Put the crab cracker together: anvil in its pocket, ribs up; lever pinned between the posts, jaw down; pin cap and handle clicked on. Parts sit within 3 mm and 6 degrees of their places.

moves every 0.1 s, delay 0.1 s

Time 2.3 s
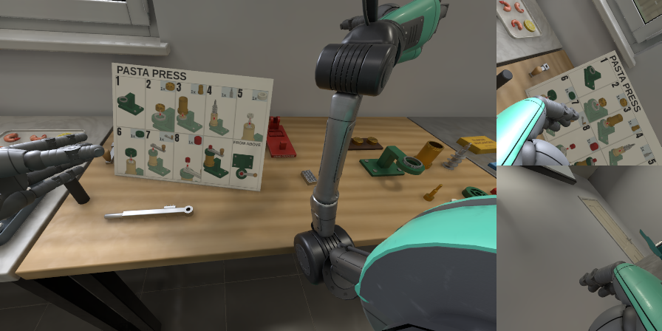C541 R559501359509503600594467492096t515488623i521606624m504606625r487607622l472604602e544593298 L444545311571509570568465436096t515512623i521394624m504394625r487393622l472396602e422600209 E469534

hold
Lm500502500
Li498500500m500519499r500511501l500502501
Li496500500m500544485r500542494l502524507
Li495500500m502555462r502563467l506554496
Lm502541456r503551448l507561468
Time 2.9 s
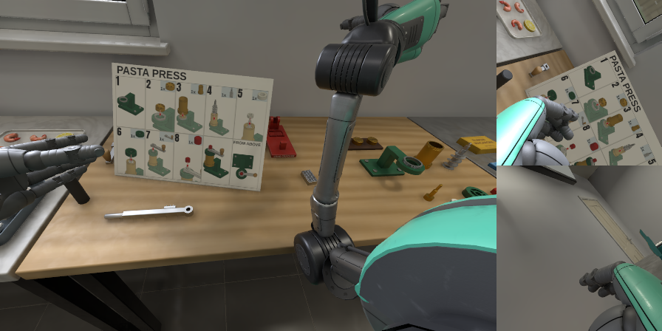C541 R559501359509503600594467492096t515488623i521606624m504606625r487607622l472604602e544593298 L444545311571509570568465436086t515512623i518395624m504428617r487423620l473411608e422600209 E469534

Li498500500m502517469l505539455
Ll501510465
Lm500501494l500499484
Lm500500496r500499495
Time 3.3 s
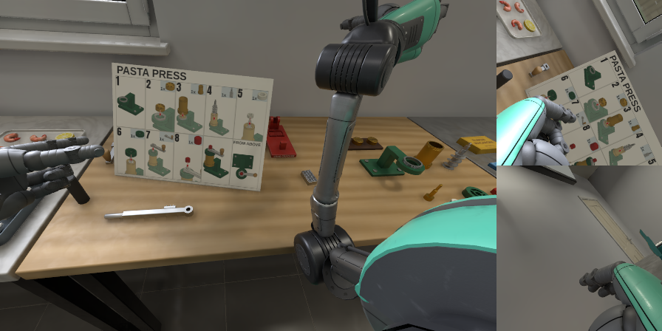C541 R559501359509503600594467492096t515488623i521606624m504606625r487607622l472604602e544593298 L444545311571509570568465436072t515512623i516395624m506456578r490461571l478461564e422600209 E469534

Rm500498500 Ll501500497
Ri498500500m500481499r500489501l500498501
Ri496500500m500456485r500458494l502476507
Ri495500500m502445462r502437467l506446496
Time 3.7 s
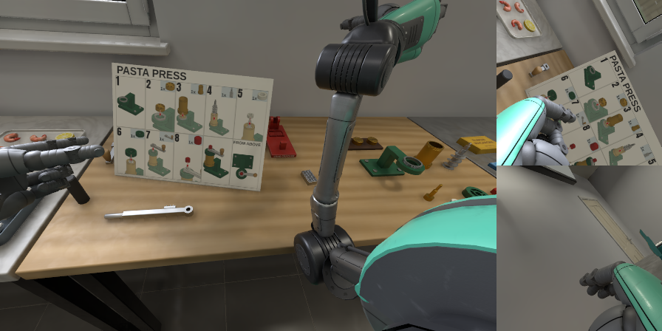C541 R559501359509503600594467492096t515488623i521606624m504601625r487604622l472604603e544593298 L444545311571509570568465436072t515512623i515395624m506456575r490460567l479461560e422600209 E469534

Rm502459456r503449447l507439468
Ri498500500m502483469r502477457l505461455
Rm501496487l501489465
Rm500499494l500500486
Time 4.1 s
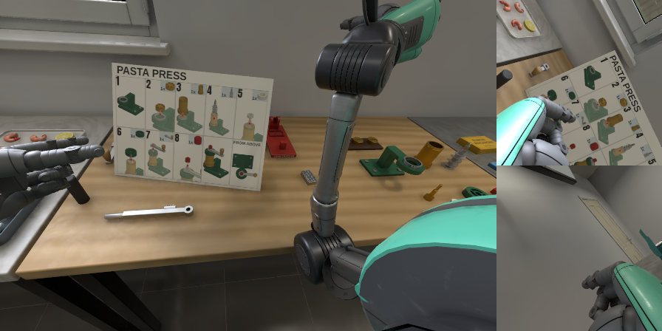C541 R559501359509503600594467492072t515488623i516605624m506544580r490539572l479537570e544593298 L444545311571509570568465436072t515512623i515395624m506456575r490460566l479461560e422600209 E469534

Rm500500496r500500498l501500496
R500499500m500500497r500500498l501500498
R501497500502501499500r500500498l501500498
R503493499504501497500r500500498
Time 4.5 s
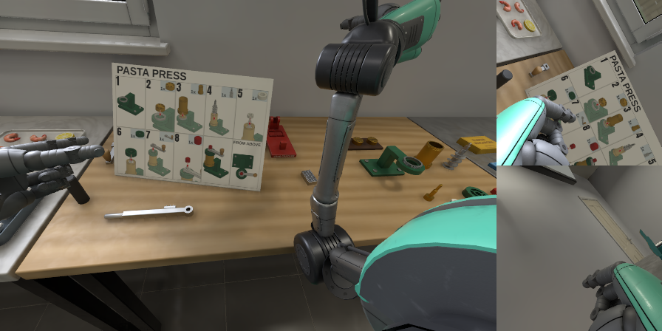C541 R559501359509503600594467492072t515488623i515605624m506544575r490539569l479538562e544593298 L444545311571509570568465436072t515512623i515395624m506456575r490460566l479461560e422600209 E469534

R504488499507502495500l500500499
R505483498509503493500r500500498e509501499
R505479498512504491500r500501499l500501499e511501499
R503475497514503488500r500501499e515501498
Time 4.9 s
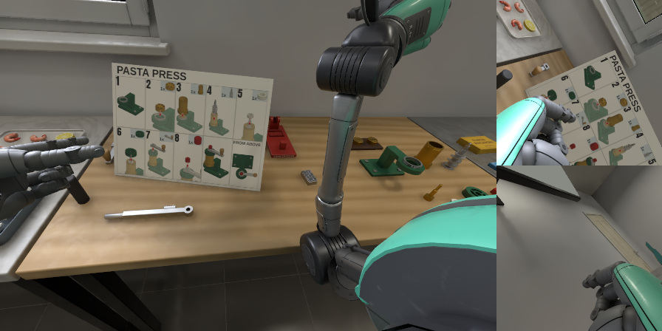C541 R561496358513491599591461485072t515488623i515605624m506544575r490539567l479538561e547593298 L444545311571509570568465436072t515512623i515395624m506456575r490460566l479461560e422600209 E469534

R500472495516503485500e519501498
R496469494518502483500e521500497
R490468493518500480500e524500497
R483469492518498476500e526499496
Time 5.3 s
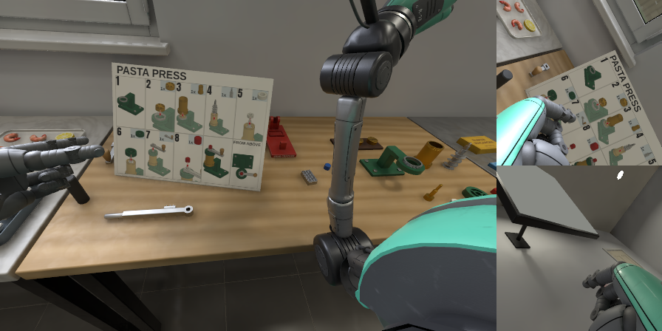C541 R560483356512467593580448471072t515488623i515605624m506544575r490540567l479539560e554594297 L444545311571509570568465436072t515512623i515395624m506456575r490460566l479461560e422600209 E469534

R476473493518497473500e528499496
R468477494517495470500e530497495
R460484496514492467500e531494495
R454494499510490464500e531493494
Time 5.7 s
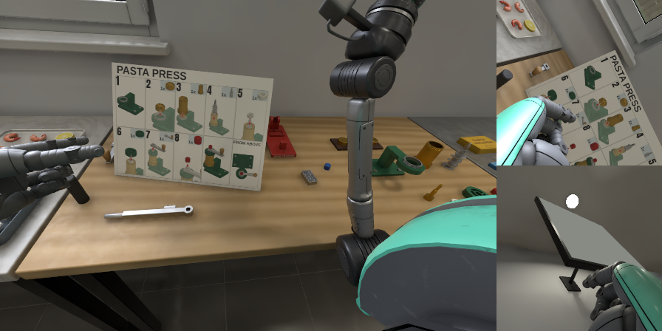C541 R549471353490445583557429460072t515488623i515606624m506544575r490540567l479539560e565593296 L444545311571509570568465436072t515512623i515395624m506456575r490460566l479461560e422600209 E469534

R451506502506489462500e531492495
R450517506502489460500e531490495
R452529510497488459500e531488495
R457540513491489459500e529485495
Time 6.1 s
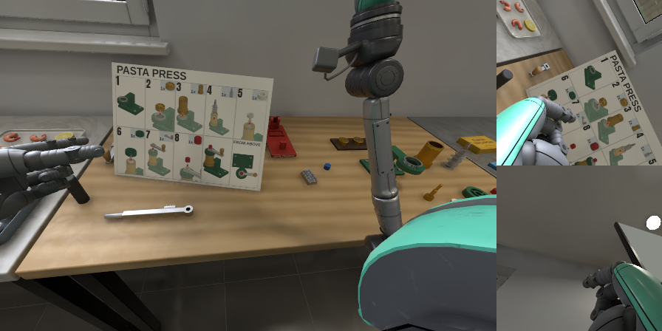C541 R527475354451456575519410460072t515488623i515606624m506544575r490540567l479539560e577589294 L444545311571509570568465436072t515512623i515395624m506456575r490460566l479461560e422600209 E469534

R465550513488490459500e528484495
R475559516483493460500e528483495
R486563516480495462500e526482496
R497565516477498464500e525480497
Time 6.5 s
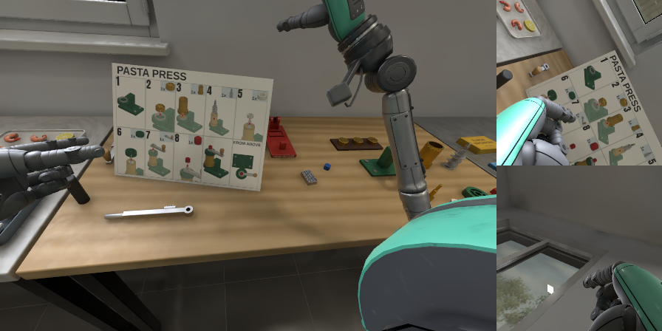C541 R513497360430504571471407477072t515488623i515606624m506544575r490540567l479539560e588583292 L444545311571509570568465436072t515512623i515395624m506456575r490460566l479461560e422600209 E469534

R507563514476500466500e523479498
R516560511475503468500e520479499
R524554508476505470500e518479499
R529548505477507473500e516479499
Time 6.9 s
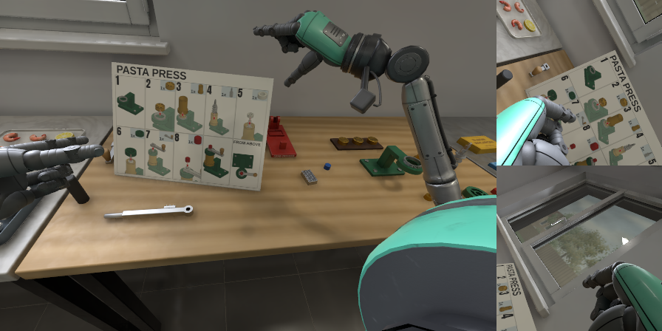C541 R517524365445557561432427507072t515488623i515606624m506544575r490540567l479539560e597576290 L444545311571509570568465436072t515512623i515395624m506456575r490460566l479461560e422600209 E469534

R532542503478509476500e514481500
R532535501480510478500e512482501
R531528499483510481500e510483501
R529520497486509484500e508485501
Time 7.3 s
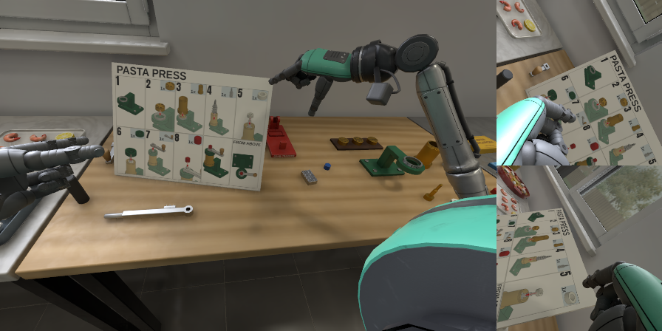C541 R531542366475586545416458533072t515488623i515606624m506544575r490540567l479539560e603569290 L444545311571509570568465436072t515512623i515395624m506456575r490460566l479461560e422600209 E469534

R525516496488508487500e506488501
R521511496490507489500
R515508497493506492500
R509504498496504495500
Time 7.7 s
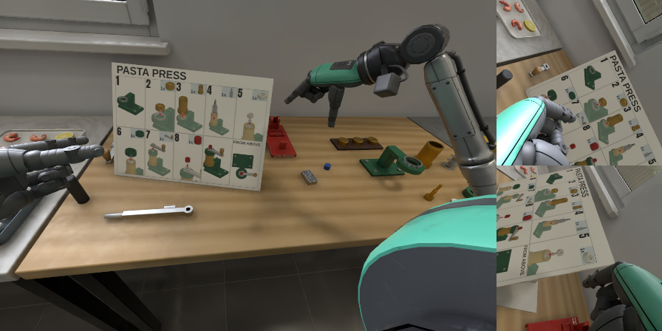C541 R541548364493594533415477547072t515488623i515606624m506544575r490540567l479539560e606564290 L444545311571509570568465436072t515512623i515395624m506456575r490460566l479461560e422600209 E469534

R504502499498502497500
hold
hold
R500499500
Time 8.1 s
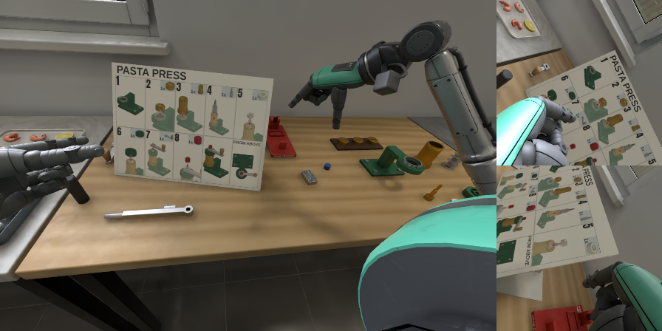C541 R543549363499596530416483551072t515488623i515606624m506544575r490540567l479539560e606562290 L444545311571509570568465436072t515512623i515395624m506456575r490460566l479461560e422600209 E469534

L496499499500502503500t500494501i500505501
L491499498499504506500t500489501i500511501
L481499497498508511500t500488501i500512501
L474500497497512516500t500487500i500513500
L467502496496515521500t500487500i500513500
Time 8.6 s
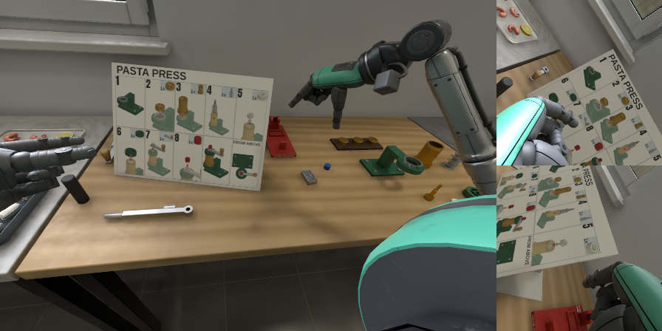C541 R543549364499596530416483551072t515488623i515606624m506544575r490540567l479539560e606562290 L441545310573516566567469433057t515502624i516405625m506456575r490460566l479461560e417597209 E469534

L465506495496517523500t500487500i500513500
L464510494496517523500t500487500i500512500
L464514494496517523500t500493500i500507500m500500499r500500499l500500499
L465520495496517523500t501475495i502524495m500500497r500500497l500500498
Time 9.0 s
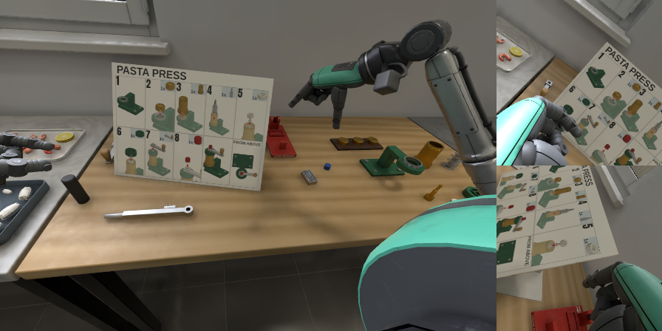C541 R543549364499595530416483551072t515488623i515606624m506544575r490540567l479539560e606562290 L427548307577542547558484420033t515487624i516421625m506456575r490460566l479461560e403588207 E469534

L465524495496517524500t499500500i500502500m500501500r499500500l499500500
L466530495497517524500t500497500i500503500r500500501l500500501
L467534495496517523500t499509502i498490502m500500501
L468539495496516523500i499495501
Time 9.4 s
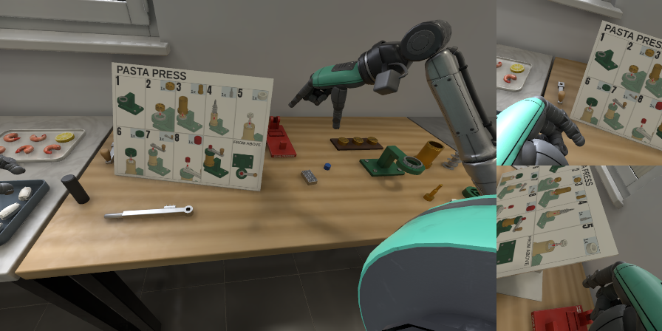C541 R543549364499595530416483551072t515488623i515606624m506544575r490540567l479539560e606562290 L413559304568569527540496408018t515477624i516431625m506457574r490460566l478461559e396580204 E469534

L469540495497515522500t500503500
L472541495497514520500
L477537496497512517500
L483527497498509513500
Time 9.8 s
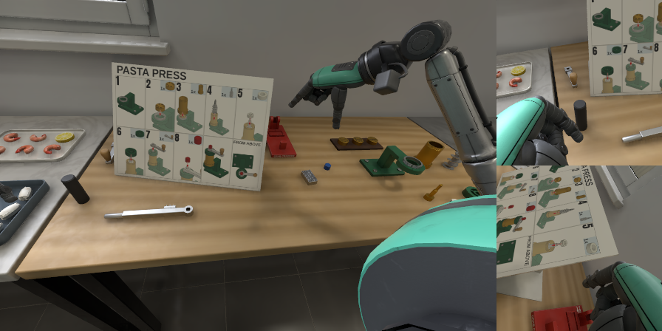C541 R543549364499596530416483551072t515488623i515606624m506544575r490540567l479539560e606562290 L399576302548587510520500402024t515481624i515426626m506456574r490460566l479461560e394577202 E469534

L490517498499506508500
L496508499
hold
L500500500
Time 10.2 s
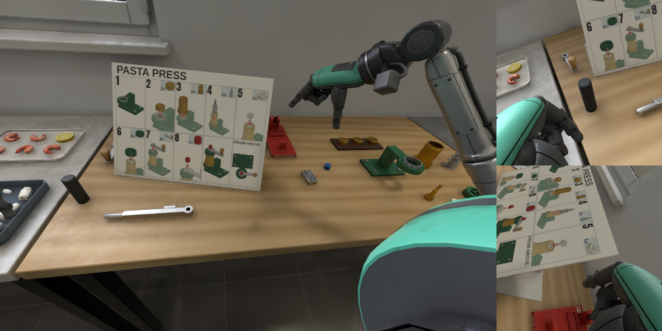C541 R543549364499596530416483551072t515488623i515606624m506544575r490540567l479539560e606562290 L394584301538593504510500401025t515481624i515426626m506456574r490460566l479461560e393576201 E469534

hold
hold
B499497500
B498491500
B497483501
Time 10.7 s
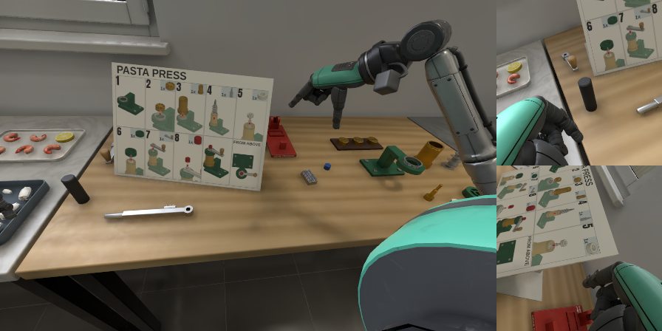C541 R543549364499595530415483551072t515488623i515606624m506544575r490540567l479539560e607562290 L394584301538593504510500401025t515481624i515426626m506456574r490460566l479461560e393577201 E469534

L503498501500500501500 B495475501
B493469501
B492463501
B491458501
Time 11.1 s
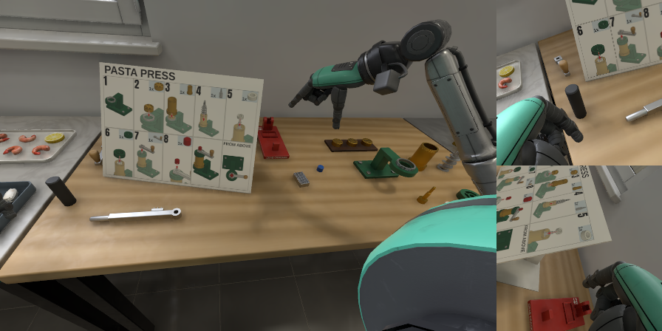C541 R543549363499596530415483551072t515488623i515606624m506544575r490540567l479539560e607562290 L394584301537593504510500401025t515481624i515426626m506456574r490460566l479461560e394576201 E469534

B490453502
L501500500 B490449502
B489446502
B489444501
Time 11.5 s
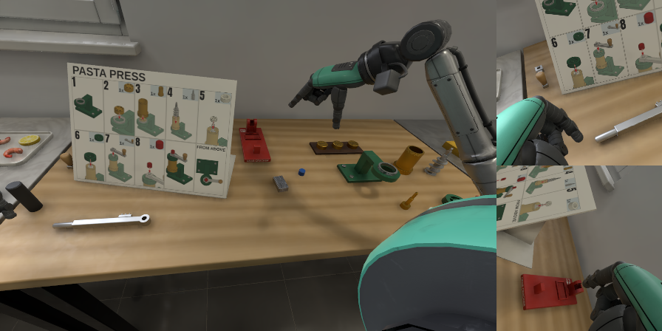C541 R543549364499595530415483551072t515488623i515606624m506544575r490540567l479539560e607562290 L394584301537593504510500401025t515481624i515426626m506456574r490460566l479461560e393576201 E469534

B488443502
B488443502
B488444502
B489445501
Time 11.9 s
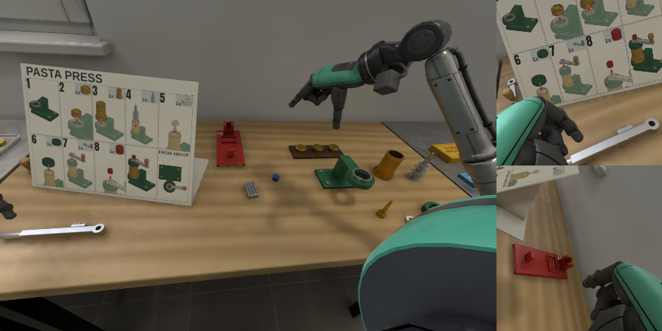C541 R543549363499596530416483551072t515488623i515606624m506544575r490540567l479539560e609562291 L394584301537593504510500401025t515481624i515426626m506456574r490460566l479461560e396576202 E469534

B489448502
B490451502
B491456501
B492461501
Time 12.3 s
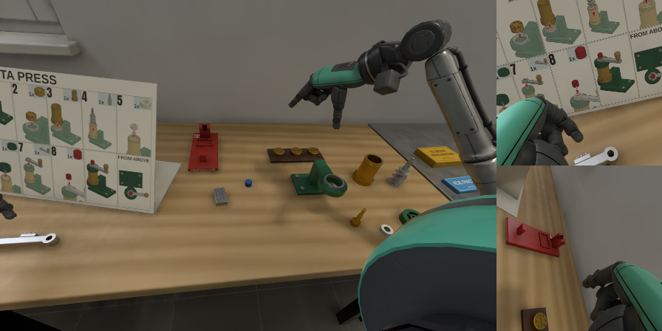C541 R543549363499596530416483551072t515488623i515606624m506544575r490540567l479539560e606562290 L394584301537593504510500401025t515481624i515426626m506456574r490460566l479461560e393576201 E469534

B493467501
B494473501
B496479500
B497487500
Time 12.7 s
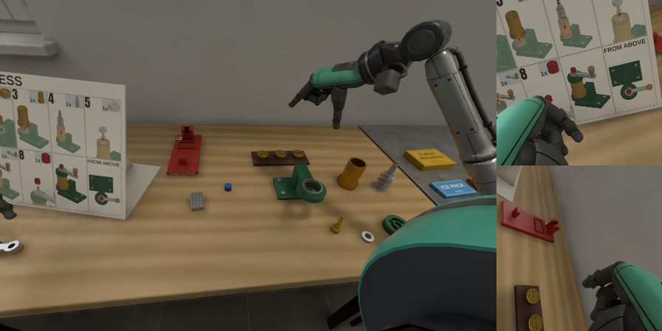C541 R543549363499596530416483551072t515488623i515606624m506544575r490540567l479539560e606562290 L394584301537593504510500401025t515481624i515426626m506456574r490460566l479461560e393576201 E469534

B499494500
hold
R498499498500500500500
hold
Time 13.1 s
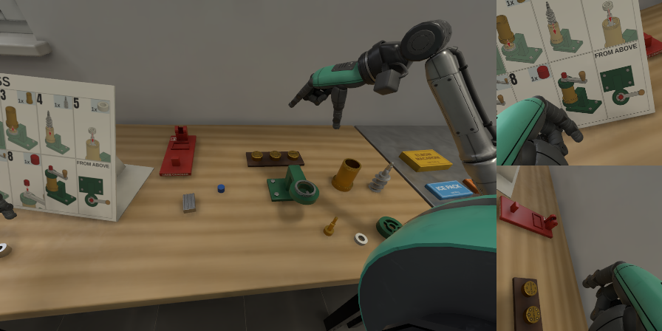C541 R543549363499596530416483551072t515488623i515606624m506544575r490540567l479539560e606562290 L394584301537593504510500401025t515481624i515426626m506456574r490460566l479461560e393576201 E469534

R501500500
hold
hold
hold
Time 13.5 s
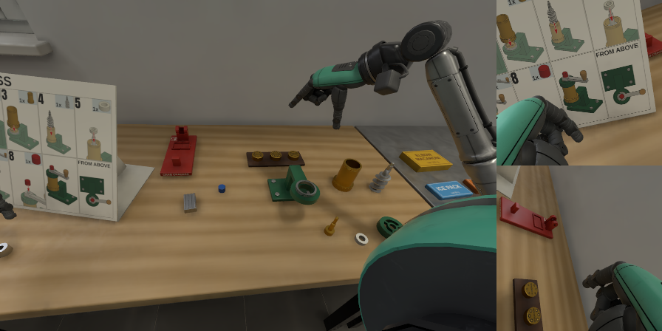C541 R543549363499596529416483551072t515488623i515606624m506544575r490540567l479539560e606562290 L394584301537593504510500401025t515481624i515426626m506456574r490460566l479461560e393576201 E469534

R496502496500497500500t500502501i500498501
R492504491501493500500t500507501i500493501
R486508486501486499500t500512501i500488501
R481510482501480498500t500509503i500493502m500500499r500500499l500500499
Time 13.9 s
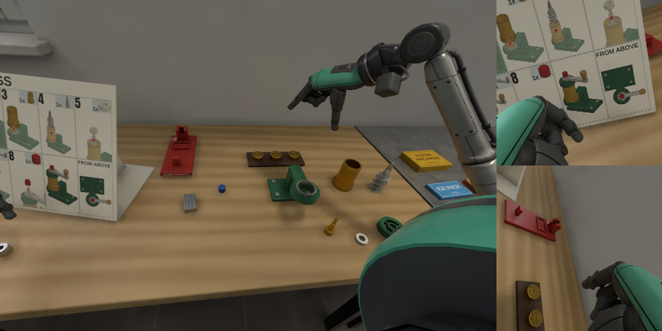C541 R542550362497595530413483547068t515490623i515602625m506544575r490540567l479539560e606563290 L394584301537593504510500401025t515481624i515426626m506456574r490460566l479461560e393576201 E469534

R477510481501475497500t500526504i500476502m500500497r500500497l500500498
R477509482501471497500t500499500i500501499m500499500r500500499l501500500
R478508484500470497500i500505498m500500501r500500501l500500501
R481508487500470497500t500487497i500511497
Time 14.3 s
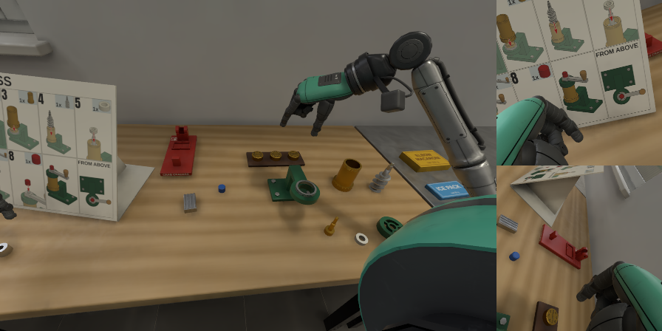C541 R533554355492595530402486516039t515510628i515583628m506544573r490540565l479539559e605563291 L394584301537593504510500401025t515481624i515426626m506456574r490460566l479461560e393576201 E469534

R482507489500471498500t500497499i500503499
R482506490499471498500t500502500i500499500e502471514
R483506492499473498500t501525501i501475500m500500498r500501498l501500498e502465514
R485505493499475498500t500500499i500499500m500499500r500501500l501500500e500464514
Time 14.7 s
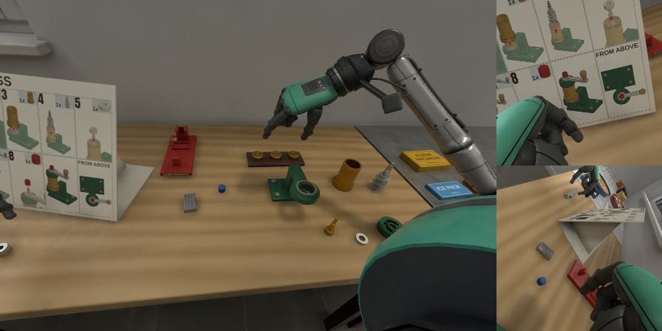C541 R525557350485596525403491476055t515498625i515594626m506544574r490540566l478539560e606555296 L394584301537593504510500401025t515481624i515426626m506456574r490460566l479461560e393576201 E469534

R487505494499478499500t500504500i500496500m500499500e492481516
R488505495499479500500t499489498i499514499m500500501r500500501l500500501e483504519
R486505496499479500500e474519523
R484506495498476499500t500495499e468520525
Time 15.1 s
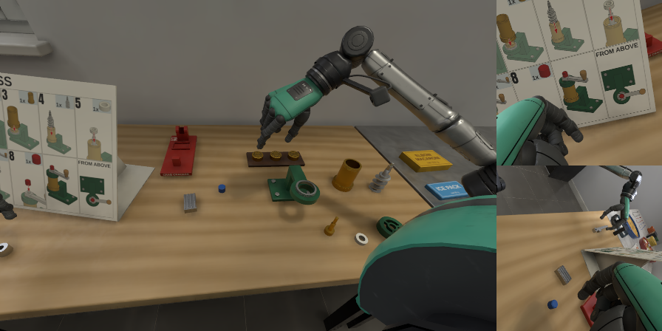C541 R520559347480596518416493447045t515505625i515587626m506543574r490541566l479539560e603548302 L394584301537593504510500401025t515481624i515426626m506456574r490460566l479461560e393577201 E469534

R483506495498474498500
R483506494499472499500
R483507494499471499500e462510522
R483508495498471499500e466500520
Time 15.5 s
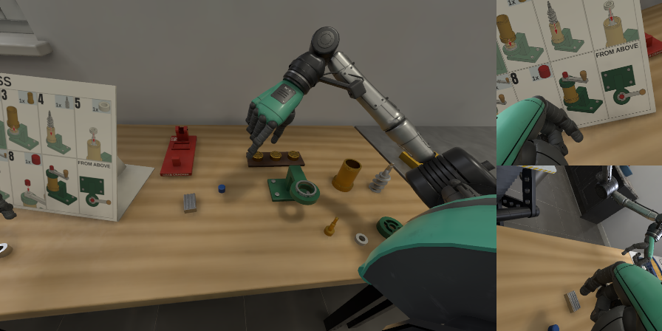C541 R514562346477597510435492424053t515500624i515593625m506543574r490541566l479539560e589555312 L394584301537593504510500401025t515481624i515426626m506456574r490460566l479461560e393576201 E469534

R483508495498471499500e470493518
R483509495498471500500e471491516
R482510495498472500500e473485515
R479512495498474500500e475479514
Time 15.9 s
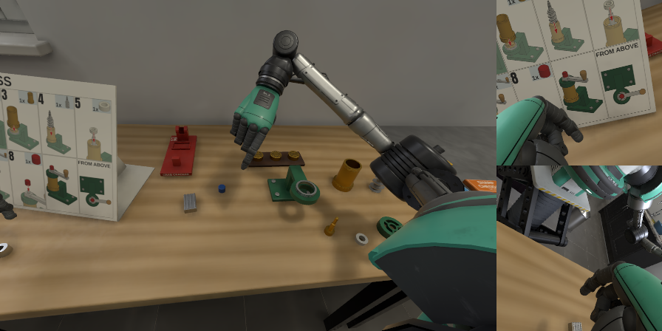C541 R507566343476597496476490403053t515500624i515594625m506543574r490541566l479539560e576554320 L394584301537593504510500401025t515481624i515426626m506456574r490460566l479461560e393577201 E469534

R475515494498477501500e475478513
R469521491499482501500e474483511
R463526490500487502500e472489508
R458531489502491505500e471500505
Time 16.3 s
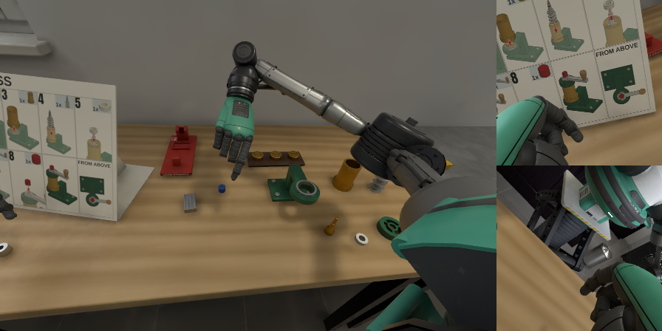C541 R496572340478597486508488401053t515500624i515594625m506543574r490541566l479539560e565546325 L394584301537593504510500401025t515481624i515426626m506456574r490460566l479461560e393576201 E469534

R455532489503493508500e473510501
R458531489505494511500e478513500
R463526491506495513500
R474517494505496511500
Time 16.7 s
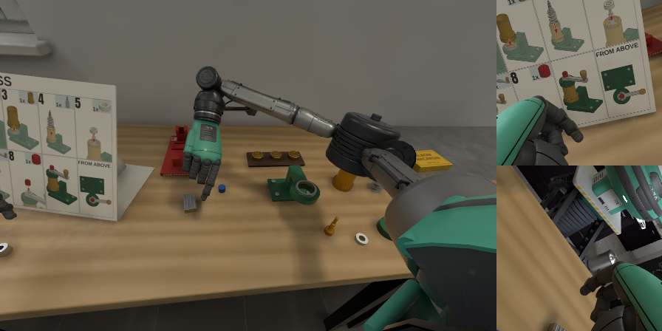C541 R479585337471595487520493402053t515500624i515594625m506543574r490541566l479539560e554548327 L394584301537593504510500401025t515481624i515426626m506456574r490460566l479461560e393577201 E469534

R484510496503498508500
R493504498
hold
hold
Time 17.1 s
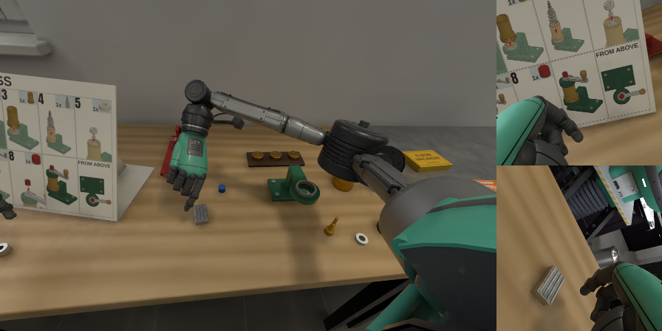C541 R470590335461592491524501403053t515500624i515594625m506543574r490541566l479539560e551551326 L394584301537593504510500401025t515481624i515426626m506456574r490460566l479461560e393576201 E469534

hold
R503498498
R507496495
R514494490
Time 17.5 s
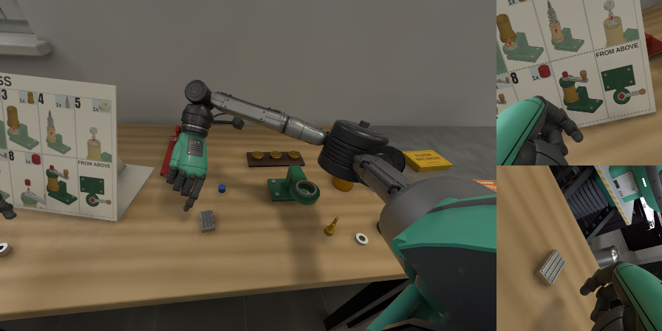C541 R470590335461591491524501403053t515500624i515594625m506543574r490541566l479539560e552551326 L394584301537593504510500401025t515481624i515426626m506456574r490460566l479461560e393576201 E469534

R521495485499501500500
R525499482499502500500
R524503482
R518505487e522499496
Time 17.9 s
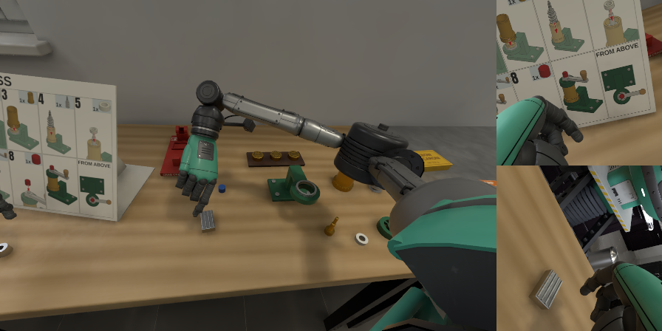C541 R478588330460591491523501403053t515500624i515594625m506543574r490541566l479539560e561552325 L394584301537593504510500401025t515481624i515426626m506456574r490460566l479461560e393576201 E469534

R510504492
R504503497
hold
hold
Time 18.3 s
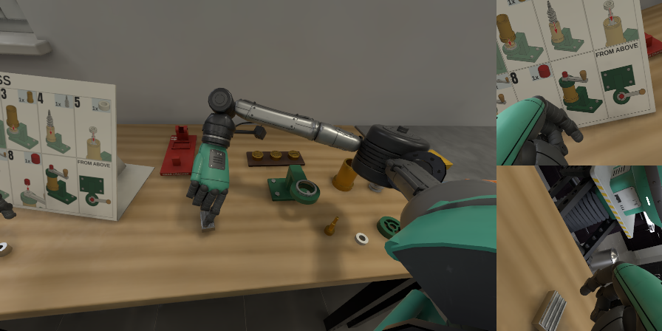C541 R483590325461591491522501403053t515500624i515594625m506543574r490541566l479539560e568551323 L394584301537593504510500401025t515481624i515426626m506456574r490460566l479461560e393576201 E469534

hold
R501499499
R503500499500501500500
R505500498
R506500498
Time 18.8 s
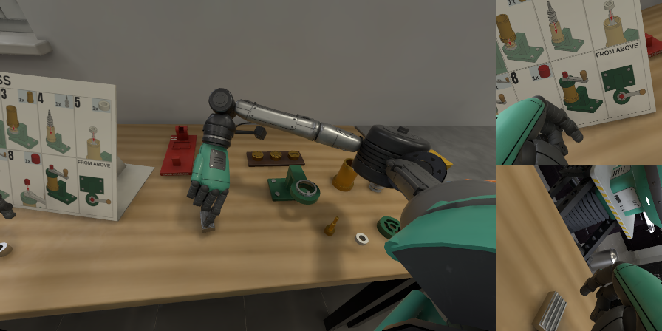C541 R483590325461592491522500402053t515500624i515594625m506543574r490541566l479539560e568551323 L394584301537593504510500401025t515481624i515426626m506456574r490460566l479461560e393576201 E469534

R505499498
R503500499
hold
hold
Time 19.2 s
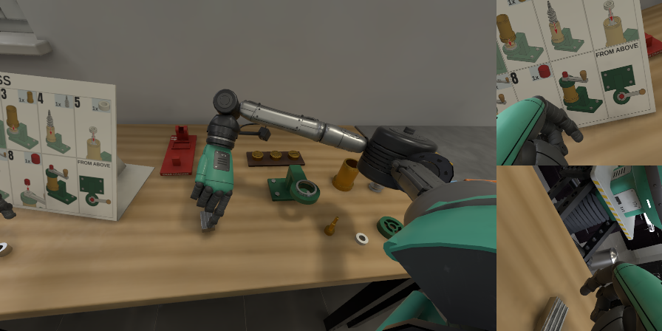C541 R485590325460591492521500402053t515500624i515594625m506543574r490541566l479539560e570551323 L394584301537593504510500401025t515481624i515426626m506456574r490460566l479461560e393576201 E469534

hold
R501499499
R501499498500499500500
R501500497
R501500496500499500500
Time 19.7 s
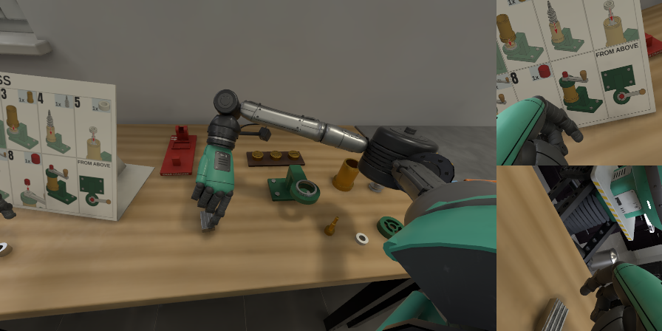C541 R485590324461592491522500402053t515500624i515594625m506543574r490541566l479539560e570551323 L394584301537593504510500401025t515481624i515426626m506456574r490460566l479461560e393576201 E469534

R501500496500499500500
hold
hold
R500499499
hold
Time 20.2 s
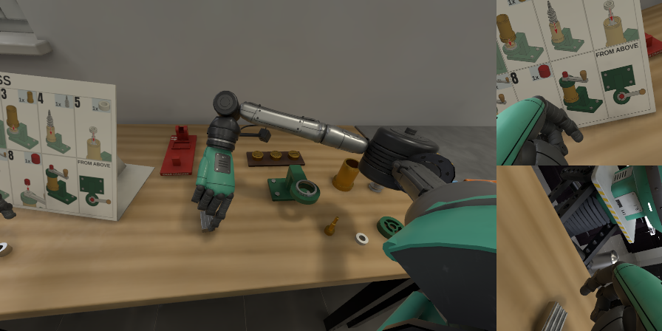C541 R485590323461592491523500403053t515500624i515594625m506543574r490541566l479539560e571551323 L394584301537593504510500401025t515481624i515426626m506456574r490460566l479461560e393576201 E469534

hold
R500504500t500504500i500497500
R499509500t500506500i500495500
R498514499t500506500
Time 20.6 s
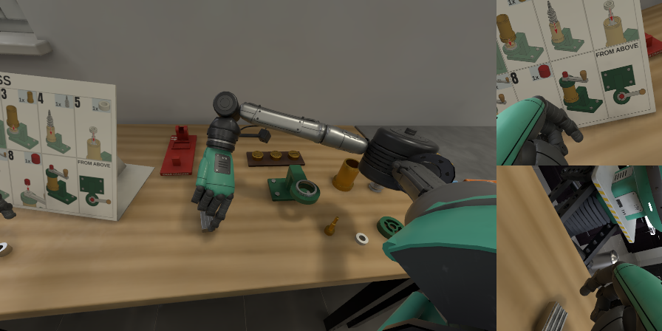C541 R485591323461592491523500403051t515502624i515592625m506543574r490541566l479539560e571551323 L394584301537593504510500401025t515481624i515426626m506456574r490460566l479461560e393576201 E469534

R498516499t500506500i500495500
R498516499t500506500i500495500
R498514499t500505500i500495500
R498510499t500505500i500495500
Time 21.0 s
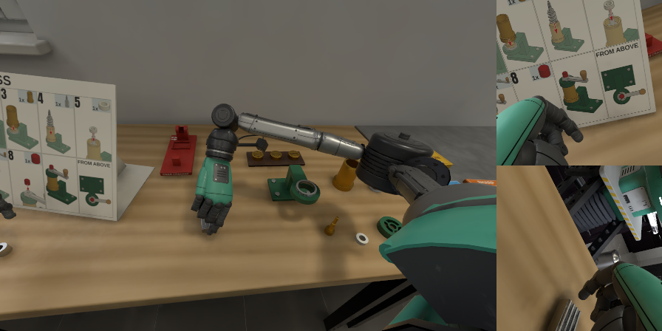C541 R485598323461592491523500403040t515510624i515585625m506543574r490541566l479539560e570554322 L394584301537593504510500401025t515481624i515426626m506456574r490460566l479461560e393576201 E469534

R499506499t500504500i500495500
Rt500503500i500495500
R500501500t500503500i500495500
Rt500503500i500495500
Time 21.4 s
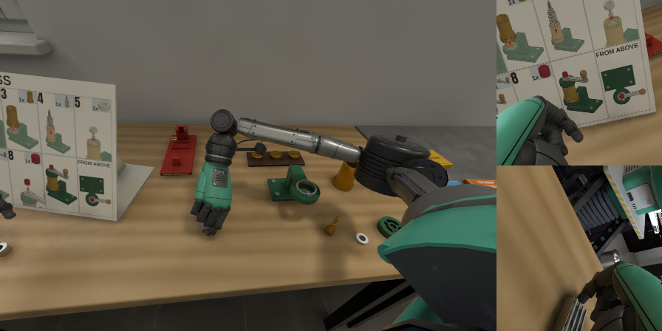C541 R484600323461592491523500403033t515514624i515579625m506543574r490541566l479539560e569555322 L394584301537593504510500401025t515481624i515426626m506456574r490460566l479461560e393576201 E469534

R500500500499500500500t500499500i500495500
Rt500501500i500499500
Rt501509499i501491499m500500498r500500498l500500499
Rt501519498i502483497m500500497r500500497l501500497
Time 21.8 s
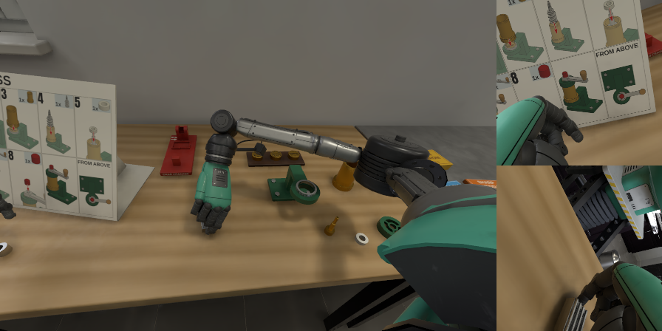C541 R484600323461591490523499403032t515514624i515577626m506543574r490541566l479539560e569555322 L394584301537593504510500401025t515481624i515426626m506456574r490460566l479461560e393576201 E469534

Rt502524496i503478495m500500497
Rm500500497r500500497l501500497 L499499500
R500496500t502524495i503476494m500500497r500500497l501500497 L494498499
R500491501i502476494m500500497 L485496498
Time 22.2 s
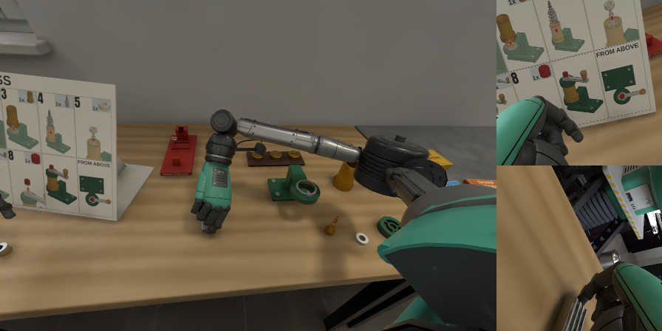C541 R484600323461591490523499403028t515516624i516575625m506544570r490540563l479539556e569555322 L394584301537593504510500401025t515481624i515426626m506456574r490460566l479461560e393576201 E469534

R498482504500502500500m500500497r500500497l500500498 L471496497
R496476508500506501500e501489502 L458498496499500500500
R491472517501513502500m500500497r500501497l500500498e503488502 L450505495
R488472525501519502500e502488502 L448513495
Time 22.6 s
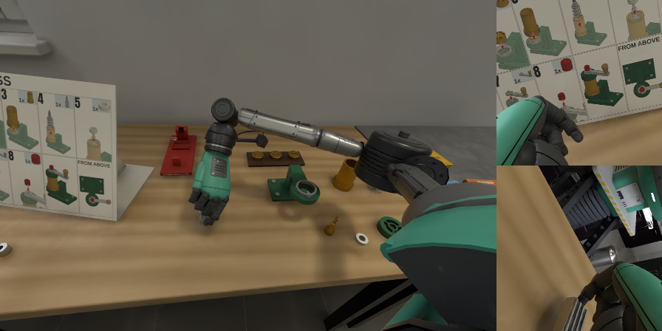C541 R483593325460591492518500402028t515516624i515575625m506544567r490540559l479539554e569553323 L381583299537593503510499401025t515481624i515426626m506456574r490460566l479461560e391574202 E469534

R484474533500525502500m500500497r500501498l500501498e500492502 L452522496499500500500
R481476538500528503500e500492502 L458524497
R479481540500530503500m500501498r499501498l500501499e499494502 L470521497
R479485541500531504500e498495502 L482514498
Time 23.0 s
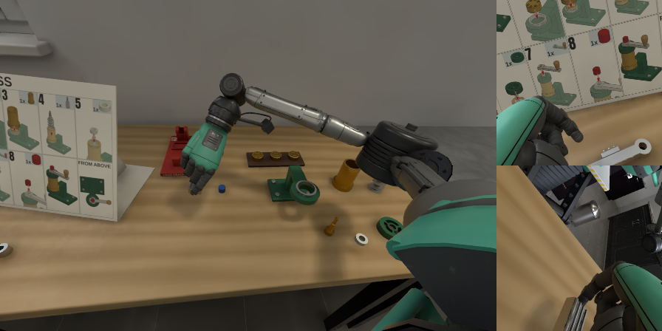C541 R476583340457590507483500401028t515516624i515575625m506544564r490541557l479540552e569549323 L362592298538592502510498401025t515481624i515426626m506456574r490460566l479461560e390571206 E469534

R479488540501531504500 L492506499
R479492540501531504500r500501499l500501499
R478497540501530504500
R478502540501530504500 L500500500
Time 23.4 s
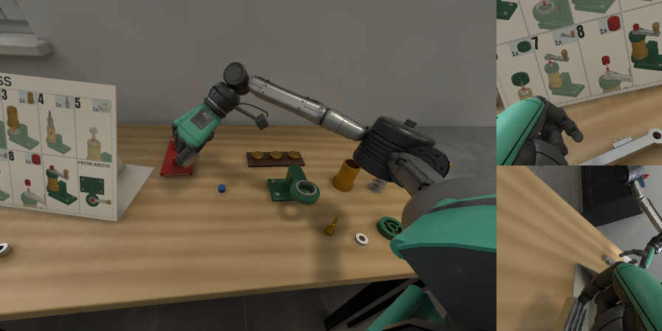C541 R468578357459588525443497418029t515516624i515575625m506545563r490542556l478541551e568548324 L359595297538593502510498401025t515481624i515426626m506456574r490460566l479461560e390570208 E469534

R478506540501531504500e491498503
R478509540501531504500
R478513540501530504500
R478517538501529503500
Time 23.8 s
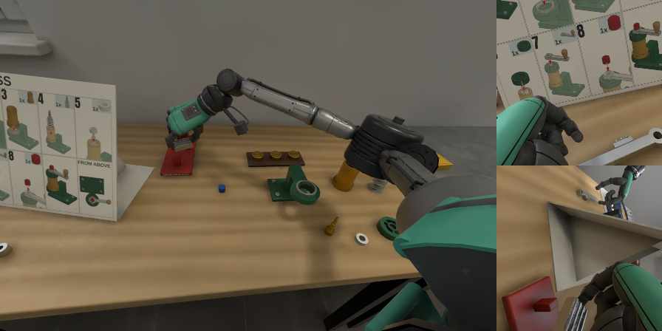C541 R460581375469586540414493449029t515516624i515575625m506545563r490543556l478541551e563548325 L359595297537593502510498401025t515481624i515426626m506456574r490460566l479461560e390570208 E469534

R479519537501528503500
R481519534501526503500
R485516525501520502500
R490511516501513502500
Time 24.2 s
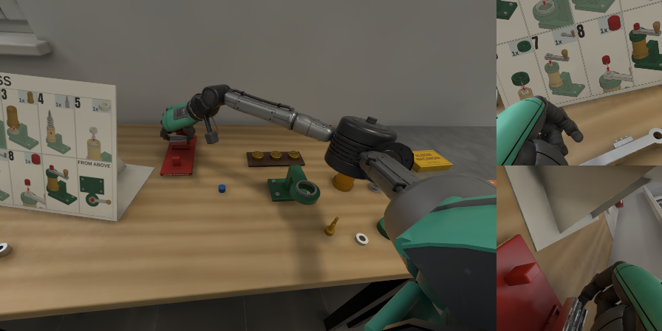C541 R453589390483586548402490484029t515516624i515575625m506545563r490543556l478541551e554549326 L359595297537593502510498401025t515481624i515426626m506456574r490460566l479461560e390570208 E469534

R496505507
hold
R500499499501500500500
Re500496501
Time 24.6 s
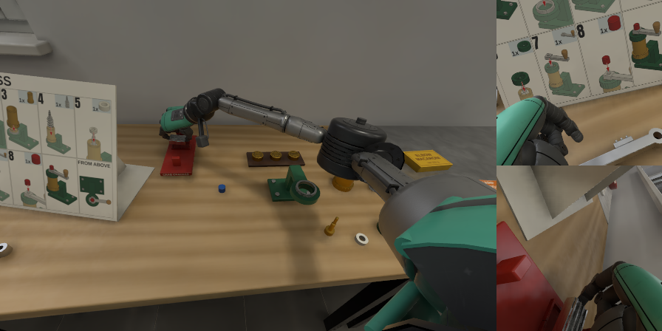C541 R452591393486585550401489491029t515516624i515575625m506545563r490543556l478541550e550550326 L359595297537593502510498401025t515481624i515426626m506456574r490460566l479461560e390570208 E469534

Rt500524495
hold
hold
R502499500501500500500
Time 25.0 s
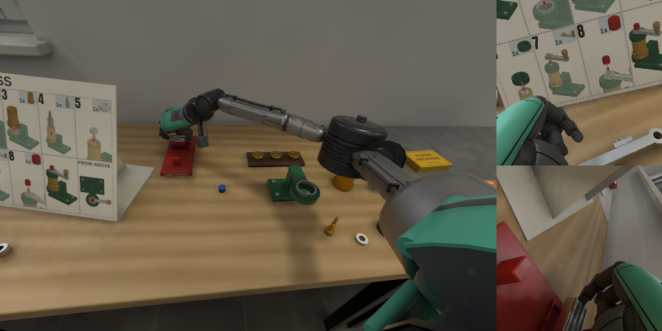C541 R452591393486585551401489491029t515516624i515575625m506545563r490543556l478541550e550549326 L359595297537593502510498401025t515481624i515426626m506456574r490460566l479461560e390570208 E469534

R503499501501500499500
R503499501501500499500
R503498501
R502499500501500500500
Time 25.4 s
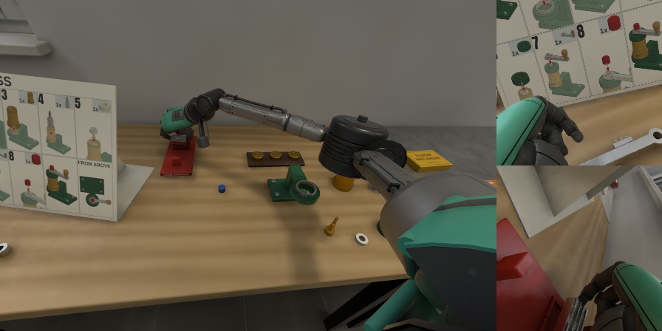C541 R452591394487585551401490491029t515516624i515575625m506545563r490543556l478541550e551549326 L359595297538593502510498401025t515481624i515426626m506456574r490460566l479461560e390570208 E469534

R501499500
hold
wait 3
R501498499
hold
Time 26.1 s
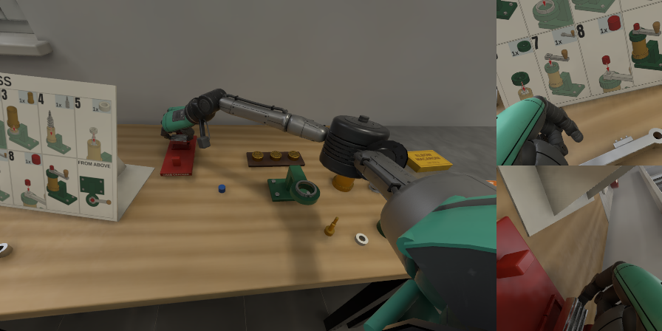C541 R453591394487584552401490491029t515516624i515575625m506545563r490543556l478541551e551549326 L359595297537593502510498401025t515481624i515426626m506456574r490460566l479461560e390570208 E469534

hold
hold
R500501500
R500503499
R500506499
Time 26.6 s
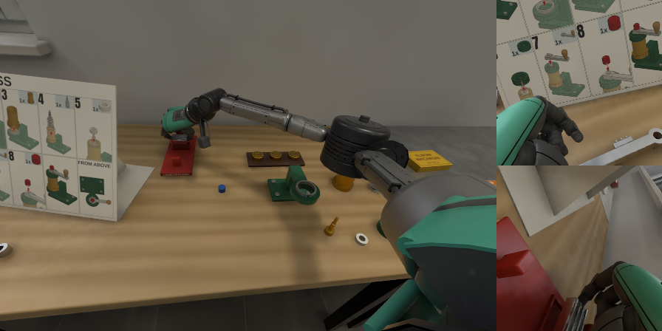C541 R453591394487584552401490491029t515516624i515575625m506545563r490543556l478541551e551549326 L359595297537593502510498401025t515481624i515426626m506456574r490460566l479461560e390570208 E469534

R500506499
R502505498
R504502497
R504501497499500499500
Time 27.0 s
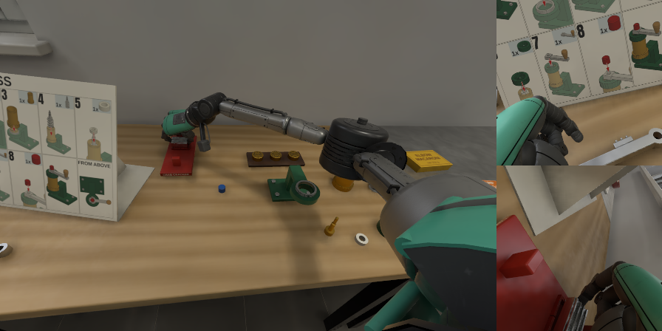C541 R453593393487584552401490491029t515516624i515575625m506545563r490543556l478541550e552550326 L359595297537593502510498401025t515481624i515426626m506456574r490460566l479461560e390570208 E469534

R503500498497500498500
R501500500495500496500
R499502501493500494500
R499502502493500494500t503524495
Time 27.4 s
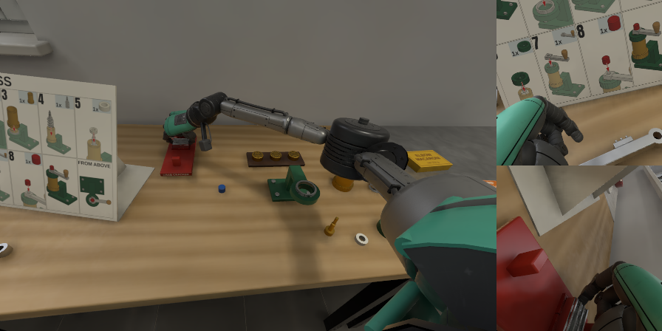C541 R454594393489586549401492491029t514517624i515575625m506545563r490543556l478541550e551550326 L359595297537593502510498401025t515481624i515426626m506456574r490460566l479461560e390570208 E469534

R498502501493500495500
R498500501496500497500
R499500501498500498500
hold
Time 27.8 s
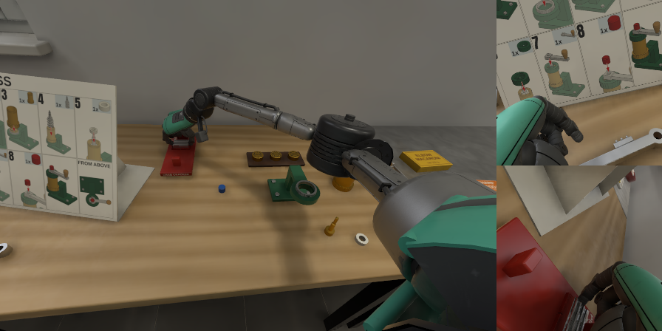C541 R453595393494591541400498492029t515516624i515575625m506545563r490543556l478541550e544549326 L359595297537593502510498401025t515481624i515426626m506456574r490460566l479461560e390570208 E469534

R500500500
hold
hold
E508502
E532509
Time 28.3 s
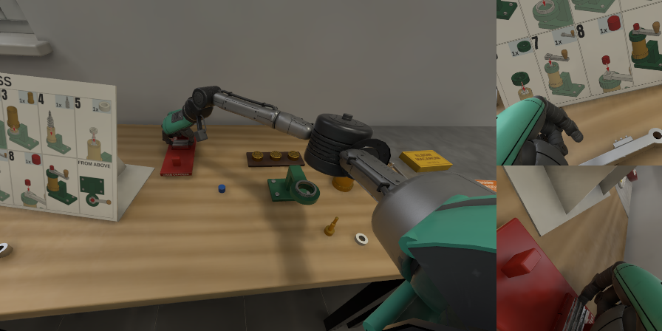C541 R453595393495591540400498492029t515516624i515575625m506545563r490543556l478541550e544549327 L359595297537593502510498401025t515481624i515426626m506456574r490460566l479461560e390570208 E469534

E566518
E597527
E613531
E608530
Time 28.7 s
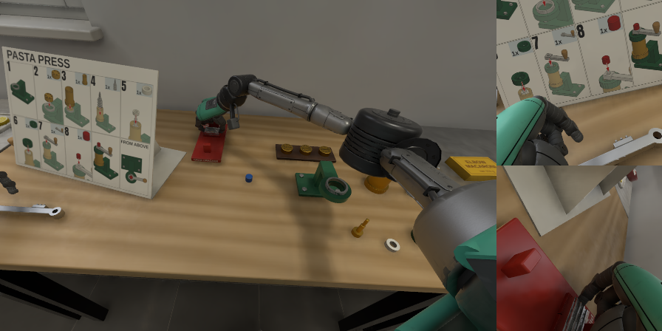C545 R487594400503591541401498512029t515516624i515575625m506545563r490543556l478541550e562547317 L375593325537593495490498400025t515481624i515426626m506456574r490460566l479461560e388569231 E481537

E583523
hold
hold
hold
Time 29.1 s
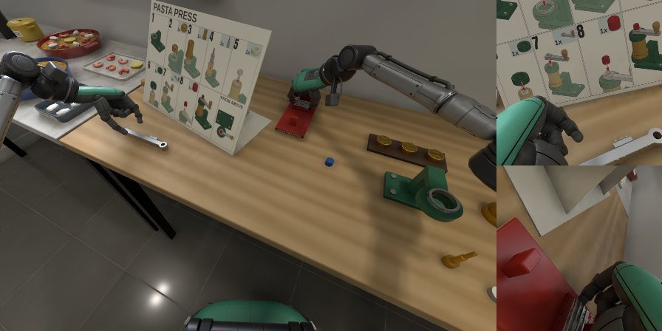C551 R551592394518591536412498548029t515516624i515575625m506545563r490543556l478541550e590545289 L420591366533593481454498411025t515481624i515426626m506456574r490460566l479461560e396567274 E503544

hold
hold
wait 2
Rt501514498i502487498 L501505499500500501500t500495500i500506500
Rt500501500i500499500 L502511499
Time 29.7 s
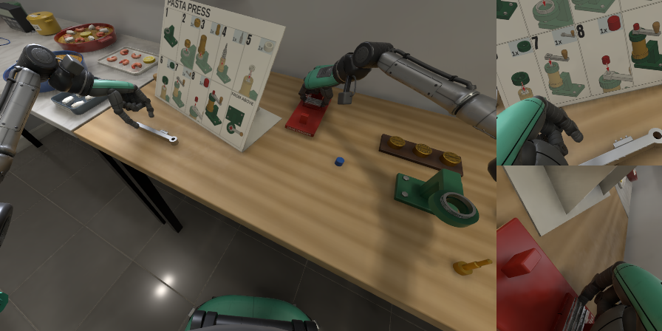C552 R556592393519591536414498550029t515516624i515575625m506545563r490543556l478541550e591545286 L423591368532593480452498413025t515481624i515426626m506456574r490460566l479461560e397567277 E504544

Rt500499500i500501500 L502516499i500506500
Rt500499500i500502500 L502517499t500496501i500506500
Rt500499500i500502500 L502515498i500506500
R500498500t500498500i500502500 L502512499t500496500i500506500
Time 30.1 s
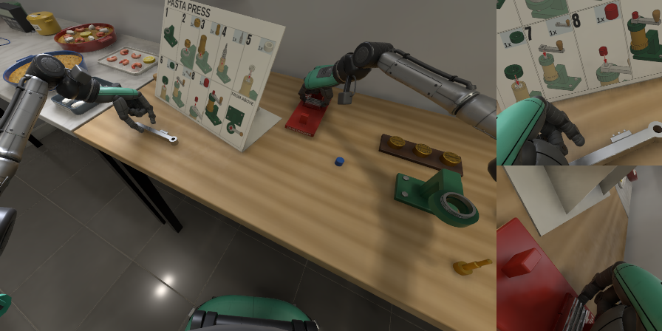C552 R556592393519591536414498550032t515514624i515577625m506545563r490543556l478541550e591545286 L424597368531593480452498413016t515476624i515433626m506456574r490460566l479461560e398569276 E504544

R500492500t500493500i500508500m500499504r500498502l500500502 Lt500494500i500506500
R500484500m500500506r500498506l500499503 Lt500494500i500506500
R500472500t500496500m500500507r500499505l501498506 L500502499t500495500i501507500
R500462500i500501500m500500506r500499503l501499503 Lt500499499i501507499
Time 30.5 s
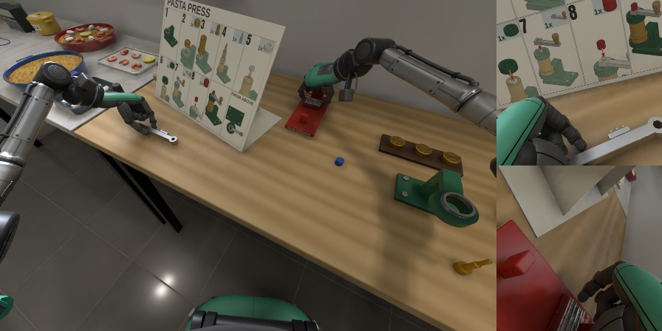C552 R556589393519591536414498550040t515509625i515584626m506544566r490541558l478541552e592544286 L424599368531593481452498413007t515470625i515439626m506456574r490460566l479461560e398570275 E504544

R500452500m500499505r500500502e502478502 Li501508499
R500449500r500500502l500500502e500476504 Lt501489497i502511496m500500499r500500499l500500499
R500453500m500500502r500500502e499478503 Lt502478493i503518492m500500497r500500497l500500497
R500464500r500500502 Lt503470489i504524488l501500497
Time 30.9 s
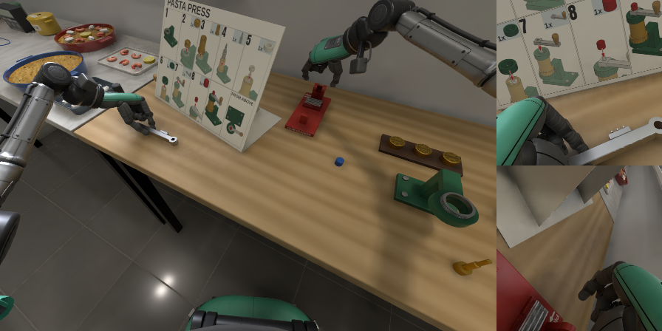C552 R556571393519591536414498550042t515508625i515585625m506543573r490540562l478540556e592536287 L424600368531593481452498413004t515470624i516445626m506456574r490460566l479461560e398570275 E504544

R500478501r500500502l500500502 Lt503472489i505524488m500500497r500500497
R500490501t500501500r500500502 Lm500500497r500500497l501499497
R500497500r500500502 Lt503474490i504525488m500500497r500500497
Lm500500497r500500497l500500498
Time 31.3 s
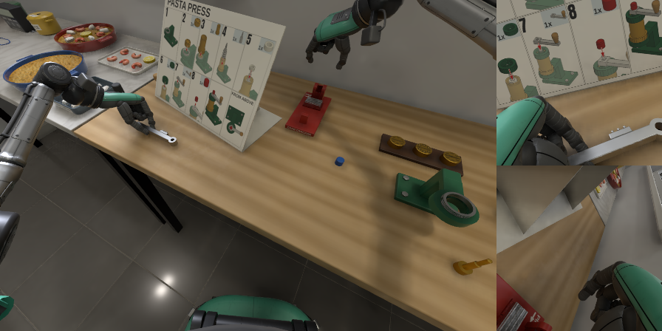C552 R555561392518591536413498550042t515508625i515585625m506544574r490540565l478540559e592532288 L424600367531593481452498413002t515467624i516444626m506456570r490460562l479461556e398570275 E504544

Lm500500497r500500497l500500498
Rl501499501
Lm500500497r500499498l500499498
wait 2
R500501501 Lm500499498r499499499l500499499
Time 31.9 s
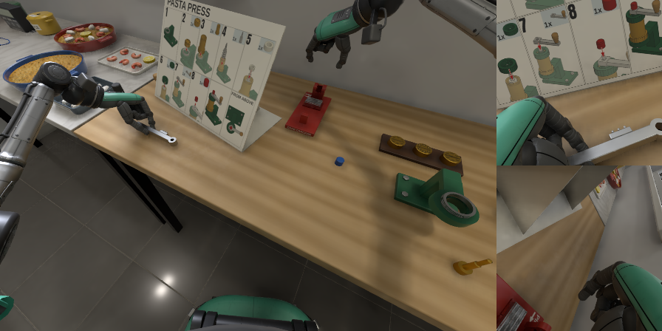C552 R555561392519591536413498550041t515508625i515585625m506544574r490540566l479539560e592532288 L424600367531593481452498413002t515467624i517444626m506456565r491460558l479460552e398570275 E504544

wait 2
Lr500499499
hold
R501497497501500501500t500504500i500496500 L500499500
R503492492502500503500t500509500 L500496500
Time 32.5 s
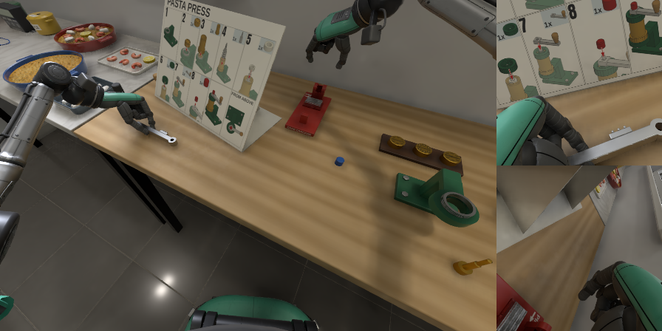C552 R555561393519591536413498550041t515508625i515585625m506544574r490540566l479539560e592532288 L424600367531593481452498413002t515467624i517444626m506455563r490458556l478458551e398570275 E504544

R508484484503500507500t500504500i500496500 L502488498500499500500t503477491i503521490r500499499
R513475473506499513500t500503500i500495500 L506479495499498500500t503484495i502514494l500500499
R518469462508499518500t500503500i500495500 L513472490497496499500t503487497i501511496
R522469454509499521500e549510449 L524469485495492498500t503487496i500513495
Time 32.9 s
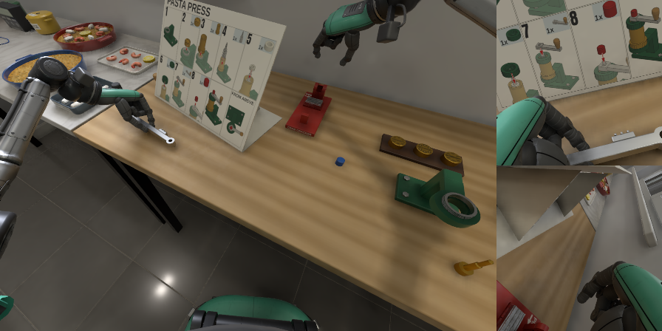C552 R558555386510591541414487549033t515514625i515580626m506544574r490540566l479539560e601533281 L425596366531593480453497412002t515467624i518444626m506455563r490457556l478458551e398569274 E504544

R523473451510499522500t501505499i501494499l500500499e545511443 L534470480494489498500t504484495i502516494
R523479450510498523500t500501500i500499500l500501500e540510437 L541471477492487498500t504481493i503519492
R521487453510498522500 L544472476491485497500t504479492i504521491
R519493458509498520500 L547472477491484497500t503477491i503524489
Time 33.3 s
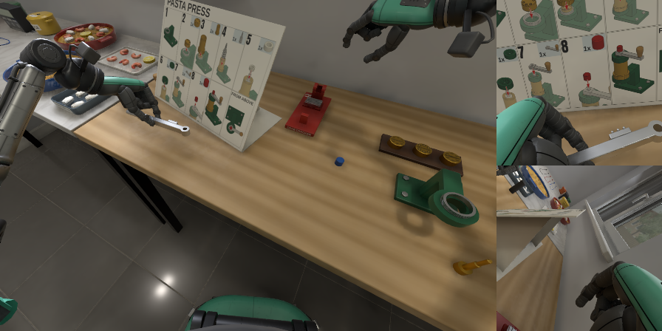C552 R565544368484583554421456543025t515519624i515574625m506544574r490540566l479539559e619537259 L438584359536590478465491407002t516467624i517443626m506455563r490457555l478458550e395570272 E504544

R514497468507499516500 L548473479490484497500t503475490i505526488
R509499480504500510500l500499500 L549474480490484496500
R505501491502500505500 L549475482490484496500
R502501497 L550476484490483496500
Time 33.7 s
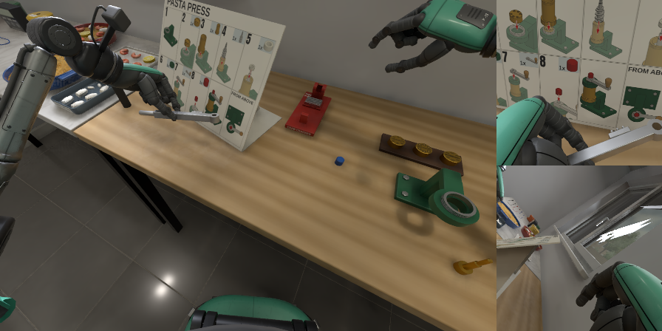C552 R570541355468571563432436537028t515517625i515576626m506544574r490540566l479539560e626538240 L457572351545586476486480403002t516466624i516443626m506455563r490457555l478458550e398570274 E504544

L552477486489482497500
L555478487489482496500
L557479489489482496500e530487530
L557481491489481496500e527478530
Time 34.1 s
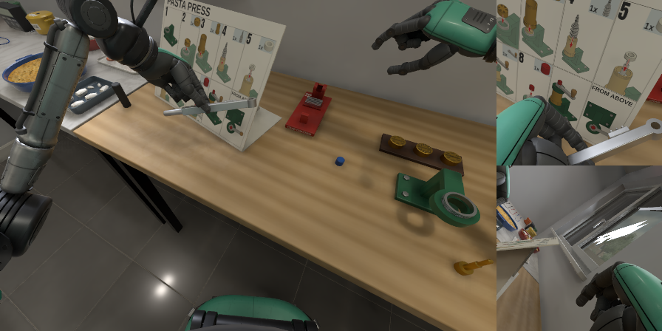C552 R571541354467570563433435536028t515517625i515576626m506544574r490540566l478539560e626538238 L479563344555580476509466406002t516466624i516443626m506455563r490457555l478458550e408570284 E504544

L556483495488481496500e525471530
L556486497488481496500e527468529
L556487501489481496500e533470527
L557489503489480496500e539473523
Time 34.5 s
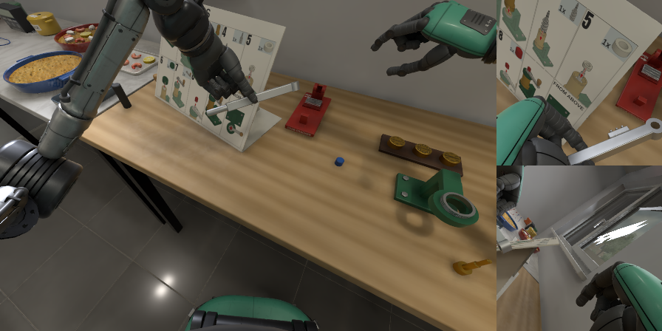C552 R571542354467570563433435536028t515517625i515576626m506544574r490540566l478539560e626538239 L503557342565573480530451418002t516466624i516443626m506455563r490457555l478458550e419559297 E504544

L557492506488480496500e545475519
L557493508489480496500e546473515
L557496511489480496500e544469512
L557499514489480496500e542464508
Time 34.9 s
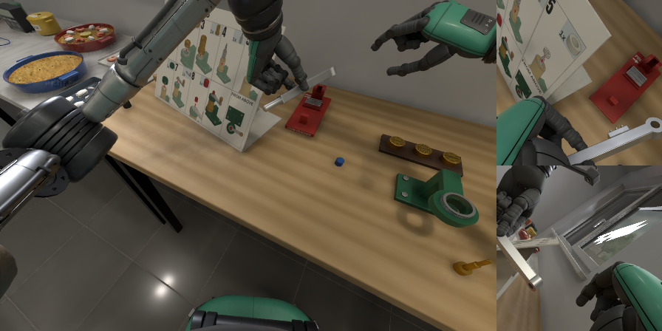C552 R571542354467570563433435536028t515517625i515576626m506544574r490540566l478539560e626538238 L524553344572568486545439435002t516466624i516443626m506455563r490457555l478458550e437548305 E504544

L554500518489481496500e546466503
L549500519491482496500e548474497
L539502515493486496500e542479496
L527502511495490497500e527482495
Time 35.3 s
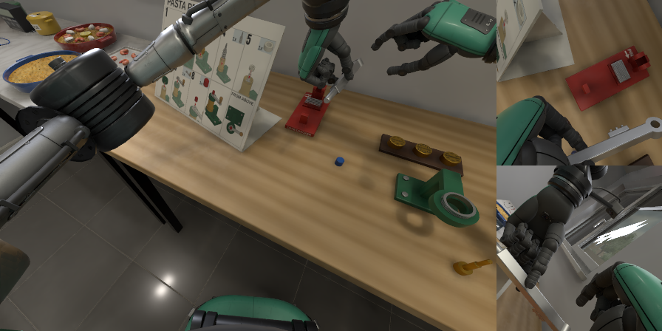C552 R571542354467570563433435536028t515517625i515576626m506544574r490540566l478539560e626538238 L549553351578563497557427462002t516466624i516443626m506455563r490457555l478458550e456535306 E504544

L514501507497494498500e514487497
hold
hold
hold
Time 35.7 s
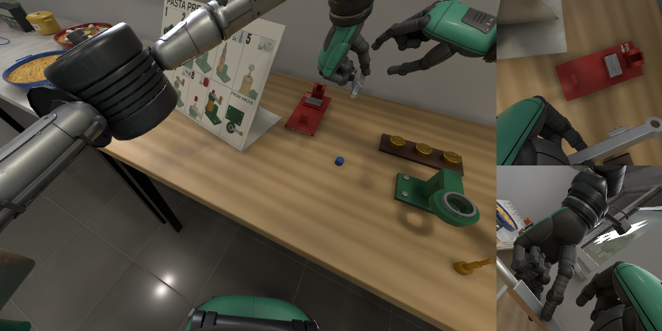C552 R571541354466570563433435536028t515517625i515576626m506544574r490540566l478539560e626538238 L557553354579561502559424472002t516466624i516443626m506455563r490457555l478458550e464529304 E504544

hold
L500499500
hold
R499500499
hold
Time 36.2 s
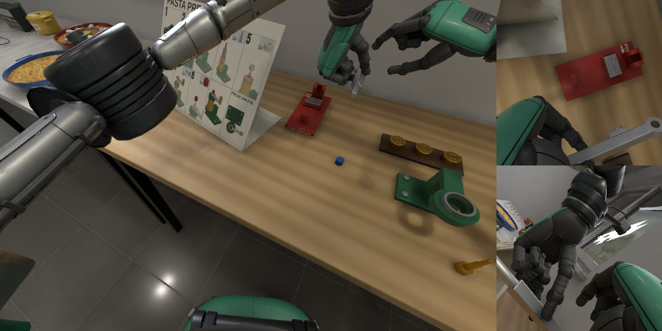C552 R571541354466570563433435536028t515517625i515576626m506544574r490540566l478539560e626538238 L557553354580561502559424472002t516466624i516443626m506455563r490457555l478458550e464529304 E504544

hold
R500499499
Lt501476490i505527487
R500500500499499501500t500503500i500497500
R498503503498499501500t500505500i500494500
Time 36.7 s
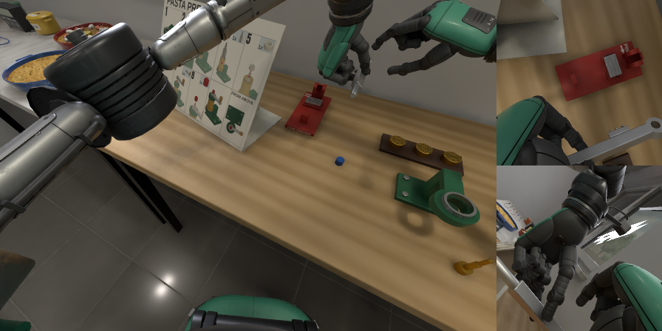C552 R570541353466570563433435536028t515517625i515576626m506544574r490540566l478539560e626538238 L557553354580561502558424471002t516466624i516443626m506455563r490457555l478458550e464529304 E504544

R497506506496499502500t500505500
R495510510494499502500t500505500i500494500
R494514513493499503500t500505500i500494500
R493515513494500502500t500505500i500494500
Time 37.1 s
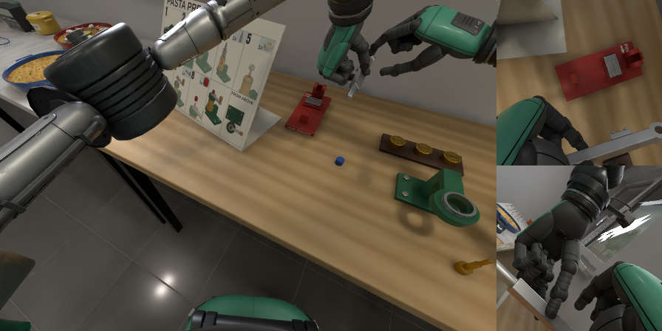C552 R569545356463573558434436539018t515523625i515569626m506544574r490540566l478539560e625539242 L557553354580561502559424471002t515466624i517443626m506455563r490457555l478458550e464529304 E504544

R494513510497500501500t500505500i500494500
R495509507t500505500i500494500 Lt503476491
R496508504t500505500i501494500
Rt500505500i501494500
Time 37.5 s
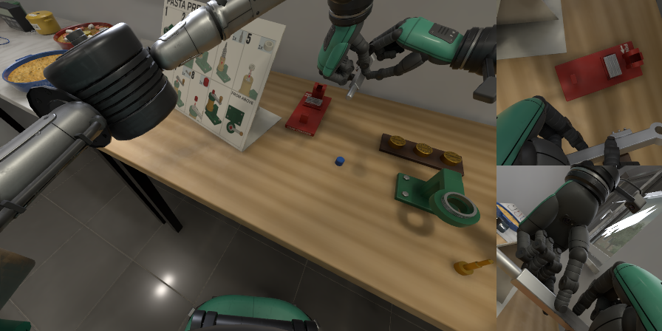C552 R567550360462574555435436541009t515529625i515562626m506544574r490540566l478539560e623542247 L557553354580561502559424471002t515466624i517443626m506455563r490457555l478458550e464529304 E504544

R499501501t500505500i501494500
Rt500504498i500495498
Rt501514495i502486494m500500498r500500498l500501498
Rt502523491i504478490m500500497r500500497l501500497
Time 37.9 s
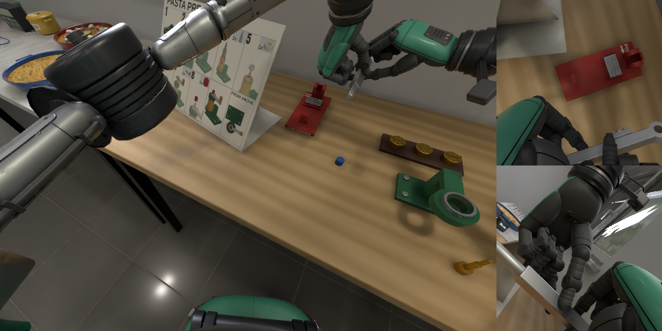C552 R566550361462574555435436542005t515531625i516559626m506544574r490540566l478539560e623543248 L557553354580561502559424472002t515466624i517443626m506455563r490457555l478458550e464529304 E504544

Rt503526490i505476489m500500497r500500497l501501497
Rm500500497r500500497l501501497
Rm500500497r500500497 Lt504476490
Rm500500497r500500497l500500498 Lt503482493i503521491
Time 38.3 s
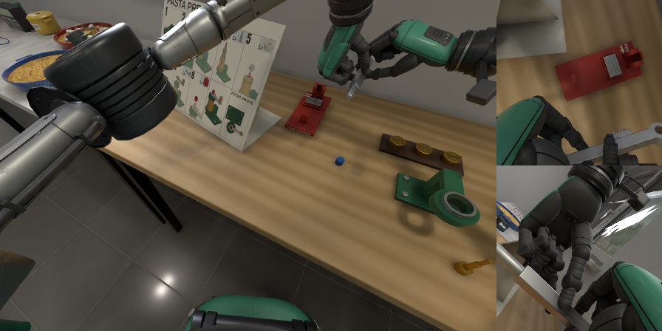C552 R566550361462574555435436542003t515533624i516558625m506544570r490540562l479540556e623543248 L557553354580561502558424471002t515466624i517443626m506455563r490457555l478458550e464529304 E504544

Rm500500497r500500497l500500498 Lt501494499i501507498
Lt500501500i499500500
Rm500500497r500501497l500501498 Lt499501500i499499500
Lt500501500i500498500
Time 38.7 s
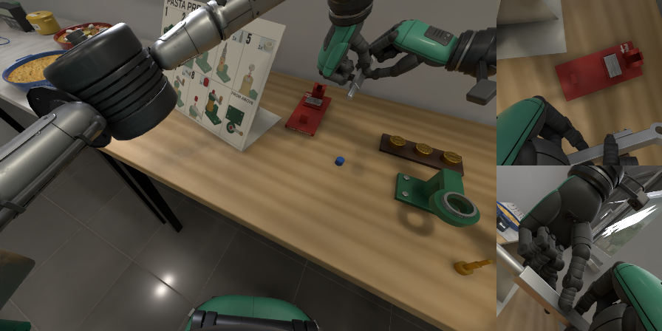C552 R567550361462574555435436542003t515533624i516558625m506544567r490540559l479540553e623543248 L557553354580561502558424471004t515467625i517441626m506455563r490457555l478458550e464529304 E504544

Rm500500497l500501498 Lt500502499i500498499
Lt500505500i499494499m500500502r500501502l500501501
Rm500501498r499501499l500501499 Lt500510500i499488499l500501503
Lt500514500i499485499m500501507r500501505l501502506
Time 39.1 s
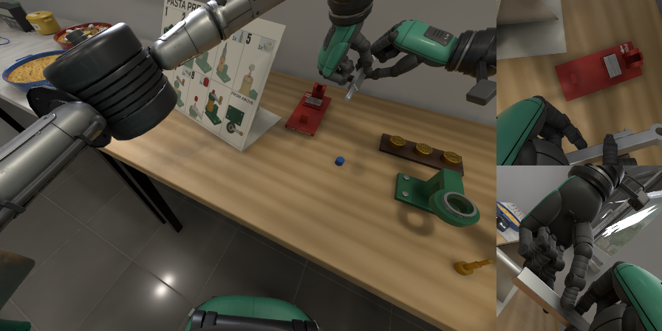C552 R566551361462574555435436542003t515533624i516558625m507544564r490541557l478541551e623543248 L557553354580561502558424471008t515470624i516439626m506455563r490457556l478459551e464529304 E504544

Lt500514500i499486500m500501504l500500504
Lt500509500m500501508r500501506l500500502
Lt500504500r500501505l500500502
Rr500501499 Lr500501504
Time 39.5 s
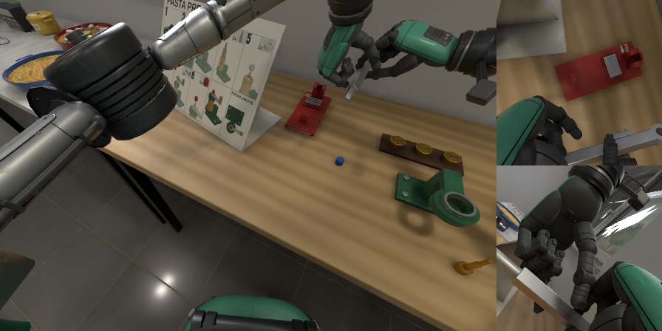C552 R567551361462574555435436542004t515533624i516558625m507545563r490542556l478542551e623543248 L557553354580561502558424471031t515485624i515421625m506457571r490459563l478460556e464529304 E504544

hold
Lm500500501r500500501l501500502
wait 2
Ll500501501
hold
L497498500
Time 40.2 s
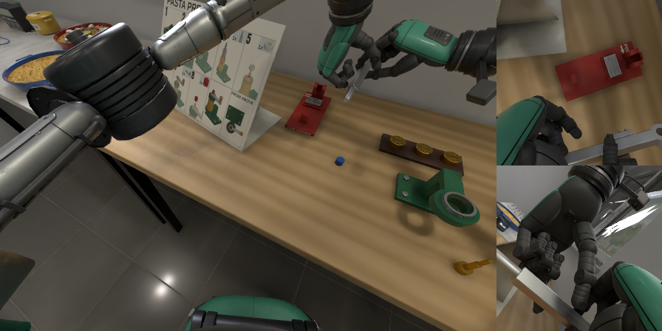C552 R567550361462574555435436542004t515533624i516558625m507545563r490543556l478542551e623543248 L557553354580561502558424471032t515486624i515421625m506457574r490460566l479461559e464529304 E504544

L493495499e492495502
R499500502499500500500 L486490498501500500500e484489504
R497500505499500499500 L479486496502500501500
R492502513498499497500 L470485491504502502500
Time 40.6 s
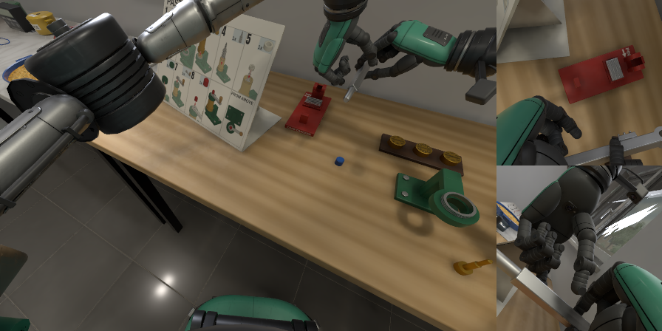C552 R566551362462575554435436542004t515533624i516558625m507545563r490543556l478542551e623543248 L553550354579561503559424471032t515486624i515421625m506457574r490460566l479461559e461527305 E504544

R487507522498498494500 L462487484507503504500
R483515532497498492500e481501538 L455489479511504506500
R480524538496498491500 L449491476514505508500
R480532537496498491500 L445493479516506510500
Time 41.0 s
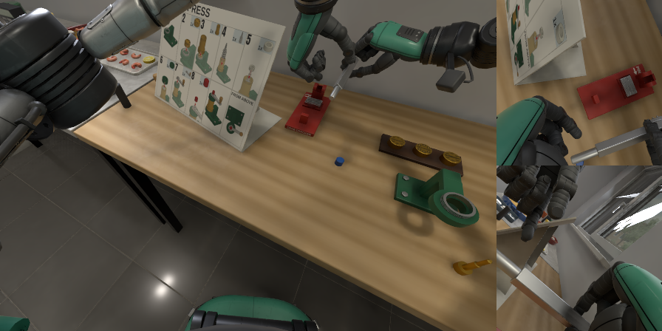C552 R562556372467580550429444543004t515533624i516558625m507545563r490543556l478542551e618544258 L537546348576565507562432460032t515486624i515421625m506457574r490460566l479461559e445527307 E504544

R481539533496498491500 L443494485518507511500e447496491
R485540527497498493500 L443496494519507511500e445494486
R488536522498499494500 L443497503519507511500
R492527515499500496500 L445498513518507511500
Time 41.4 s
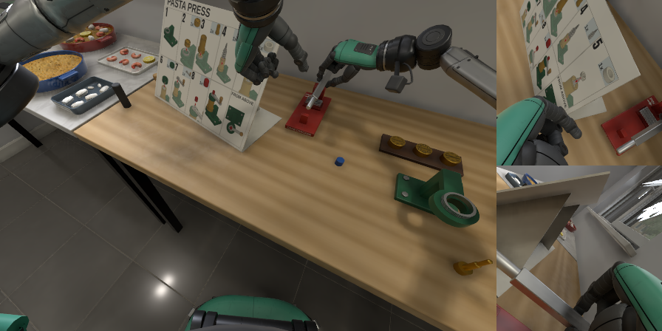C552 R555571385474586544423454543004t515533624i516558625m507545563r490543556l478542551e606547274 L514544343567572519565455439032t515486624i515421625m506457574r490460566l479461559e423525304 E504544

R495517509500500497500 L448500521518507511500
R498508504 L452502529517507510500
R500502501 L455502535517506509500
L461502537515505508500
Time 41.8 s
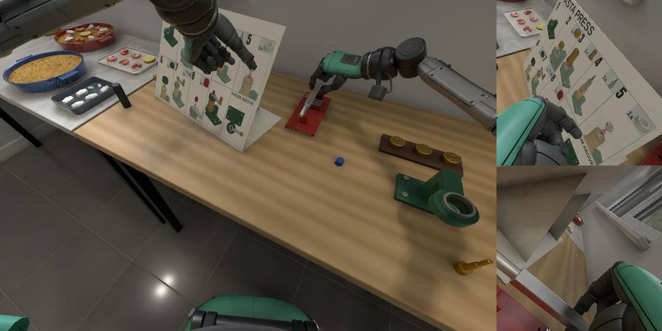C552 R554578388477587544421457543004t515533624i516558625m507545563r490543556l478542551e601550278 L493544354559574531563481425032t515486624i515421625m506457574r490460566l479461559e405527295 E504544

L467503535513504507500
L477502527509503505500
L486501518506501502500
L494500508503500501500
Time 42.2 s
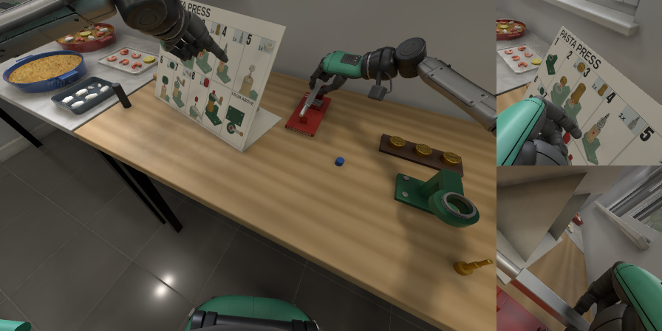C552 R554578388477587544421457544004t515533624i516558625m507545563r490543556l478542551e601550278 L481545367555574540559499420032t515486624i515421625m506457574r490460566l479461559e396530289 E504544

hold
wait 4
R500499500
R500498500 L501499499
hold
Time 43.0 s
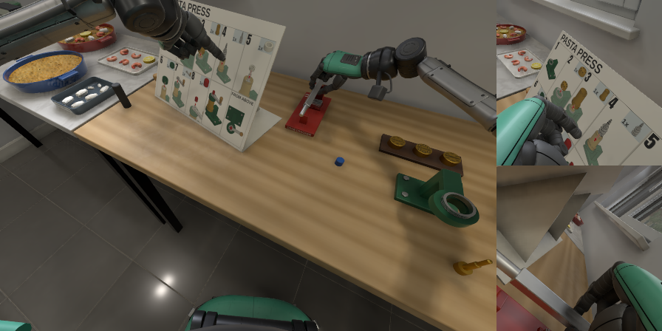C552 R554578389477587544421457544004t515533624i516558625m507545563r490543556l478542551e601550278 L480545368554573541560501420032t515486624i515421625m506457574r490460566l479461559e396530289 E504544

hold
hold
R500501500498500502500
R501503500497500504500
R501505500496499504500
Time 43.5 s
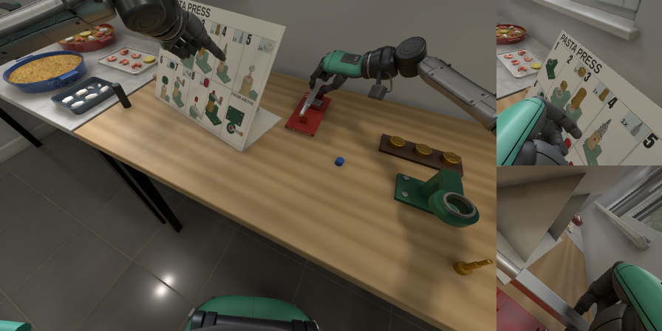C552 R554578389476587543421457544004t515533624i516558625m507545563r490543556l478542551e600550278 L480545368554573541560501420032t515486624i515421625m506457574r490460566l479461559e396530289 E504544

R501507499497499503500
R502505499498500501500
R503503498498500498500
R502500499496500493500
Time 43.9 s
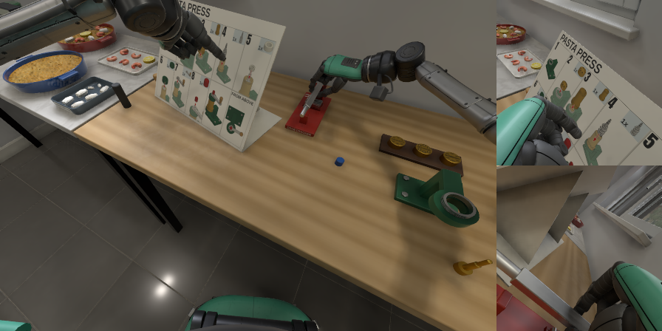C552 R554580388472587540423455545004t515533624i516558625m507545563r490543556l478542551e599551279 L480545368554573541560501420032t515486624i515421625m506457574r490460566l479461559e396530289 E504544

R500501499494500488500
R498502501493500487500
R498503501493500488500e491483511
R498504501494500489500
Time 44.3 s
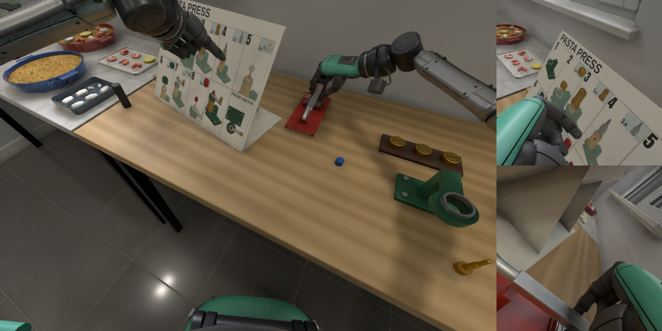C552 R555581388483593533418469548004t514533624i516558625m507545563r490543556l478542551e597547282 L480545368554573541560501420032t515486624i515421625m506457574r490460566l479461559e396530289 E504544

R498504502495500490500
R497504502496500491500
R497503501497501493500
R498501500498500496500
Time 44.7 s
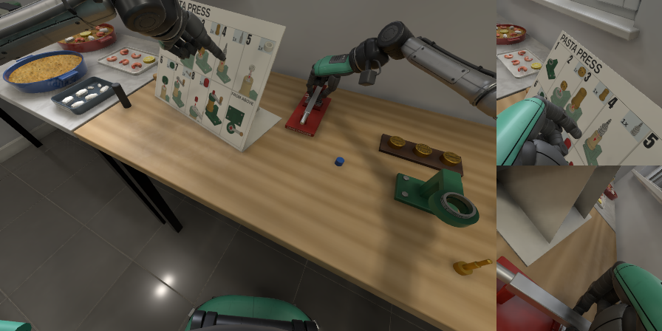C552 R554583389495597526415482550004t514533624i516558625m507545563r490543556l478542551e593542286 L480545368554573541560501420032t515486624i515421625m506457574r490460566l479461559e396530289 E504544

hold
R500499500
hold
hold
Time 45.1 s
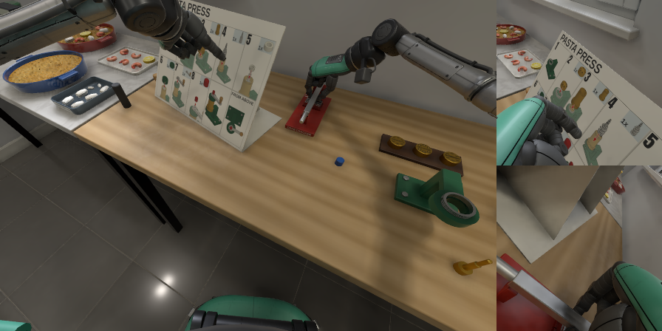C552 R554584389500597523414488550004t515533624i516558625m507545563r490543556l478542551e591541287 L480545368554573541560501420032t515486624i515421625m506457574r490460566l479461559e396530289 E504544

R500501500499501501500
R500504500498501502500
R500505501498501503500
R500506502498500503500
R501505503
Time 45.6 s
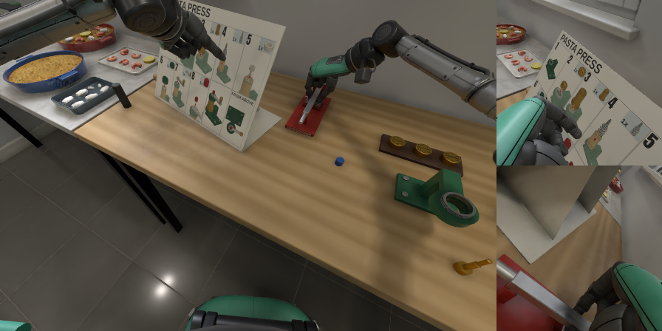C552 R554585389498598522415487551004t514533624i516558625m507545563r490543556l478542551e590542288 L480545368554573541560501420032t515486624i515421625m506457574r490460566l479461559e396530289 E504544

R501504503
R501504503
hold
hold
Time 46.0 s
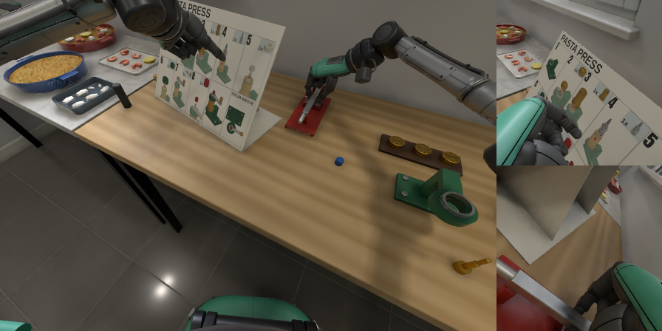C552 R554585390496598521415486551003t515533624i516558625m507545563r490543556l478542551e589542289 L480545368554573541560501420032t515486624i515421625m506457574r490460566l479461559e396530289 E504544

Rt503519494i503482493
Rt501506498i501494498
Rt500499500i500501500
Rt500499500
Rt500499500i500502500
Rt500498500i500502500
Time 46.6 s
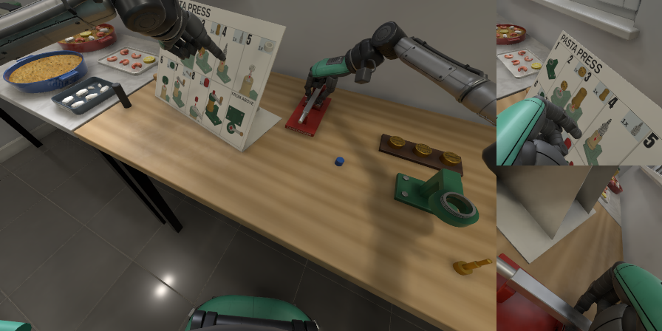C552 R554586390496598520415486551006t515531624i516559625m507545563r490543556l478542551e588542289 L480545368554573541560501420032t515486624i515421625m506457574r490460566l479461559e396530289 E504544

Rt500495500i499507500m500500502r500499501l500499501
Rt500489500i499512500m500501504r500497503l500500503
Rt500486500i499516500m500500505r500498506l500499504
Rt500490500i500512500m500498507r500499504l501498506
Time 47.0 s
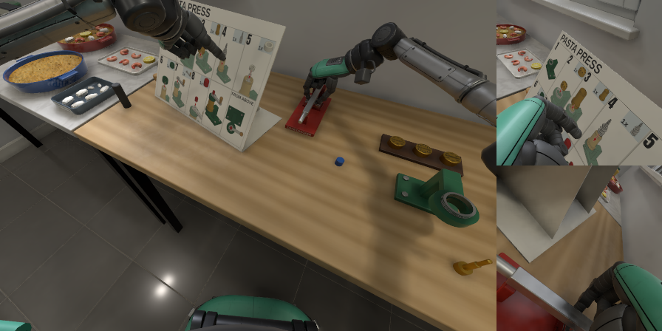C552 R554586390496598520415486551012t515527624i515564625m507545564r490542556l478542551e588542289 L480545368554573541560501420032t515486624i515421625m506457574r490460566l479461559e396530289 E504544

Rm500498507r500500503
Rr500501504l500500502
Rr500500504l500500502
Rr500501503
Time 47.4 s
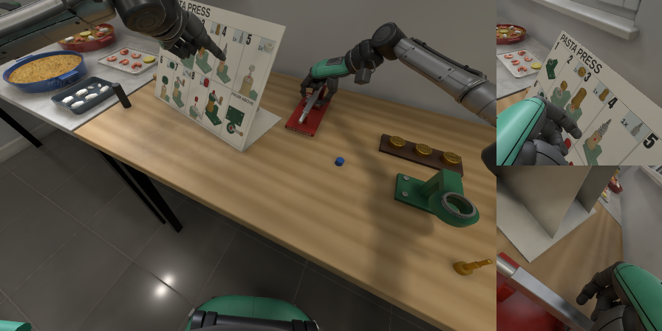C552 R554586390496598520415486551030t515516624i515578625m507543573r490540562l478540558e588542288 L480545368554573541560501420032t515486624i515421625m506457574r490460566l479461559e396530289 E504544

Rr500500502l501499502
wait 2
R500498500
R500497500
R501491498
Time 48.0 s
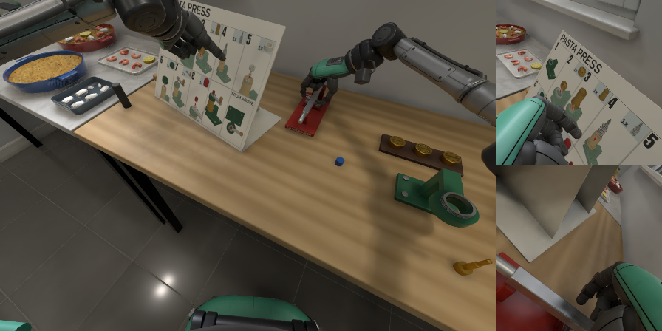C552 R554586390496598520415486551031t515515624i515578625m507544574r490540566l479539560e588542288 L480545368554573541560501420032t515486624i515421625m506457574r490460566l479461559e396530289 E504544

R501485496
R501476494500501500500
R500471490
R500467481e524485487
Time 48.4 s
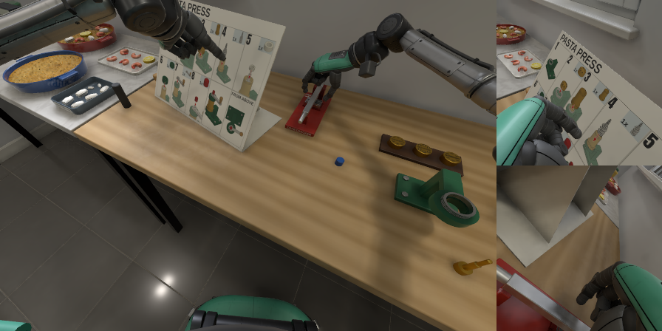C552 R554581389496598521416486552031t515515624i515578625m507544574r490540566l479539560e591540287 L480545368554573541560501420032t515486624i515421625m506457574r490460566l479461559e396530289 E504544

R499467472
R498472465
R497479464
R497489471
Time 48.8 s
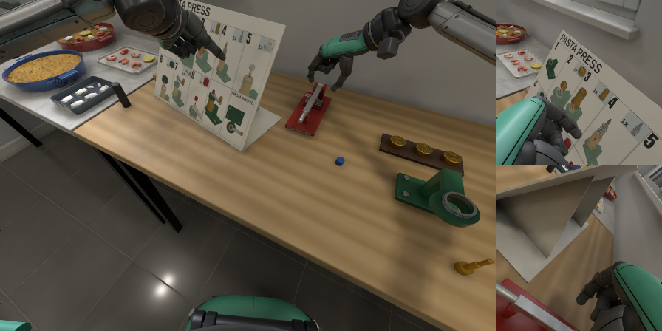C552 R553568379496598521416486552031t515515624i515578625m507544574r490540566l479539560e602535280 L480545368554573541560501420032t515486624i515421625m506457574r490460566l479461559e396530289 E504544

R498495482
R498499492
hold
hold
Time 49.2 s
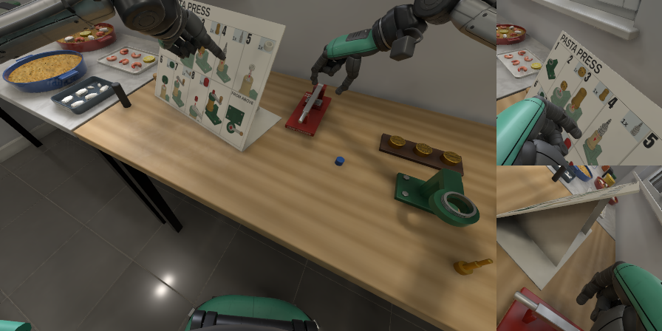C552 R552565370496598521416486552031t515515624i515578625m507544574r490540566l479539560e608534275 L480545368554573541560501420032t515486624i515421625m506457574r490460566l479461559e396530289 E504544

hold
hold
B494496495
B483491486
B470484475
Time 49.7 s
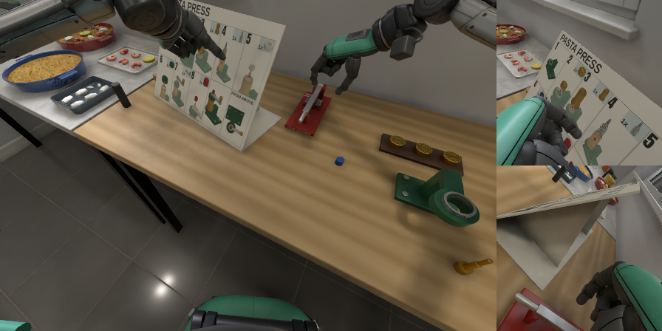C552 R552565370496598520416486552031t515515624i515578625m507544574r490540566l479539560e608534275 L480545368554573541560500420032t515486624i515421625m506457574r490460566l479461559e396530288 E504544

B459479467
B452475461
B449474459
B452475460
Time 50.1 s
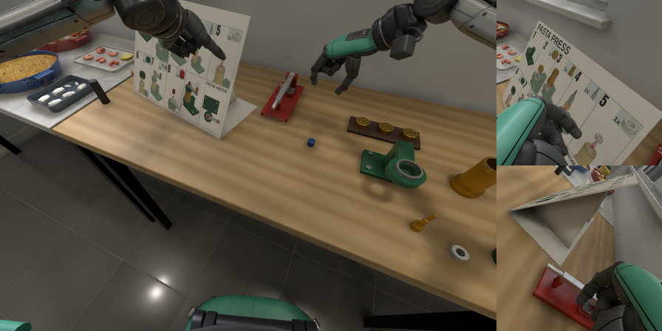C552 R552565370496598520416486552031t515515624i515578625m507544574r490540566l479539560e607534275 L480545368554573541560501420032t515486624i515421625m506457574r490460566l479461559e396530289 E504544

B457478464
B465482471
B476487480
B489494490
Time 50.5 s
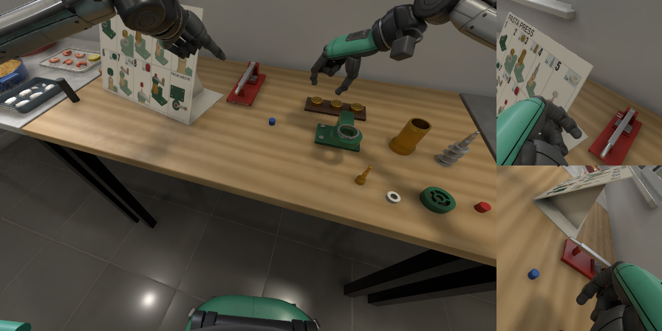C552 R552565370496598520416485552031t515515624i515578625m507544574r490540566l479539560e608534273 L480545368554573541560501420032t515486624i515421625m506457574r490460566l479461559e397530289 E504544

hold
hold
hold
hold
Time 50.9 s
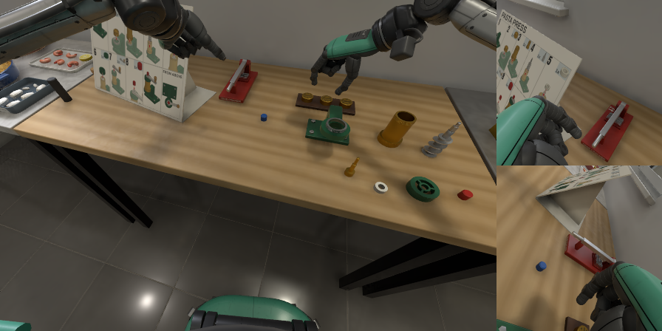C552 R552565370496598520416486552031t515515624i515578625m507544574r490540566l479539560e608534275 L480545368554573541560501420032t515486624i515421625m506457574r490460566l479461559e396530289 E504544

hold
hold
hold
hold
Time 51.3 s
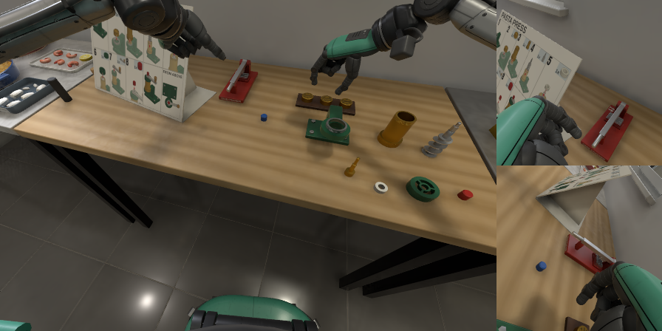C552 R552565370496598520416486552031t515515624i515578625m507544574r490540566l479539560e607534276 L480545368554573541560501420032t515486624i515421625m506457574r490460566l479461559e396530289 E504544

R493500501501501498500
R485500501503502496500
R471502503506503493500
R460507505509505490500
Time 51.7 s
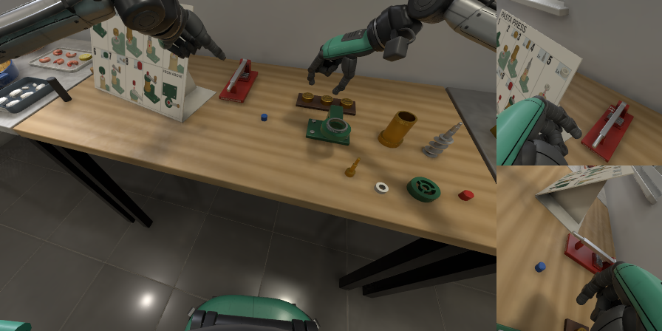C552 R551565370497598521416487552031t515515624i515578625m507544574r490540566l479539560e607534276 L480545368554573541560501420032t515486624i515421625m506457574r490460566l479461559e396530289 E504544

R449515506511506488500
R446522506512506487500e474495521
R447528505512506488500e468499523
R452532505511506489500e465505522
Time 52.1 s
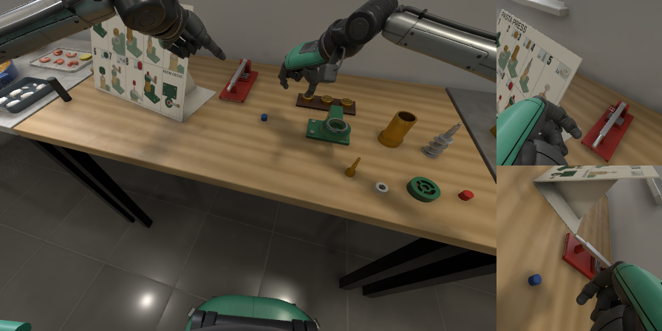C552 R534570373513594531418493557031t515515624i515578625m507544574r490540566l479539560e599532283 L480545368554573541560501420032t515486624i515421625m506457574r490460566l479461559e396530289 E504544

R458534504510505490500e464511520
R465533504508504492500e466513516
R475525503506503494500
R485516502
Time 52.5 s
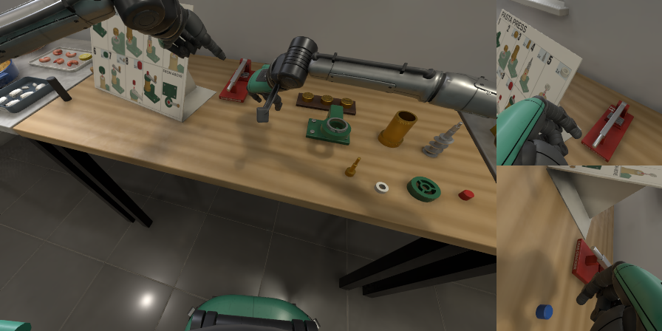C552 R515584376532585542422498563031t515515624i515578625m507544574r490540566l479539560e585535291 L480545368554573541560501420032t515486624i515421625m506457574r490460566l479461559e396530289 E504544

R494508500
R499503500501500499500
hold
R500500499500500500500
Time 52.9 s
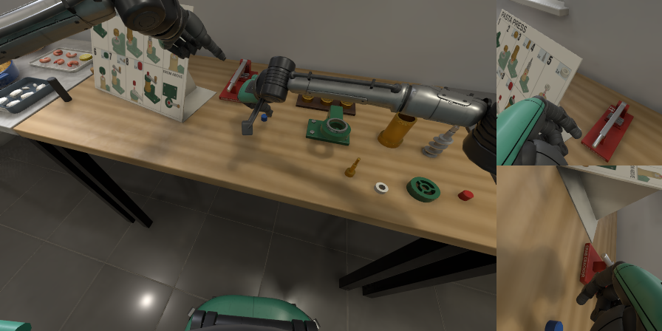C552 R511589377535583544423499564031t515515624i515578625m507544574r490540566l479539560e580537293 L480545368554573541560501420032t515486624i515421625m506457574r490460566l479461559e396530289 E504544

R500500500t500503500i500497500
R502503501t500505500i500495500
R504507503i500495500
R506511504t500504500i500495500
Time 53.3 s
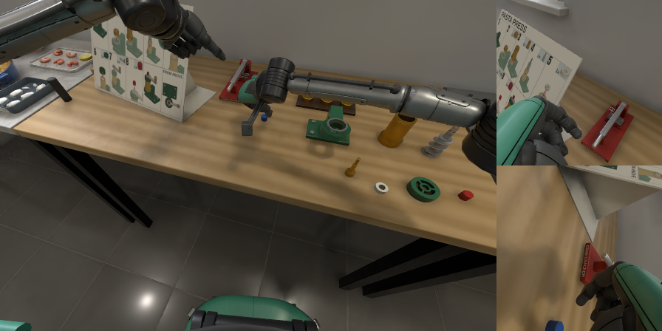C552 R511589377535583544423499564029t515517624i515577625m507544574r490540566l479539560e580538293 L480545368554573541560501420032t515486624i515421625m506457574r490460566l479461559e396530289 E504544

R506514505t500504500i500495500
R506515505t500504500i500495500
R505513505t500504500i500495500
R503509503t500504500i500495500
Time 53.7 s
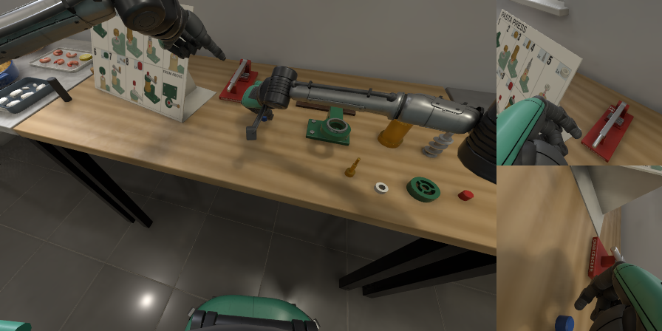C552 R514594380536583544423499564019t515523624i515570625m507544574r490540566l479539560e580540292 L480545368554573541560501420032t515486624i515421625m506457574r490460566l479461559e396530289 E504544

R501506502t500504500i500495500
Rt500504500i500495500
Rt499504500i500495500
Rt500505500i500494500
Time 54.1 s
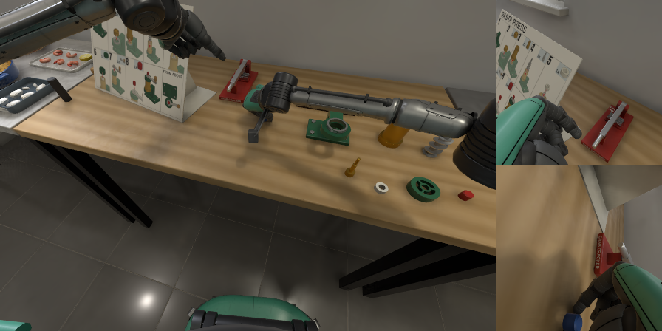C552 R515597381536582544423499564012t515527624i515564626m507544574r490540566l479539560e580542292 L480545368554573541560501420032t515486624i515421625m506457574r490460566l479461559e396530289 E504544

Rt500505500i500494500
R501500500t501503499i501495499
Rt501510497i502489496m500500498r500500498l500500498
Rt502514495i503486494m500500497r500500497l501500497
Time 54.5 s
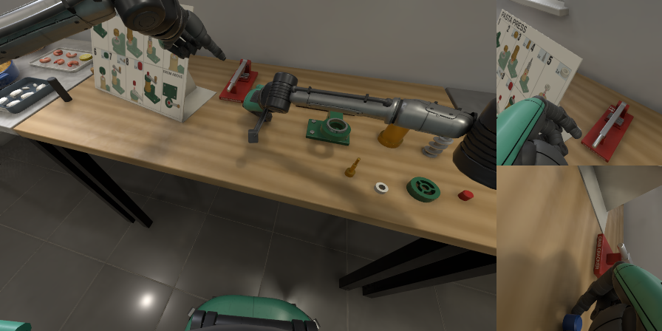C552 R515597381535582544423499564008t515529625i515561626m507544574r490540566l479539560e580542292 L480545368554573541560501420032t515486624i515421625m506457574r490460566l479461559e396530289 E504544

R500500500t501509497i501492497m500500497
Rm500500497r500500497l501501497
Rm500500497r500500497
R500498500t501509498i501493498m500500497l500500498 Lt500495500i500505500
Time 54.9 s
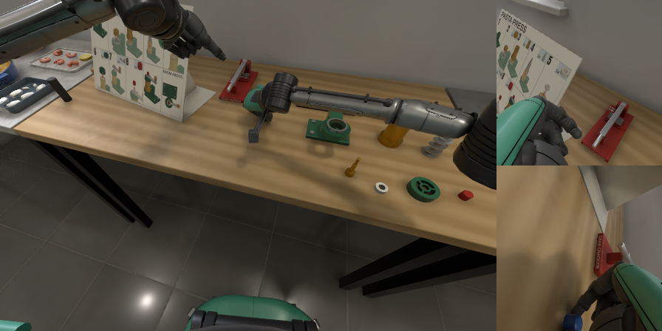C552 R515597381536582544423499564007t515530624i516559625m507544570r490540563l479539557e580542292 L480545368554573541560501420032t515486624i515421625m506457574r490460566l479461559e396530289 E504544

R500494500m500500497r500500497l500500498
R501486500 L501500503500498500500t500495500i500505500
R503476499500501501500m500500497r500501497l500501498 L501500509500495500500t500499500i500501500
R506466497499502503500e511483498 L503504520500489500500t501494499i501507499m500500499
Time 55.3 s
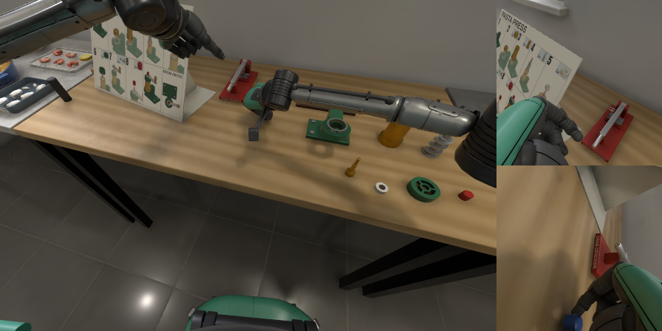C552 R515595381536582544423499564007t515530624i516559625m507544567r490540559l479540554e580541292 L480545369554573541560501420026t515481624i515425626m506457574r490460566l479461559e396530289 E504544

R510457496499503505500m500500497r500501498l500501498e516480495 L506510532500483500500t500499500i500502500m500499500
R515451494499504508500t502509498i502491497m500501498r500501498e521480492 L507520540500478501500t500496499i500505499m500500499
R519447492499505510500i501492497e526481488 L508528543500477501500t501487498i501513497m500500498r500500498l500499498
R522446489499507512500t502510498i502490497r499501499l500501499e527482486 L507539542500477500500t500500501i500499500m500500501r500500501l501500500
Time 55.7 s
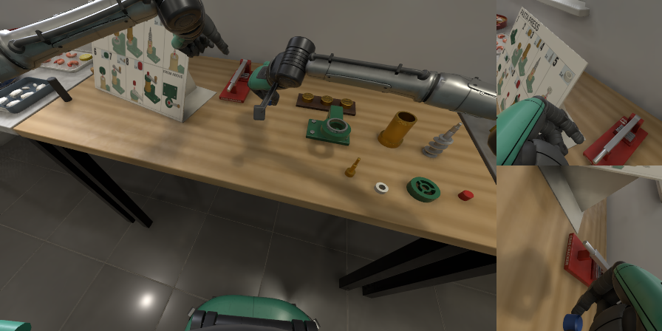C552 R518579379531585542426494567007t515530624i516559625m507544564r490541557l478541552e586534290 L481549381544574551576500435021t515478624i515429625m506456574r490460566l479461559e408531297 E504544

R524445488498507513500t502513496i502489496r499502499 L506545539501479500500m500500501r500500501
R527448487498508514500t502515496i502487496 L505547534501481500500t499507501l500500501
R531453485498509516500t502517495i502485494 L505547529500484500500
R534460483497510518500t502518494i502483493 L504538522500488500500e538512506
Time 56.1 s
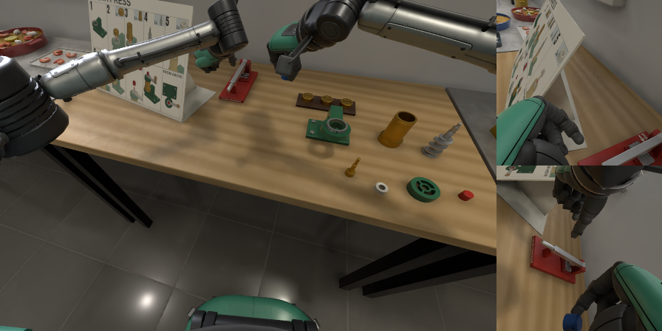C552 R527557373519590539435482574007t515530624i516559625m507545563r490543556l478542551e598527284 L483566397527574561591500459020t515477625i516429625m506456574r490460566l479461559e427537305 E504544

R537468482497510519500t502518494i503482493 L503526514501492501500
R532479484498509517500 L501514507
R522489488498506512500e519501479 L500506502500498500500
R511495493499503507500e510500488
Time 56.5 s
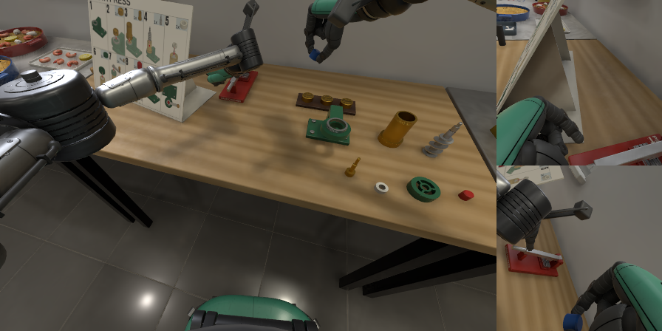C552 R540544366500593536451469582006t515531624i517559625m507545563r490543555l478542551e610527272 L484578403519574564596501471021t515478624i516428625m506456574r490460566l478461559e439541306 E504544

R504498497t503513497i501488496m500500499e504500495
R501500500t503507498i500493498e501499498
hold
Rt502508498
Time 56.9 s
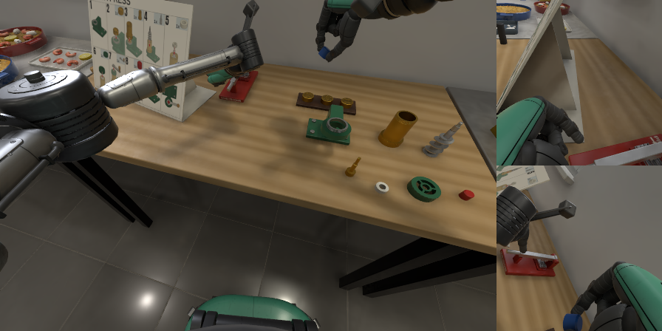C552 R543542364495593535456466583007t515531624i517559625m507545563r490543555l478542551e613527269 L484578404518574564596501472021t515478624i516428625m506456574r490460566l478461559e439541306 E504544

L500503500t500495500i500504500
L501507501
L501513502t500495500
L501517503t500496500i500504500
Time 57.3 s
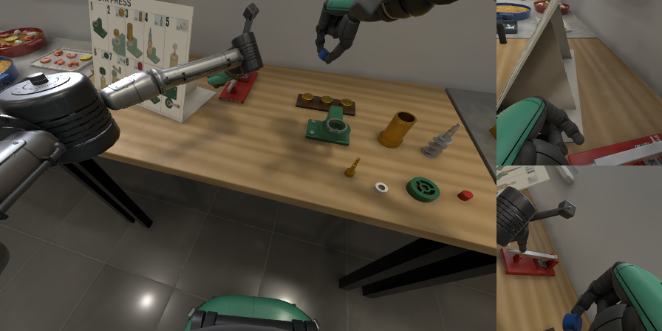C552 R543543364495593535456466583007t516530624i516560625m507545562r490543555l478542551e613527269 L484580404518574564596501472016t515475624i516431625m506456574r490460566l478461559e440541306 E504544

L501518504t500496500
L501515504i500504500
L501511502t500496500i500504500
L500506501i500504500
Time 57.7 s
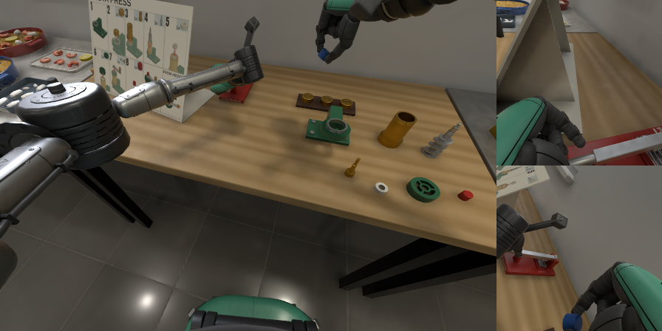C552 R543543364495594535456466583007t516530624i516560625m507545562r490543555l478542551e613527269 L485587405518574564596501472010t515470624i516435625m506456574r490460566l478461559e443544306 E504544

L500502500t500497500i500504500
L500500500t500496500i500504500
Li500504500
Lt499496500i500505500
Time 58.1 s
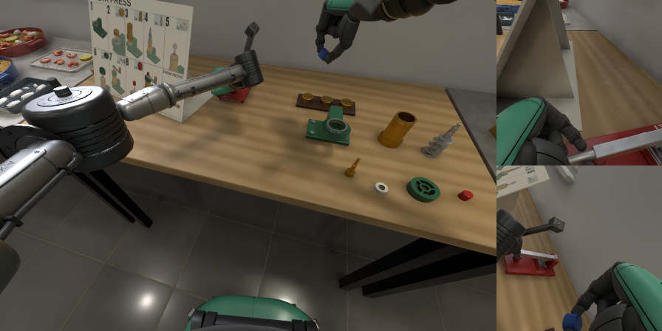C552 R543543364495593535456466583007t516530624i516560625m507545562r490543555l478542551e613527269 L485589406518574564596501472004t515467624i516439625m506456574r490460566l478461559e443545306 E504544

Lt500499500i500501500
Lt501491497i502510497m500500499r500500498l501500499
Lt502481493i503518492m500500497r500500497l501500497
Lt503475490i505524489
L500499499m500500497r500500497l501500497
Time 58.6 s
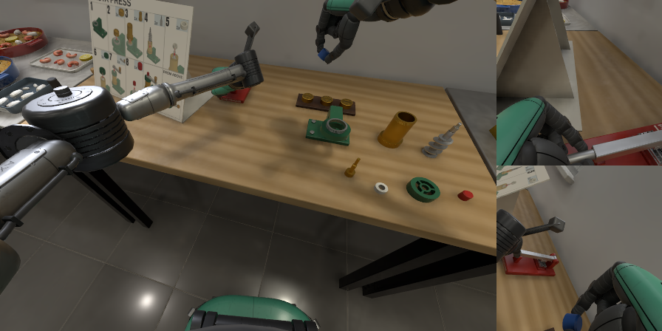C552 R543543364495594535456466583007t516530624i516560625m507545562r490543555l478542551e613527269 L485589406518574564596501472000t515464624i516442625m506456573r490460565l479461558e443545306 E504544

L499499498t503475489i505523489m500500497r500500497
L499499497m500500497l500500498
L499499497m500500497r500500497l500500498
hold
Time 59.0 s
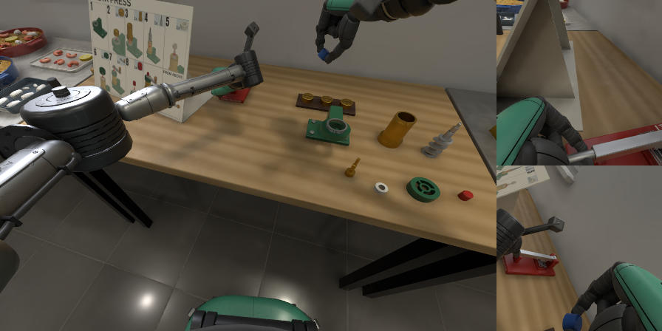C552 R543543364495594535456466583007t516530624i516560625m507545562r490543555l478542551e613527269 L485589405518574564596501472000t516463624i516443625m506456569r491460561l479461555e443545306 E504544

Lt502476490m500500497r500500497l500499498
Lt501483494i503517493m500500497l500499498
Lt501490497i502511497m500500497r499499498
Lm500500497l500499499
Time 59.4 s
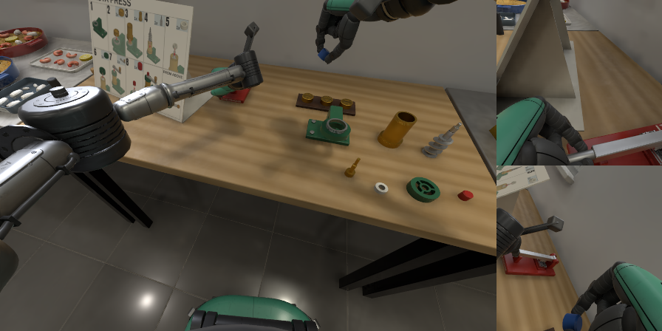C552 R543543364495594535456466583007t516530624i516560625m507545562r490543555l478542551e613527269 L484589405518574564596501472000t515464624i516442625m507456565r490460558l479460552e442545306 E504544

Li502511496m500499498l500499499
Rt500508498 L500499500r500499499
L500499501
L501499502
L501499503t501488496r500498499l500499500
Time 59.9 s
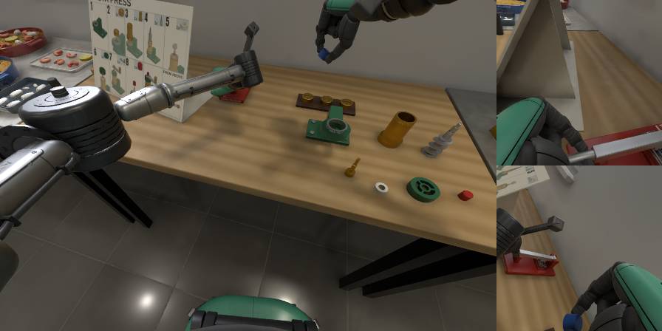C552 R543543364495594535456466583007t515530624i516560625m507545562r490543555l478542551e613527269 L484588405518574564596501472001t515464624i516442625m507455563r490459557l478459551e442545306 E504544

hold
L500500501
hold
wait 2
R504495499 Lt501494498i501506498
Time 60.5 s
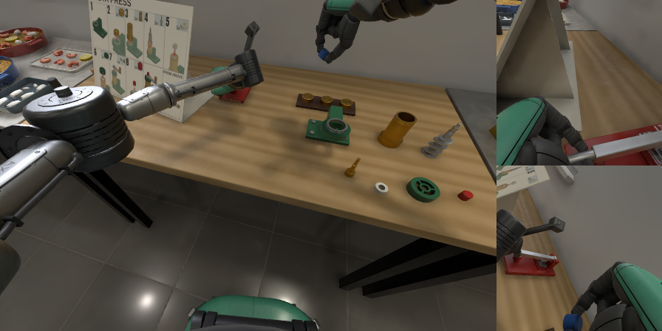C552 R543543364495593535456466583007t515530624i516560625m507545562r490543555l478542551e613527269 L485589406518574564596501472001t515464624i516442625m507455563r490457556l478458551e444545306 E504544

R509490499 Lt500501500i500501500
R520483498 L500499500i500499500
R528479498 Lt500501500i500498500
R534480498 Lt500502500i500498500
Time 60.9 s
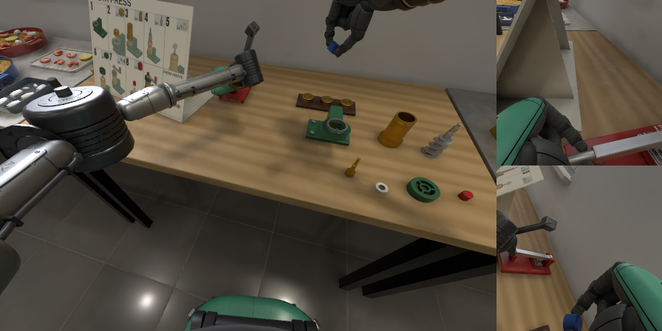C552 R547539364495593535456466583007t515530624i516560625m507545562r490543555l478542551e614526267 L485589406518574564596501472003t515466624i516441626m507455563r490457556l478458551e444545306 E504544

R532485498499500500500 L500499499t500503500i499497500
R524492498 L499496496t500508500i499492500m500502503r500502504l501502502
R514496499 L498492493t500513500i499487500m500502505r500501503l500501503
R505499499 L497486486t500516500i500484500m500501508r500502507l501502505
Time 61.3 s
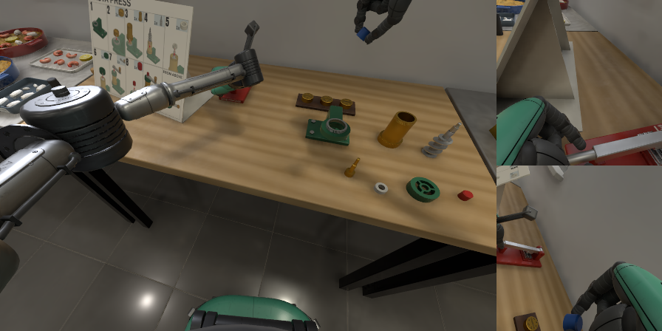C552 R560533362495594535456467583007t515530624i516560625m507545562r490543555l478542551e617525262 L484588405518574564596501472011t515471624i515435626m507456565r490458558l478459552e443545306 E504544

L498483479500502500500l500501503e476492500
L503482470500504500500m500499506r500500504e472492499
L510485463500506500500r500500502l500500502e473495497
L517488456500508500500r500500502e477498496
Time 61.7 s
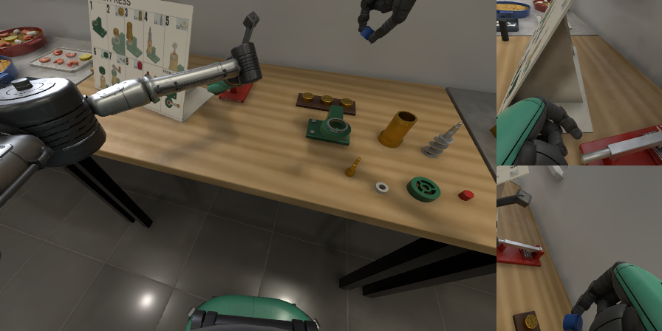C552 R560533362495594535456467583007t515530624i516560625m507545562r490543555l478542551e618526261 L484581398520574564595501469031t515485624i515421626m507457572r490459563l478460556e434542305 E504544

L521491451499510500500e480499495
L524494448499511500500r500501502l500500502e484500496
L527495448500512499500e489500497
L528497449500512500500
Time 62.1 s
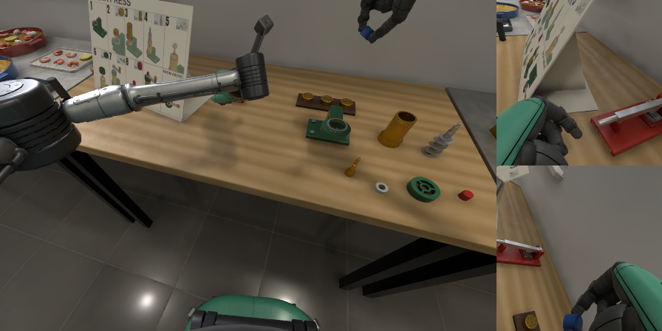C552 R560533362495594535456467583007t515530624i516560625m507545562r490543555l478542551e618525261 L494577376529574561590501456032t515486624i515421626m507456574r490460566l478460559e426542304 E504544

L529497451500513500500l501501501
L531500452499513500500
Rt502508498 L533500454499514500500e506502501
L534503456500514500500e510501503
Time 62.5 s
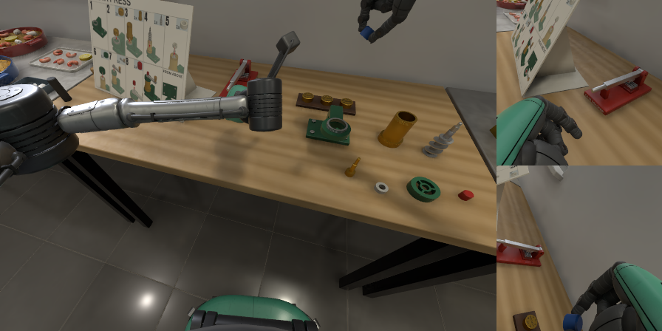C552 R560533362495594535456467583007t515530624i516560625m507545562r490543555l478542551e618526261 L504576359538574556582501443032t515486624i515421626m507456574r490460566l479461560e424543303 E504544

L535504458500515499500e513502503
L538508460500515499500e518506503
L540508463500514500500e524506503
L543512466500511500500e532508503
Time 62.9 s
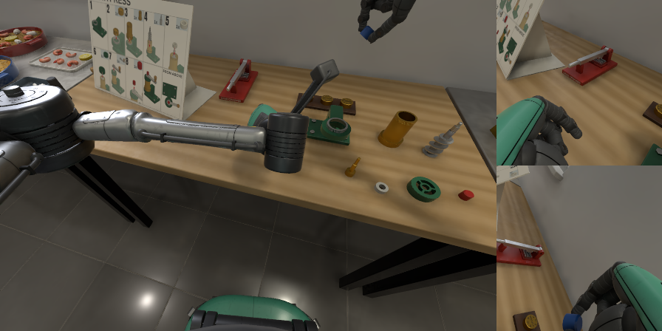C552 R560533362495594535456467583007t515530624i516560625m507545562r490543555l478542551e618526261 L521578339551573546567500426032t515486624i515421626m507456574r490460566l479461560e429544304 E504544

L545513470500508500500e539510502
L548516474e547511500
L549519478e551512496
R500499500 L547520484e549512493
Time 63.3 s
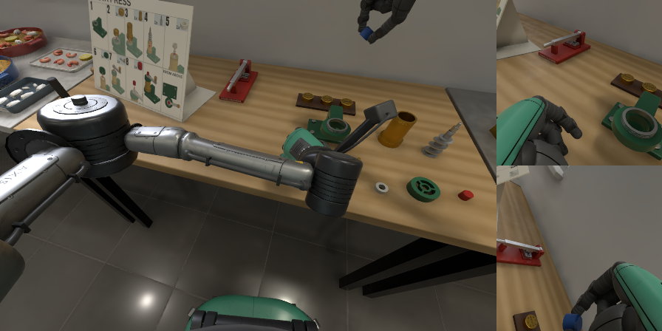C552 R560533362495594535456467583007t516530624i516560625m507545562r490543555l478542551e618526261 L540584327554573541560501420032t515486624i515421626m507456574r490460566l479461560e445548305 E504544

L542517489e541516489
L530513494e527520488
L519508497e515519489
L508504499e506512493
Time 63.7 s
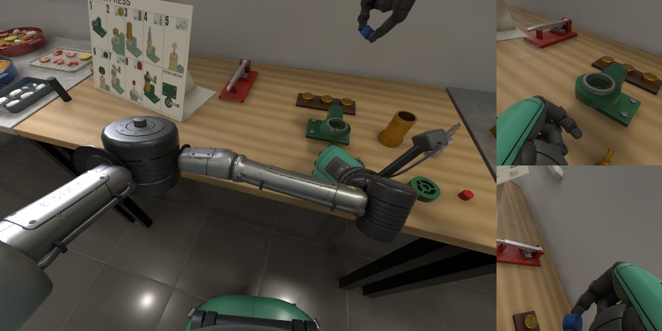C552 R560533362495594535456467583007t516530624i516560625m507545562r490543555l478542551e618525261 L555591323554574541560501420032t515486624i515421626m507456574r490460566l479461560e462554301 E504544

L502501500500500499500
hold
hold
hold
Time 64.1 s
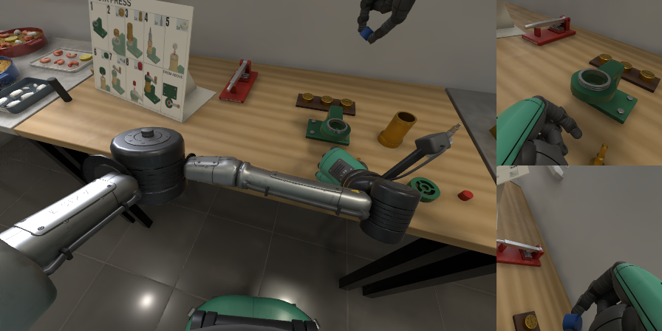C552 R560533362495594535456467583007t516530624i516560625m507545562r490543555l478542551e618526261 L557592323555573541560500420032t515486624i515421626m507456574r490460566l479461560e464558299 E504544

hold
L502503501t500495500i500505500
L504506502e502509496
L507511503500501500500t500495500i500505500e504516492
L508513504t500496500i500506500e505519490
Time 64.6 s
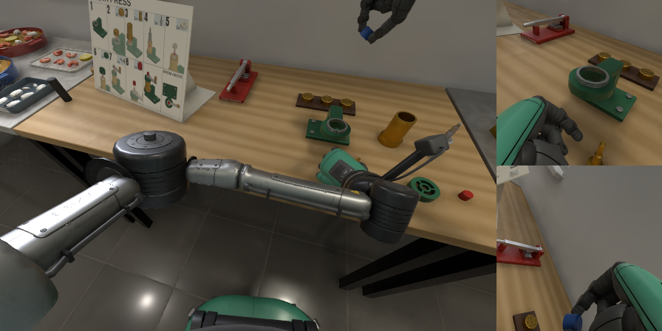C552 R560533362495594535456467583007t516530624i516560625m507545562r490543555l478542551e618525261 L558593323555573541560500420026t515482624i515425626m507456574r490460566l479461560e464559298 E504544

L508513505t500496500i500506500e505515490
L506511505t500496500i500506500e505512492
L505508503t500496500i500506500
L503506501t500496500i500506500
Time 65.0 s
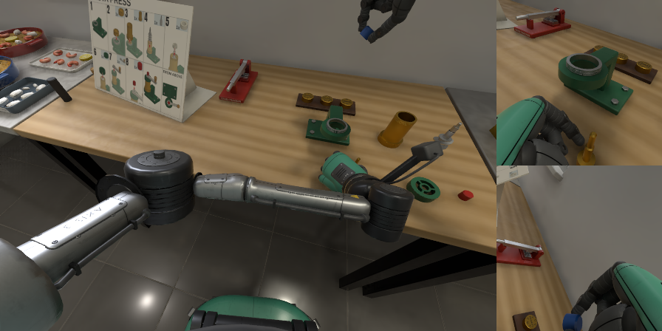C552 R560533362495594535456467583007t516530624i516560625m507545562r490543555l478542551e618525261 L561599325555573540559500419018t515477624i515432626m507456574r490460566l479461560e466565295 E504544

L502502501t500495500i500506500
Lt500495500i500506500
Lt499495500i500506500
Lt499497500
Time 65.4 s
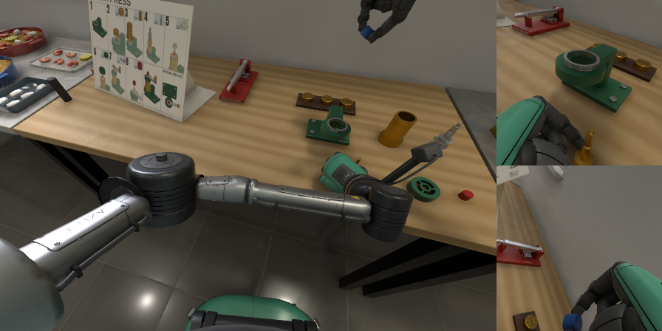C552 R560533362495594535456467583007t516530624i516560625m507545562r490543555l478542551e618526261 L562599326555573540559500419011t516473625i515438626m507456574r490460566l479461560e467566294 E504544

Lt500493498i501508497r500499499l500500499
Lt501486495i503514494m500500497r500500497l500500497
Lt501483495i503516494
Lt500489497i501509497m500500497r500500497l501500497
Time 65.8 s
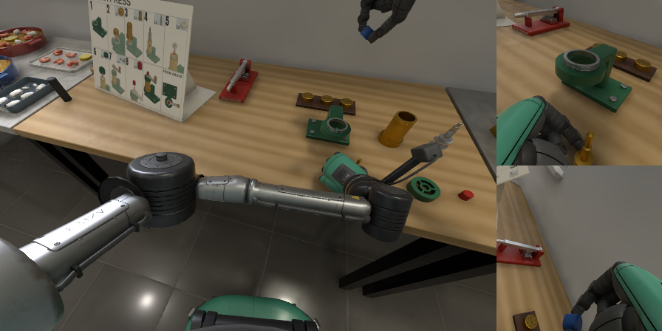C552 R560533362495594535456467583007t516530624i516560625m507545562r490543555l478542551e618526261 L562600326555573540559500419009t516472624i516441625m507456572r490460565l479461558e467566294 E504544

Lt500491498i501507498m500500497r500500497l501499497
Lm500500497r500500497
L499500500m500500497r500500497l500500498
L499500501m500500497r500500497l500500498
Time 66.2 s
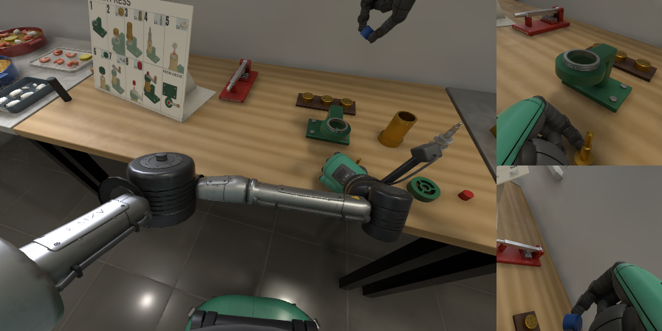C552 R560533362495594535456467583007t516530624i516560625m507545562r490543555l478542551e618525261 L562600326555573540559500419009t516472624i516440626m507456569r491460561l479460555e467566294 E504544

hold
Lm500500497r499499498l500499498
hold
Lm500500497r500499498
L500499500
L500495500m500499498r500499499l500499499
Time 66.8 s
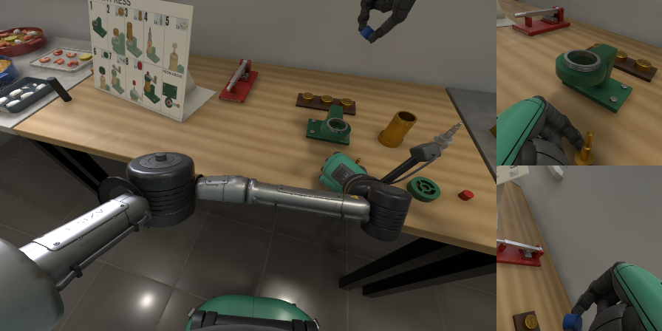C552 R560533362495594535456467583007t516530624i516560625m507545562r490543555l478542551e618525261 L561600326555573540559500419009t516472624i516440626m507456564r490459557l479460552e466566294 E504544

L499488499
L497479498500501501500
L492470496501503502500r500498499
L485463493502505504500i501509497e487484512
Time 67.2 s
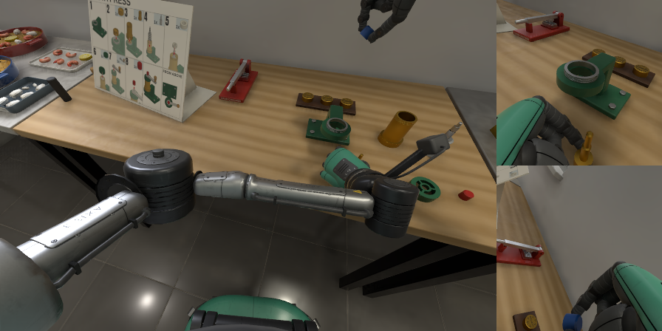C552 R560533362495594535456467583007t516530624i516560625m507545562r490543555l478542551e618525261 L560594325554574540559501419009t515472624i516440626m507455562r490459557l478459551e466565295 E504544

L478457490502507506500t502489497i501511496e481480515
L473455489502509508500t502487497i501513496e477479515
L469454489503510509500t502485496i502514495e475478514
L468453490503511509500t502483495i503516494e473476513
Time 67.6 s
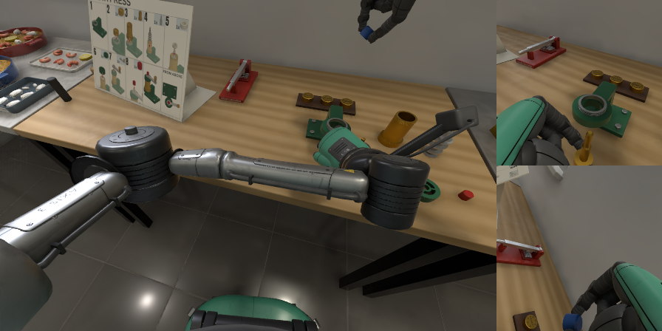C552 R560533362495594535456467583007t516530624i516560625m507545562r490543555l478542551e618526261 L553579322553576537551507414009t516472624i516441625m507455562r490457556l478459551e459558300 E504544

L467453491503511510500t502481494i503518493e472473512
L466454493503512510500e468460512
L465455495504512511500e464448510
L465456497504512511500e461452505
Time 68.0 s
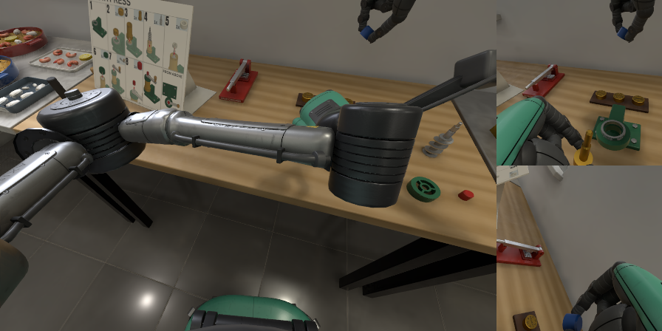C552 R560533362495594535456467583007t516530624i516560625m507545562r490543555l478542551e618525261 L538558318547582532533518407008t516471624i516441625m507455562r490457556l478459551e447546305 E504544

L464458500503513511500e459465499
L463459502503514512500
L461460506504515513500
L460461509504516513500
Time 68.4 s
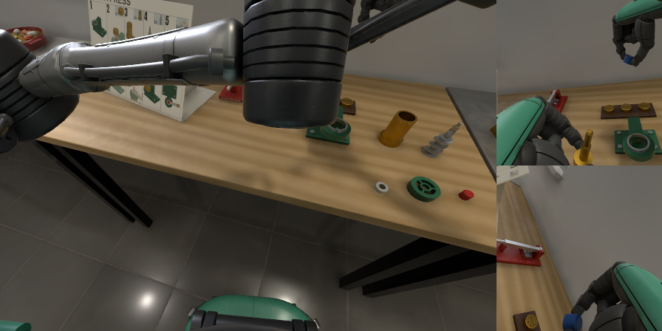C552 R560533362495594535456467583007t516530624i516560625m507545562r490543555l478542551e618525261 L523541318539587529512526404008t516471624i516441625m507455562r490457556l478459551e431530306 E504544

L459464513504516513500
L458467517504517514500
L458471522505517515500
L458476527505518515500
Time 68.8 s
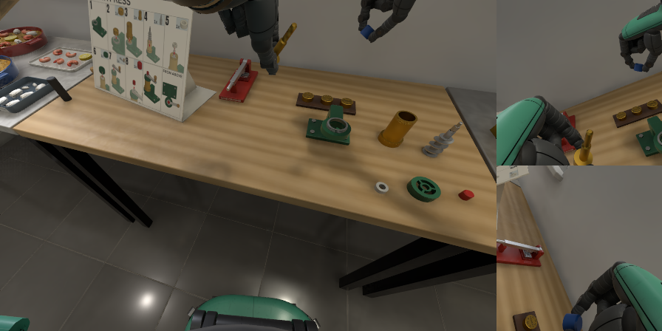C552 R560532362495594535456467583007t516530624i516560625m507545562r490543555l478542551e618525261 L505527324529592526484532407008t516471624i516441625m507455562r490457556l478459551e412526299 E504544

L459482532505518514500
L460487536505518514500
L463491537505516514500
L467495536504515513500
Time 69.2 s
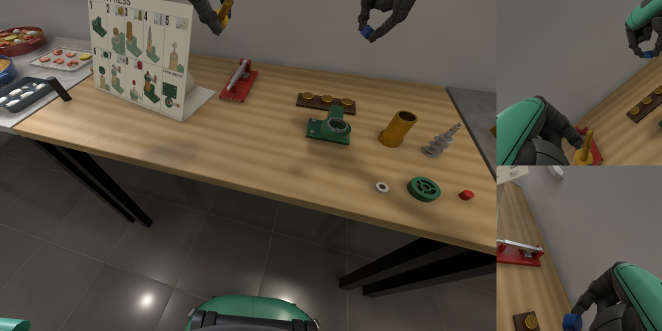C552 R560532362495594535456467583007t516530624i516560625m507545562r490543555l478542551e618525261 L490521335518595527459532415008t516471624i516441625m507455562r490457556l478459551e398526291 E504544

L475498531503512510500
L483500522503508506500
L491500512502504503500
hold
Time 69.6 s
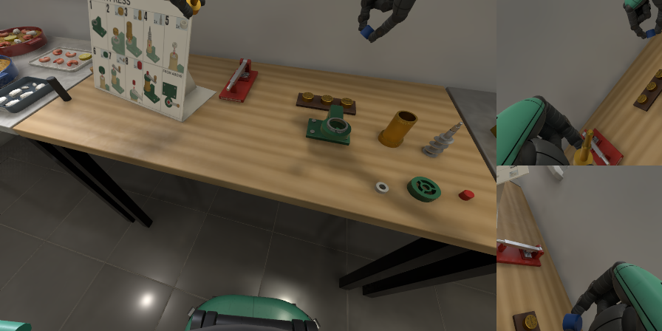C552 R560532362495594535456467583007t516530624i516560625m507545562r490543555l478542551e618525261 L479520349509595529440529425008t516471624i516441625m507455562r490457556l478459551e395528288 E504544

hold
hold
hold
hold
hold
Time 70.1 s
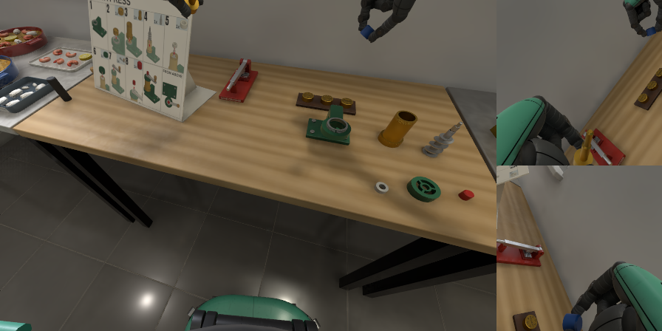C552 R560532362495594535456467583007t516530624i516560625m507545562r490543555l478542551e618525261 L478520349509595530439529426008t516471624i516441625m507455562r490457556l478459551e395528288 E504544

hold
B501500500
B505500500
B512501500
B519502500
B525503500
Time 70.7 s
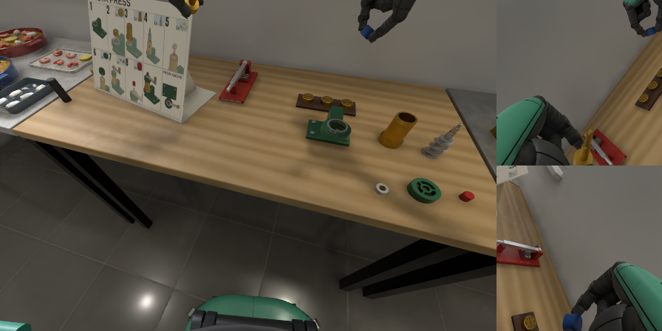C552 R560532362495593535456466583007t516530624i516560625m507545562r490543555l478542551e618526262 L478520349509595530439529426008t516471624i516441625m507455562r490457556l478459551e395528289 E504544

B530504500
B534504500
B537504500
B539504500
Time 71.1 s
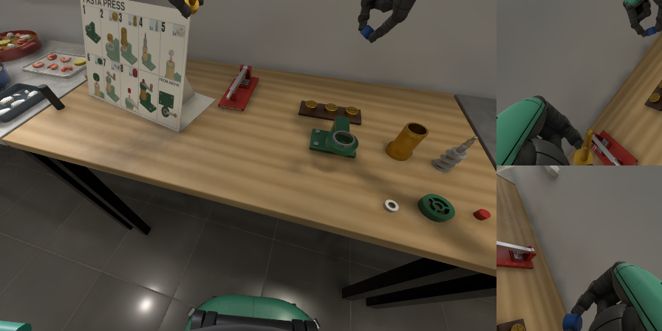C552 R560532362495594535456467583007t516530624i516560625m507545562r490543555l478542551e618525263 L478520349509595530440529426008t516471624i516441625m507455562r490457556l478459551e395528290 E504544

B540504500
L500500500 B540504501
B538504501
B535504500
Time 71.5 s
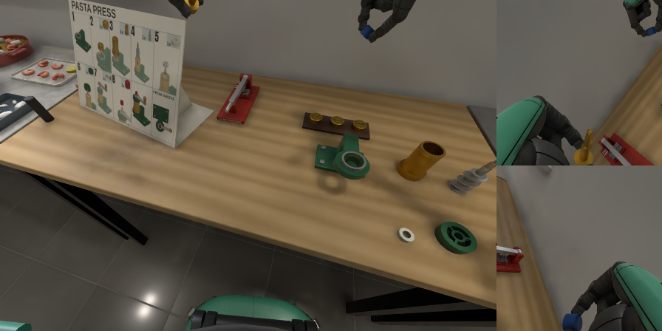C552 R560533362495594535456467583007t516530624i516560625m507545562r490543555l478542551e618525261 L478520349509595530439529426008t516471624i516441625m507455562r490457556l478459551e395528288 E504544

B531504500
B527503500
B522502500
B516501500
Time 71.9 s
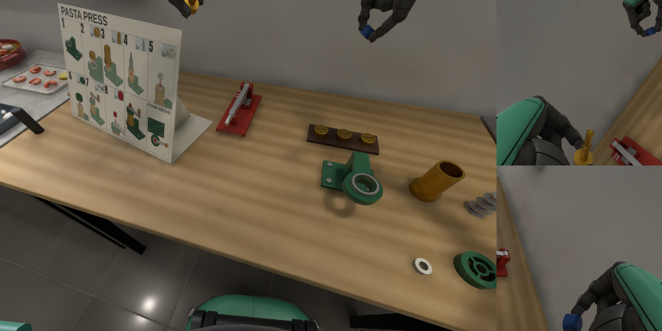C552 R560533362495594535456467583007t516530624i516560625m507545562r490543555l478542551e618525261 L478520349509595530439529426008t516471624i516441625m507455562r490457556l478459551e395528288 E504544

B509501500
hold
hold
Rt500509498
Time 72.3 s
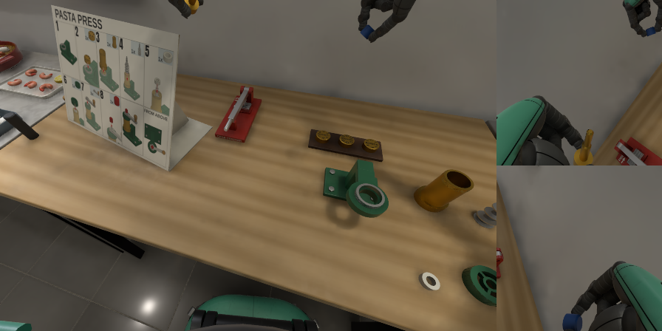C552 R560533362495594535456467583007t516530624i516560625m507545562r490543555l478542551e618525261 L478520349509595529439529426008t516471624i516441625m507455562r490457556l478459551e395528287 E504544

hold
hold
L501500505500498503500
L501499510501496507500
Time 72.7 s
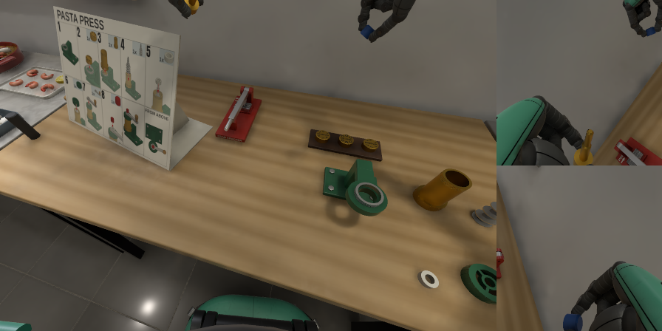C552 R560532362495594535456467583007t514530624i516560625m507545562r490543555l478542551e618525261 L478520349509595530439529426008t516471624i516441625m507455562r490457556l478459551e395528288 E504544

L504499522502492513500
L505502534502489517500
L507509547502488519500
L507517555502488520500
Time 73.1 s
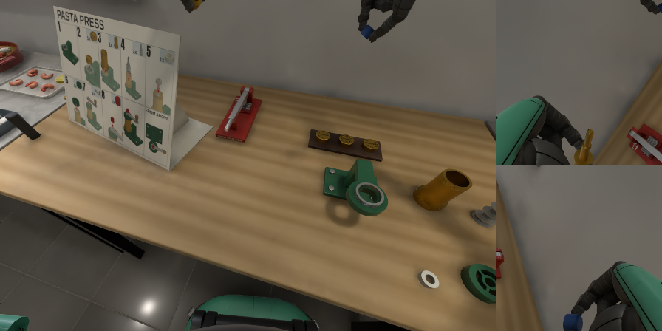C552 R560532362495594535456467583007t514530624i516560625m507545562r490543555l478542551e618525261 L479520356495595531442523422008t516471624i516441625m507455562r490457556l478459551e403524294 E504544

L506525555503488518500
L505532551503490516500e538497516
L504538545503491514500e533502512
L503542541503492513500e533507511
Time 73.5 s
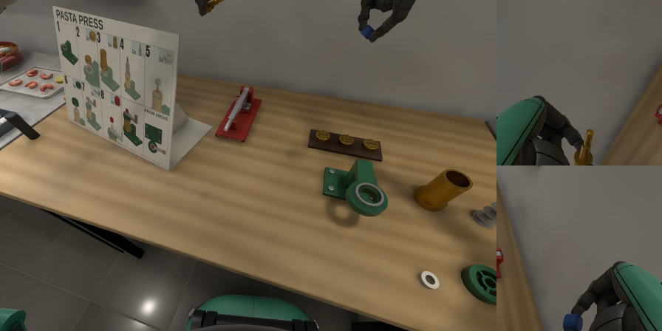C552 R560533362495594535456467583007t514530624i516560625m507545562r490543555l478542551e618525261 L480530379463588529453509412008t516471624i516441625m507455562r490457556l478459551e420521302 E504544

Rt503508498 L503548536503493512500e530513509
L503552532502494511500e531516508
L503556527502494510500e530519506
L503557523502494509500e531521504
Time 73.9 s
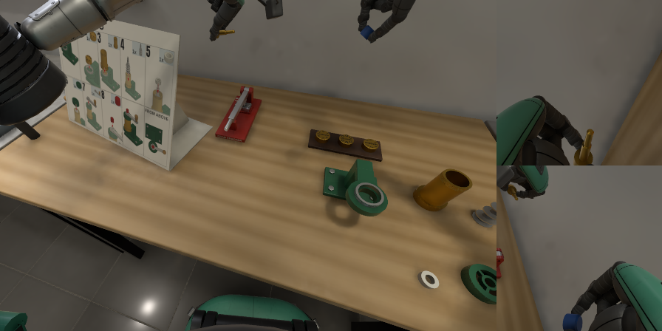C552 R560533362495594535456467583007t516530624i516560625m507545562r490543555l478542551e618525261 L481548394446580526461504408008t516471624i516441625m507455562r490457556l478459551e433525306 E504544

L502560519502495509500e531524503
L502561516502495508500e532525500
L502559512502496507500
Rt500509498 L502552508501497506500
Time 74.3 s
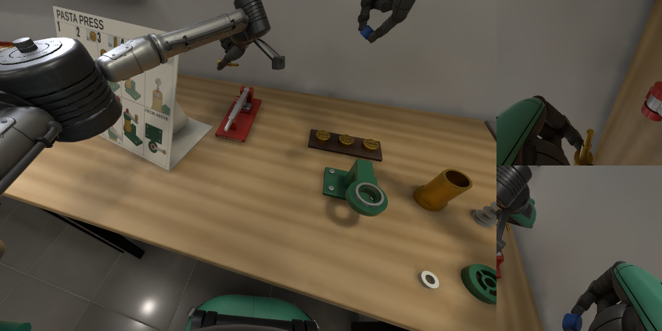C552 R560533362495594535456467583007t516530624i516560625m507545562r490543555l478542551e618525261 L481571402434572522469501405008t516471624i516441625m507455562r490457556l478459551e446533307 E504544

L501539504501498504500
L500525502501499503500
L500512501
L500505500500500500500
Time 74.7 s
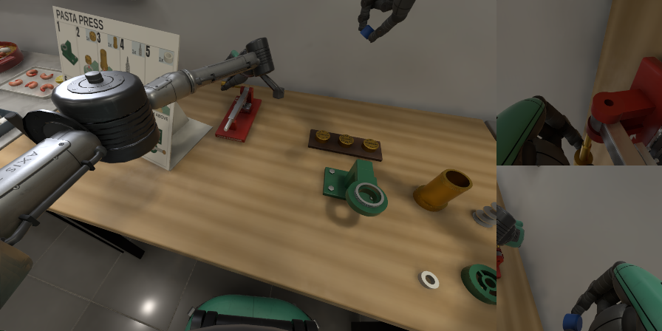C552 R560532362495594535456467583007t515530624i516560625m507545562r490543555l478542551e618525261 L481588404428567521472500404008t516471624i516441625m507455562r490457556l478459551e456541305 E504544

hold
hold
L500499498500501500500
L501499497501502501500
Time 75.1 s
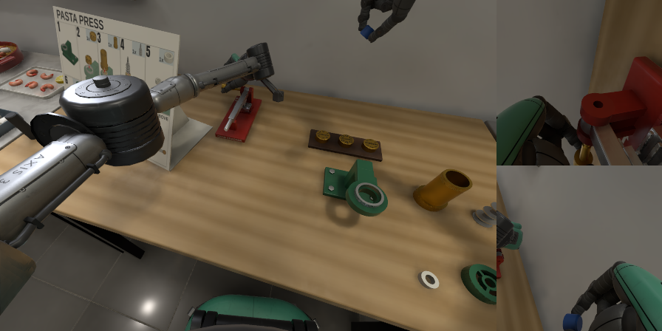C552 R560532362495594535456467583007t515530624i516560625m507545562r490543555l478542551e618525261 L481589404428567521472500404008t516471624i516441625m507455562r490457556l478459551e457542305 E504544

L502499497
L504499496500501501500
L507499496
L508499497
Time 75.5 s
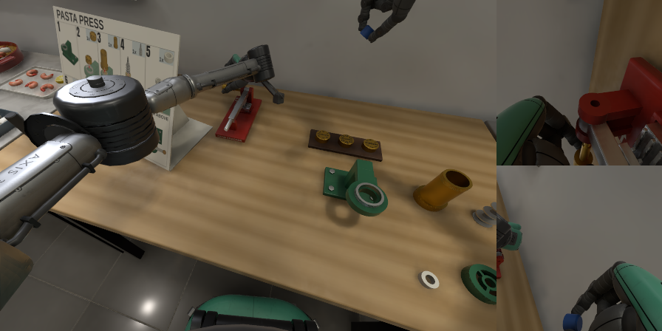C552 R560532362495594535456467583007t515530624i516560625m507545562r490543555l478542551e618525261 L482589403428566522471501404008t516471624i516441625m507455562r490457556l478459551e455542305 E504544

L508499498
L505499498
L503499499
hold
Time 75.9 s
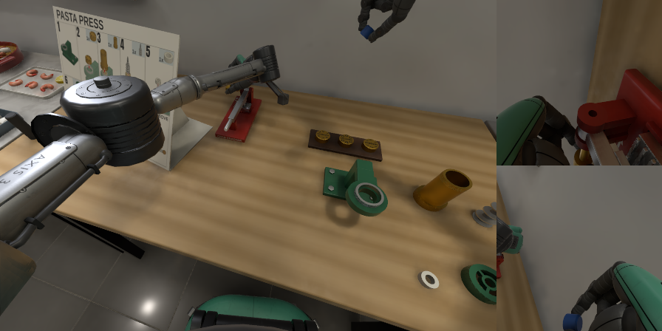C552 R560533362495594535456467583007t515530624i516560625m507545562r490543555l478542551e618525261 L485589402428566522470500405008t516471624i516441625m507455562r490457556l478459551e457542305 E504544

hold
hold
L501500499
L503499498
L507499497
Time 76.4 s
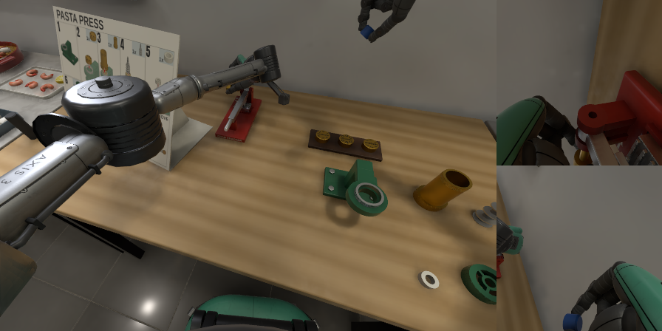C552 R560532362495594535456467583007t515530624i516560625m507545562r490543555l478542551e618525261 L485589402428566522470500405008t516471624i516441625m507455562r490457556l478459551e458542305 E504544

L509499497
L510499497
L510499497
L510499497
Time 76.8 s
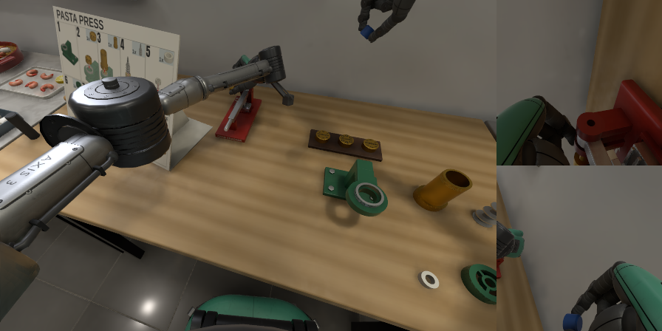C552 R560532362495594535456467583007t515530624i516560625m507545562r490543555l478542551e618525261 L488589401428566522470500405008t516471624i516441625m507455562r490457556l478459551e460542304 E504544

L509500497
L508499497500501500500
L506499498
hold
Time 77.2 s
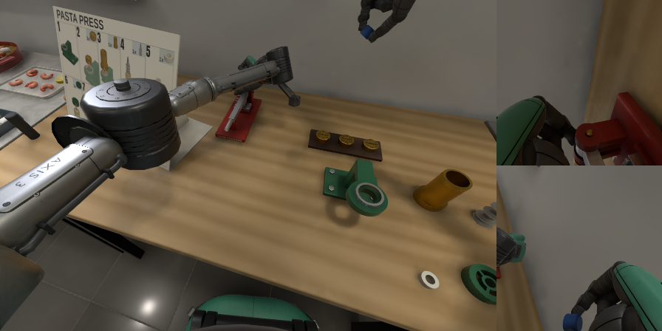C552 R560532362495594535456467583007t515530624i516560625m507545562r490543555l478542551e618525261 L492589400428566523470500405008t516471624i516441625m507455562r490457556l478459551e463542304 E504544

hold
hold
Lt501486496i502513495
Lt501495499i501505499
Lt500501500i500499500
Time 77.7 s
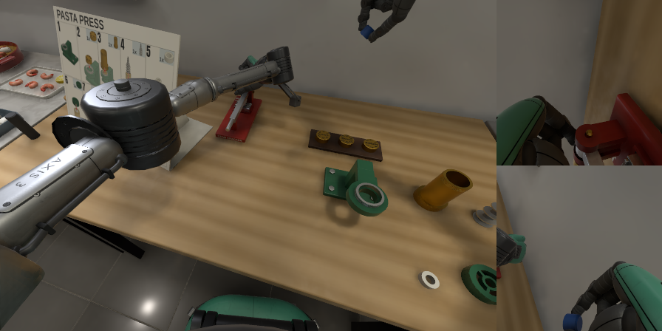C552 R560532362495594535456467583007t515530624i516560625m507545562r490543555l478542551e618525261 L493589400428566523469500405009t515471624i516440625m507455562r490457556l478459551e464542304 E504544

L502499499i500499500
Lt501502500i500499500
Lt501502500i500498500
Rt502509498i501493498 Lt501505500i499493500m500500502r500501501l500501501
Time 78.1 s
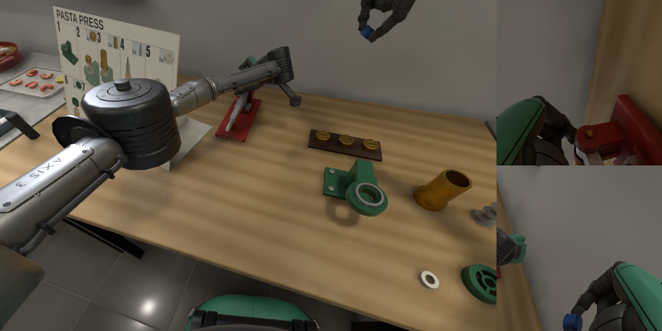C552 R560532362495594535456467583007t515530624i516560625m507545562r490543555l478542551e618525261 L493589400428566523469500405012t514473624i516438626m507455562r490457556l478459551e464542304 E504544

Lt501508500i499490499r500501502l501502503
Lt502508500i500492500m500502507r500502506l500502505
Lt502507500i500496500m499502508r500501504
Lm499501508
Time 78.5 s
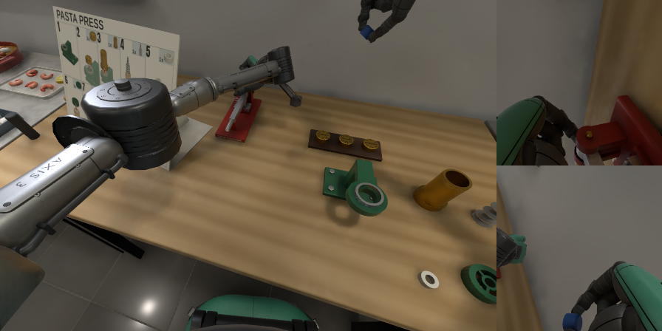C552 R560532362495594535456467583007t516531624i516560626m507545562r490543555l478542551e618525261 L493589400428566523469500405023t514481624i515429625m507456567r490459560l478461555e464542304 E504544

Lt503503500r500502503l501500502
Lt503501500r500502503
Lm500500502r500501503
Lt502499501m500500501l500500502
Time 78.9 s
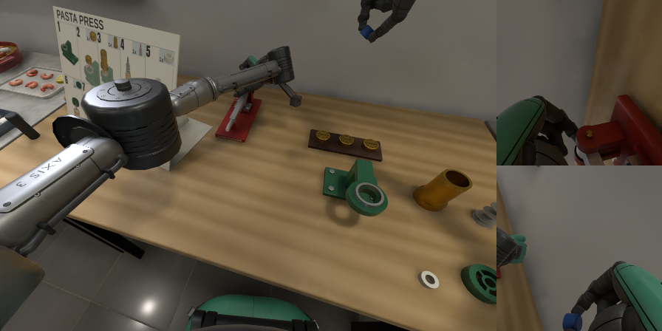C552 R560532362495594535456467583007t516531624i516560626m507545562r490543555l478542551e618525261 L493589400428566523469500405026t515483624i515428626m506457573r491461563l479461557e464542304 E504544

R499499500 Lt501498501i500503500r499499502l500500502
R496499503499502503500 L498497500t501495500i500506500l500500502
R491500508497504506500 L495494501t501494500
R483502515493508512500 L491487503501500500500t501494500i500506500r500500501
R475505520491511517500 L489482503502500498500t500495500i500506500
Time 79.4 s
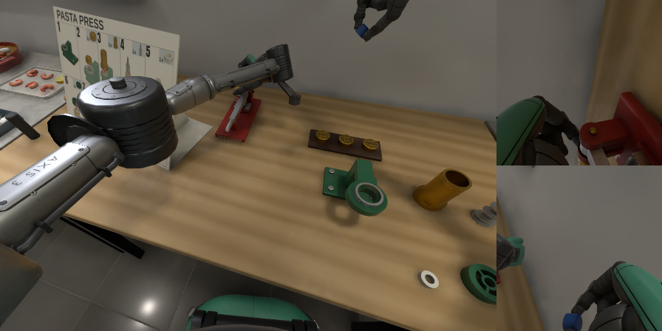C552 R558532364491594533461467586007t516531624i516560626m507545562r490543555l478542551e617525263 L492587400428566523469500405018t515478624i515433626m506457574r490460566l479461560e462542304 E504544

R469511524489513521500 L489481503506500495500t499495500i500506500e472490506
R466518525488514523500t501509497i501491497 L490486501509501491500t499495500i500506500
R465525526488515524500t501511496i501489496 L490496500514501486500t500495500i501506500
R466531526489515523500t502513496i502487496e480512520 L491504499517502482500t500495500
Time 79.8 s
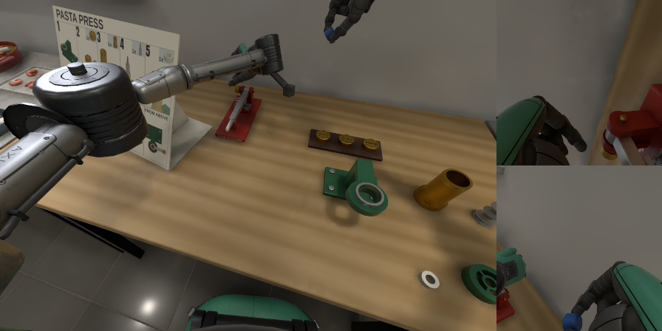C552 R545537374467592521486473595007t516531624i516560625m507545562r490543555l478542551e609527273 L488580401434569530469512406009t515472625i516440626m506457574r490460566l479461560e452538306 E504544

R467539525489515523500t502516495i502486495 L492513498518502481500t500495500
R467544523489514522500t502518494i503484494 L493515498517502483500t500495500
R469549521489513521500t502519493i503482493 L495515499513501488500t500495500
R472549520491512520500 L497510500508501492500t500498499i500503499
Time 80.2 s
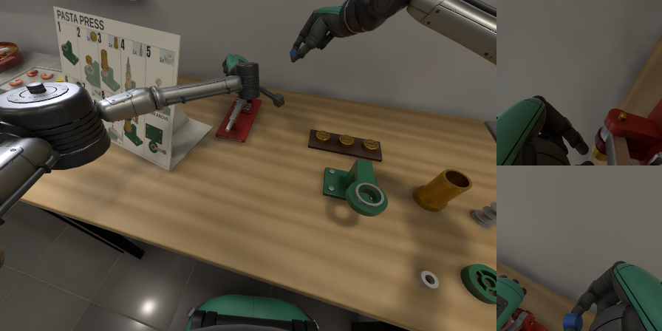C552 R531554384443580516512489599006t516531624i516559625m507545562r490543556l478542551e601534281 L486586402453574549473541413001t515466625i516444626m506457574r490460566l479461560e436544305 E504544

R475550519491512518500e478525511 Lt501493497i501508497m500500499r500499498l500500499
R476551517492511517500t502518494e476524510 L499500500501500499500t500498500i499500500m500500501r500499500l501500500
R478549515493510515500e476524508 Li500497501m500500501
R481545513494508513500 Li499496501r500500501
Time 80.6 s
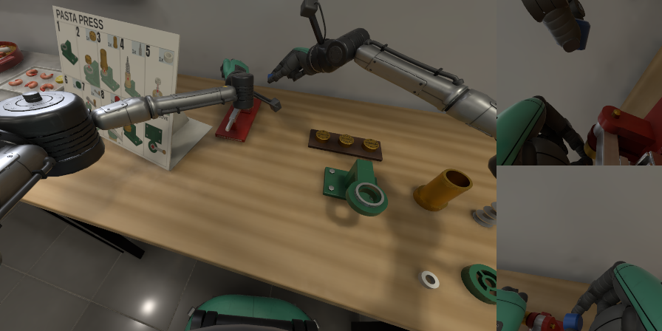C552 R520574393426565517528506596006t515531624i516559625m507545562r490543556l478542551e591544286 L485587402457573553475547415000t515462624i516447625m506457574r490459566l479461559e432547304 E504544

R486534510496506509500 L500501499
R492521506498504506500
R497509503
R500503501499501501500t501512496i502488496
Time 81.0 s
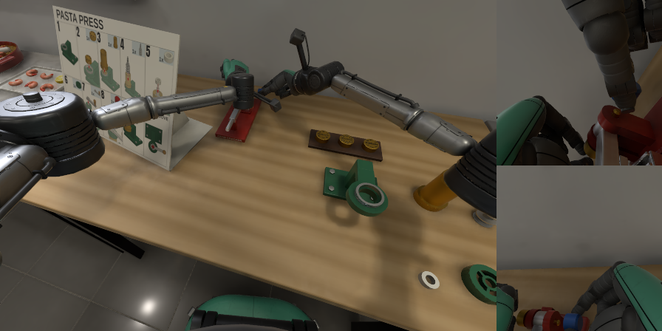C552 R515586396420557519533515593006t515531624i516559625m507545562r490543556l478542551e583552288 L485587402457573553475547415000t515462624i516444625m506457575r490460566l479461560e433546304 E504544

Rt501507498i501493498
hold
Rt501508498
hold
R500499499 L502500499
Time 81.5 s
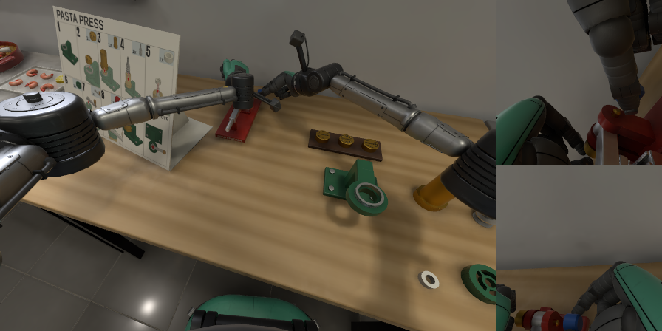C552 R515586397420557519534516593007t515530624i516560625m507545562r490543556l478542551e582552289 L485588402457573553475547415000t515462624i516444625m506457575r490460566l479461560e432546304 E504544

R499499499501500500500 L504500499
R498499499 L507501498501499500500
L508501497
R498499500 L508501497
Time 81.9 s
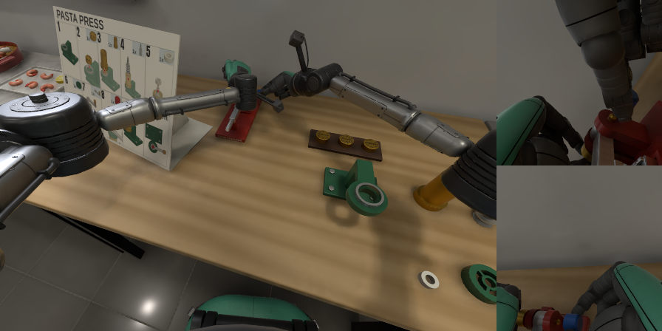C552 R515586397420557520534515593007t515530624i516560625m507545562r490543556l478542551e582553289 L487588401457573553476547415000t515462624i516444625m506457575r490460566l479461560e434547305 E504544

R497499500 L506500498
R495499501 L504499499
R494500501
R494500501
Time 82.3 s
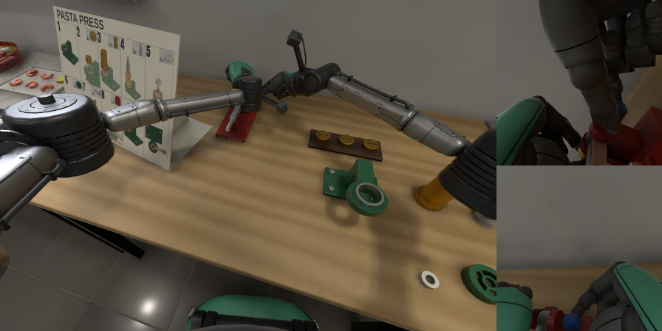C552 R513586397420557520534515593007t515530624i516560625m507545562r490543556l478542551e582553289 L489588401457573553476547415000t514463624i516444625m506457575r490460566l479461560e436547305 E504544

R496499501
R497499501
Lt502498499
Lt503498499
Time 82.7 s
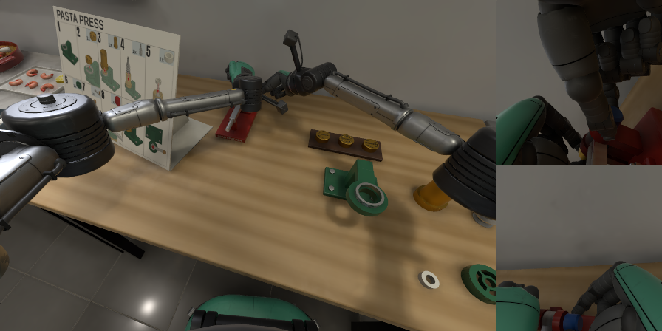C552 R511586397420557520534515593007t515530624i516560625m507545562r490543556l478542551e580553290 L489588401457573553476547415000t514464625i516444625m506457575r490460566l479461560e436547305 E504544

Lt503497499
Lt503497500
hold
Lt503497500 E509500
E532500
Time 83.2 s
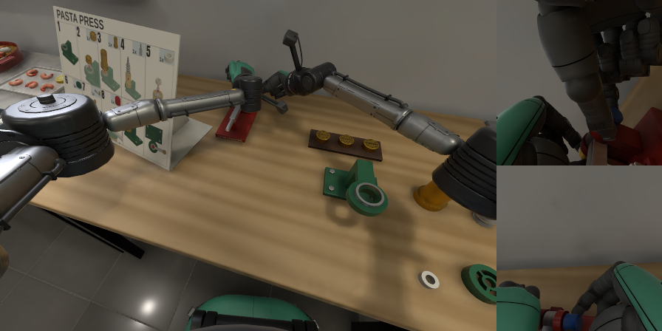C552 R511586398420557520534515593007t515530624i516560625m507545562r490543556l478542551e580553290 L489588401457573553475547415000t514463625i516444625m506457575r490460566l479461560e436547305 E505544

E563500
Lt504497499 E587500
E591500
E573500
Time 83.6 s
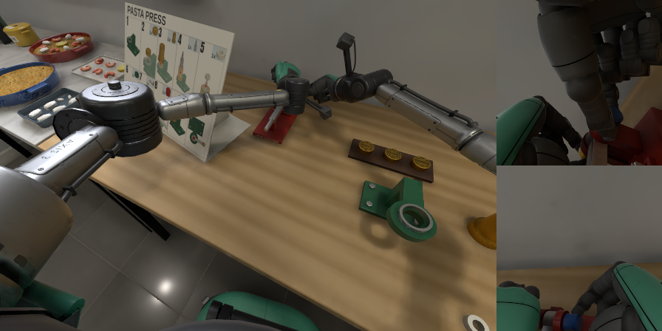C551 R551586390427557538555515582007t515530624i516560625m507545562r490543556l478542551e592553269 L530588398471573562456547424000t514463625i516444625m506457575r490460566l479461560e455547318 E518544

Lt504497499
hold
hold
hold
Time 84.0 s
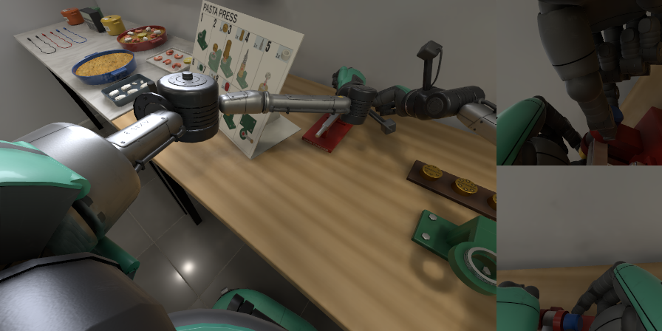C551 R581586377436557552570515570007t515530624i516560625m507545562r490543556l478542551e597553250 L562588389483573566442547434000t515463624i516444625m506457575r490460566l479461560e473548325 E530544

Lt503496499
Lt503496500
hold
Rt501504499i501496499 L500498500t503503500i499494500
Rt500501500i500499500 L498496502t504511499i499488500
Rt500499500i500501500 L496490504t503519499i499483500
Rt500498500i500502500 L494482505t502525498i500482500
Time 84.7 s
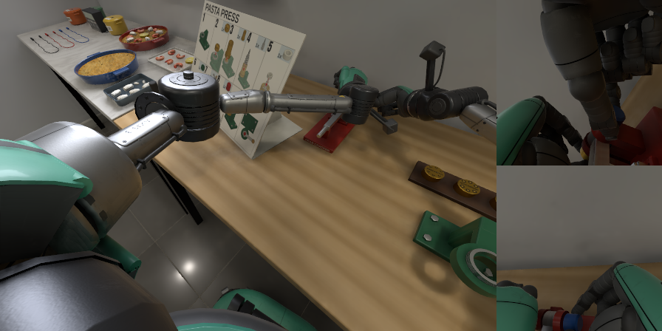C551 R582586376436557552570515570008t515530624i516560626m507545562r490543556l478542551e597553250 L562588389484573567442547434003t517466625i516439625m506457575r490460566l479461560e473547325 E530544

R501498499t500498500i500502500 L493471505499500499500t498517500i500485500e491485506
R503496497t500497500i499503500 L492461504t497508500e489480507
R507493494t500492500i499510500m500499504r500498504l501498502 L492451503499500499500t497501501e488477506
R511489491501500499500t500487500i499515499l500499503 L491445501498500499500e487476505
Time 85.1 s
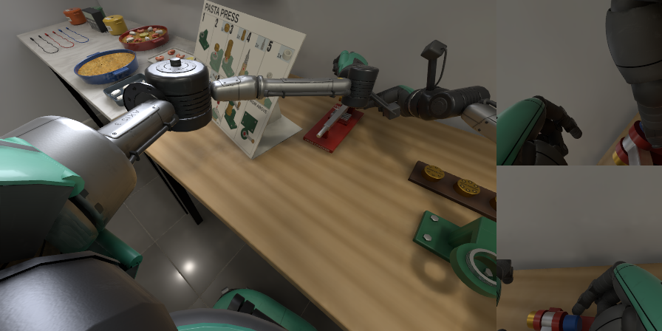C551 R582586376436557552570515570012t515527624i515563626m507545562r490543556l478542551e598553249 L560577391485573566442547434035t517489624i515420625m506457575r490460566l479461560e469542327 E530544

R513486490501498496500t500483501i500518500m499499508r500498507l501498506 L489441501497500499500e487475505
R510486492501494492500t500482500i500518500m499499507r500500504l500499504 L486441501497500499500e486476504
R504487496501490486500t500481500i500517500m500500506r500500504 L484442502497500498500e485477503
R497488500502486480500t500486500i500514500m500500504l500500502 L481443503497500498500e485477502
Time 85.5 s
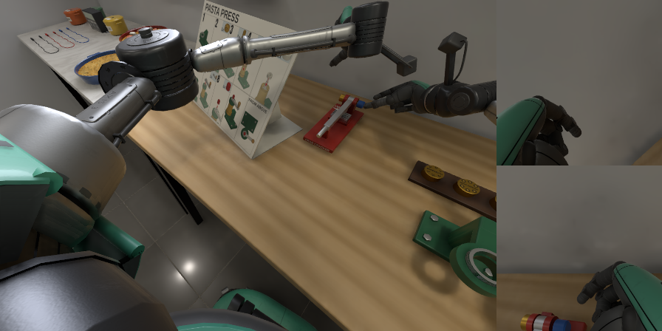C551 R586582373438559552570512571034t515513625i515580626m506543569r490541561l478540555e601551246 L556557392486575564443546432035t515488625i515419625m506457575r490460566l479461560e464533330 E530544

R492492502502484477500t500493500r500500502 L477447503496500498500e483479501
R490493503502483476500r500500502 L474447503496500498500e481479500
R490492504503483476500l501500501 L470448503496501498500e478479499
R490494503503482475500r500499501 L466451504496501498500
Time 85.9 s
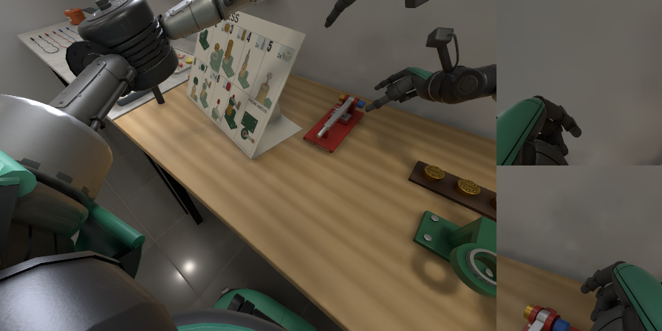C551 R584578373449576540552490585058t515497625i515597626m506543574r490541565l478540558e601546248 L547532393488579560444544430035t515488625i515419625m506457575r490460566l479461560e457523330 E530544

R489495503503482475500r500499501l501500501 L461453505496500497500
R489496503503483475500l500499501 L457458505496500497500
R490497503502483475500 L453463506496500497500
R489497503502483476500 L451469506495500497500
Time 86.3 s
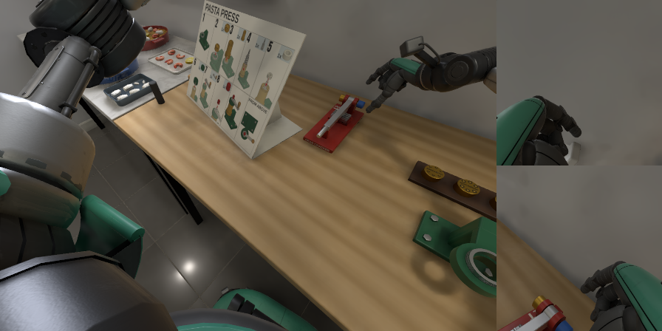C551 R581576374470590533524474593058t515497625i515597626m506543574r490540566l479539559e599543252 L532514394492583555445543428035t515488625i515419625m506457575r490460566l479461560e447517329 E530544

R489498502503483476500 L448475507495500497500
R489500502503483476500 L445482507495501497500e464498492
R490500502503483475500 L443490507494501497500e462501490
R489502502503482475500 L441499507494500497500e463506488
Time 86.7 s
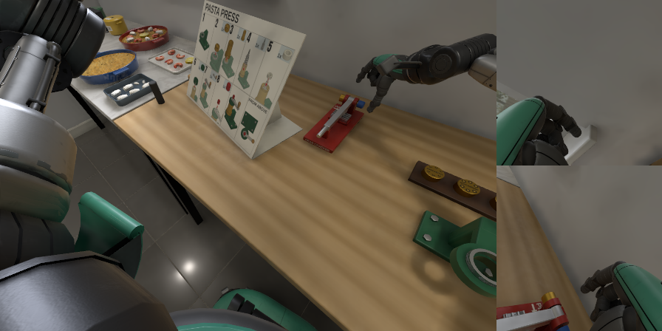C551 R578576375495595531491469595058t515497625i515597626m506543574r490540566l478539560e596540255 L511503397496587550446540426035t515488625i515419625m506457575r490460566l479461560e434516327 E530544

R488503501503482476500 L443509507494500496500e462511487
R490503501503483476500 L446519507493501496500
R490504501503484476500 L453527507493501496500
R490506501502483476500 L463533505493500496500
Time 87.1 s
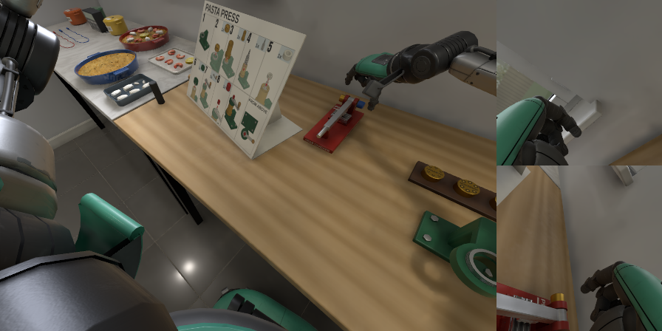C551 R575577376517592535462473589058t515497625i515597626m506543574r490540566l478539560e594537257 L491505399500590544447537424035t515488625i515419625m506457575r490460566l479461560e418520322 E530544

R490505501502483477500e495493505 L474531504495500497500
R491506501502485479500e495493504 L484525502496500498500
R493505500502488483500 L492515501
R496503500502491488500
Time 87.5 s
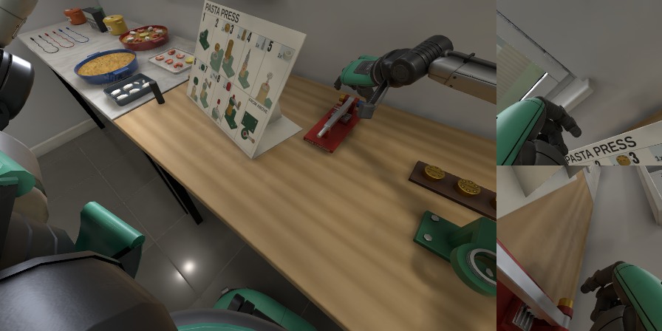C551 R571579377539580545434491575058t515497625i515597626m506543574r490540566l478539560e592535259 L476518401505593536449533421035t515488625i515419625m506457575r490460566l479461560e408525316 E530544

R498502500501495493500
R499501500500498497500
hold
R500500500500500500500
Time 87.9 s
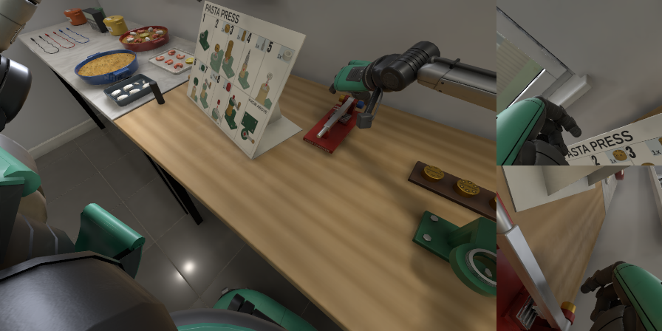C551 R570580378545574549428498569058t515497625i515597626m506543574r490540566l478539560e591535260 L476520401506594535449533421035t515488625i515419625m506457575r490460566l479461560e407526316 E530544

hold
R501501500
R502504502
R504507504
R505509506
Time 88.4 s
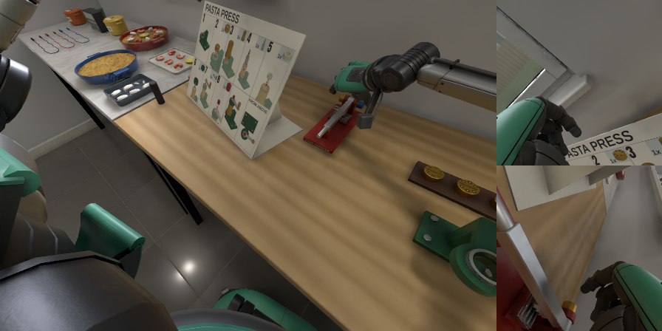C551 R571581378545574549428498569058t515497625i515597626m506543574r490540566l478539560e591535260 L476520401506594535449533421035t515488625i515419625m506457575r490460566l479461560e407526316 E530544

R506510506
R506509506
R505508505
R503505504
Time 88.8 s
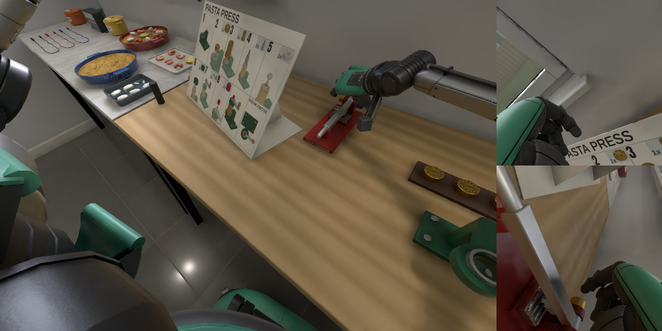C551 R573584380545574549428498569058t515497625i515597626m506543574r490540566l478539560e588537261 L476520401506594535449533420035t515488625i515419625m506457575r490460566l479461560e407526316 E530544

R502503502
hold
hold
hold
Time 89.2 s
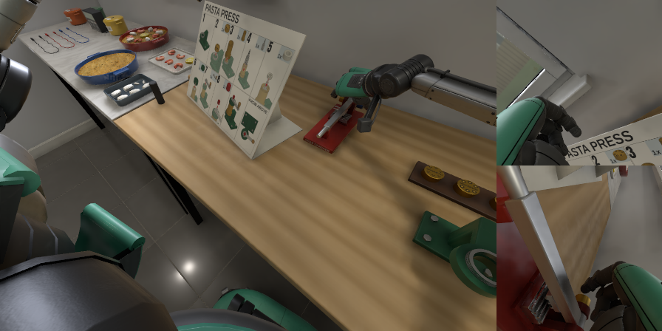C551 R574586382545574549428498569058t515497625i515597626m506543574r490540566l478539560e587539262 L476520401506594535449533421035t515488625i515419625m506457575r490460566l479461560e407526316 E530544

Rt500504500i500496500
hold
Rt500504500
Rt500504500i500497500
Rt500504500i500497500
Rt500504500i500497500
Rt500504500i500497500
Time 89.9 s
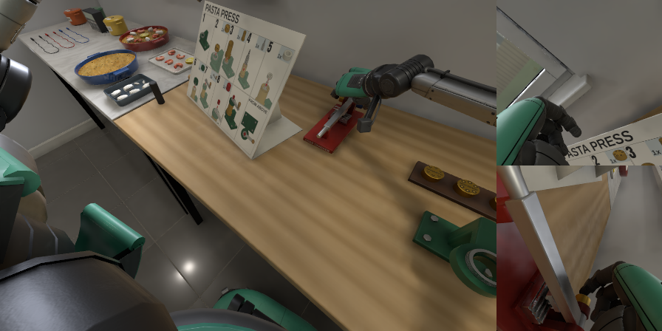C551 R574586381545574549428498569049t515503625i515591626m506543574r490540566l478539560e587539262 L476520401506594535449533421035t515488625i515419625m506457575r490460566l479461560e407526316 E530544

Rt500504500i500497500
Rt500500499i500497500
Rt500498500i500497500
Rt500506500i500495500
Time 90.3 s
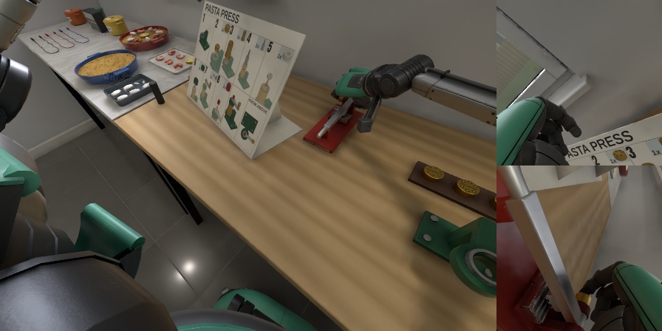C551 R574586381545574549428498569045t515506624i515588626m506543574r490540566l478539560e587539262 L476520401506594535449533421035t515488625i515419625m506457575r490460566l479461560e407526316 E530544

Rt501527498i502477498m500500498r500501498l501501498
Rt504548489i505456489m500500497r500500497
Rt506561478i508441477m500500497r500500497l501501497
Rt506560477i507442476m500500497r500500497
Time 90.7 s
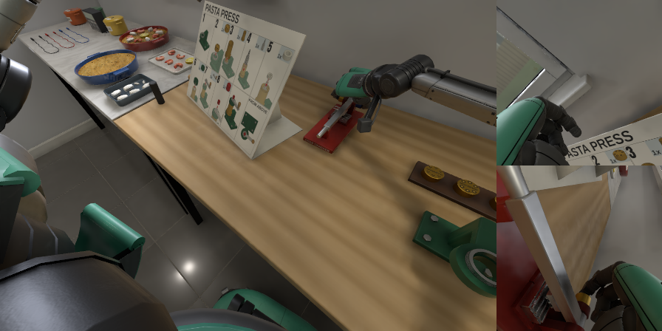C551 R574586381545574549428498569041t515508624i516585626m506543572r490540565l479539558e587539262 L476520401506594535449533421035t515488625i515419625m506457575r490460566l479461560e407526316 E530544

Rt507561474i507440473m500500497r500500497l500500498
Rt507559475m500500497r500500497l500500498
Rt507556476i509437474m500500497r500500497l500500498
Rm500500497r500501497l500501498
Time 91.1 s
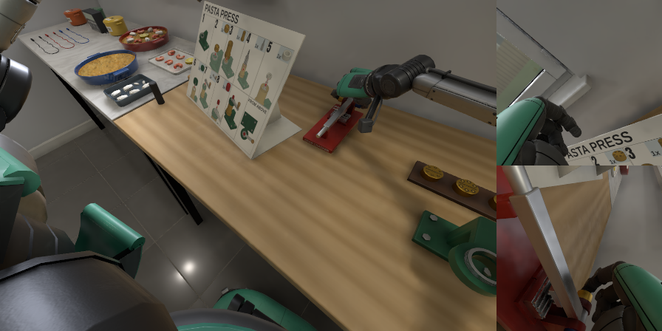C550 R575587381546574549428499569038t515514624i515589623m506543569r490540561l479540555e587539262 L476520401505594535449533421035t515488625i515419625m506457575r490460566l479461560e407526316 E530544

Rt506554477i509435475m500500497r500501497l500501498
Rm500500497l500501498
R495498502501499501500m500501498r500501498l500501498
Rm500501498
Rm500501499r500501499
Ri509435475m500501499r500501499
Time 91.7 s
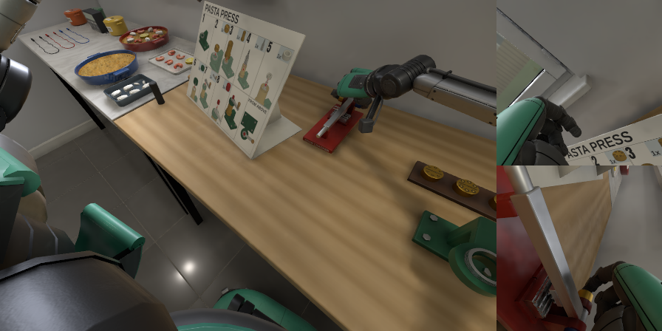C550 R575587381546574549428499569038t515514624i514589623m506544563r490542557l478542551e587539262 L476520401505594535449533421035t515488625i515419625m506457575r490460566l479461560e407526316 E530544

Rr500501499
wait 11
Rt506554476
hold
hold
hold
hold
hold
hold
hold
hold
hold
hold
Ri508434475
hold
hold
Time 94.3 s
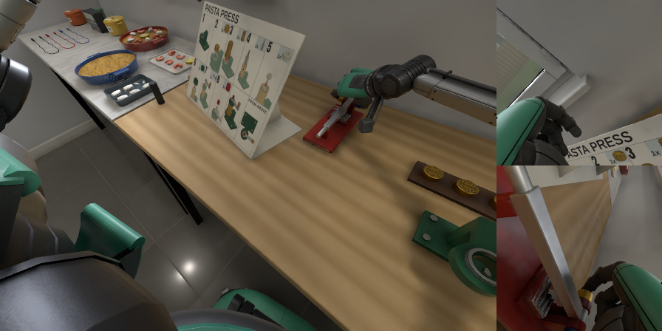C550 R575587381546574549428499569039t515514624i515590623m506545563r490543556l478542551e588539262 L476520401505594535449533421035t515488625i515419625m506457575r490460566l479461560e407526316 E530544

hold
Rt506554476
hold
Rt503530493i503463495
Rt500499500i500499500
R495499502i500501500
Rt500502500i500505499
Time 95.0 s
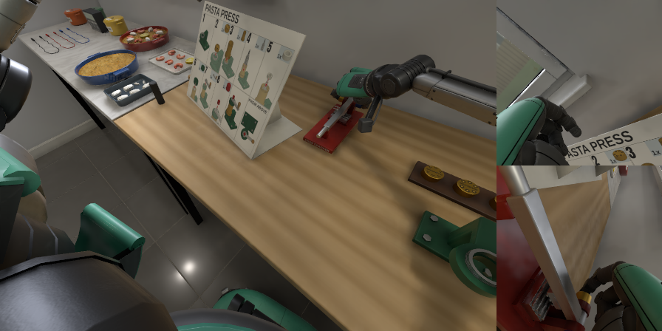C551 R575586381545574549428498569043t515508624i516587624m506545563r490543556l478542551e587539262 L476520401505594535449533421035t515488625i515419625m506457575r490460566l479461560e407526316 E530544

Rt500503500i500505500
Rt500503500i500504500
Rt501495500i500506501m500499504r500500503l501498502
Rt501489499i500509501m500498507r500499504l501498503
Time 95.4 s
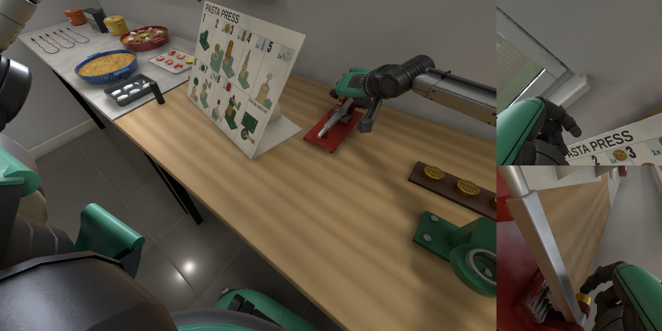C551 R574586381545574550428498569048t515507624i516593623m506545563r490543556l478542551e587539262 L476520401506594535449533421035t515488625i515419625m506457575r490460566l479461560e407526316 E530544

Rt500486499m500498507r500498507l501498506
Rt500493500i500502501m500500506
Rt499499501i499498501m500500505r500500504
Rt500503501i499496501r500500502l500500502
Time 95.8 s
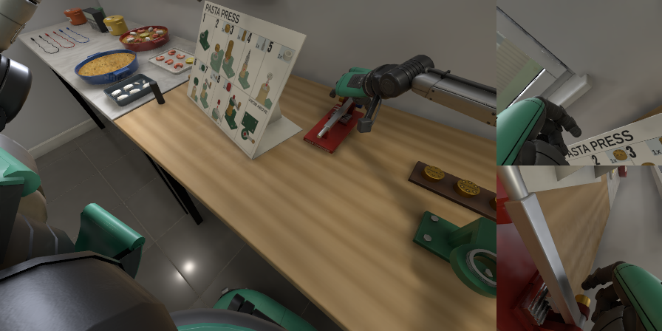C551 R574586382545574550427498569063t515494624i516601625m506543571r490541563l479539557e587539262 L476520401506594535449533421035t515488625i515419625m506457575r490460566l479461560e407526316 E530544

Ri500496500m500500502r500500502l500500502
Ri500497500
Rr500499501
hold
Rr500500501
R499498499t500505500i500493500 L498500500500499499500
R498495497t500511500i500488500 L495500501500496498500
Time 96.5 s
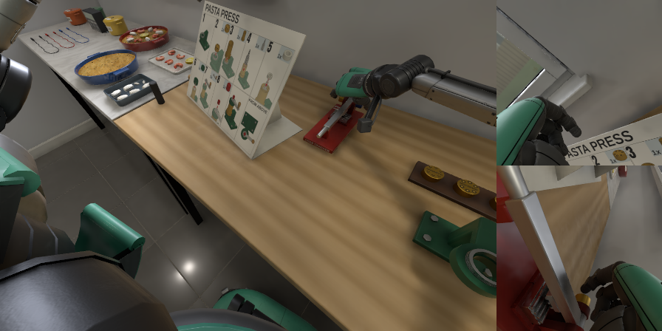C551 R574586382545574550427498569058t515497624i515596625m506543574r490540566l479539559e587539262 L476520401506594535449533420035t515488625i515419625m506457575r490460566l479461560e407526316 E530544

R496490494t500511500i500487500 L488499502500491495500
R494485490500501500500t500511500i500494500 L481500503500484492500
R498481487500504503500t499500500i500498500 L473501504500479490500
R508478485500507506500t500515499i501483499m500500499r500500498l500500499 L470503504500475489500
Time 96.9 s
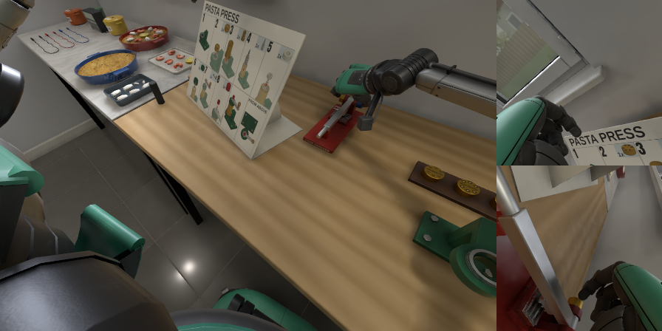C551 R572582379545574549428498569040t515510625i515585625m506543574r490540566l479539559e590537260 L470520403508593536465536414035t515488625i515419625m506457575r490460566l479461560e405526314 E530544

R521478485500512511500t503535492i504462491m500500497r500500497l500500498e520489485 L468506505500474489500
R533480486500516515500t500499500i500499500m500500501r499500500l500500501 L469510506500474489500
R542484486499519518500t500491501l500500501 L468514506500473488500
R546486486499521519500t499484503i498519504m500500502r500500502 L468516506501473488500
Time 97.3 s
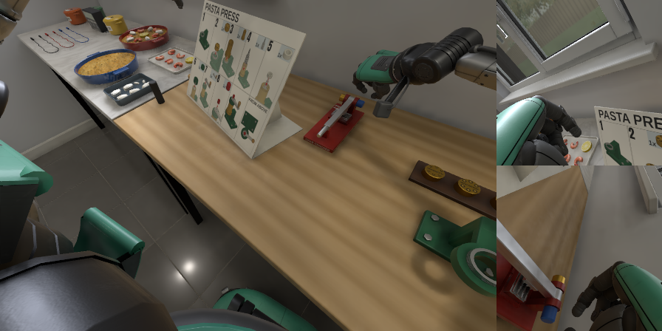C551 R581574372540582542443486581016t516524623i517567624m506543573r490540565l479539559e597533254 L457523405509592539504539408035t515488625i515419625m506457575r490460566l479461560e400527310 E530544

R547489485499521519500i499506500 L468520506500473488500
R547491485499521519500t500499500e515499481 L468523506500474488500
R546495485499520518500i500501500e513499483 L468527506500473488500
R541498487499519517500e510500486 L468531506500472488500
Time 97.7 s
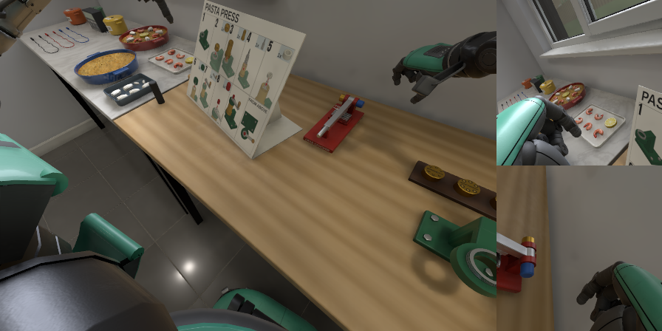C551 R600570365526591532474475593031t515515625i515579625m506543574r490540566l478539559e605533246 L444532408510590543544535417035t515488625i515419625m506457575r490460566l479461560e397529307 E530544

R532501489499515513500 L468535506500472488500
R522500493500510509500 L468537506500473488500
R512500496500506504500 L468541506500474488500
L468543506500474488500
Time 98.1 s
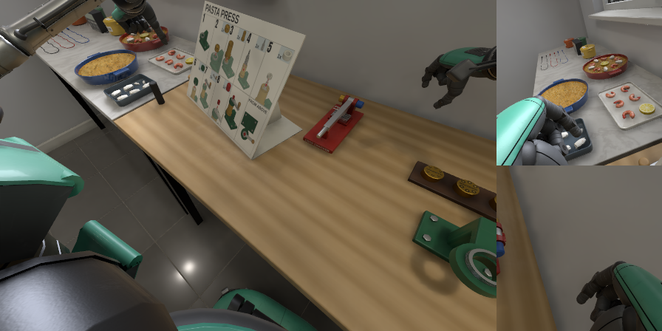C551 R611570361516595528496472596032t515515625i515579625m506543574r490540566l478539559e608534241 L431546410508588546577524441035t515488625i515419625m506457575r490460566l479461560e396530306 E530544

R501499499500500500500 L469545506500474488500
R500500500 L470547505500475489500
L474546505500477490500
L476543504500479491500
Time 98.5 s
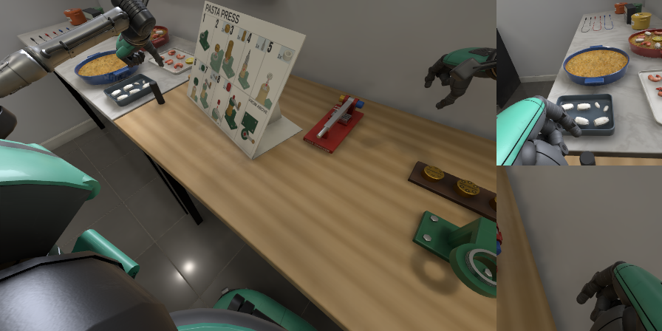C551 R612570361515595528497472596032t515515625i515579625m506543574r490540566l478539559e608534241 L418565413505587549595510472035t515488625i515419625m506457575r490460566l479461560e398533308 E530544

L481535503500483493500e507504507
L486524502500489495500
R500499499 L493512501500494497500
L497505500
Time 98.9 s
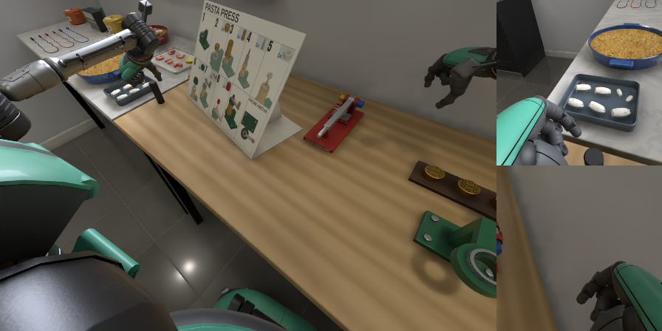C551 R612570361516595528497473596032t515515625i515579625m506543574r490540566l478539559e608534241 L411578414504587550600501492035t515488625i515419625m506457575r490460566l479461560e400535310 E530544

hold
hold
hold
L501503501t500494500i500505500
L501508502501500500500
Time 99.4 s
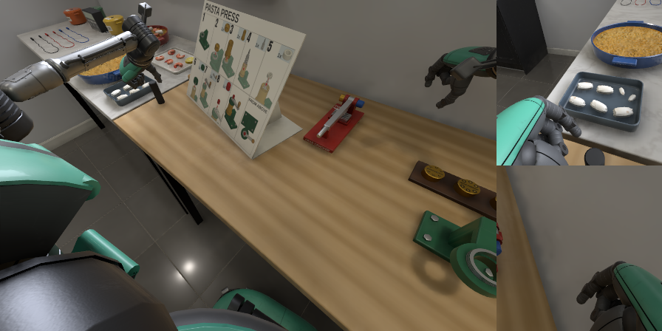C551 R612570360516595528497472596032t515515625i515579625m506543574r490540566l478539559e608534241 L411579414503587550600500493035t515488625i515419625m506457575r490460566l479461560e401535310 E530544

L500513504i500505500
L500515506t500496500i500505500
L500515506t500496500i500505500
L501513505t500496500i500505500
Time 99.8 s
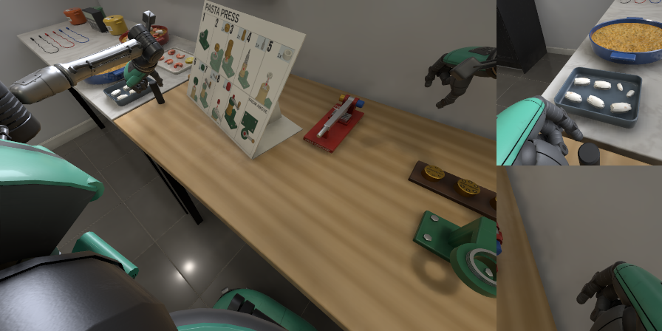C551 R612570360516595528497472596032t515515625i515579625m506543574r490540566l478539559e608534241 L411584416503586550600500493025t515481625i515426625m506457575r490460566l479461560e402536312 E530544

L500508503t500496500i500505500
L500504502t500495500i500505500
Lt499495500i499505500
Lt499495500i499505500
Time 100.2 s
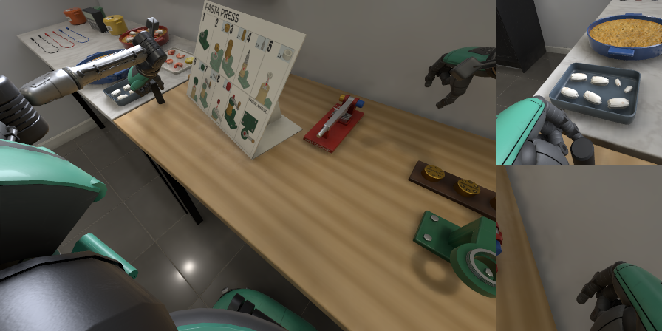C551 R612570360516595528497472596032t515515625i515579625m506543574r490540566l478539559e608534241 L411587417503586550600500493018t516477625i516431625m506457575r490460566l479461560e404538313 E530544

Lt500495500i500505500
Lt500495500i500506500
Lt501496499i501504499
Lt501488496i502512496m500500497r500500498l500500498
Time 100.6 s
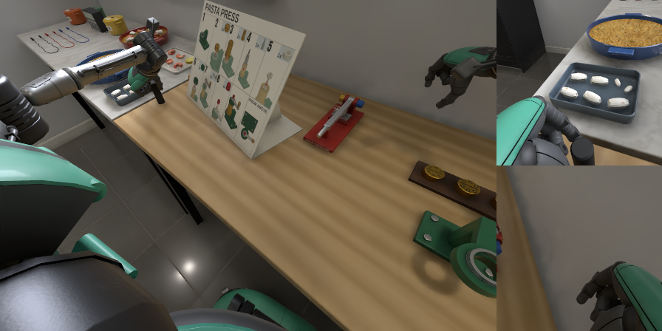C551 R612570360516595528497472596032t515515625i515579625m506543574r490540566l478539559e608534241 L411587418503586550600500493012t515473625i515435626m506457575r490460566l479461560e404538313 E530544

Lt502479493i504520493r500500497l500500497
Lt502477492i503522492m500500497r500500497
R499499500 Li503522492m500500497r500500497l501500497
R494499503 L500496500m500500497r500500497
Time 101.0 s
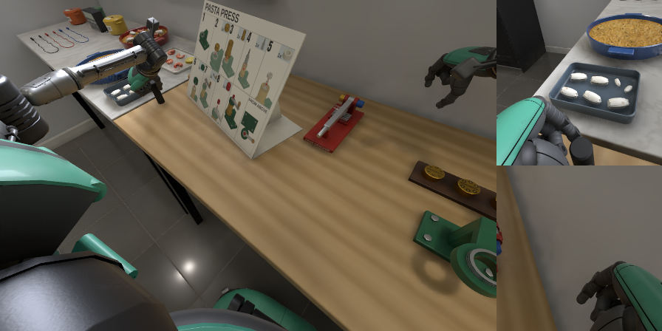C551 R612570360516595528497472596032t515515625i515579625m506543574r490540566l478539559e608534241 L411587418503586550600500493009t515471624i515436625m506457571r490460563l479461557e404538313 E530544

R487500508 L500492499m500500497r500500497l501500498
R474501515 L501484498500502501500m500500497r500500497l500500498
R462503521e483498522 L501477496500505503500
R454508525e477499528 L502473492499511505500m500500497r500499497l500500498
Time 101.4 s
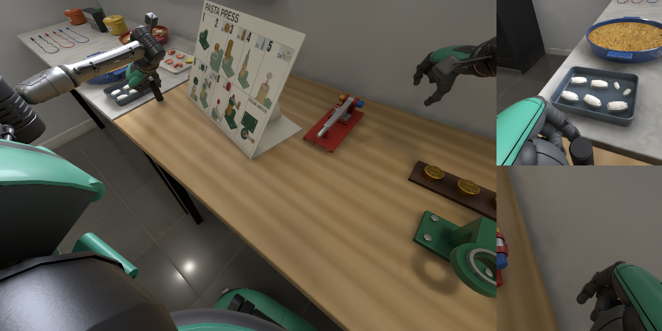C551 R607570364515595527497473596032t515515625i515579625m506543574r490540566l478539559e606534244 L411584417503586550600501492009t515471624i515436625m506456568r490460560l479461554e403537312 E530544

R452512526e473502529 L503472488499516507500
R454517524 L506472484499522510500m500500497l500499498
R459518522 L509472481500526512500
R470516516 L511474480500527512500m500499498r499499499l500499499
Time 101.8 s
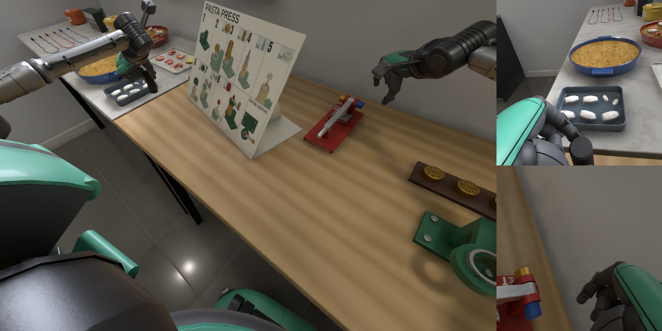C551 R586576376515595527497473596032t515515625i515579625m506543574r490540566l478539559e596535256 L414572412505588548594513467009t515471624i515436625m506456564r490459557l479460552e396533306 E530544

R481511510 L511476481500527512500
R493505504 L512477481501527512500
R498502501 L514478480501526513500t503478493r500499499l500499499
L516478480502526513500
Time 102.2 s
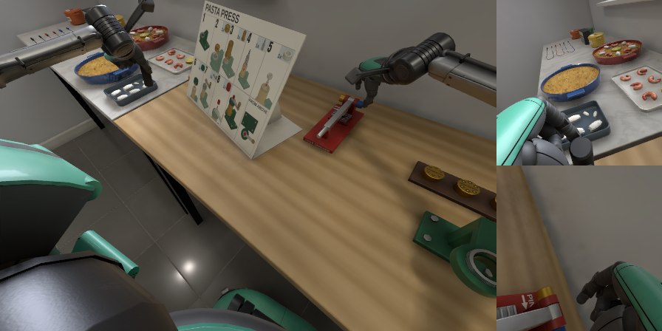C551 R580581380516595527497473596032t515515625i515579625m506543574r490540566l478539559e589538261 L418562404507588546571528436010t515471624i515436625m506455563r490458557l478459551e388529294 E530544

L517479480502527513500e488495473
L517480479503527513500
L518482479503526513500
L519483479504526513500
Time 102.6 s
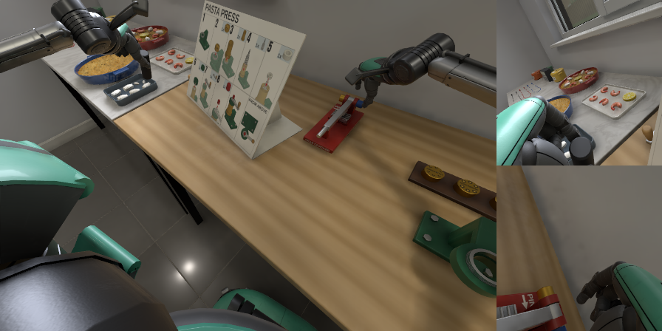C551 R579581380516595527497473596032t515515625i515579625m506543574r490540566l478539559e589538261 L425554396507588547536541417010t515471624i515436625m506455563r490458556l478458551e383526283 E530544

L521483479504527513500
L522484478505526513500
L522486478505526513500
L523487478506525513500
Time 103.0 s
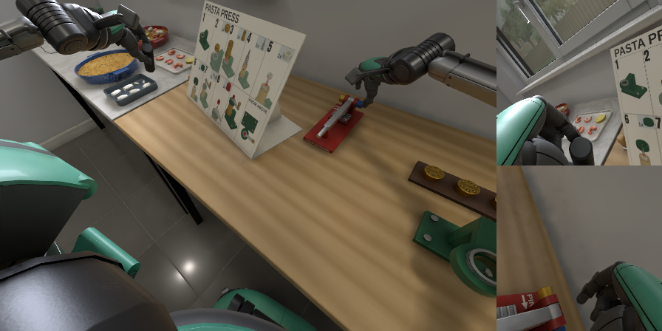C551 R580580380516595527497473596032t515515625i515579625m506543574r490540566l478539559e589538261 L434547387508586550496550413010t515471624i515436625m506455563r490458556l478458551e380522273 E530544

L523488479507525513500
L523490479507524513500
L523490479507524512500
L522492480507522511500e502485488
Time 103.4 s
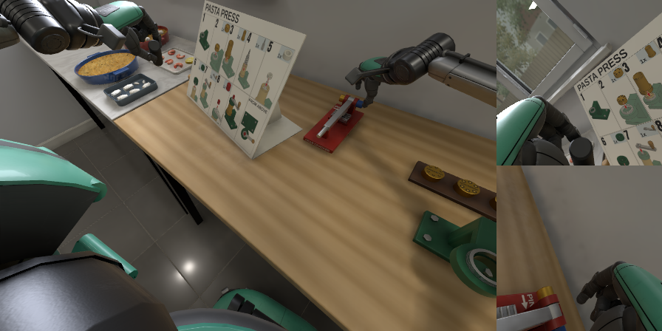C551 R580580380516595527497473596032t515515625i515579625m506543574r490540566l478539559e589538261 L443543379510583555458553426010t515471624i515436625m506455563r490458556l478458551e379517266 E530544

L521493482507520510500
L521495483507519510500
L521496484507519510500
L521497483507520510500
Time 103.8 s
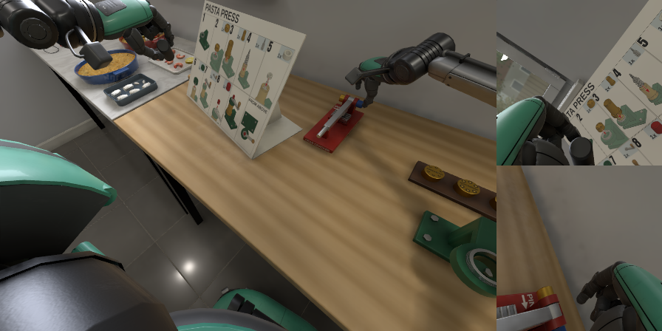C551 R579580380516595527497473596032t515515625i515579625m506543574r490540566l478539559e589538261 L452540372513579560432551447010t515471624i515436625m506455563r490458556l478458551e380512262 E530544

L523497482508521510500
L525497480510522510500
L527498479512524511500
L529499479513525511500
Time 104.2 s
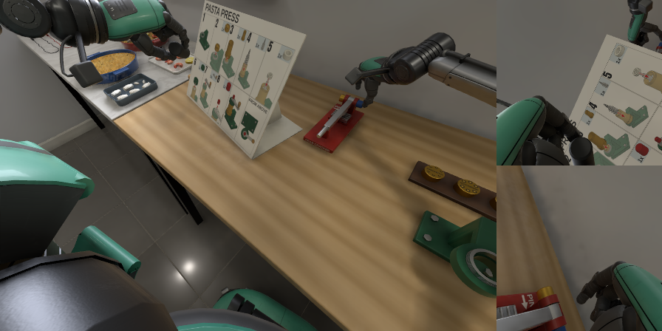C551 R580580380516595527497473596032t515515625i515579625m506543574r490540566l478539559e589538261 L462539364521574564414545476010t515471624i515436625m506455563r490458556l478458551e379520263 E530544

L529501479513525511500
L528502480513524511500
L528503480514524510500
L528505480515524509500
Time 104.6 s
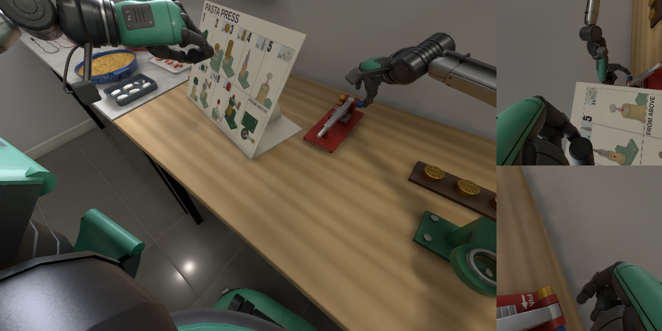C551 R580580380516595527497473596032t515515625i515579625m506543574r490540566l478539559e589538261 L474539356533566568406532514010t515471624i515436625m506455563r490458556l478458551e379528269 E530544

L528507481515524509500
L528508482515524509500
L528509483515524508500
L531513482514521506500
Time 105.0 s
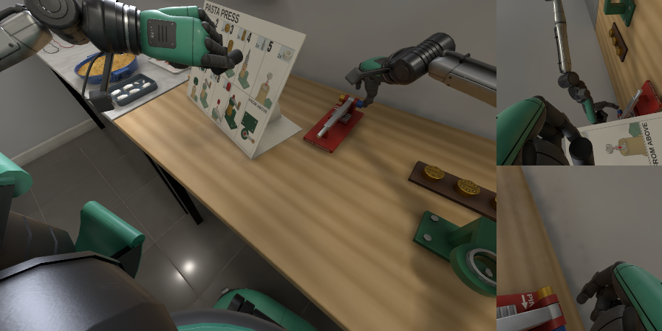C551 R580580380516595527497473596032t515515625i515579625m506543574r490540566l478539559e589538261 L484541349546557568412516545010t515471624i515436625m506455563r490458556l478458551e380531276 E530544

L535517481512518505500
L539522479509512503500
L541526480505507502500
L541531481502503501500
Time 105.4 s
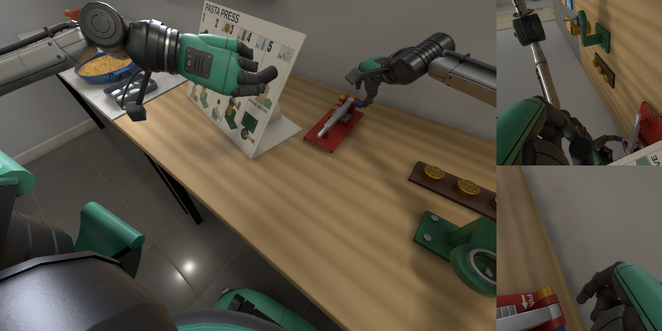C551 R579580380516595527497473596032t515515625i515579625m506543574r490540566l478539559e589538261 L501549340559549564427499568010t515471624i515436625m506455563r490458556l478458551e383531286 E530544

L539536484
L536540488501499499500
L532543492
L526544495500499499500
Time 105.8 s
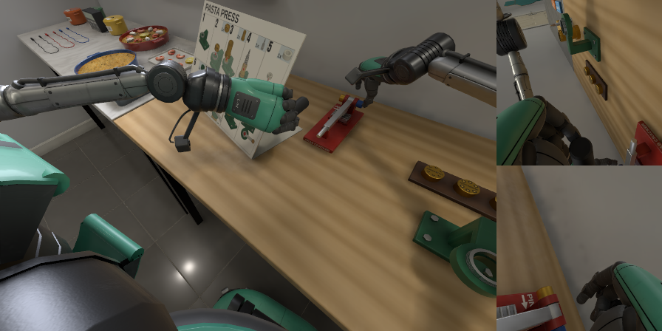C551 R579580380516595527497473596032t515515625i515579625m506543574r490540566l478539559e589538261 L517564335560548564428498569010t515471624i515436625m506455563r490458556l478458551e390531298 E530544

L521544499499498499500
L515543502
L511541503499498499500
L507531504
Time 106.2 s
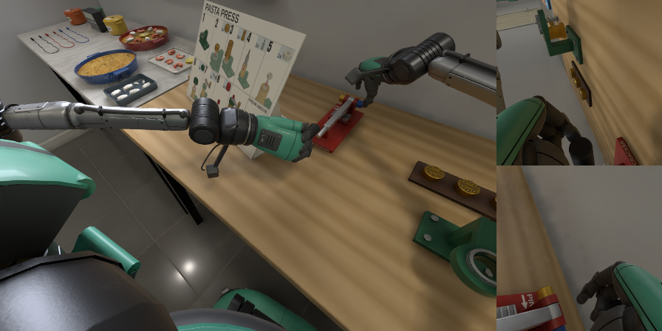C551 R579580380516595527497473596032t515515625i515579625m506543574r490540566l478539559e589538261 L524580334559548564427499568010t515471624i515436625m506455563r490458556l478458551e398536308 E530544

L503519502
L501508501
L500502500
hold
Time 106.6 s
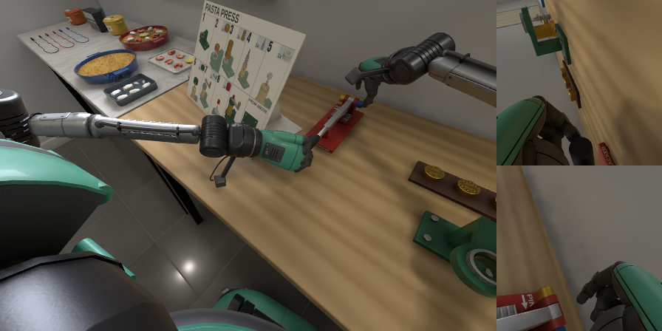C551 R579580380516595527497473596032t515515625i515579625m506543574r490540566l478539559e589538261 L526589335559548565426500567010t515471624i515436625m506455563r490458556l478458551e401540310 E530544

hold
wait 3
L499499501
hold
hold
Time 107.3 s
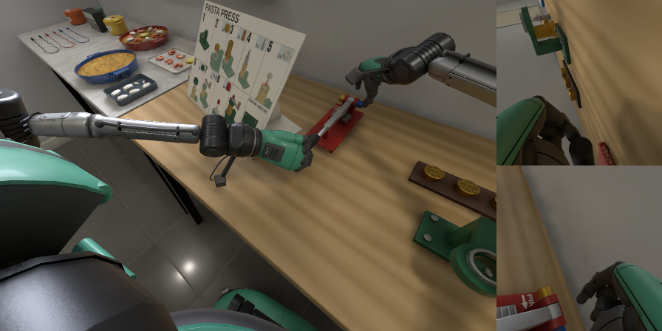C551 R579580380516595527497473596032t515515625i515579625m506543574r490540566l478539559e589538261 L526589336559548565426499567010t515471624i515436625m506455563r490458556l478458551e401540310 E530544

hold
L502499498
L503499496500499500500
L503499495
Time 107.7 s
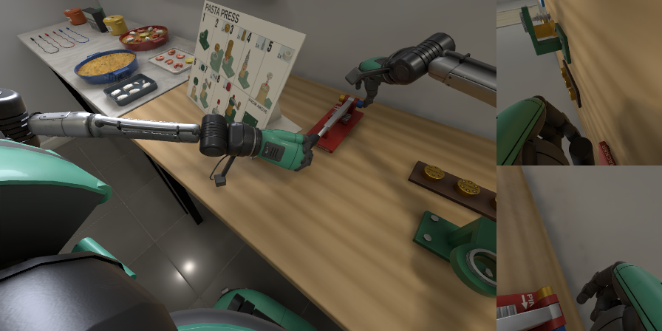C551 R579580380516595527497473596032t515515625i515579625m506543574r490540566l478539559e589538261 L526589335559548565426500567010t515471624i515436625m506455563r490458556l478458551e401540311 E530544

L502500495500499499500
hold
hold
L500499500
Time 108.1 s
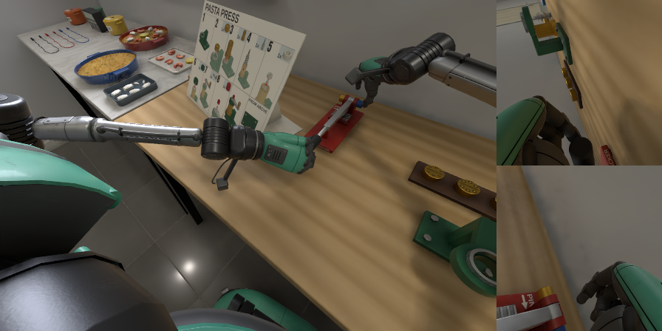C551 R579580380516595527497473596032t515515625i515579625m506543574r490540566l478539559e589538261 L527589334558548566425500566010t515471624i515436625m506455563r490458556l478458551e402542310 E530544

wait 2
R499503499 L501500501
R499507498 L502500502501500500500
R499511497 L504500504
R499513497500501501500 L505499506
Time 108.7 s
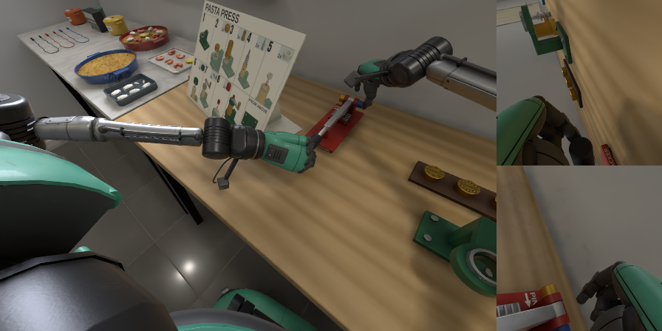C551 R579582379516595527497473596032t515515625i515579625m506543574r490540566l478539559e589538261 L528589335558547566425500566010t515471624i515436625m506455563r490458556l478458551e402542311 E530544

R499513498 L506499507
R499511499 L507499508
R499509499 L506500506
R499506499 L504500504
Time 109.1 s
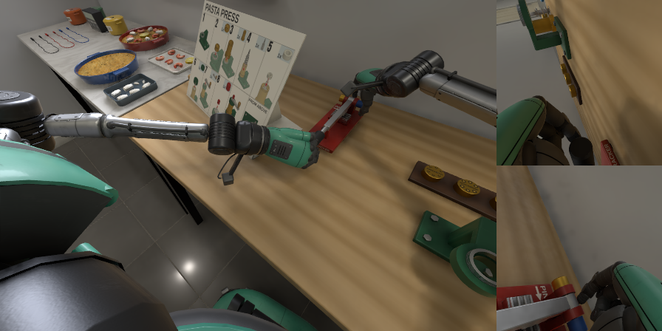C551 R579587379515595527498473596032t515515625i515579625m506543574r490540566l478539559e589541260 L530589338558547566425500566010t515471624i515436625m506455563r490458556l478458551e404542313 E530544

L501499502
L500499501
hold
hold
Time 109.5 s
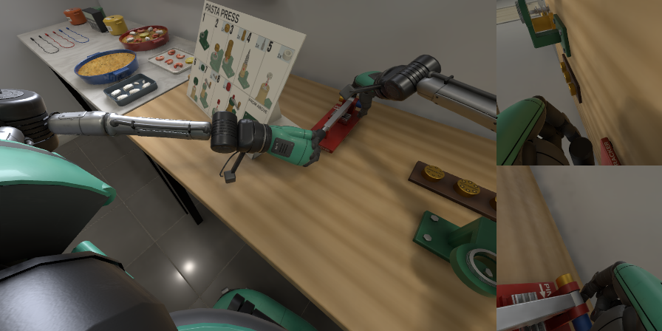C551 R579589379515595527498473596032t515515625i515579625m506543574r490540566l478539559e589542260 L531589339558547566425500566010t515471624i515436625m506455563r490458556l478458551e405542313 E530544

L502500502t503474491i505527489r500499500
Re501496500 L504500504t505461481i508539479l500500501
R499500499 L506499508500501500500t506457478i509541476e508494507
L507499510t506456477i509542475e510491509
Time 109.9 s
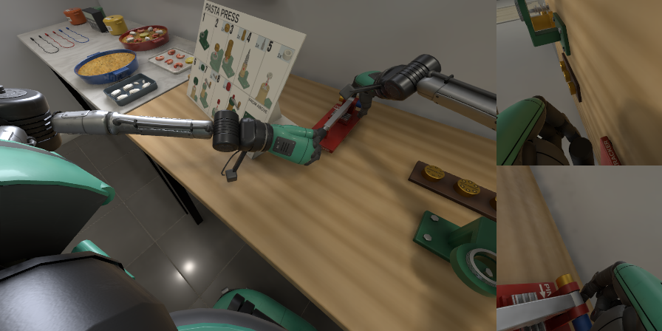C551 R579588379515595527498473596032t515515625i515579625m506543574r490540566l478539559e589541260 L532589340558547566425500566009t515470624i515437625m506455563r490457556l478458551e406542314 E530544

R499500498 L507499511l501500500
R499501497 L506501509
R497499496 L506499507t506458478i509544474
R496499495 L505499506
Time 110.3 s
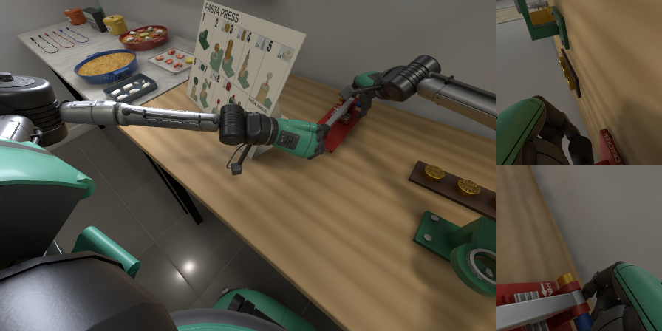C551 R578589378515595527498473596033t515515625i515581625m506543574r490540566l478539559e590541260 L535589343559547565426500567008t516469624i516436625m506455563r490457556l478458551e410540317 E530544

R495500495i500497500 L506499508
R494500495i501494500 L508500510
R493500496i502491500 L509500511t504458477i508543475
R493500496i503488500 L509500513501500500500
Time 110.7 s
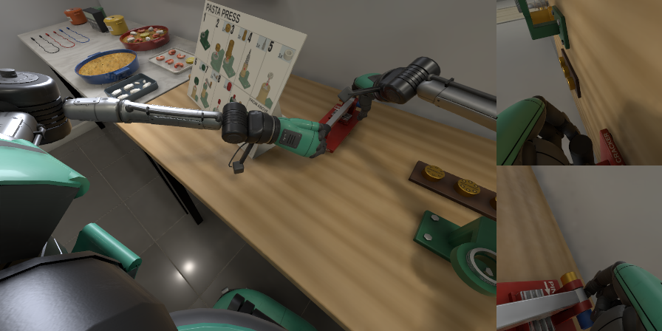C551 R578589376516595526499473596037t515514625i512589625m506543574r490540566l478539559e591541259 L536589344559548565426500567008t518468624i516436625m506455563r490457556l478458551e412539319 E530544

Ri504484500 L509500512
R494500498501498500500i505481500
Ri505479500
Ri506477499
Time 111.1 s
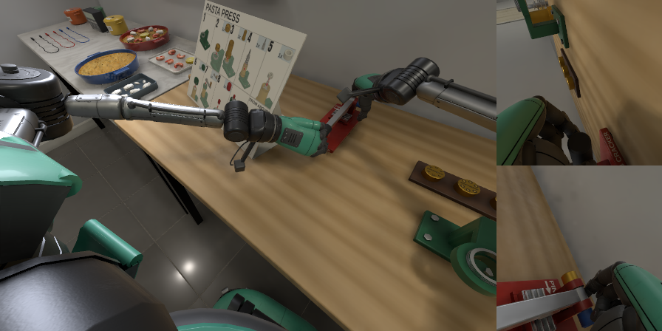C551 R577589376516595527500473596038t515514625i512591625m506543574r490540566l478539559e592541259 L537589345559548564426500568007t519467623i516435625m506455563r490457556l478458551e413538319 E530544

Ri506475499
Ri506473498
Ri506471497
Ri506470497
Ri506469496
Ri506467496
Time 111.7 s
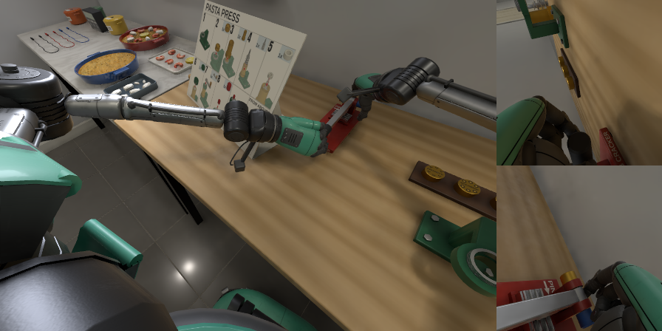C551 R578588376516595527500473596037t515514625i514588625m506543574r490540566l478539559e592541259 L537589345559548564427500568007t519467623i516435625m506455563r490457556l478458551e413538319 E530544

Ri506466495
Ri505465494
Ri505464494
Ri505464493
Ri505463493
Ri504463492
hold
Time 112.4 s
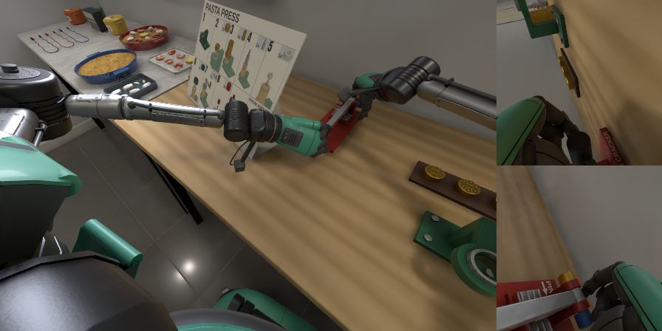C551 R578588376517595527501473596035t515514625i516586625m506543574r490540566l478539559e591541259 L537589345559548564427500568006t519466623i516435625m506455563r490457556l478458551e413538319 E530544

hold
hold
L506499509
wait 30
R492501495 L507499507
R493501496 L509500503500503499500
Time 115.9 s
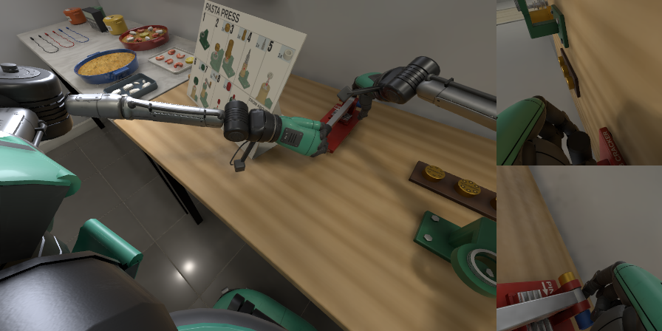C551 R578588376516595527501473596035t515514625i515585625m506543574r490540566l478539559e591541259 L537589345559548564427500568006t519466623i516434625m506455563r490457556l478458551e413538319 E530544

R495501498 L506500504500505500500
R497501500 L501499509502505500500
R499501502500497500500 L497499509502507500500e525447508
R501502503500497500500 L495499506501509500500t502464480i509547475e522459504
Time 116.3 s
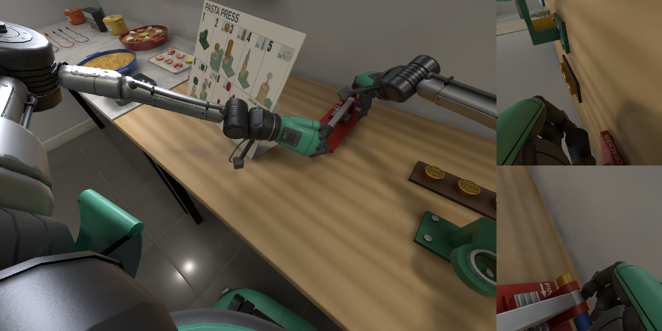C551 R578588377516595527500473596032t515514625i516579625m506543574r490540566l478539559e590541259 L537589344564548560431500573004t520463622i515431625m506455563r490457556l478458551e417526322 E530544

R501502502 L495499503500510501500e512475501
R501502500i502476494 L496500499500508501500e504491500
R498501498500498500500i502482495 L496500495500505501500e498499499
Ri501486496 L496499494
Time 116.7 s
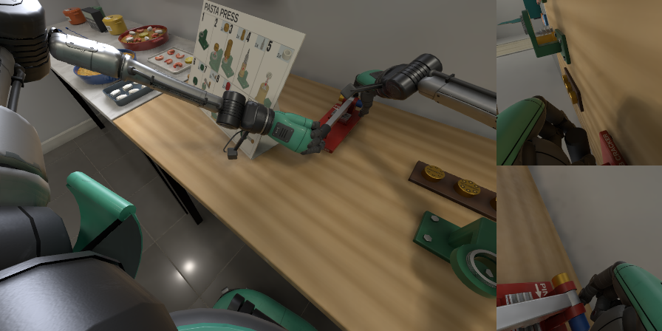C551 R579588379516595527498472596026t515514625i517567624m506543574r490540566l478539559e588541260 L535589345570548553440499580004t520462622i514430625m506455563r490457556l478458551e422514322 E530544

Ri501490497 L497499494
Ri501492498 L497499494
Ri501494499
Ri500497499
Ri500498500
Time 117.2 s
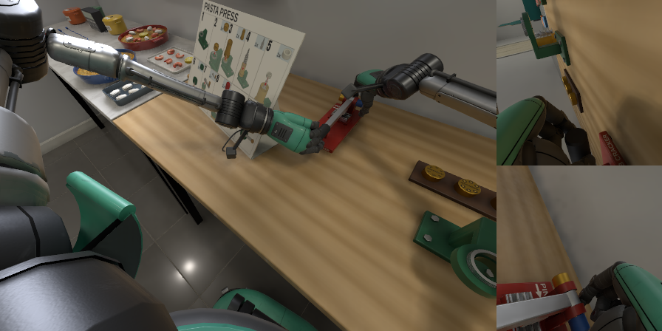C551 R579588379515595528498472596026t515514625i517567624m506543574r490540566l478539559e589541260 L535589344570548552441499581004t520462622i514431625m506455563r490457556l478458551e421515322 E530544

Ri499500500
R497500498i500502500
Ri500503500
Ri500504500
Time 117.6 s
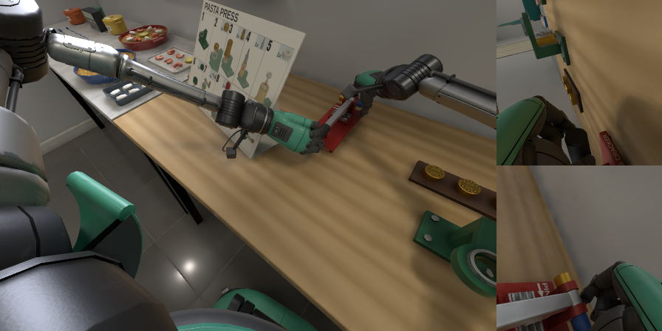C551 R579589379515595528497473596028t515514625i516571625m506543574r490540566l478539559e589541260 L535589345570548552441499581004t520462622i514431625m506455563r490457556l478458551e421515322 E530544

Ri500504501
Ri499504501
Ri499505501
L497500494t501465480i510549474e495505499
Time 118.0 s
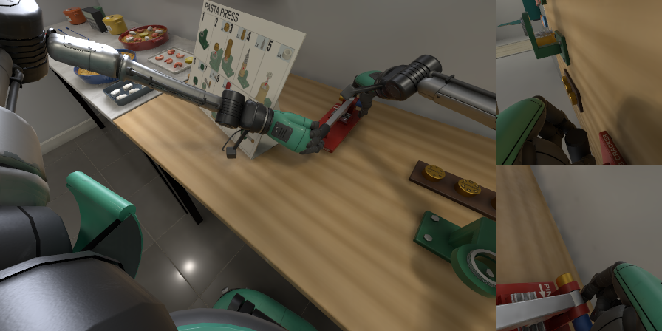C551 R579589379515595528497473596030t515514625i515576626m506543574r490540566l478539559e589541260 L535589345570548552441499581004t520462622i514431625m506455563r490457556l478458551e421515322 E530544

hold
L496499495
hold
hold
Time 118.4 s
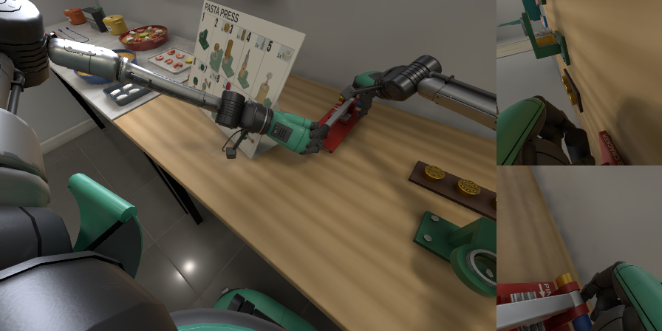C551 R579589379515595528497473596032t515514625i515579626m506543574r490540566l478539559e589541260 L534589345570548552441499581004t519462622i514430625m506455563r490457556l478458551e420516322 E530544

hold
Lt500479491i505530490
Lt500498500i500503500
Lt500500499i500498500
Lt500500499i500497499
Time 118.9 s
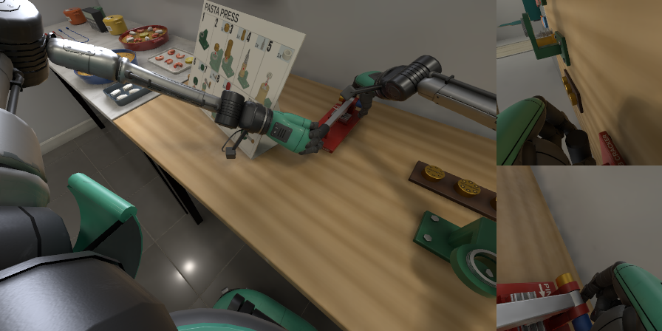C551 R579589379515595528497473596032t515514625i515579626m506543574r490540566l478539559e589541260 L534589344571548552441499581007t519465623i514431626m506455563r490457556l478458551e420516322 E530544

Lt500500499i500498499
Lt500501500i500498500
Lt499511501i501494500m500501504r500501502l500501502
Lt497515501m500501507r500502506l500501503
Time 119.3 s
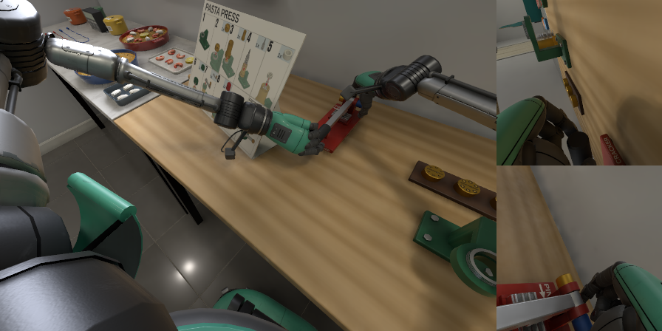C551 R579589379515595528497472596032t515514625i515579626m506543574r490540566l478539559e589541260 L534589344571548552442499581010t519466622i514427625m506455563r490457556l478458551e420516322 E530544

Lt497512502i501498500m500501507r500501504l501503504
Li500502500m500500506r500503504l501501505
Li500504500m500500504r500502504l500500503
Lt499500500m500500503l500500503
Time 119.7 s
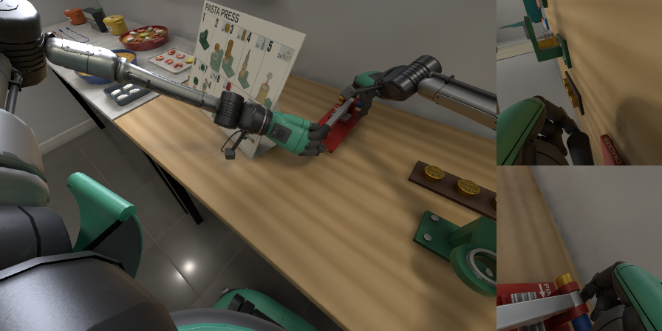C551 R579589379515595528497472596032t515514625i515579626m506543574r490540566l478539559e589541260 L534589344571548551442499581025t516480624i515424625m506457572r490460562l479461556e420516322 E530544

L500500500i500502500
Lr500499502l500500502
hold
Lt500496500i500504500
L499500501e498504500
L498500501t500496500i500505500e496505499
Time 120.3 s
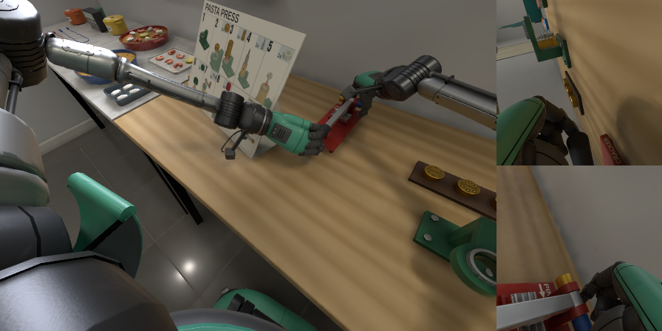C551 R579589379515595528497472596032t515514625i515579626m506543574r490540566l478539559e589541260 L534589344571548551442499581022t515479624i515427625m506457574r490460566l478460559e420516322 E530544

Lt500496500i500505500e495505499
L498500501t500496500i500505500
Lt500496500i500505500
Lt499496500i500505500
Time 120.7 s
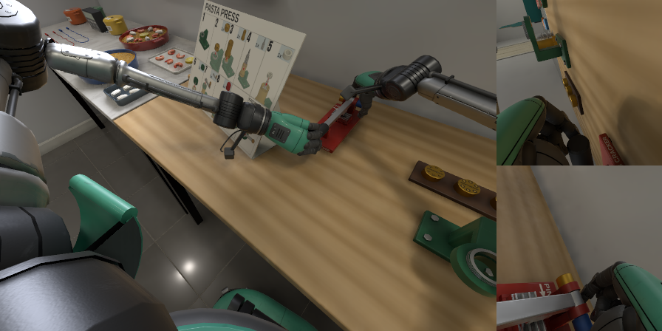C551 R579589379515595528497472596032t515514625i515579626m506543574r490540566l478539559e589541260 L533589344571548551442499581014t516474624i515432625m506457574r490460566l478460559e419518322 E530544

Lt500496500i500501500
Lt500498499i500504499
Li500502499
Lt500501500i500501500
Lt500501500i500499500
Lt500502500i500498500
Lt500502500i500497500
Lt500503500i500496500
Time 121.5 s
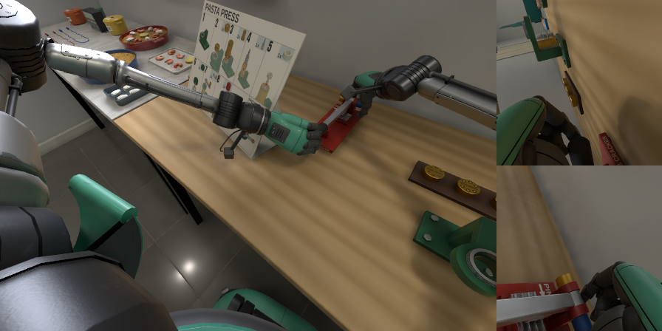C551 R579589379515595528497472596032t515514625i515579626m506543574r490540566l478539559e589541260 L533589345571548551442499581013t515474624i515434626m506457574r490460566l478460559e419518322 E530544

Lt500506500i500493500
Lt500505500
Lt500503500i500497500
hold
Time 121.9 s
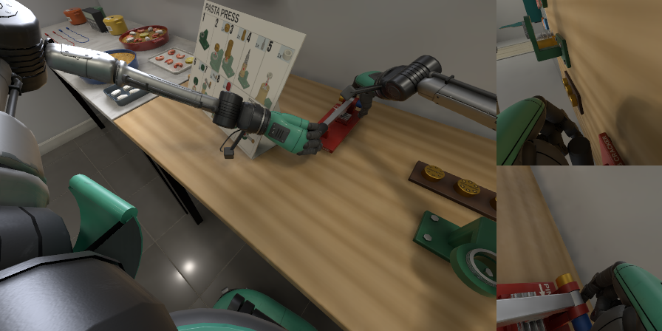C551 R579589379515595528497472596032t515514625i515579626m506543574r490540566l478539559e589541260 L533589345571548551442499581021t515478624i515428626m506457574r490460566l478460559e419518322 E530544

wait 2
L501499499t500494500i500506500
L502499498
L503500497i500506500
Re500499500 L503500497t500496500i500506500e498506500
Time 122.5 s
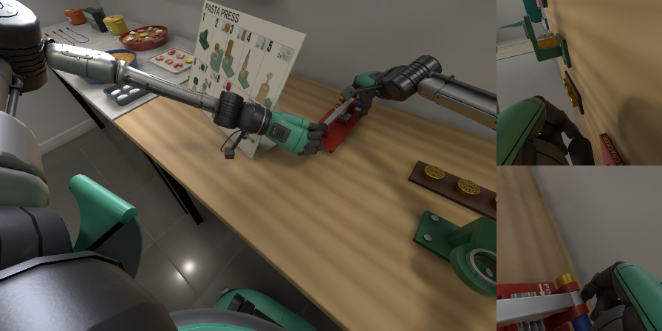C551 R579589379515595528497472596032t515514625i515579626m506543574r490540566l478539559e589541260 L534589344571548552442499581016t515475624i515431626m506457574r490460566l478460559e419518322 E530544

Lt500496500i500506500
L501499498500500499500t500496500i500506500
Lt500497499i500504499
Lt500492498i501509497m500500498r500500498l501500499
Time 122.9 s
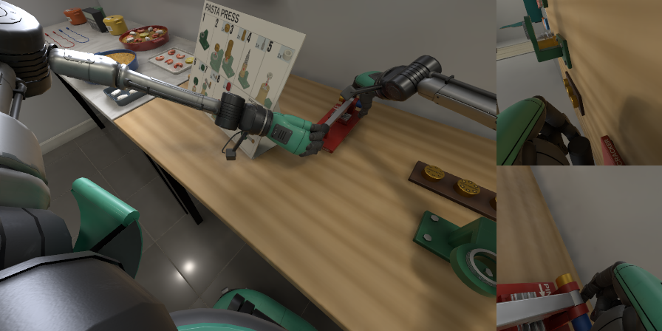C551 R579589379515595528497472596032t515514625i515579626m506543574r490540566l478539559e589541260 L535589343571548551442499581012t515473625i515436626m506457574r490460566l478460559e418519322 E530544

Lt501486496i502513495m500500497r500500497l501500497
Lt501485496i502514495m500500497
Lt501484496i502514496m500500497r500500497l501500497
Lm500500497r500500497
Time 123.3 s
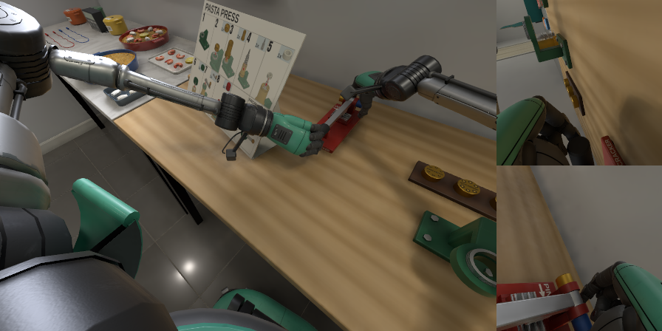C551 R579589379515595528497472596032t515514625i515579626m506543574r490540566l478539559e589541260 L535589343571548551442499581010t516472624i515437625m507457571r490460563l479460557e418520322 E530544

Lm500500497l500500498
L500500499t500486496m500500497r500500497l500500498
hold
Lm500500497r500499497l500499498
hold
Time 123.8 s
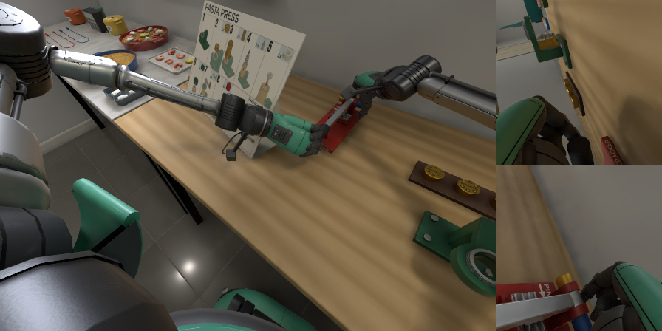C551 R579589379515595528497472596032t515514625i515579626m506543574r490540566l478539559e589541260 L535589343571548551442499581010t515472624i515437626m507456567r490460559l479460554e418520322 E530544

hold
Lt500493498i501508498
Lt501500500i500501500m500500501r500501501l500501501
Lt500501500i500499500
Lt500501500i500498500
Lt500502500i500498500
Lt500502500i500497500
Lt500507500i500492500m500500502r500500502l500500502
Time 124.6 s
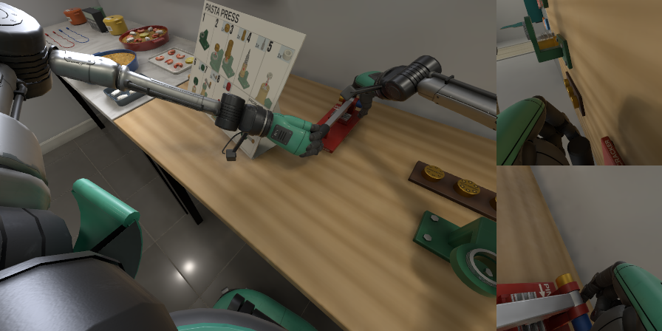C551 R579589379515595528497472596032t515514625i515579626m506543574r490540566l478539559e589541260 L535589343571548551442499581014t516474624i515434626m507456566r491460558l478460553e418520322 E530544

Lt500505500m500502504l500500503
Lm499500506r500499504l500500503
Lm499500506r500500504l500500503
Lm500499504r499499503
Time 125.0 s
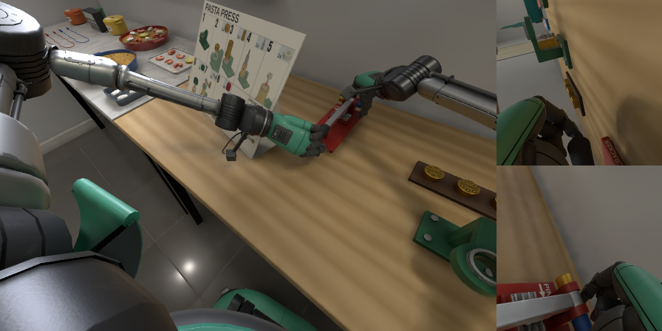C551 R579589379515595528497472596032t515514625i515579626m506543574r490540566l478539559e589541260 L535589343571548551442499581022t515479624i515427626m507458570r491460561l478460556e418520322 E530544

Lr500500502
Lm500499501r500500502l501500501
Lr500500502l501500501
hold
Ll500501501
hold
R500498500 L499498498
R500495500 L497497495
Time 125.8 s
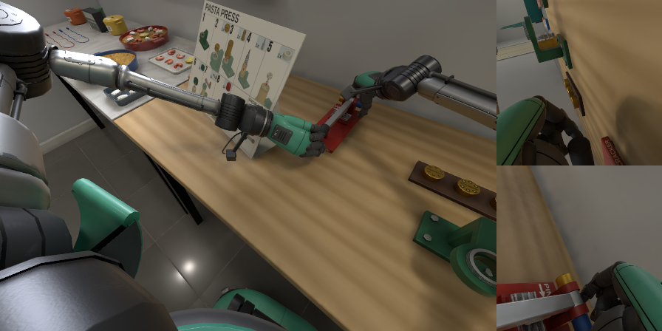C551 R579589379515595528497472596032t515514625i515579626m506543574r490540566l478539559e589541260 L535589343571548551442499581024t515480624i515426626m506456574r490460566l479461559e418520322 E530544

R501488500 L493494491e489500494
R503482499 L488491487e482501490
R509476497 L485489485499499501500e481498487
R518473492 L485489486497498501500e482495487
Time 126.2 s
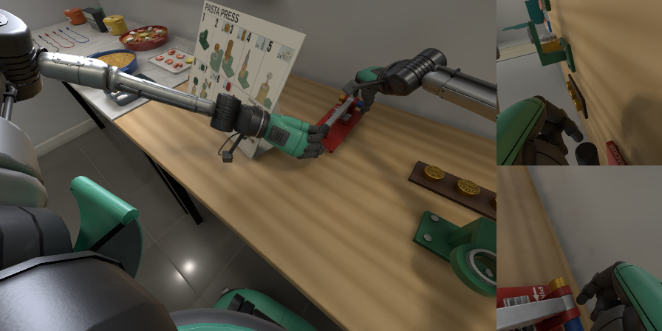C551 R579585379515595528497473596032t515514625i515579626m506543574r490540566l478539559e589539260 L532587340571548551442499581024t515480624i515426626m506456574r490460566l478461560e414520319 E530544

R528476486499500500500 L487491489495497502500e483498488
R537482480 L489493494494496502500e484502489
R543491477 L490495497494495503500e486503490
R546497475 L491493499494494502500e488503490
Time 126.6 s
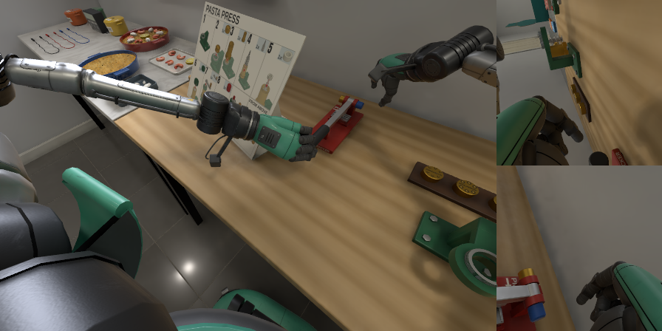C550 R587577375515595527497473596032t515514625i515579626m506543574r490540566l478539559e597536255 L527584336569551551439502579024t515480624i515426626m506456574r490460566l478461560e407520315 E530544

R542506476 L491493498493494502500e489506491
R537511478 L492491498493494502500e488507491
R528513483 L492490499493494502500e487506490
R520512489 L492489499493493501500e488507490
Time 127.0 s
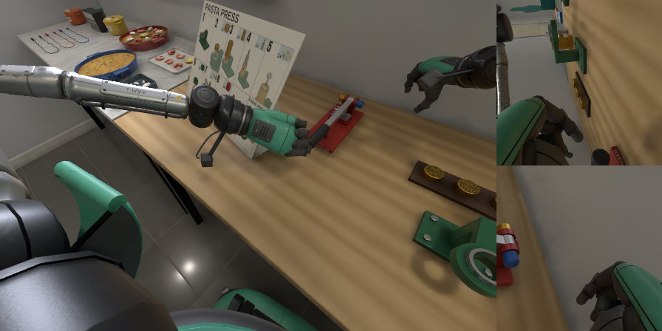C551 R604576365515595528497472596032t515514625i515579626m506543574r490540566l478539559e606536244 L523582335563558552433507574024t515480624i515426626m506456574r490460566l478461560e401522311 E530544

R510507494 L492487499492492501500e488507489
L492482499491491501500e488508488
R500501499 L492478498489490501500e489509488
L494473499487488500500e491508490
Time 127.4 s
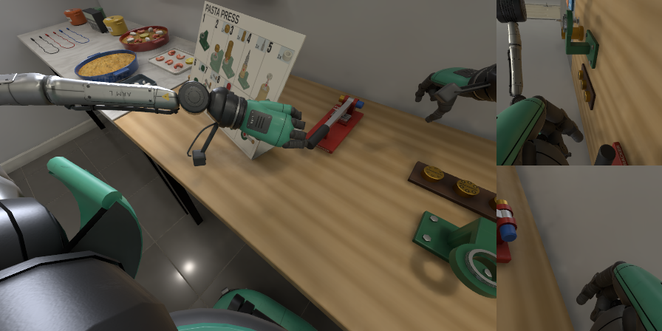C551 R612580360515595527497473596032t515514625i515579626m506543574r490540566l478539559e608537241 L519576335556565551425514564024t515480624i515426626m506456574r490460566l478461560e397525306 E530544

L497469499485486500500e495504494
L501465500483486500500e499497500
L505462498481486502500e506489507
L510459496478486505500e514478513
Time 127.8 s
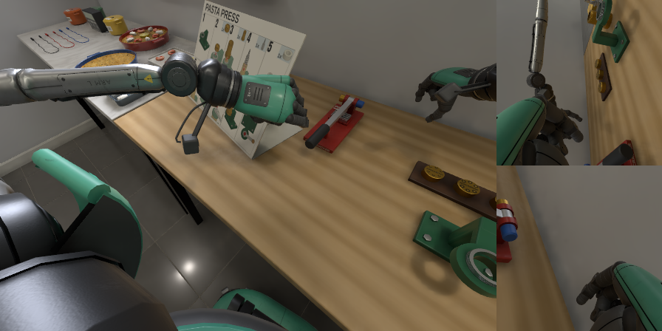C551 R612580360515595527497473596032t515514625i515579626m506543574r490540566l478539559e608537241 L517566334548574548416523549024t516480624i515426626m506456574r490460566l478461560e394526303 E530544

L512461493478488509500e521470517
L512465491480491512500
L509473491484494513500
L506482493489496510500
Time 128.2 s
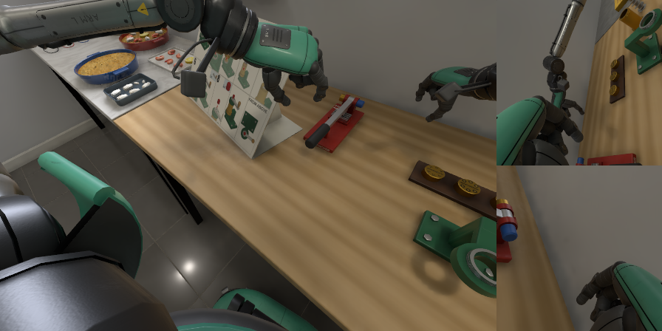C551 R612580360515595527497473596032t515514625i515579626m506543574r490540566l478539559e608537241 L520551332533589531407526526024t516480624i515426626m506456574r490460566l478461560e401515309 E530544

L502490495494498506500
L500496498
hold
L500500500
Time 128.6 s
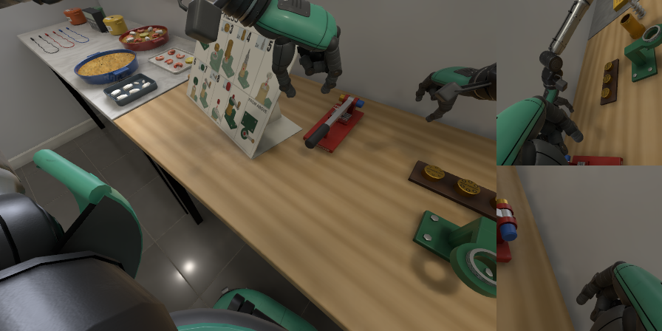C551 R612580360515595527497473596032t515514625i515579626m506543574r490540566l478539559e608537241 L521544329520596520403517518024t516480624i515426626m506456574r490460566l478461560e407508311 E530544

hold
hold
hold
hold
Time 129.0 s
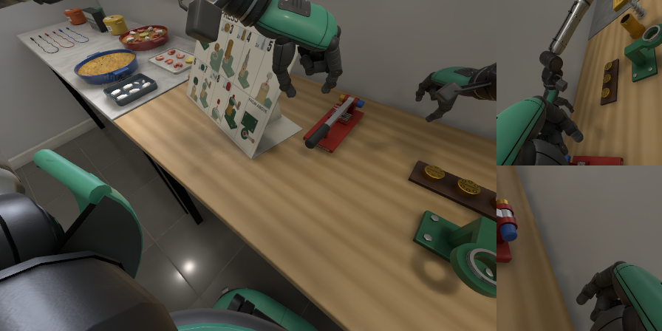C551 R612580360515595527497473596032t515514625i515579626m506543574r490540566l478539559e608537241 L522544329520596520403517518024t516480624i515426626m506456574r490460566l478461560e407508311 E530544

hold
hold
hold
hold
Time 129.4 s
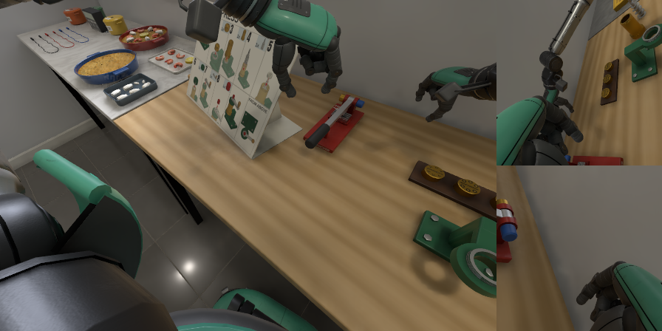C551 R612580360515595527497473596032t515514625i515579626m506543574r490540566l478539559e608537241 L522544329520596520403517518024t516480624i515426626m506456574r490460566l478461560e407509311 E530544

done
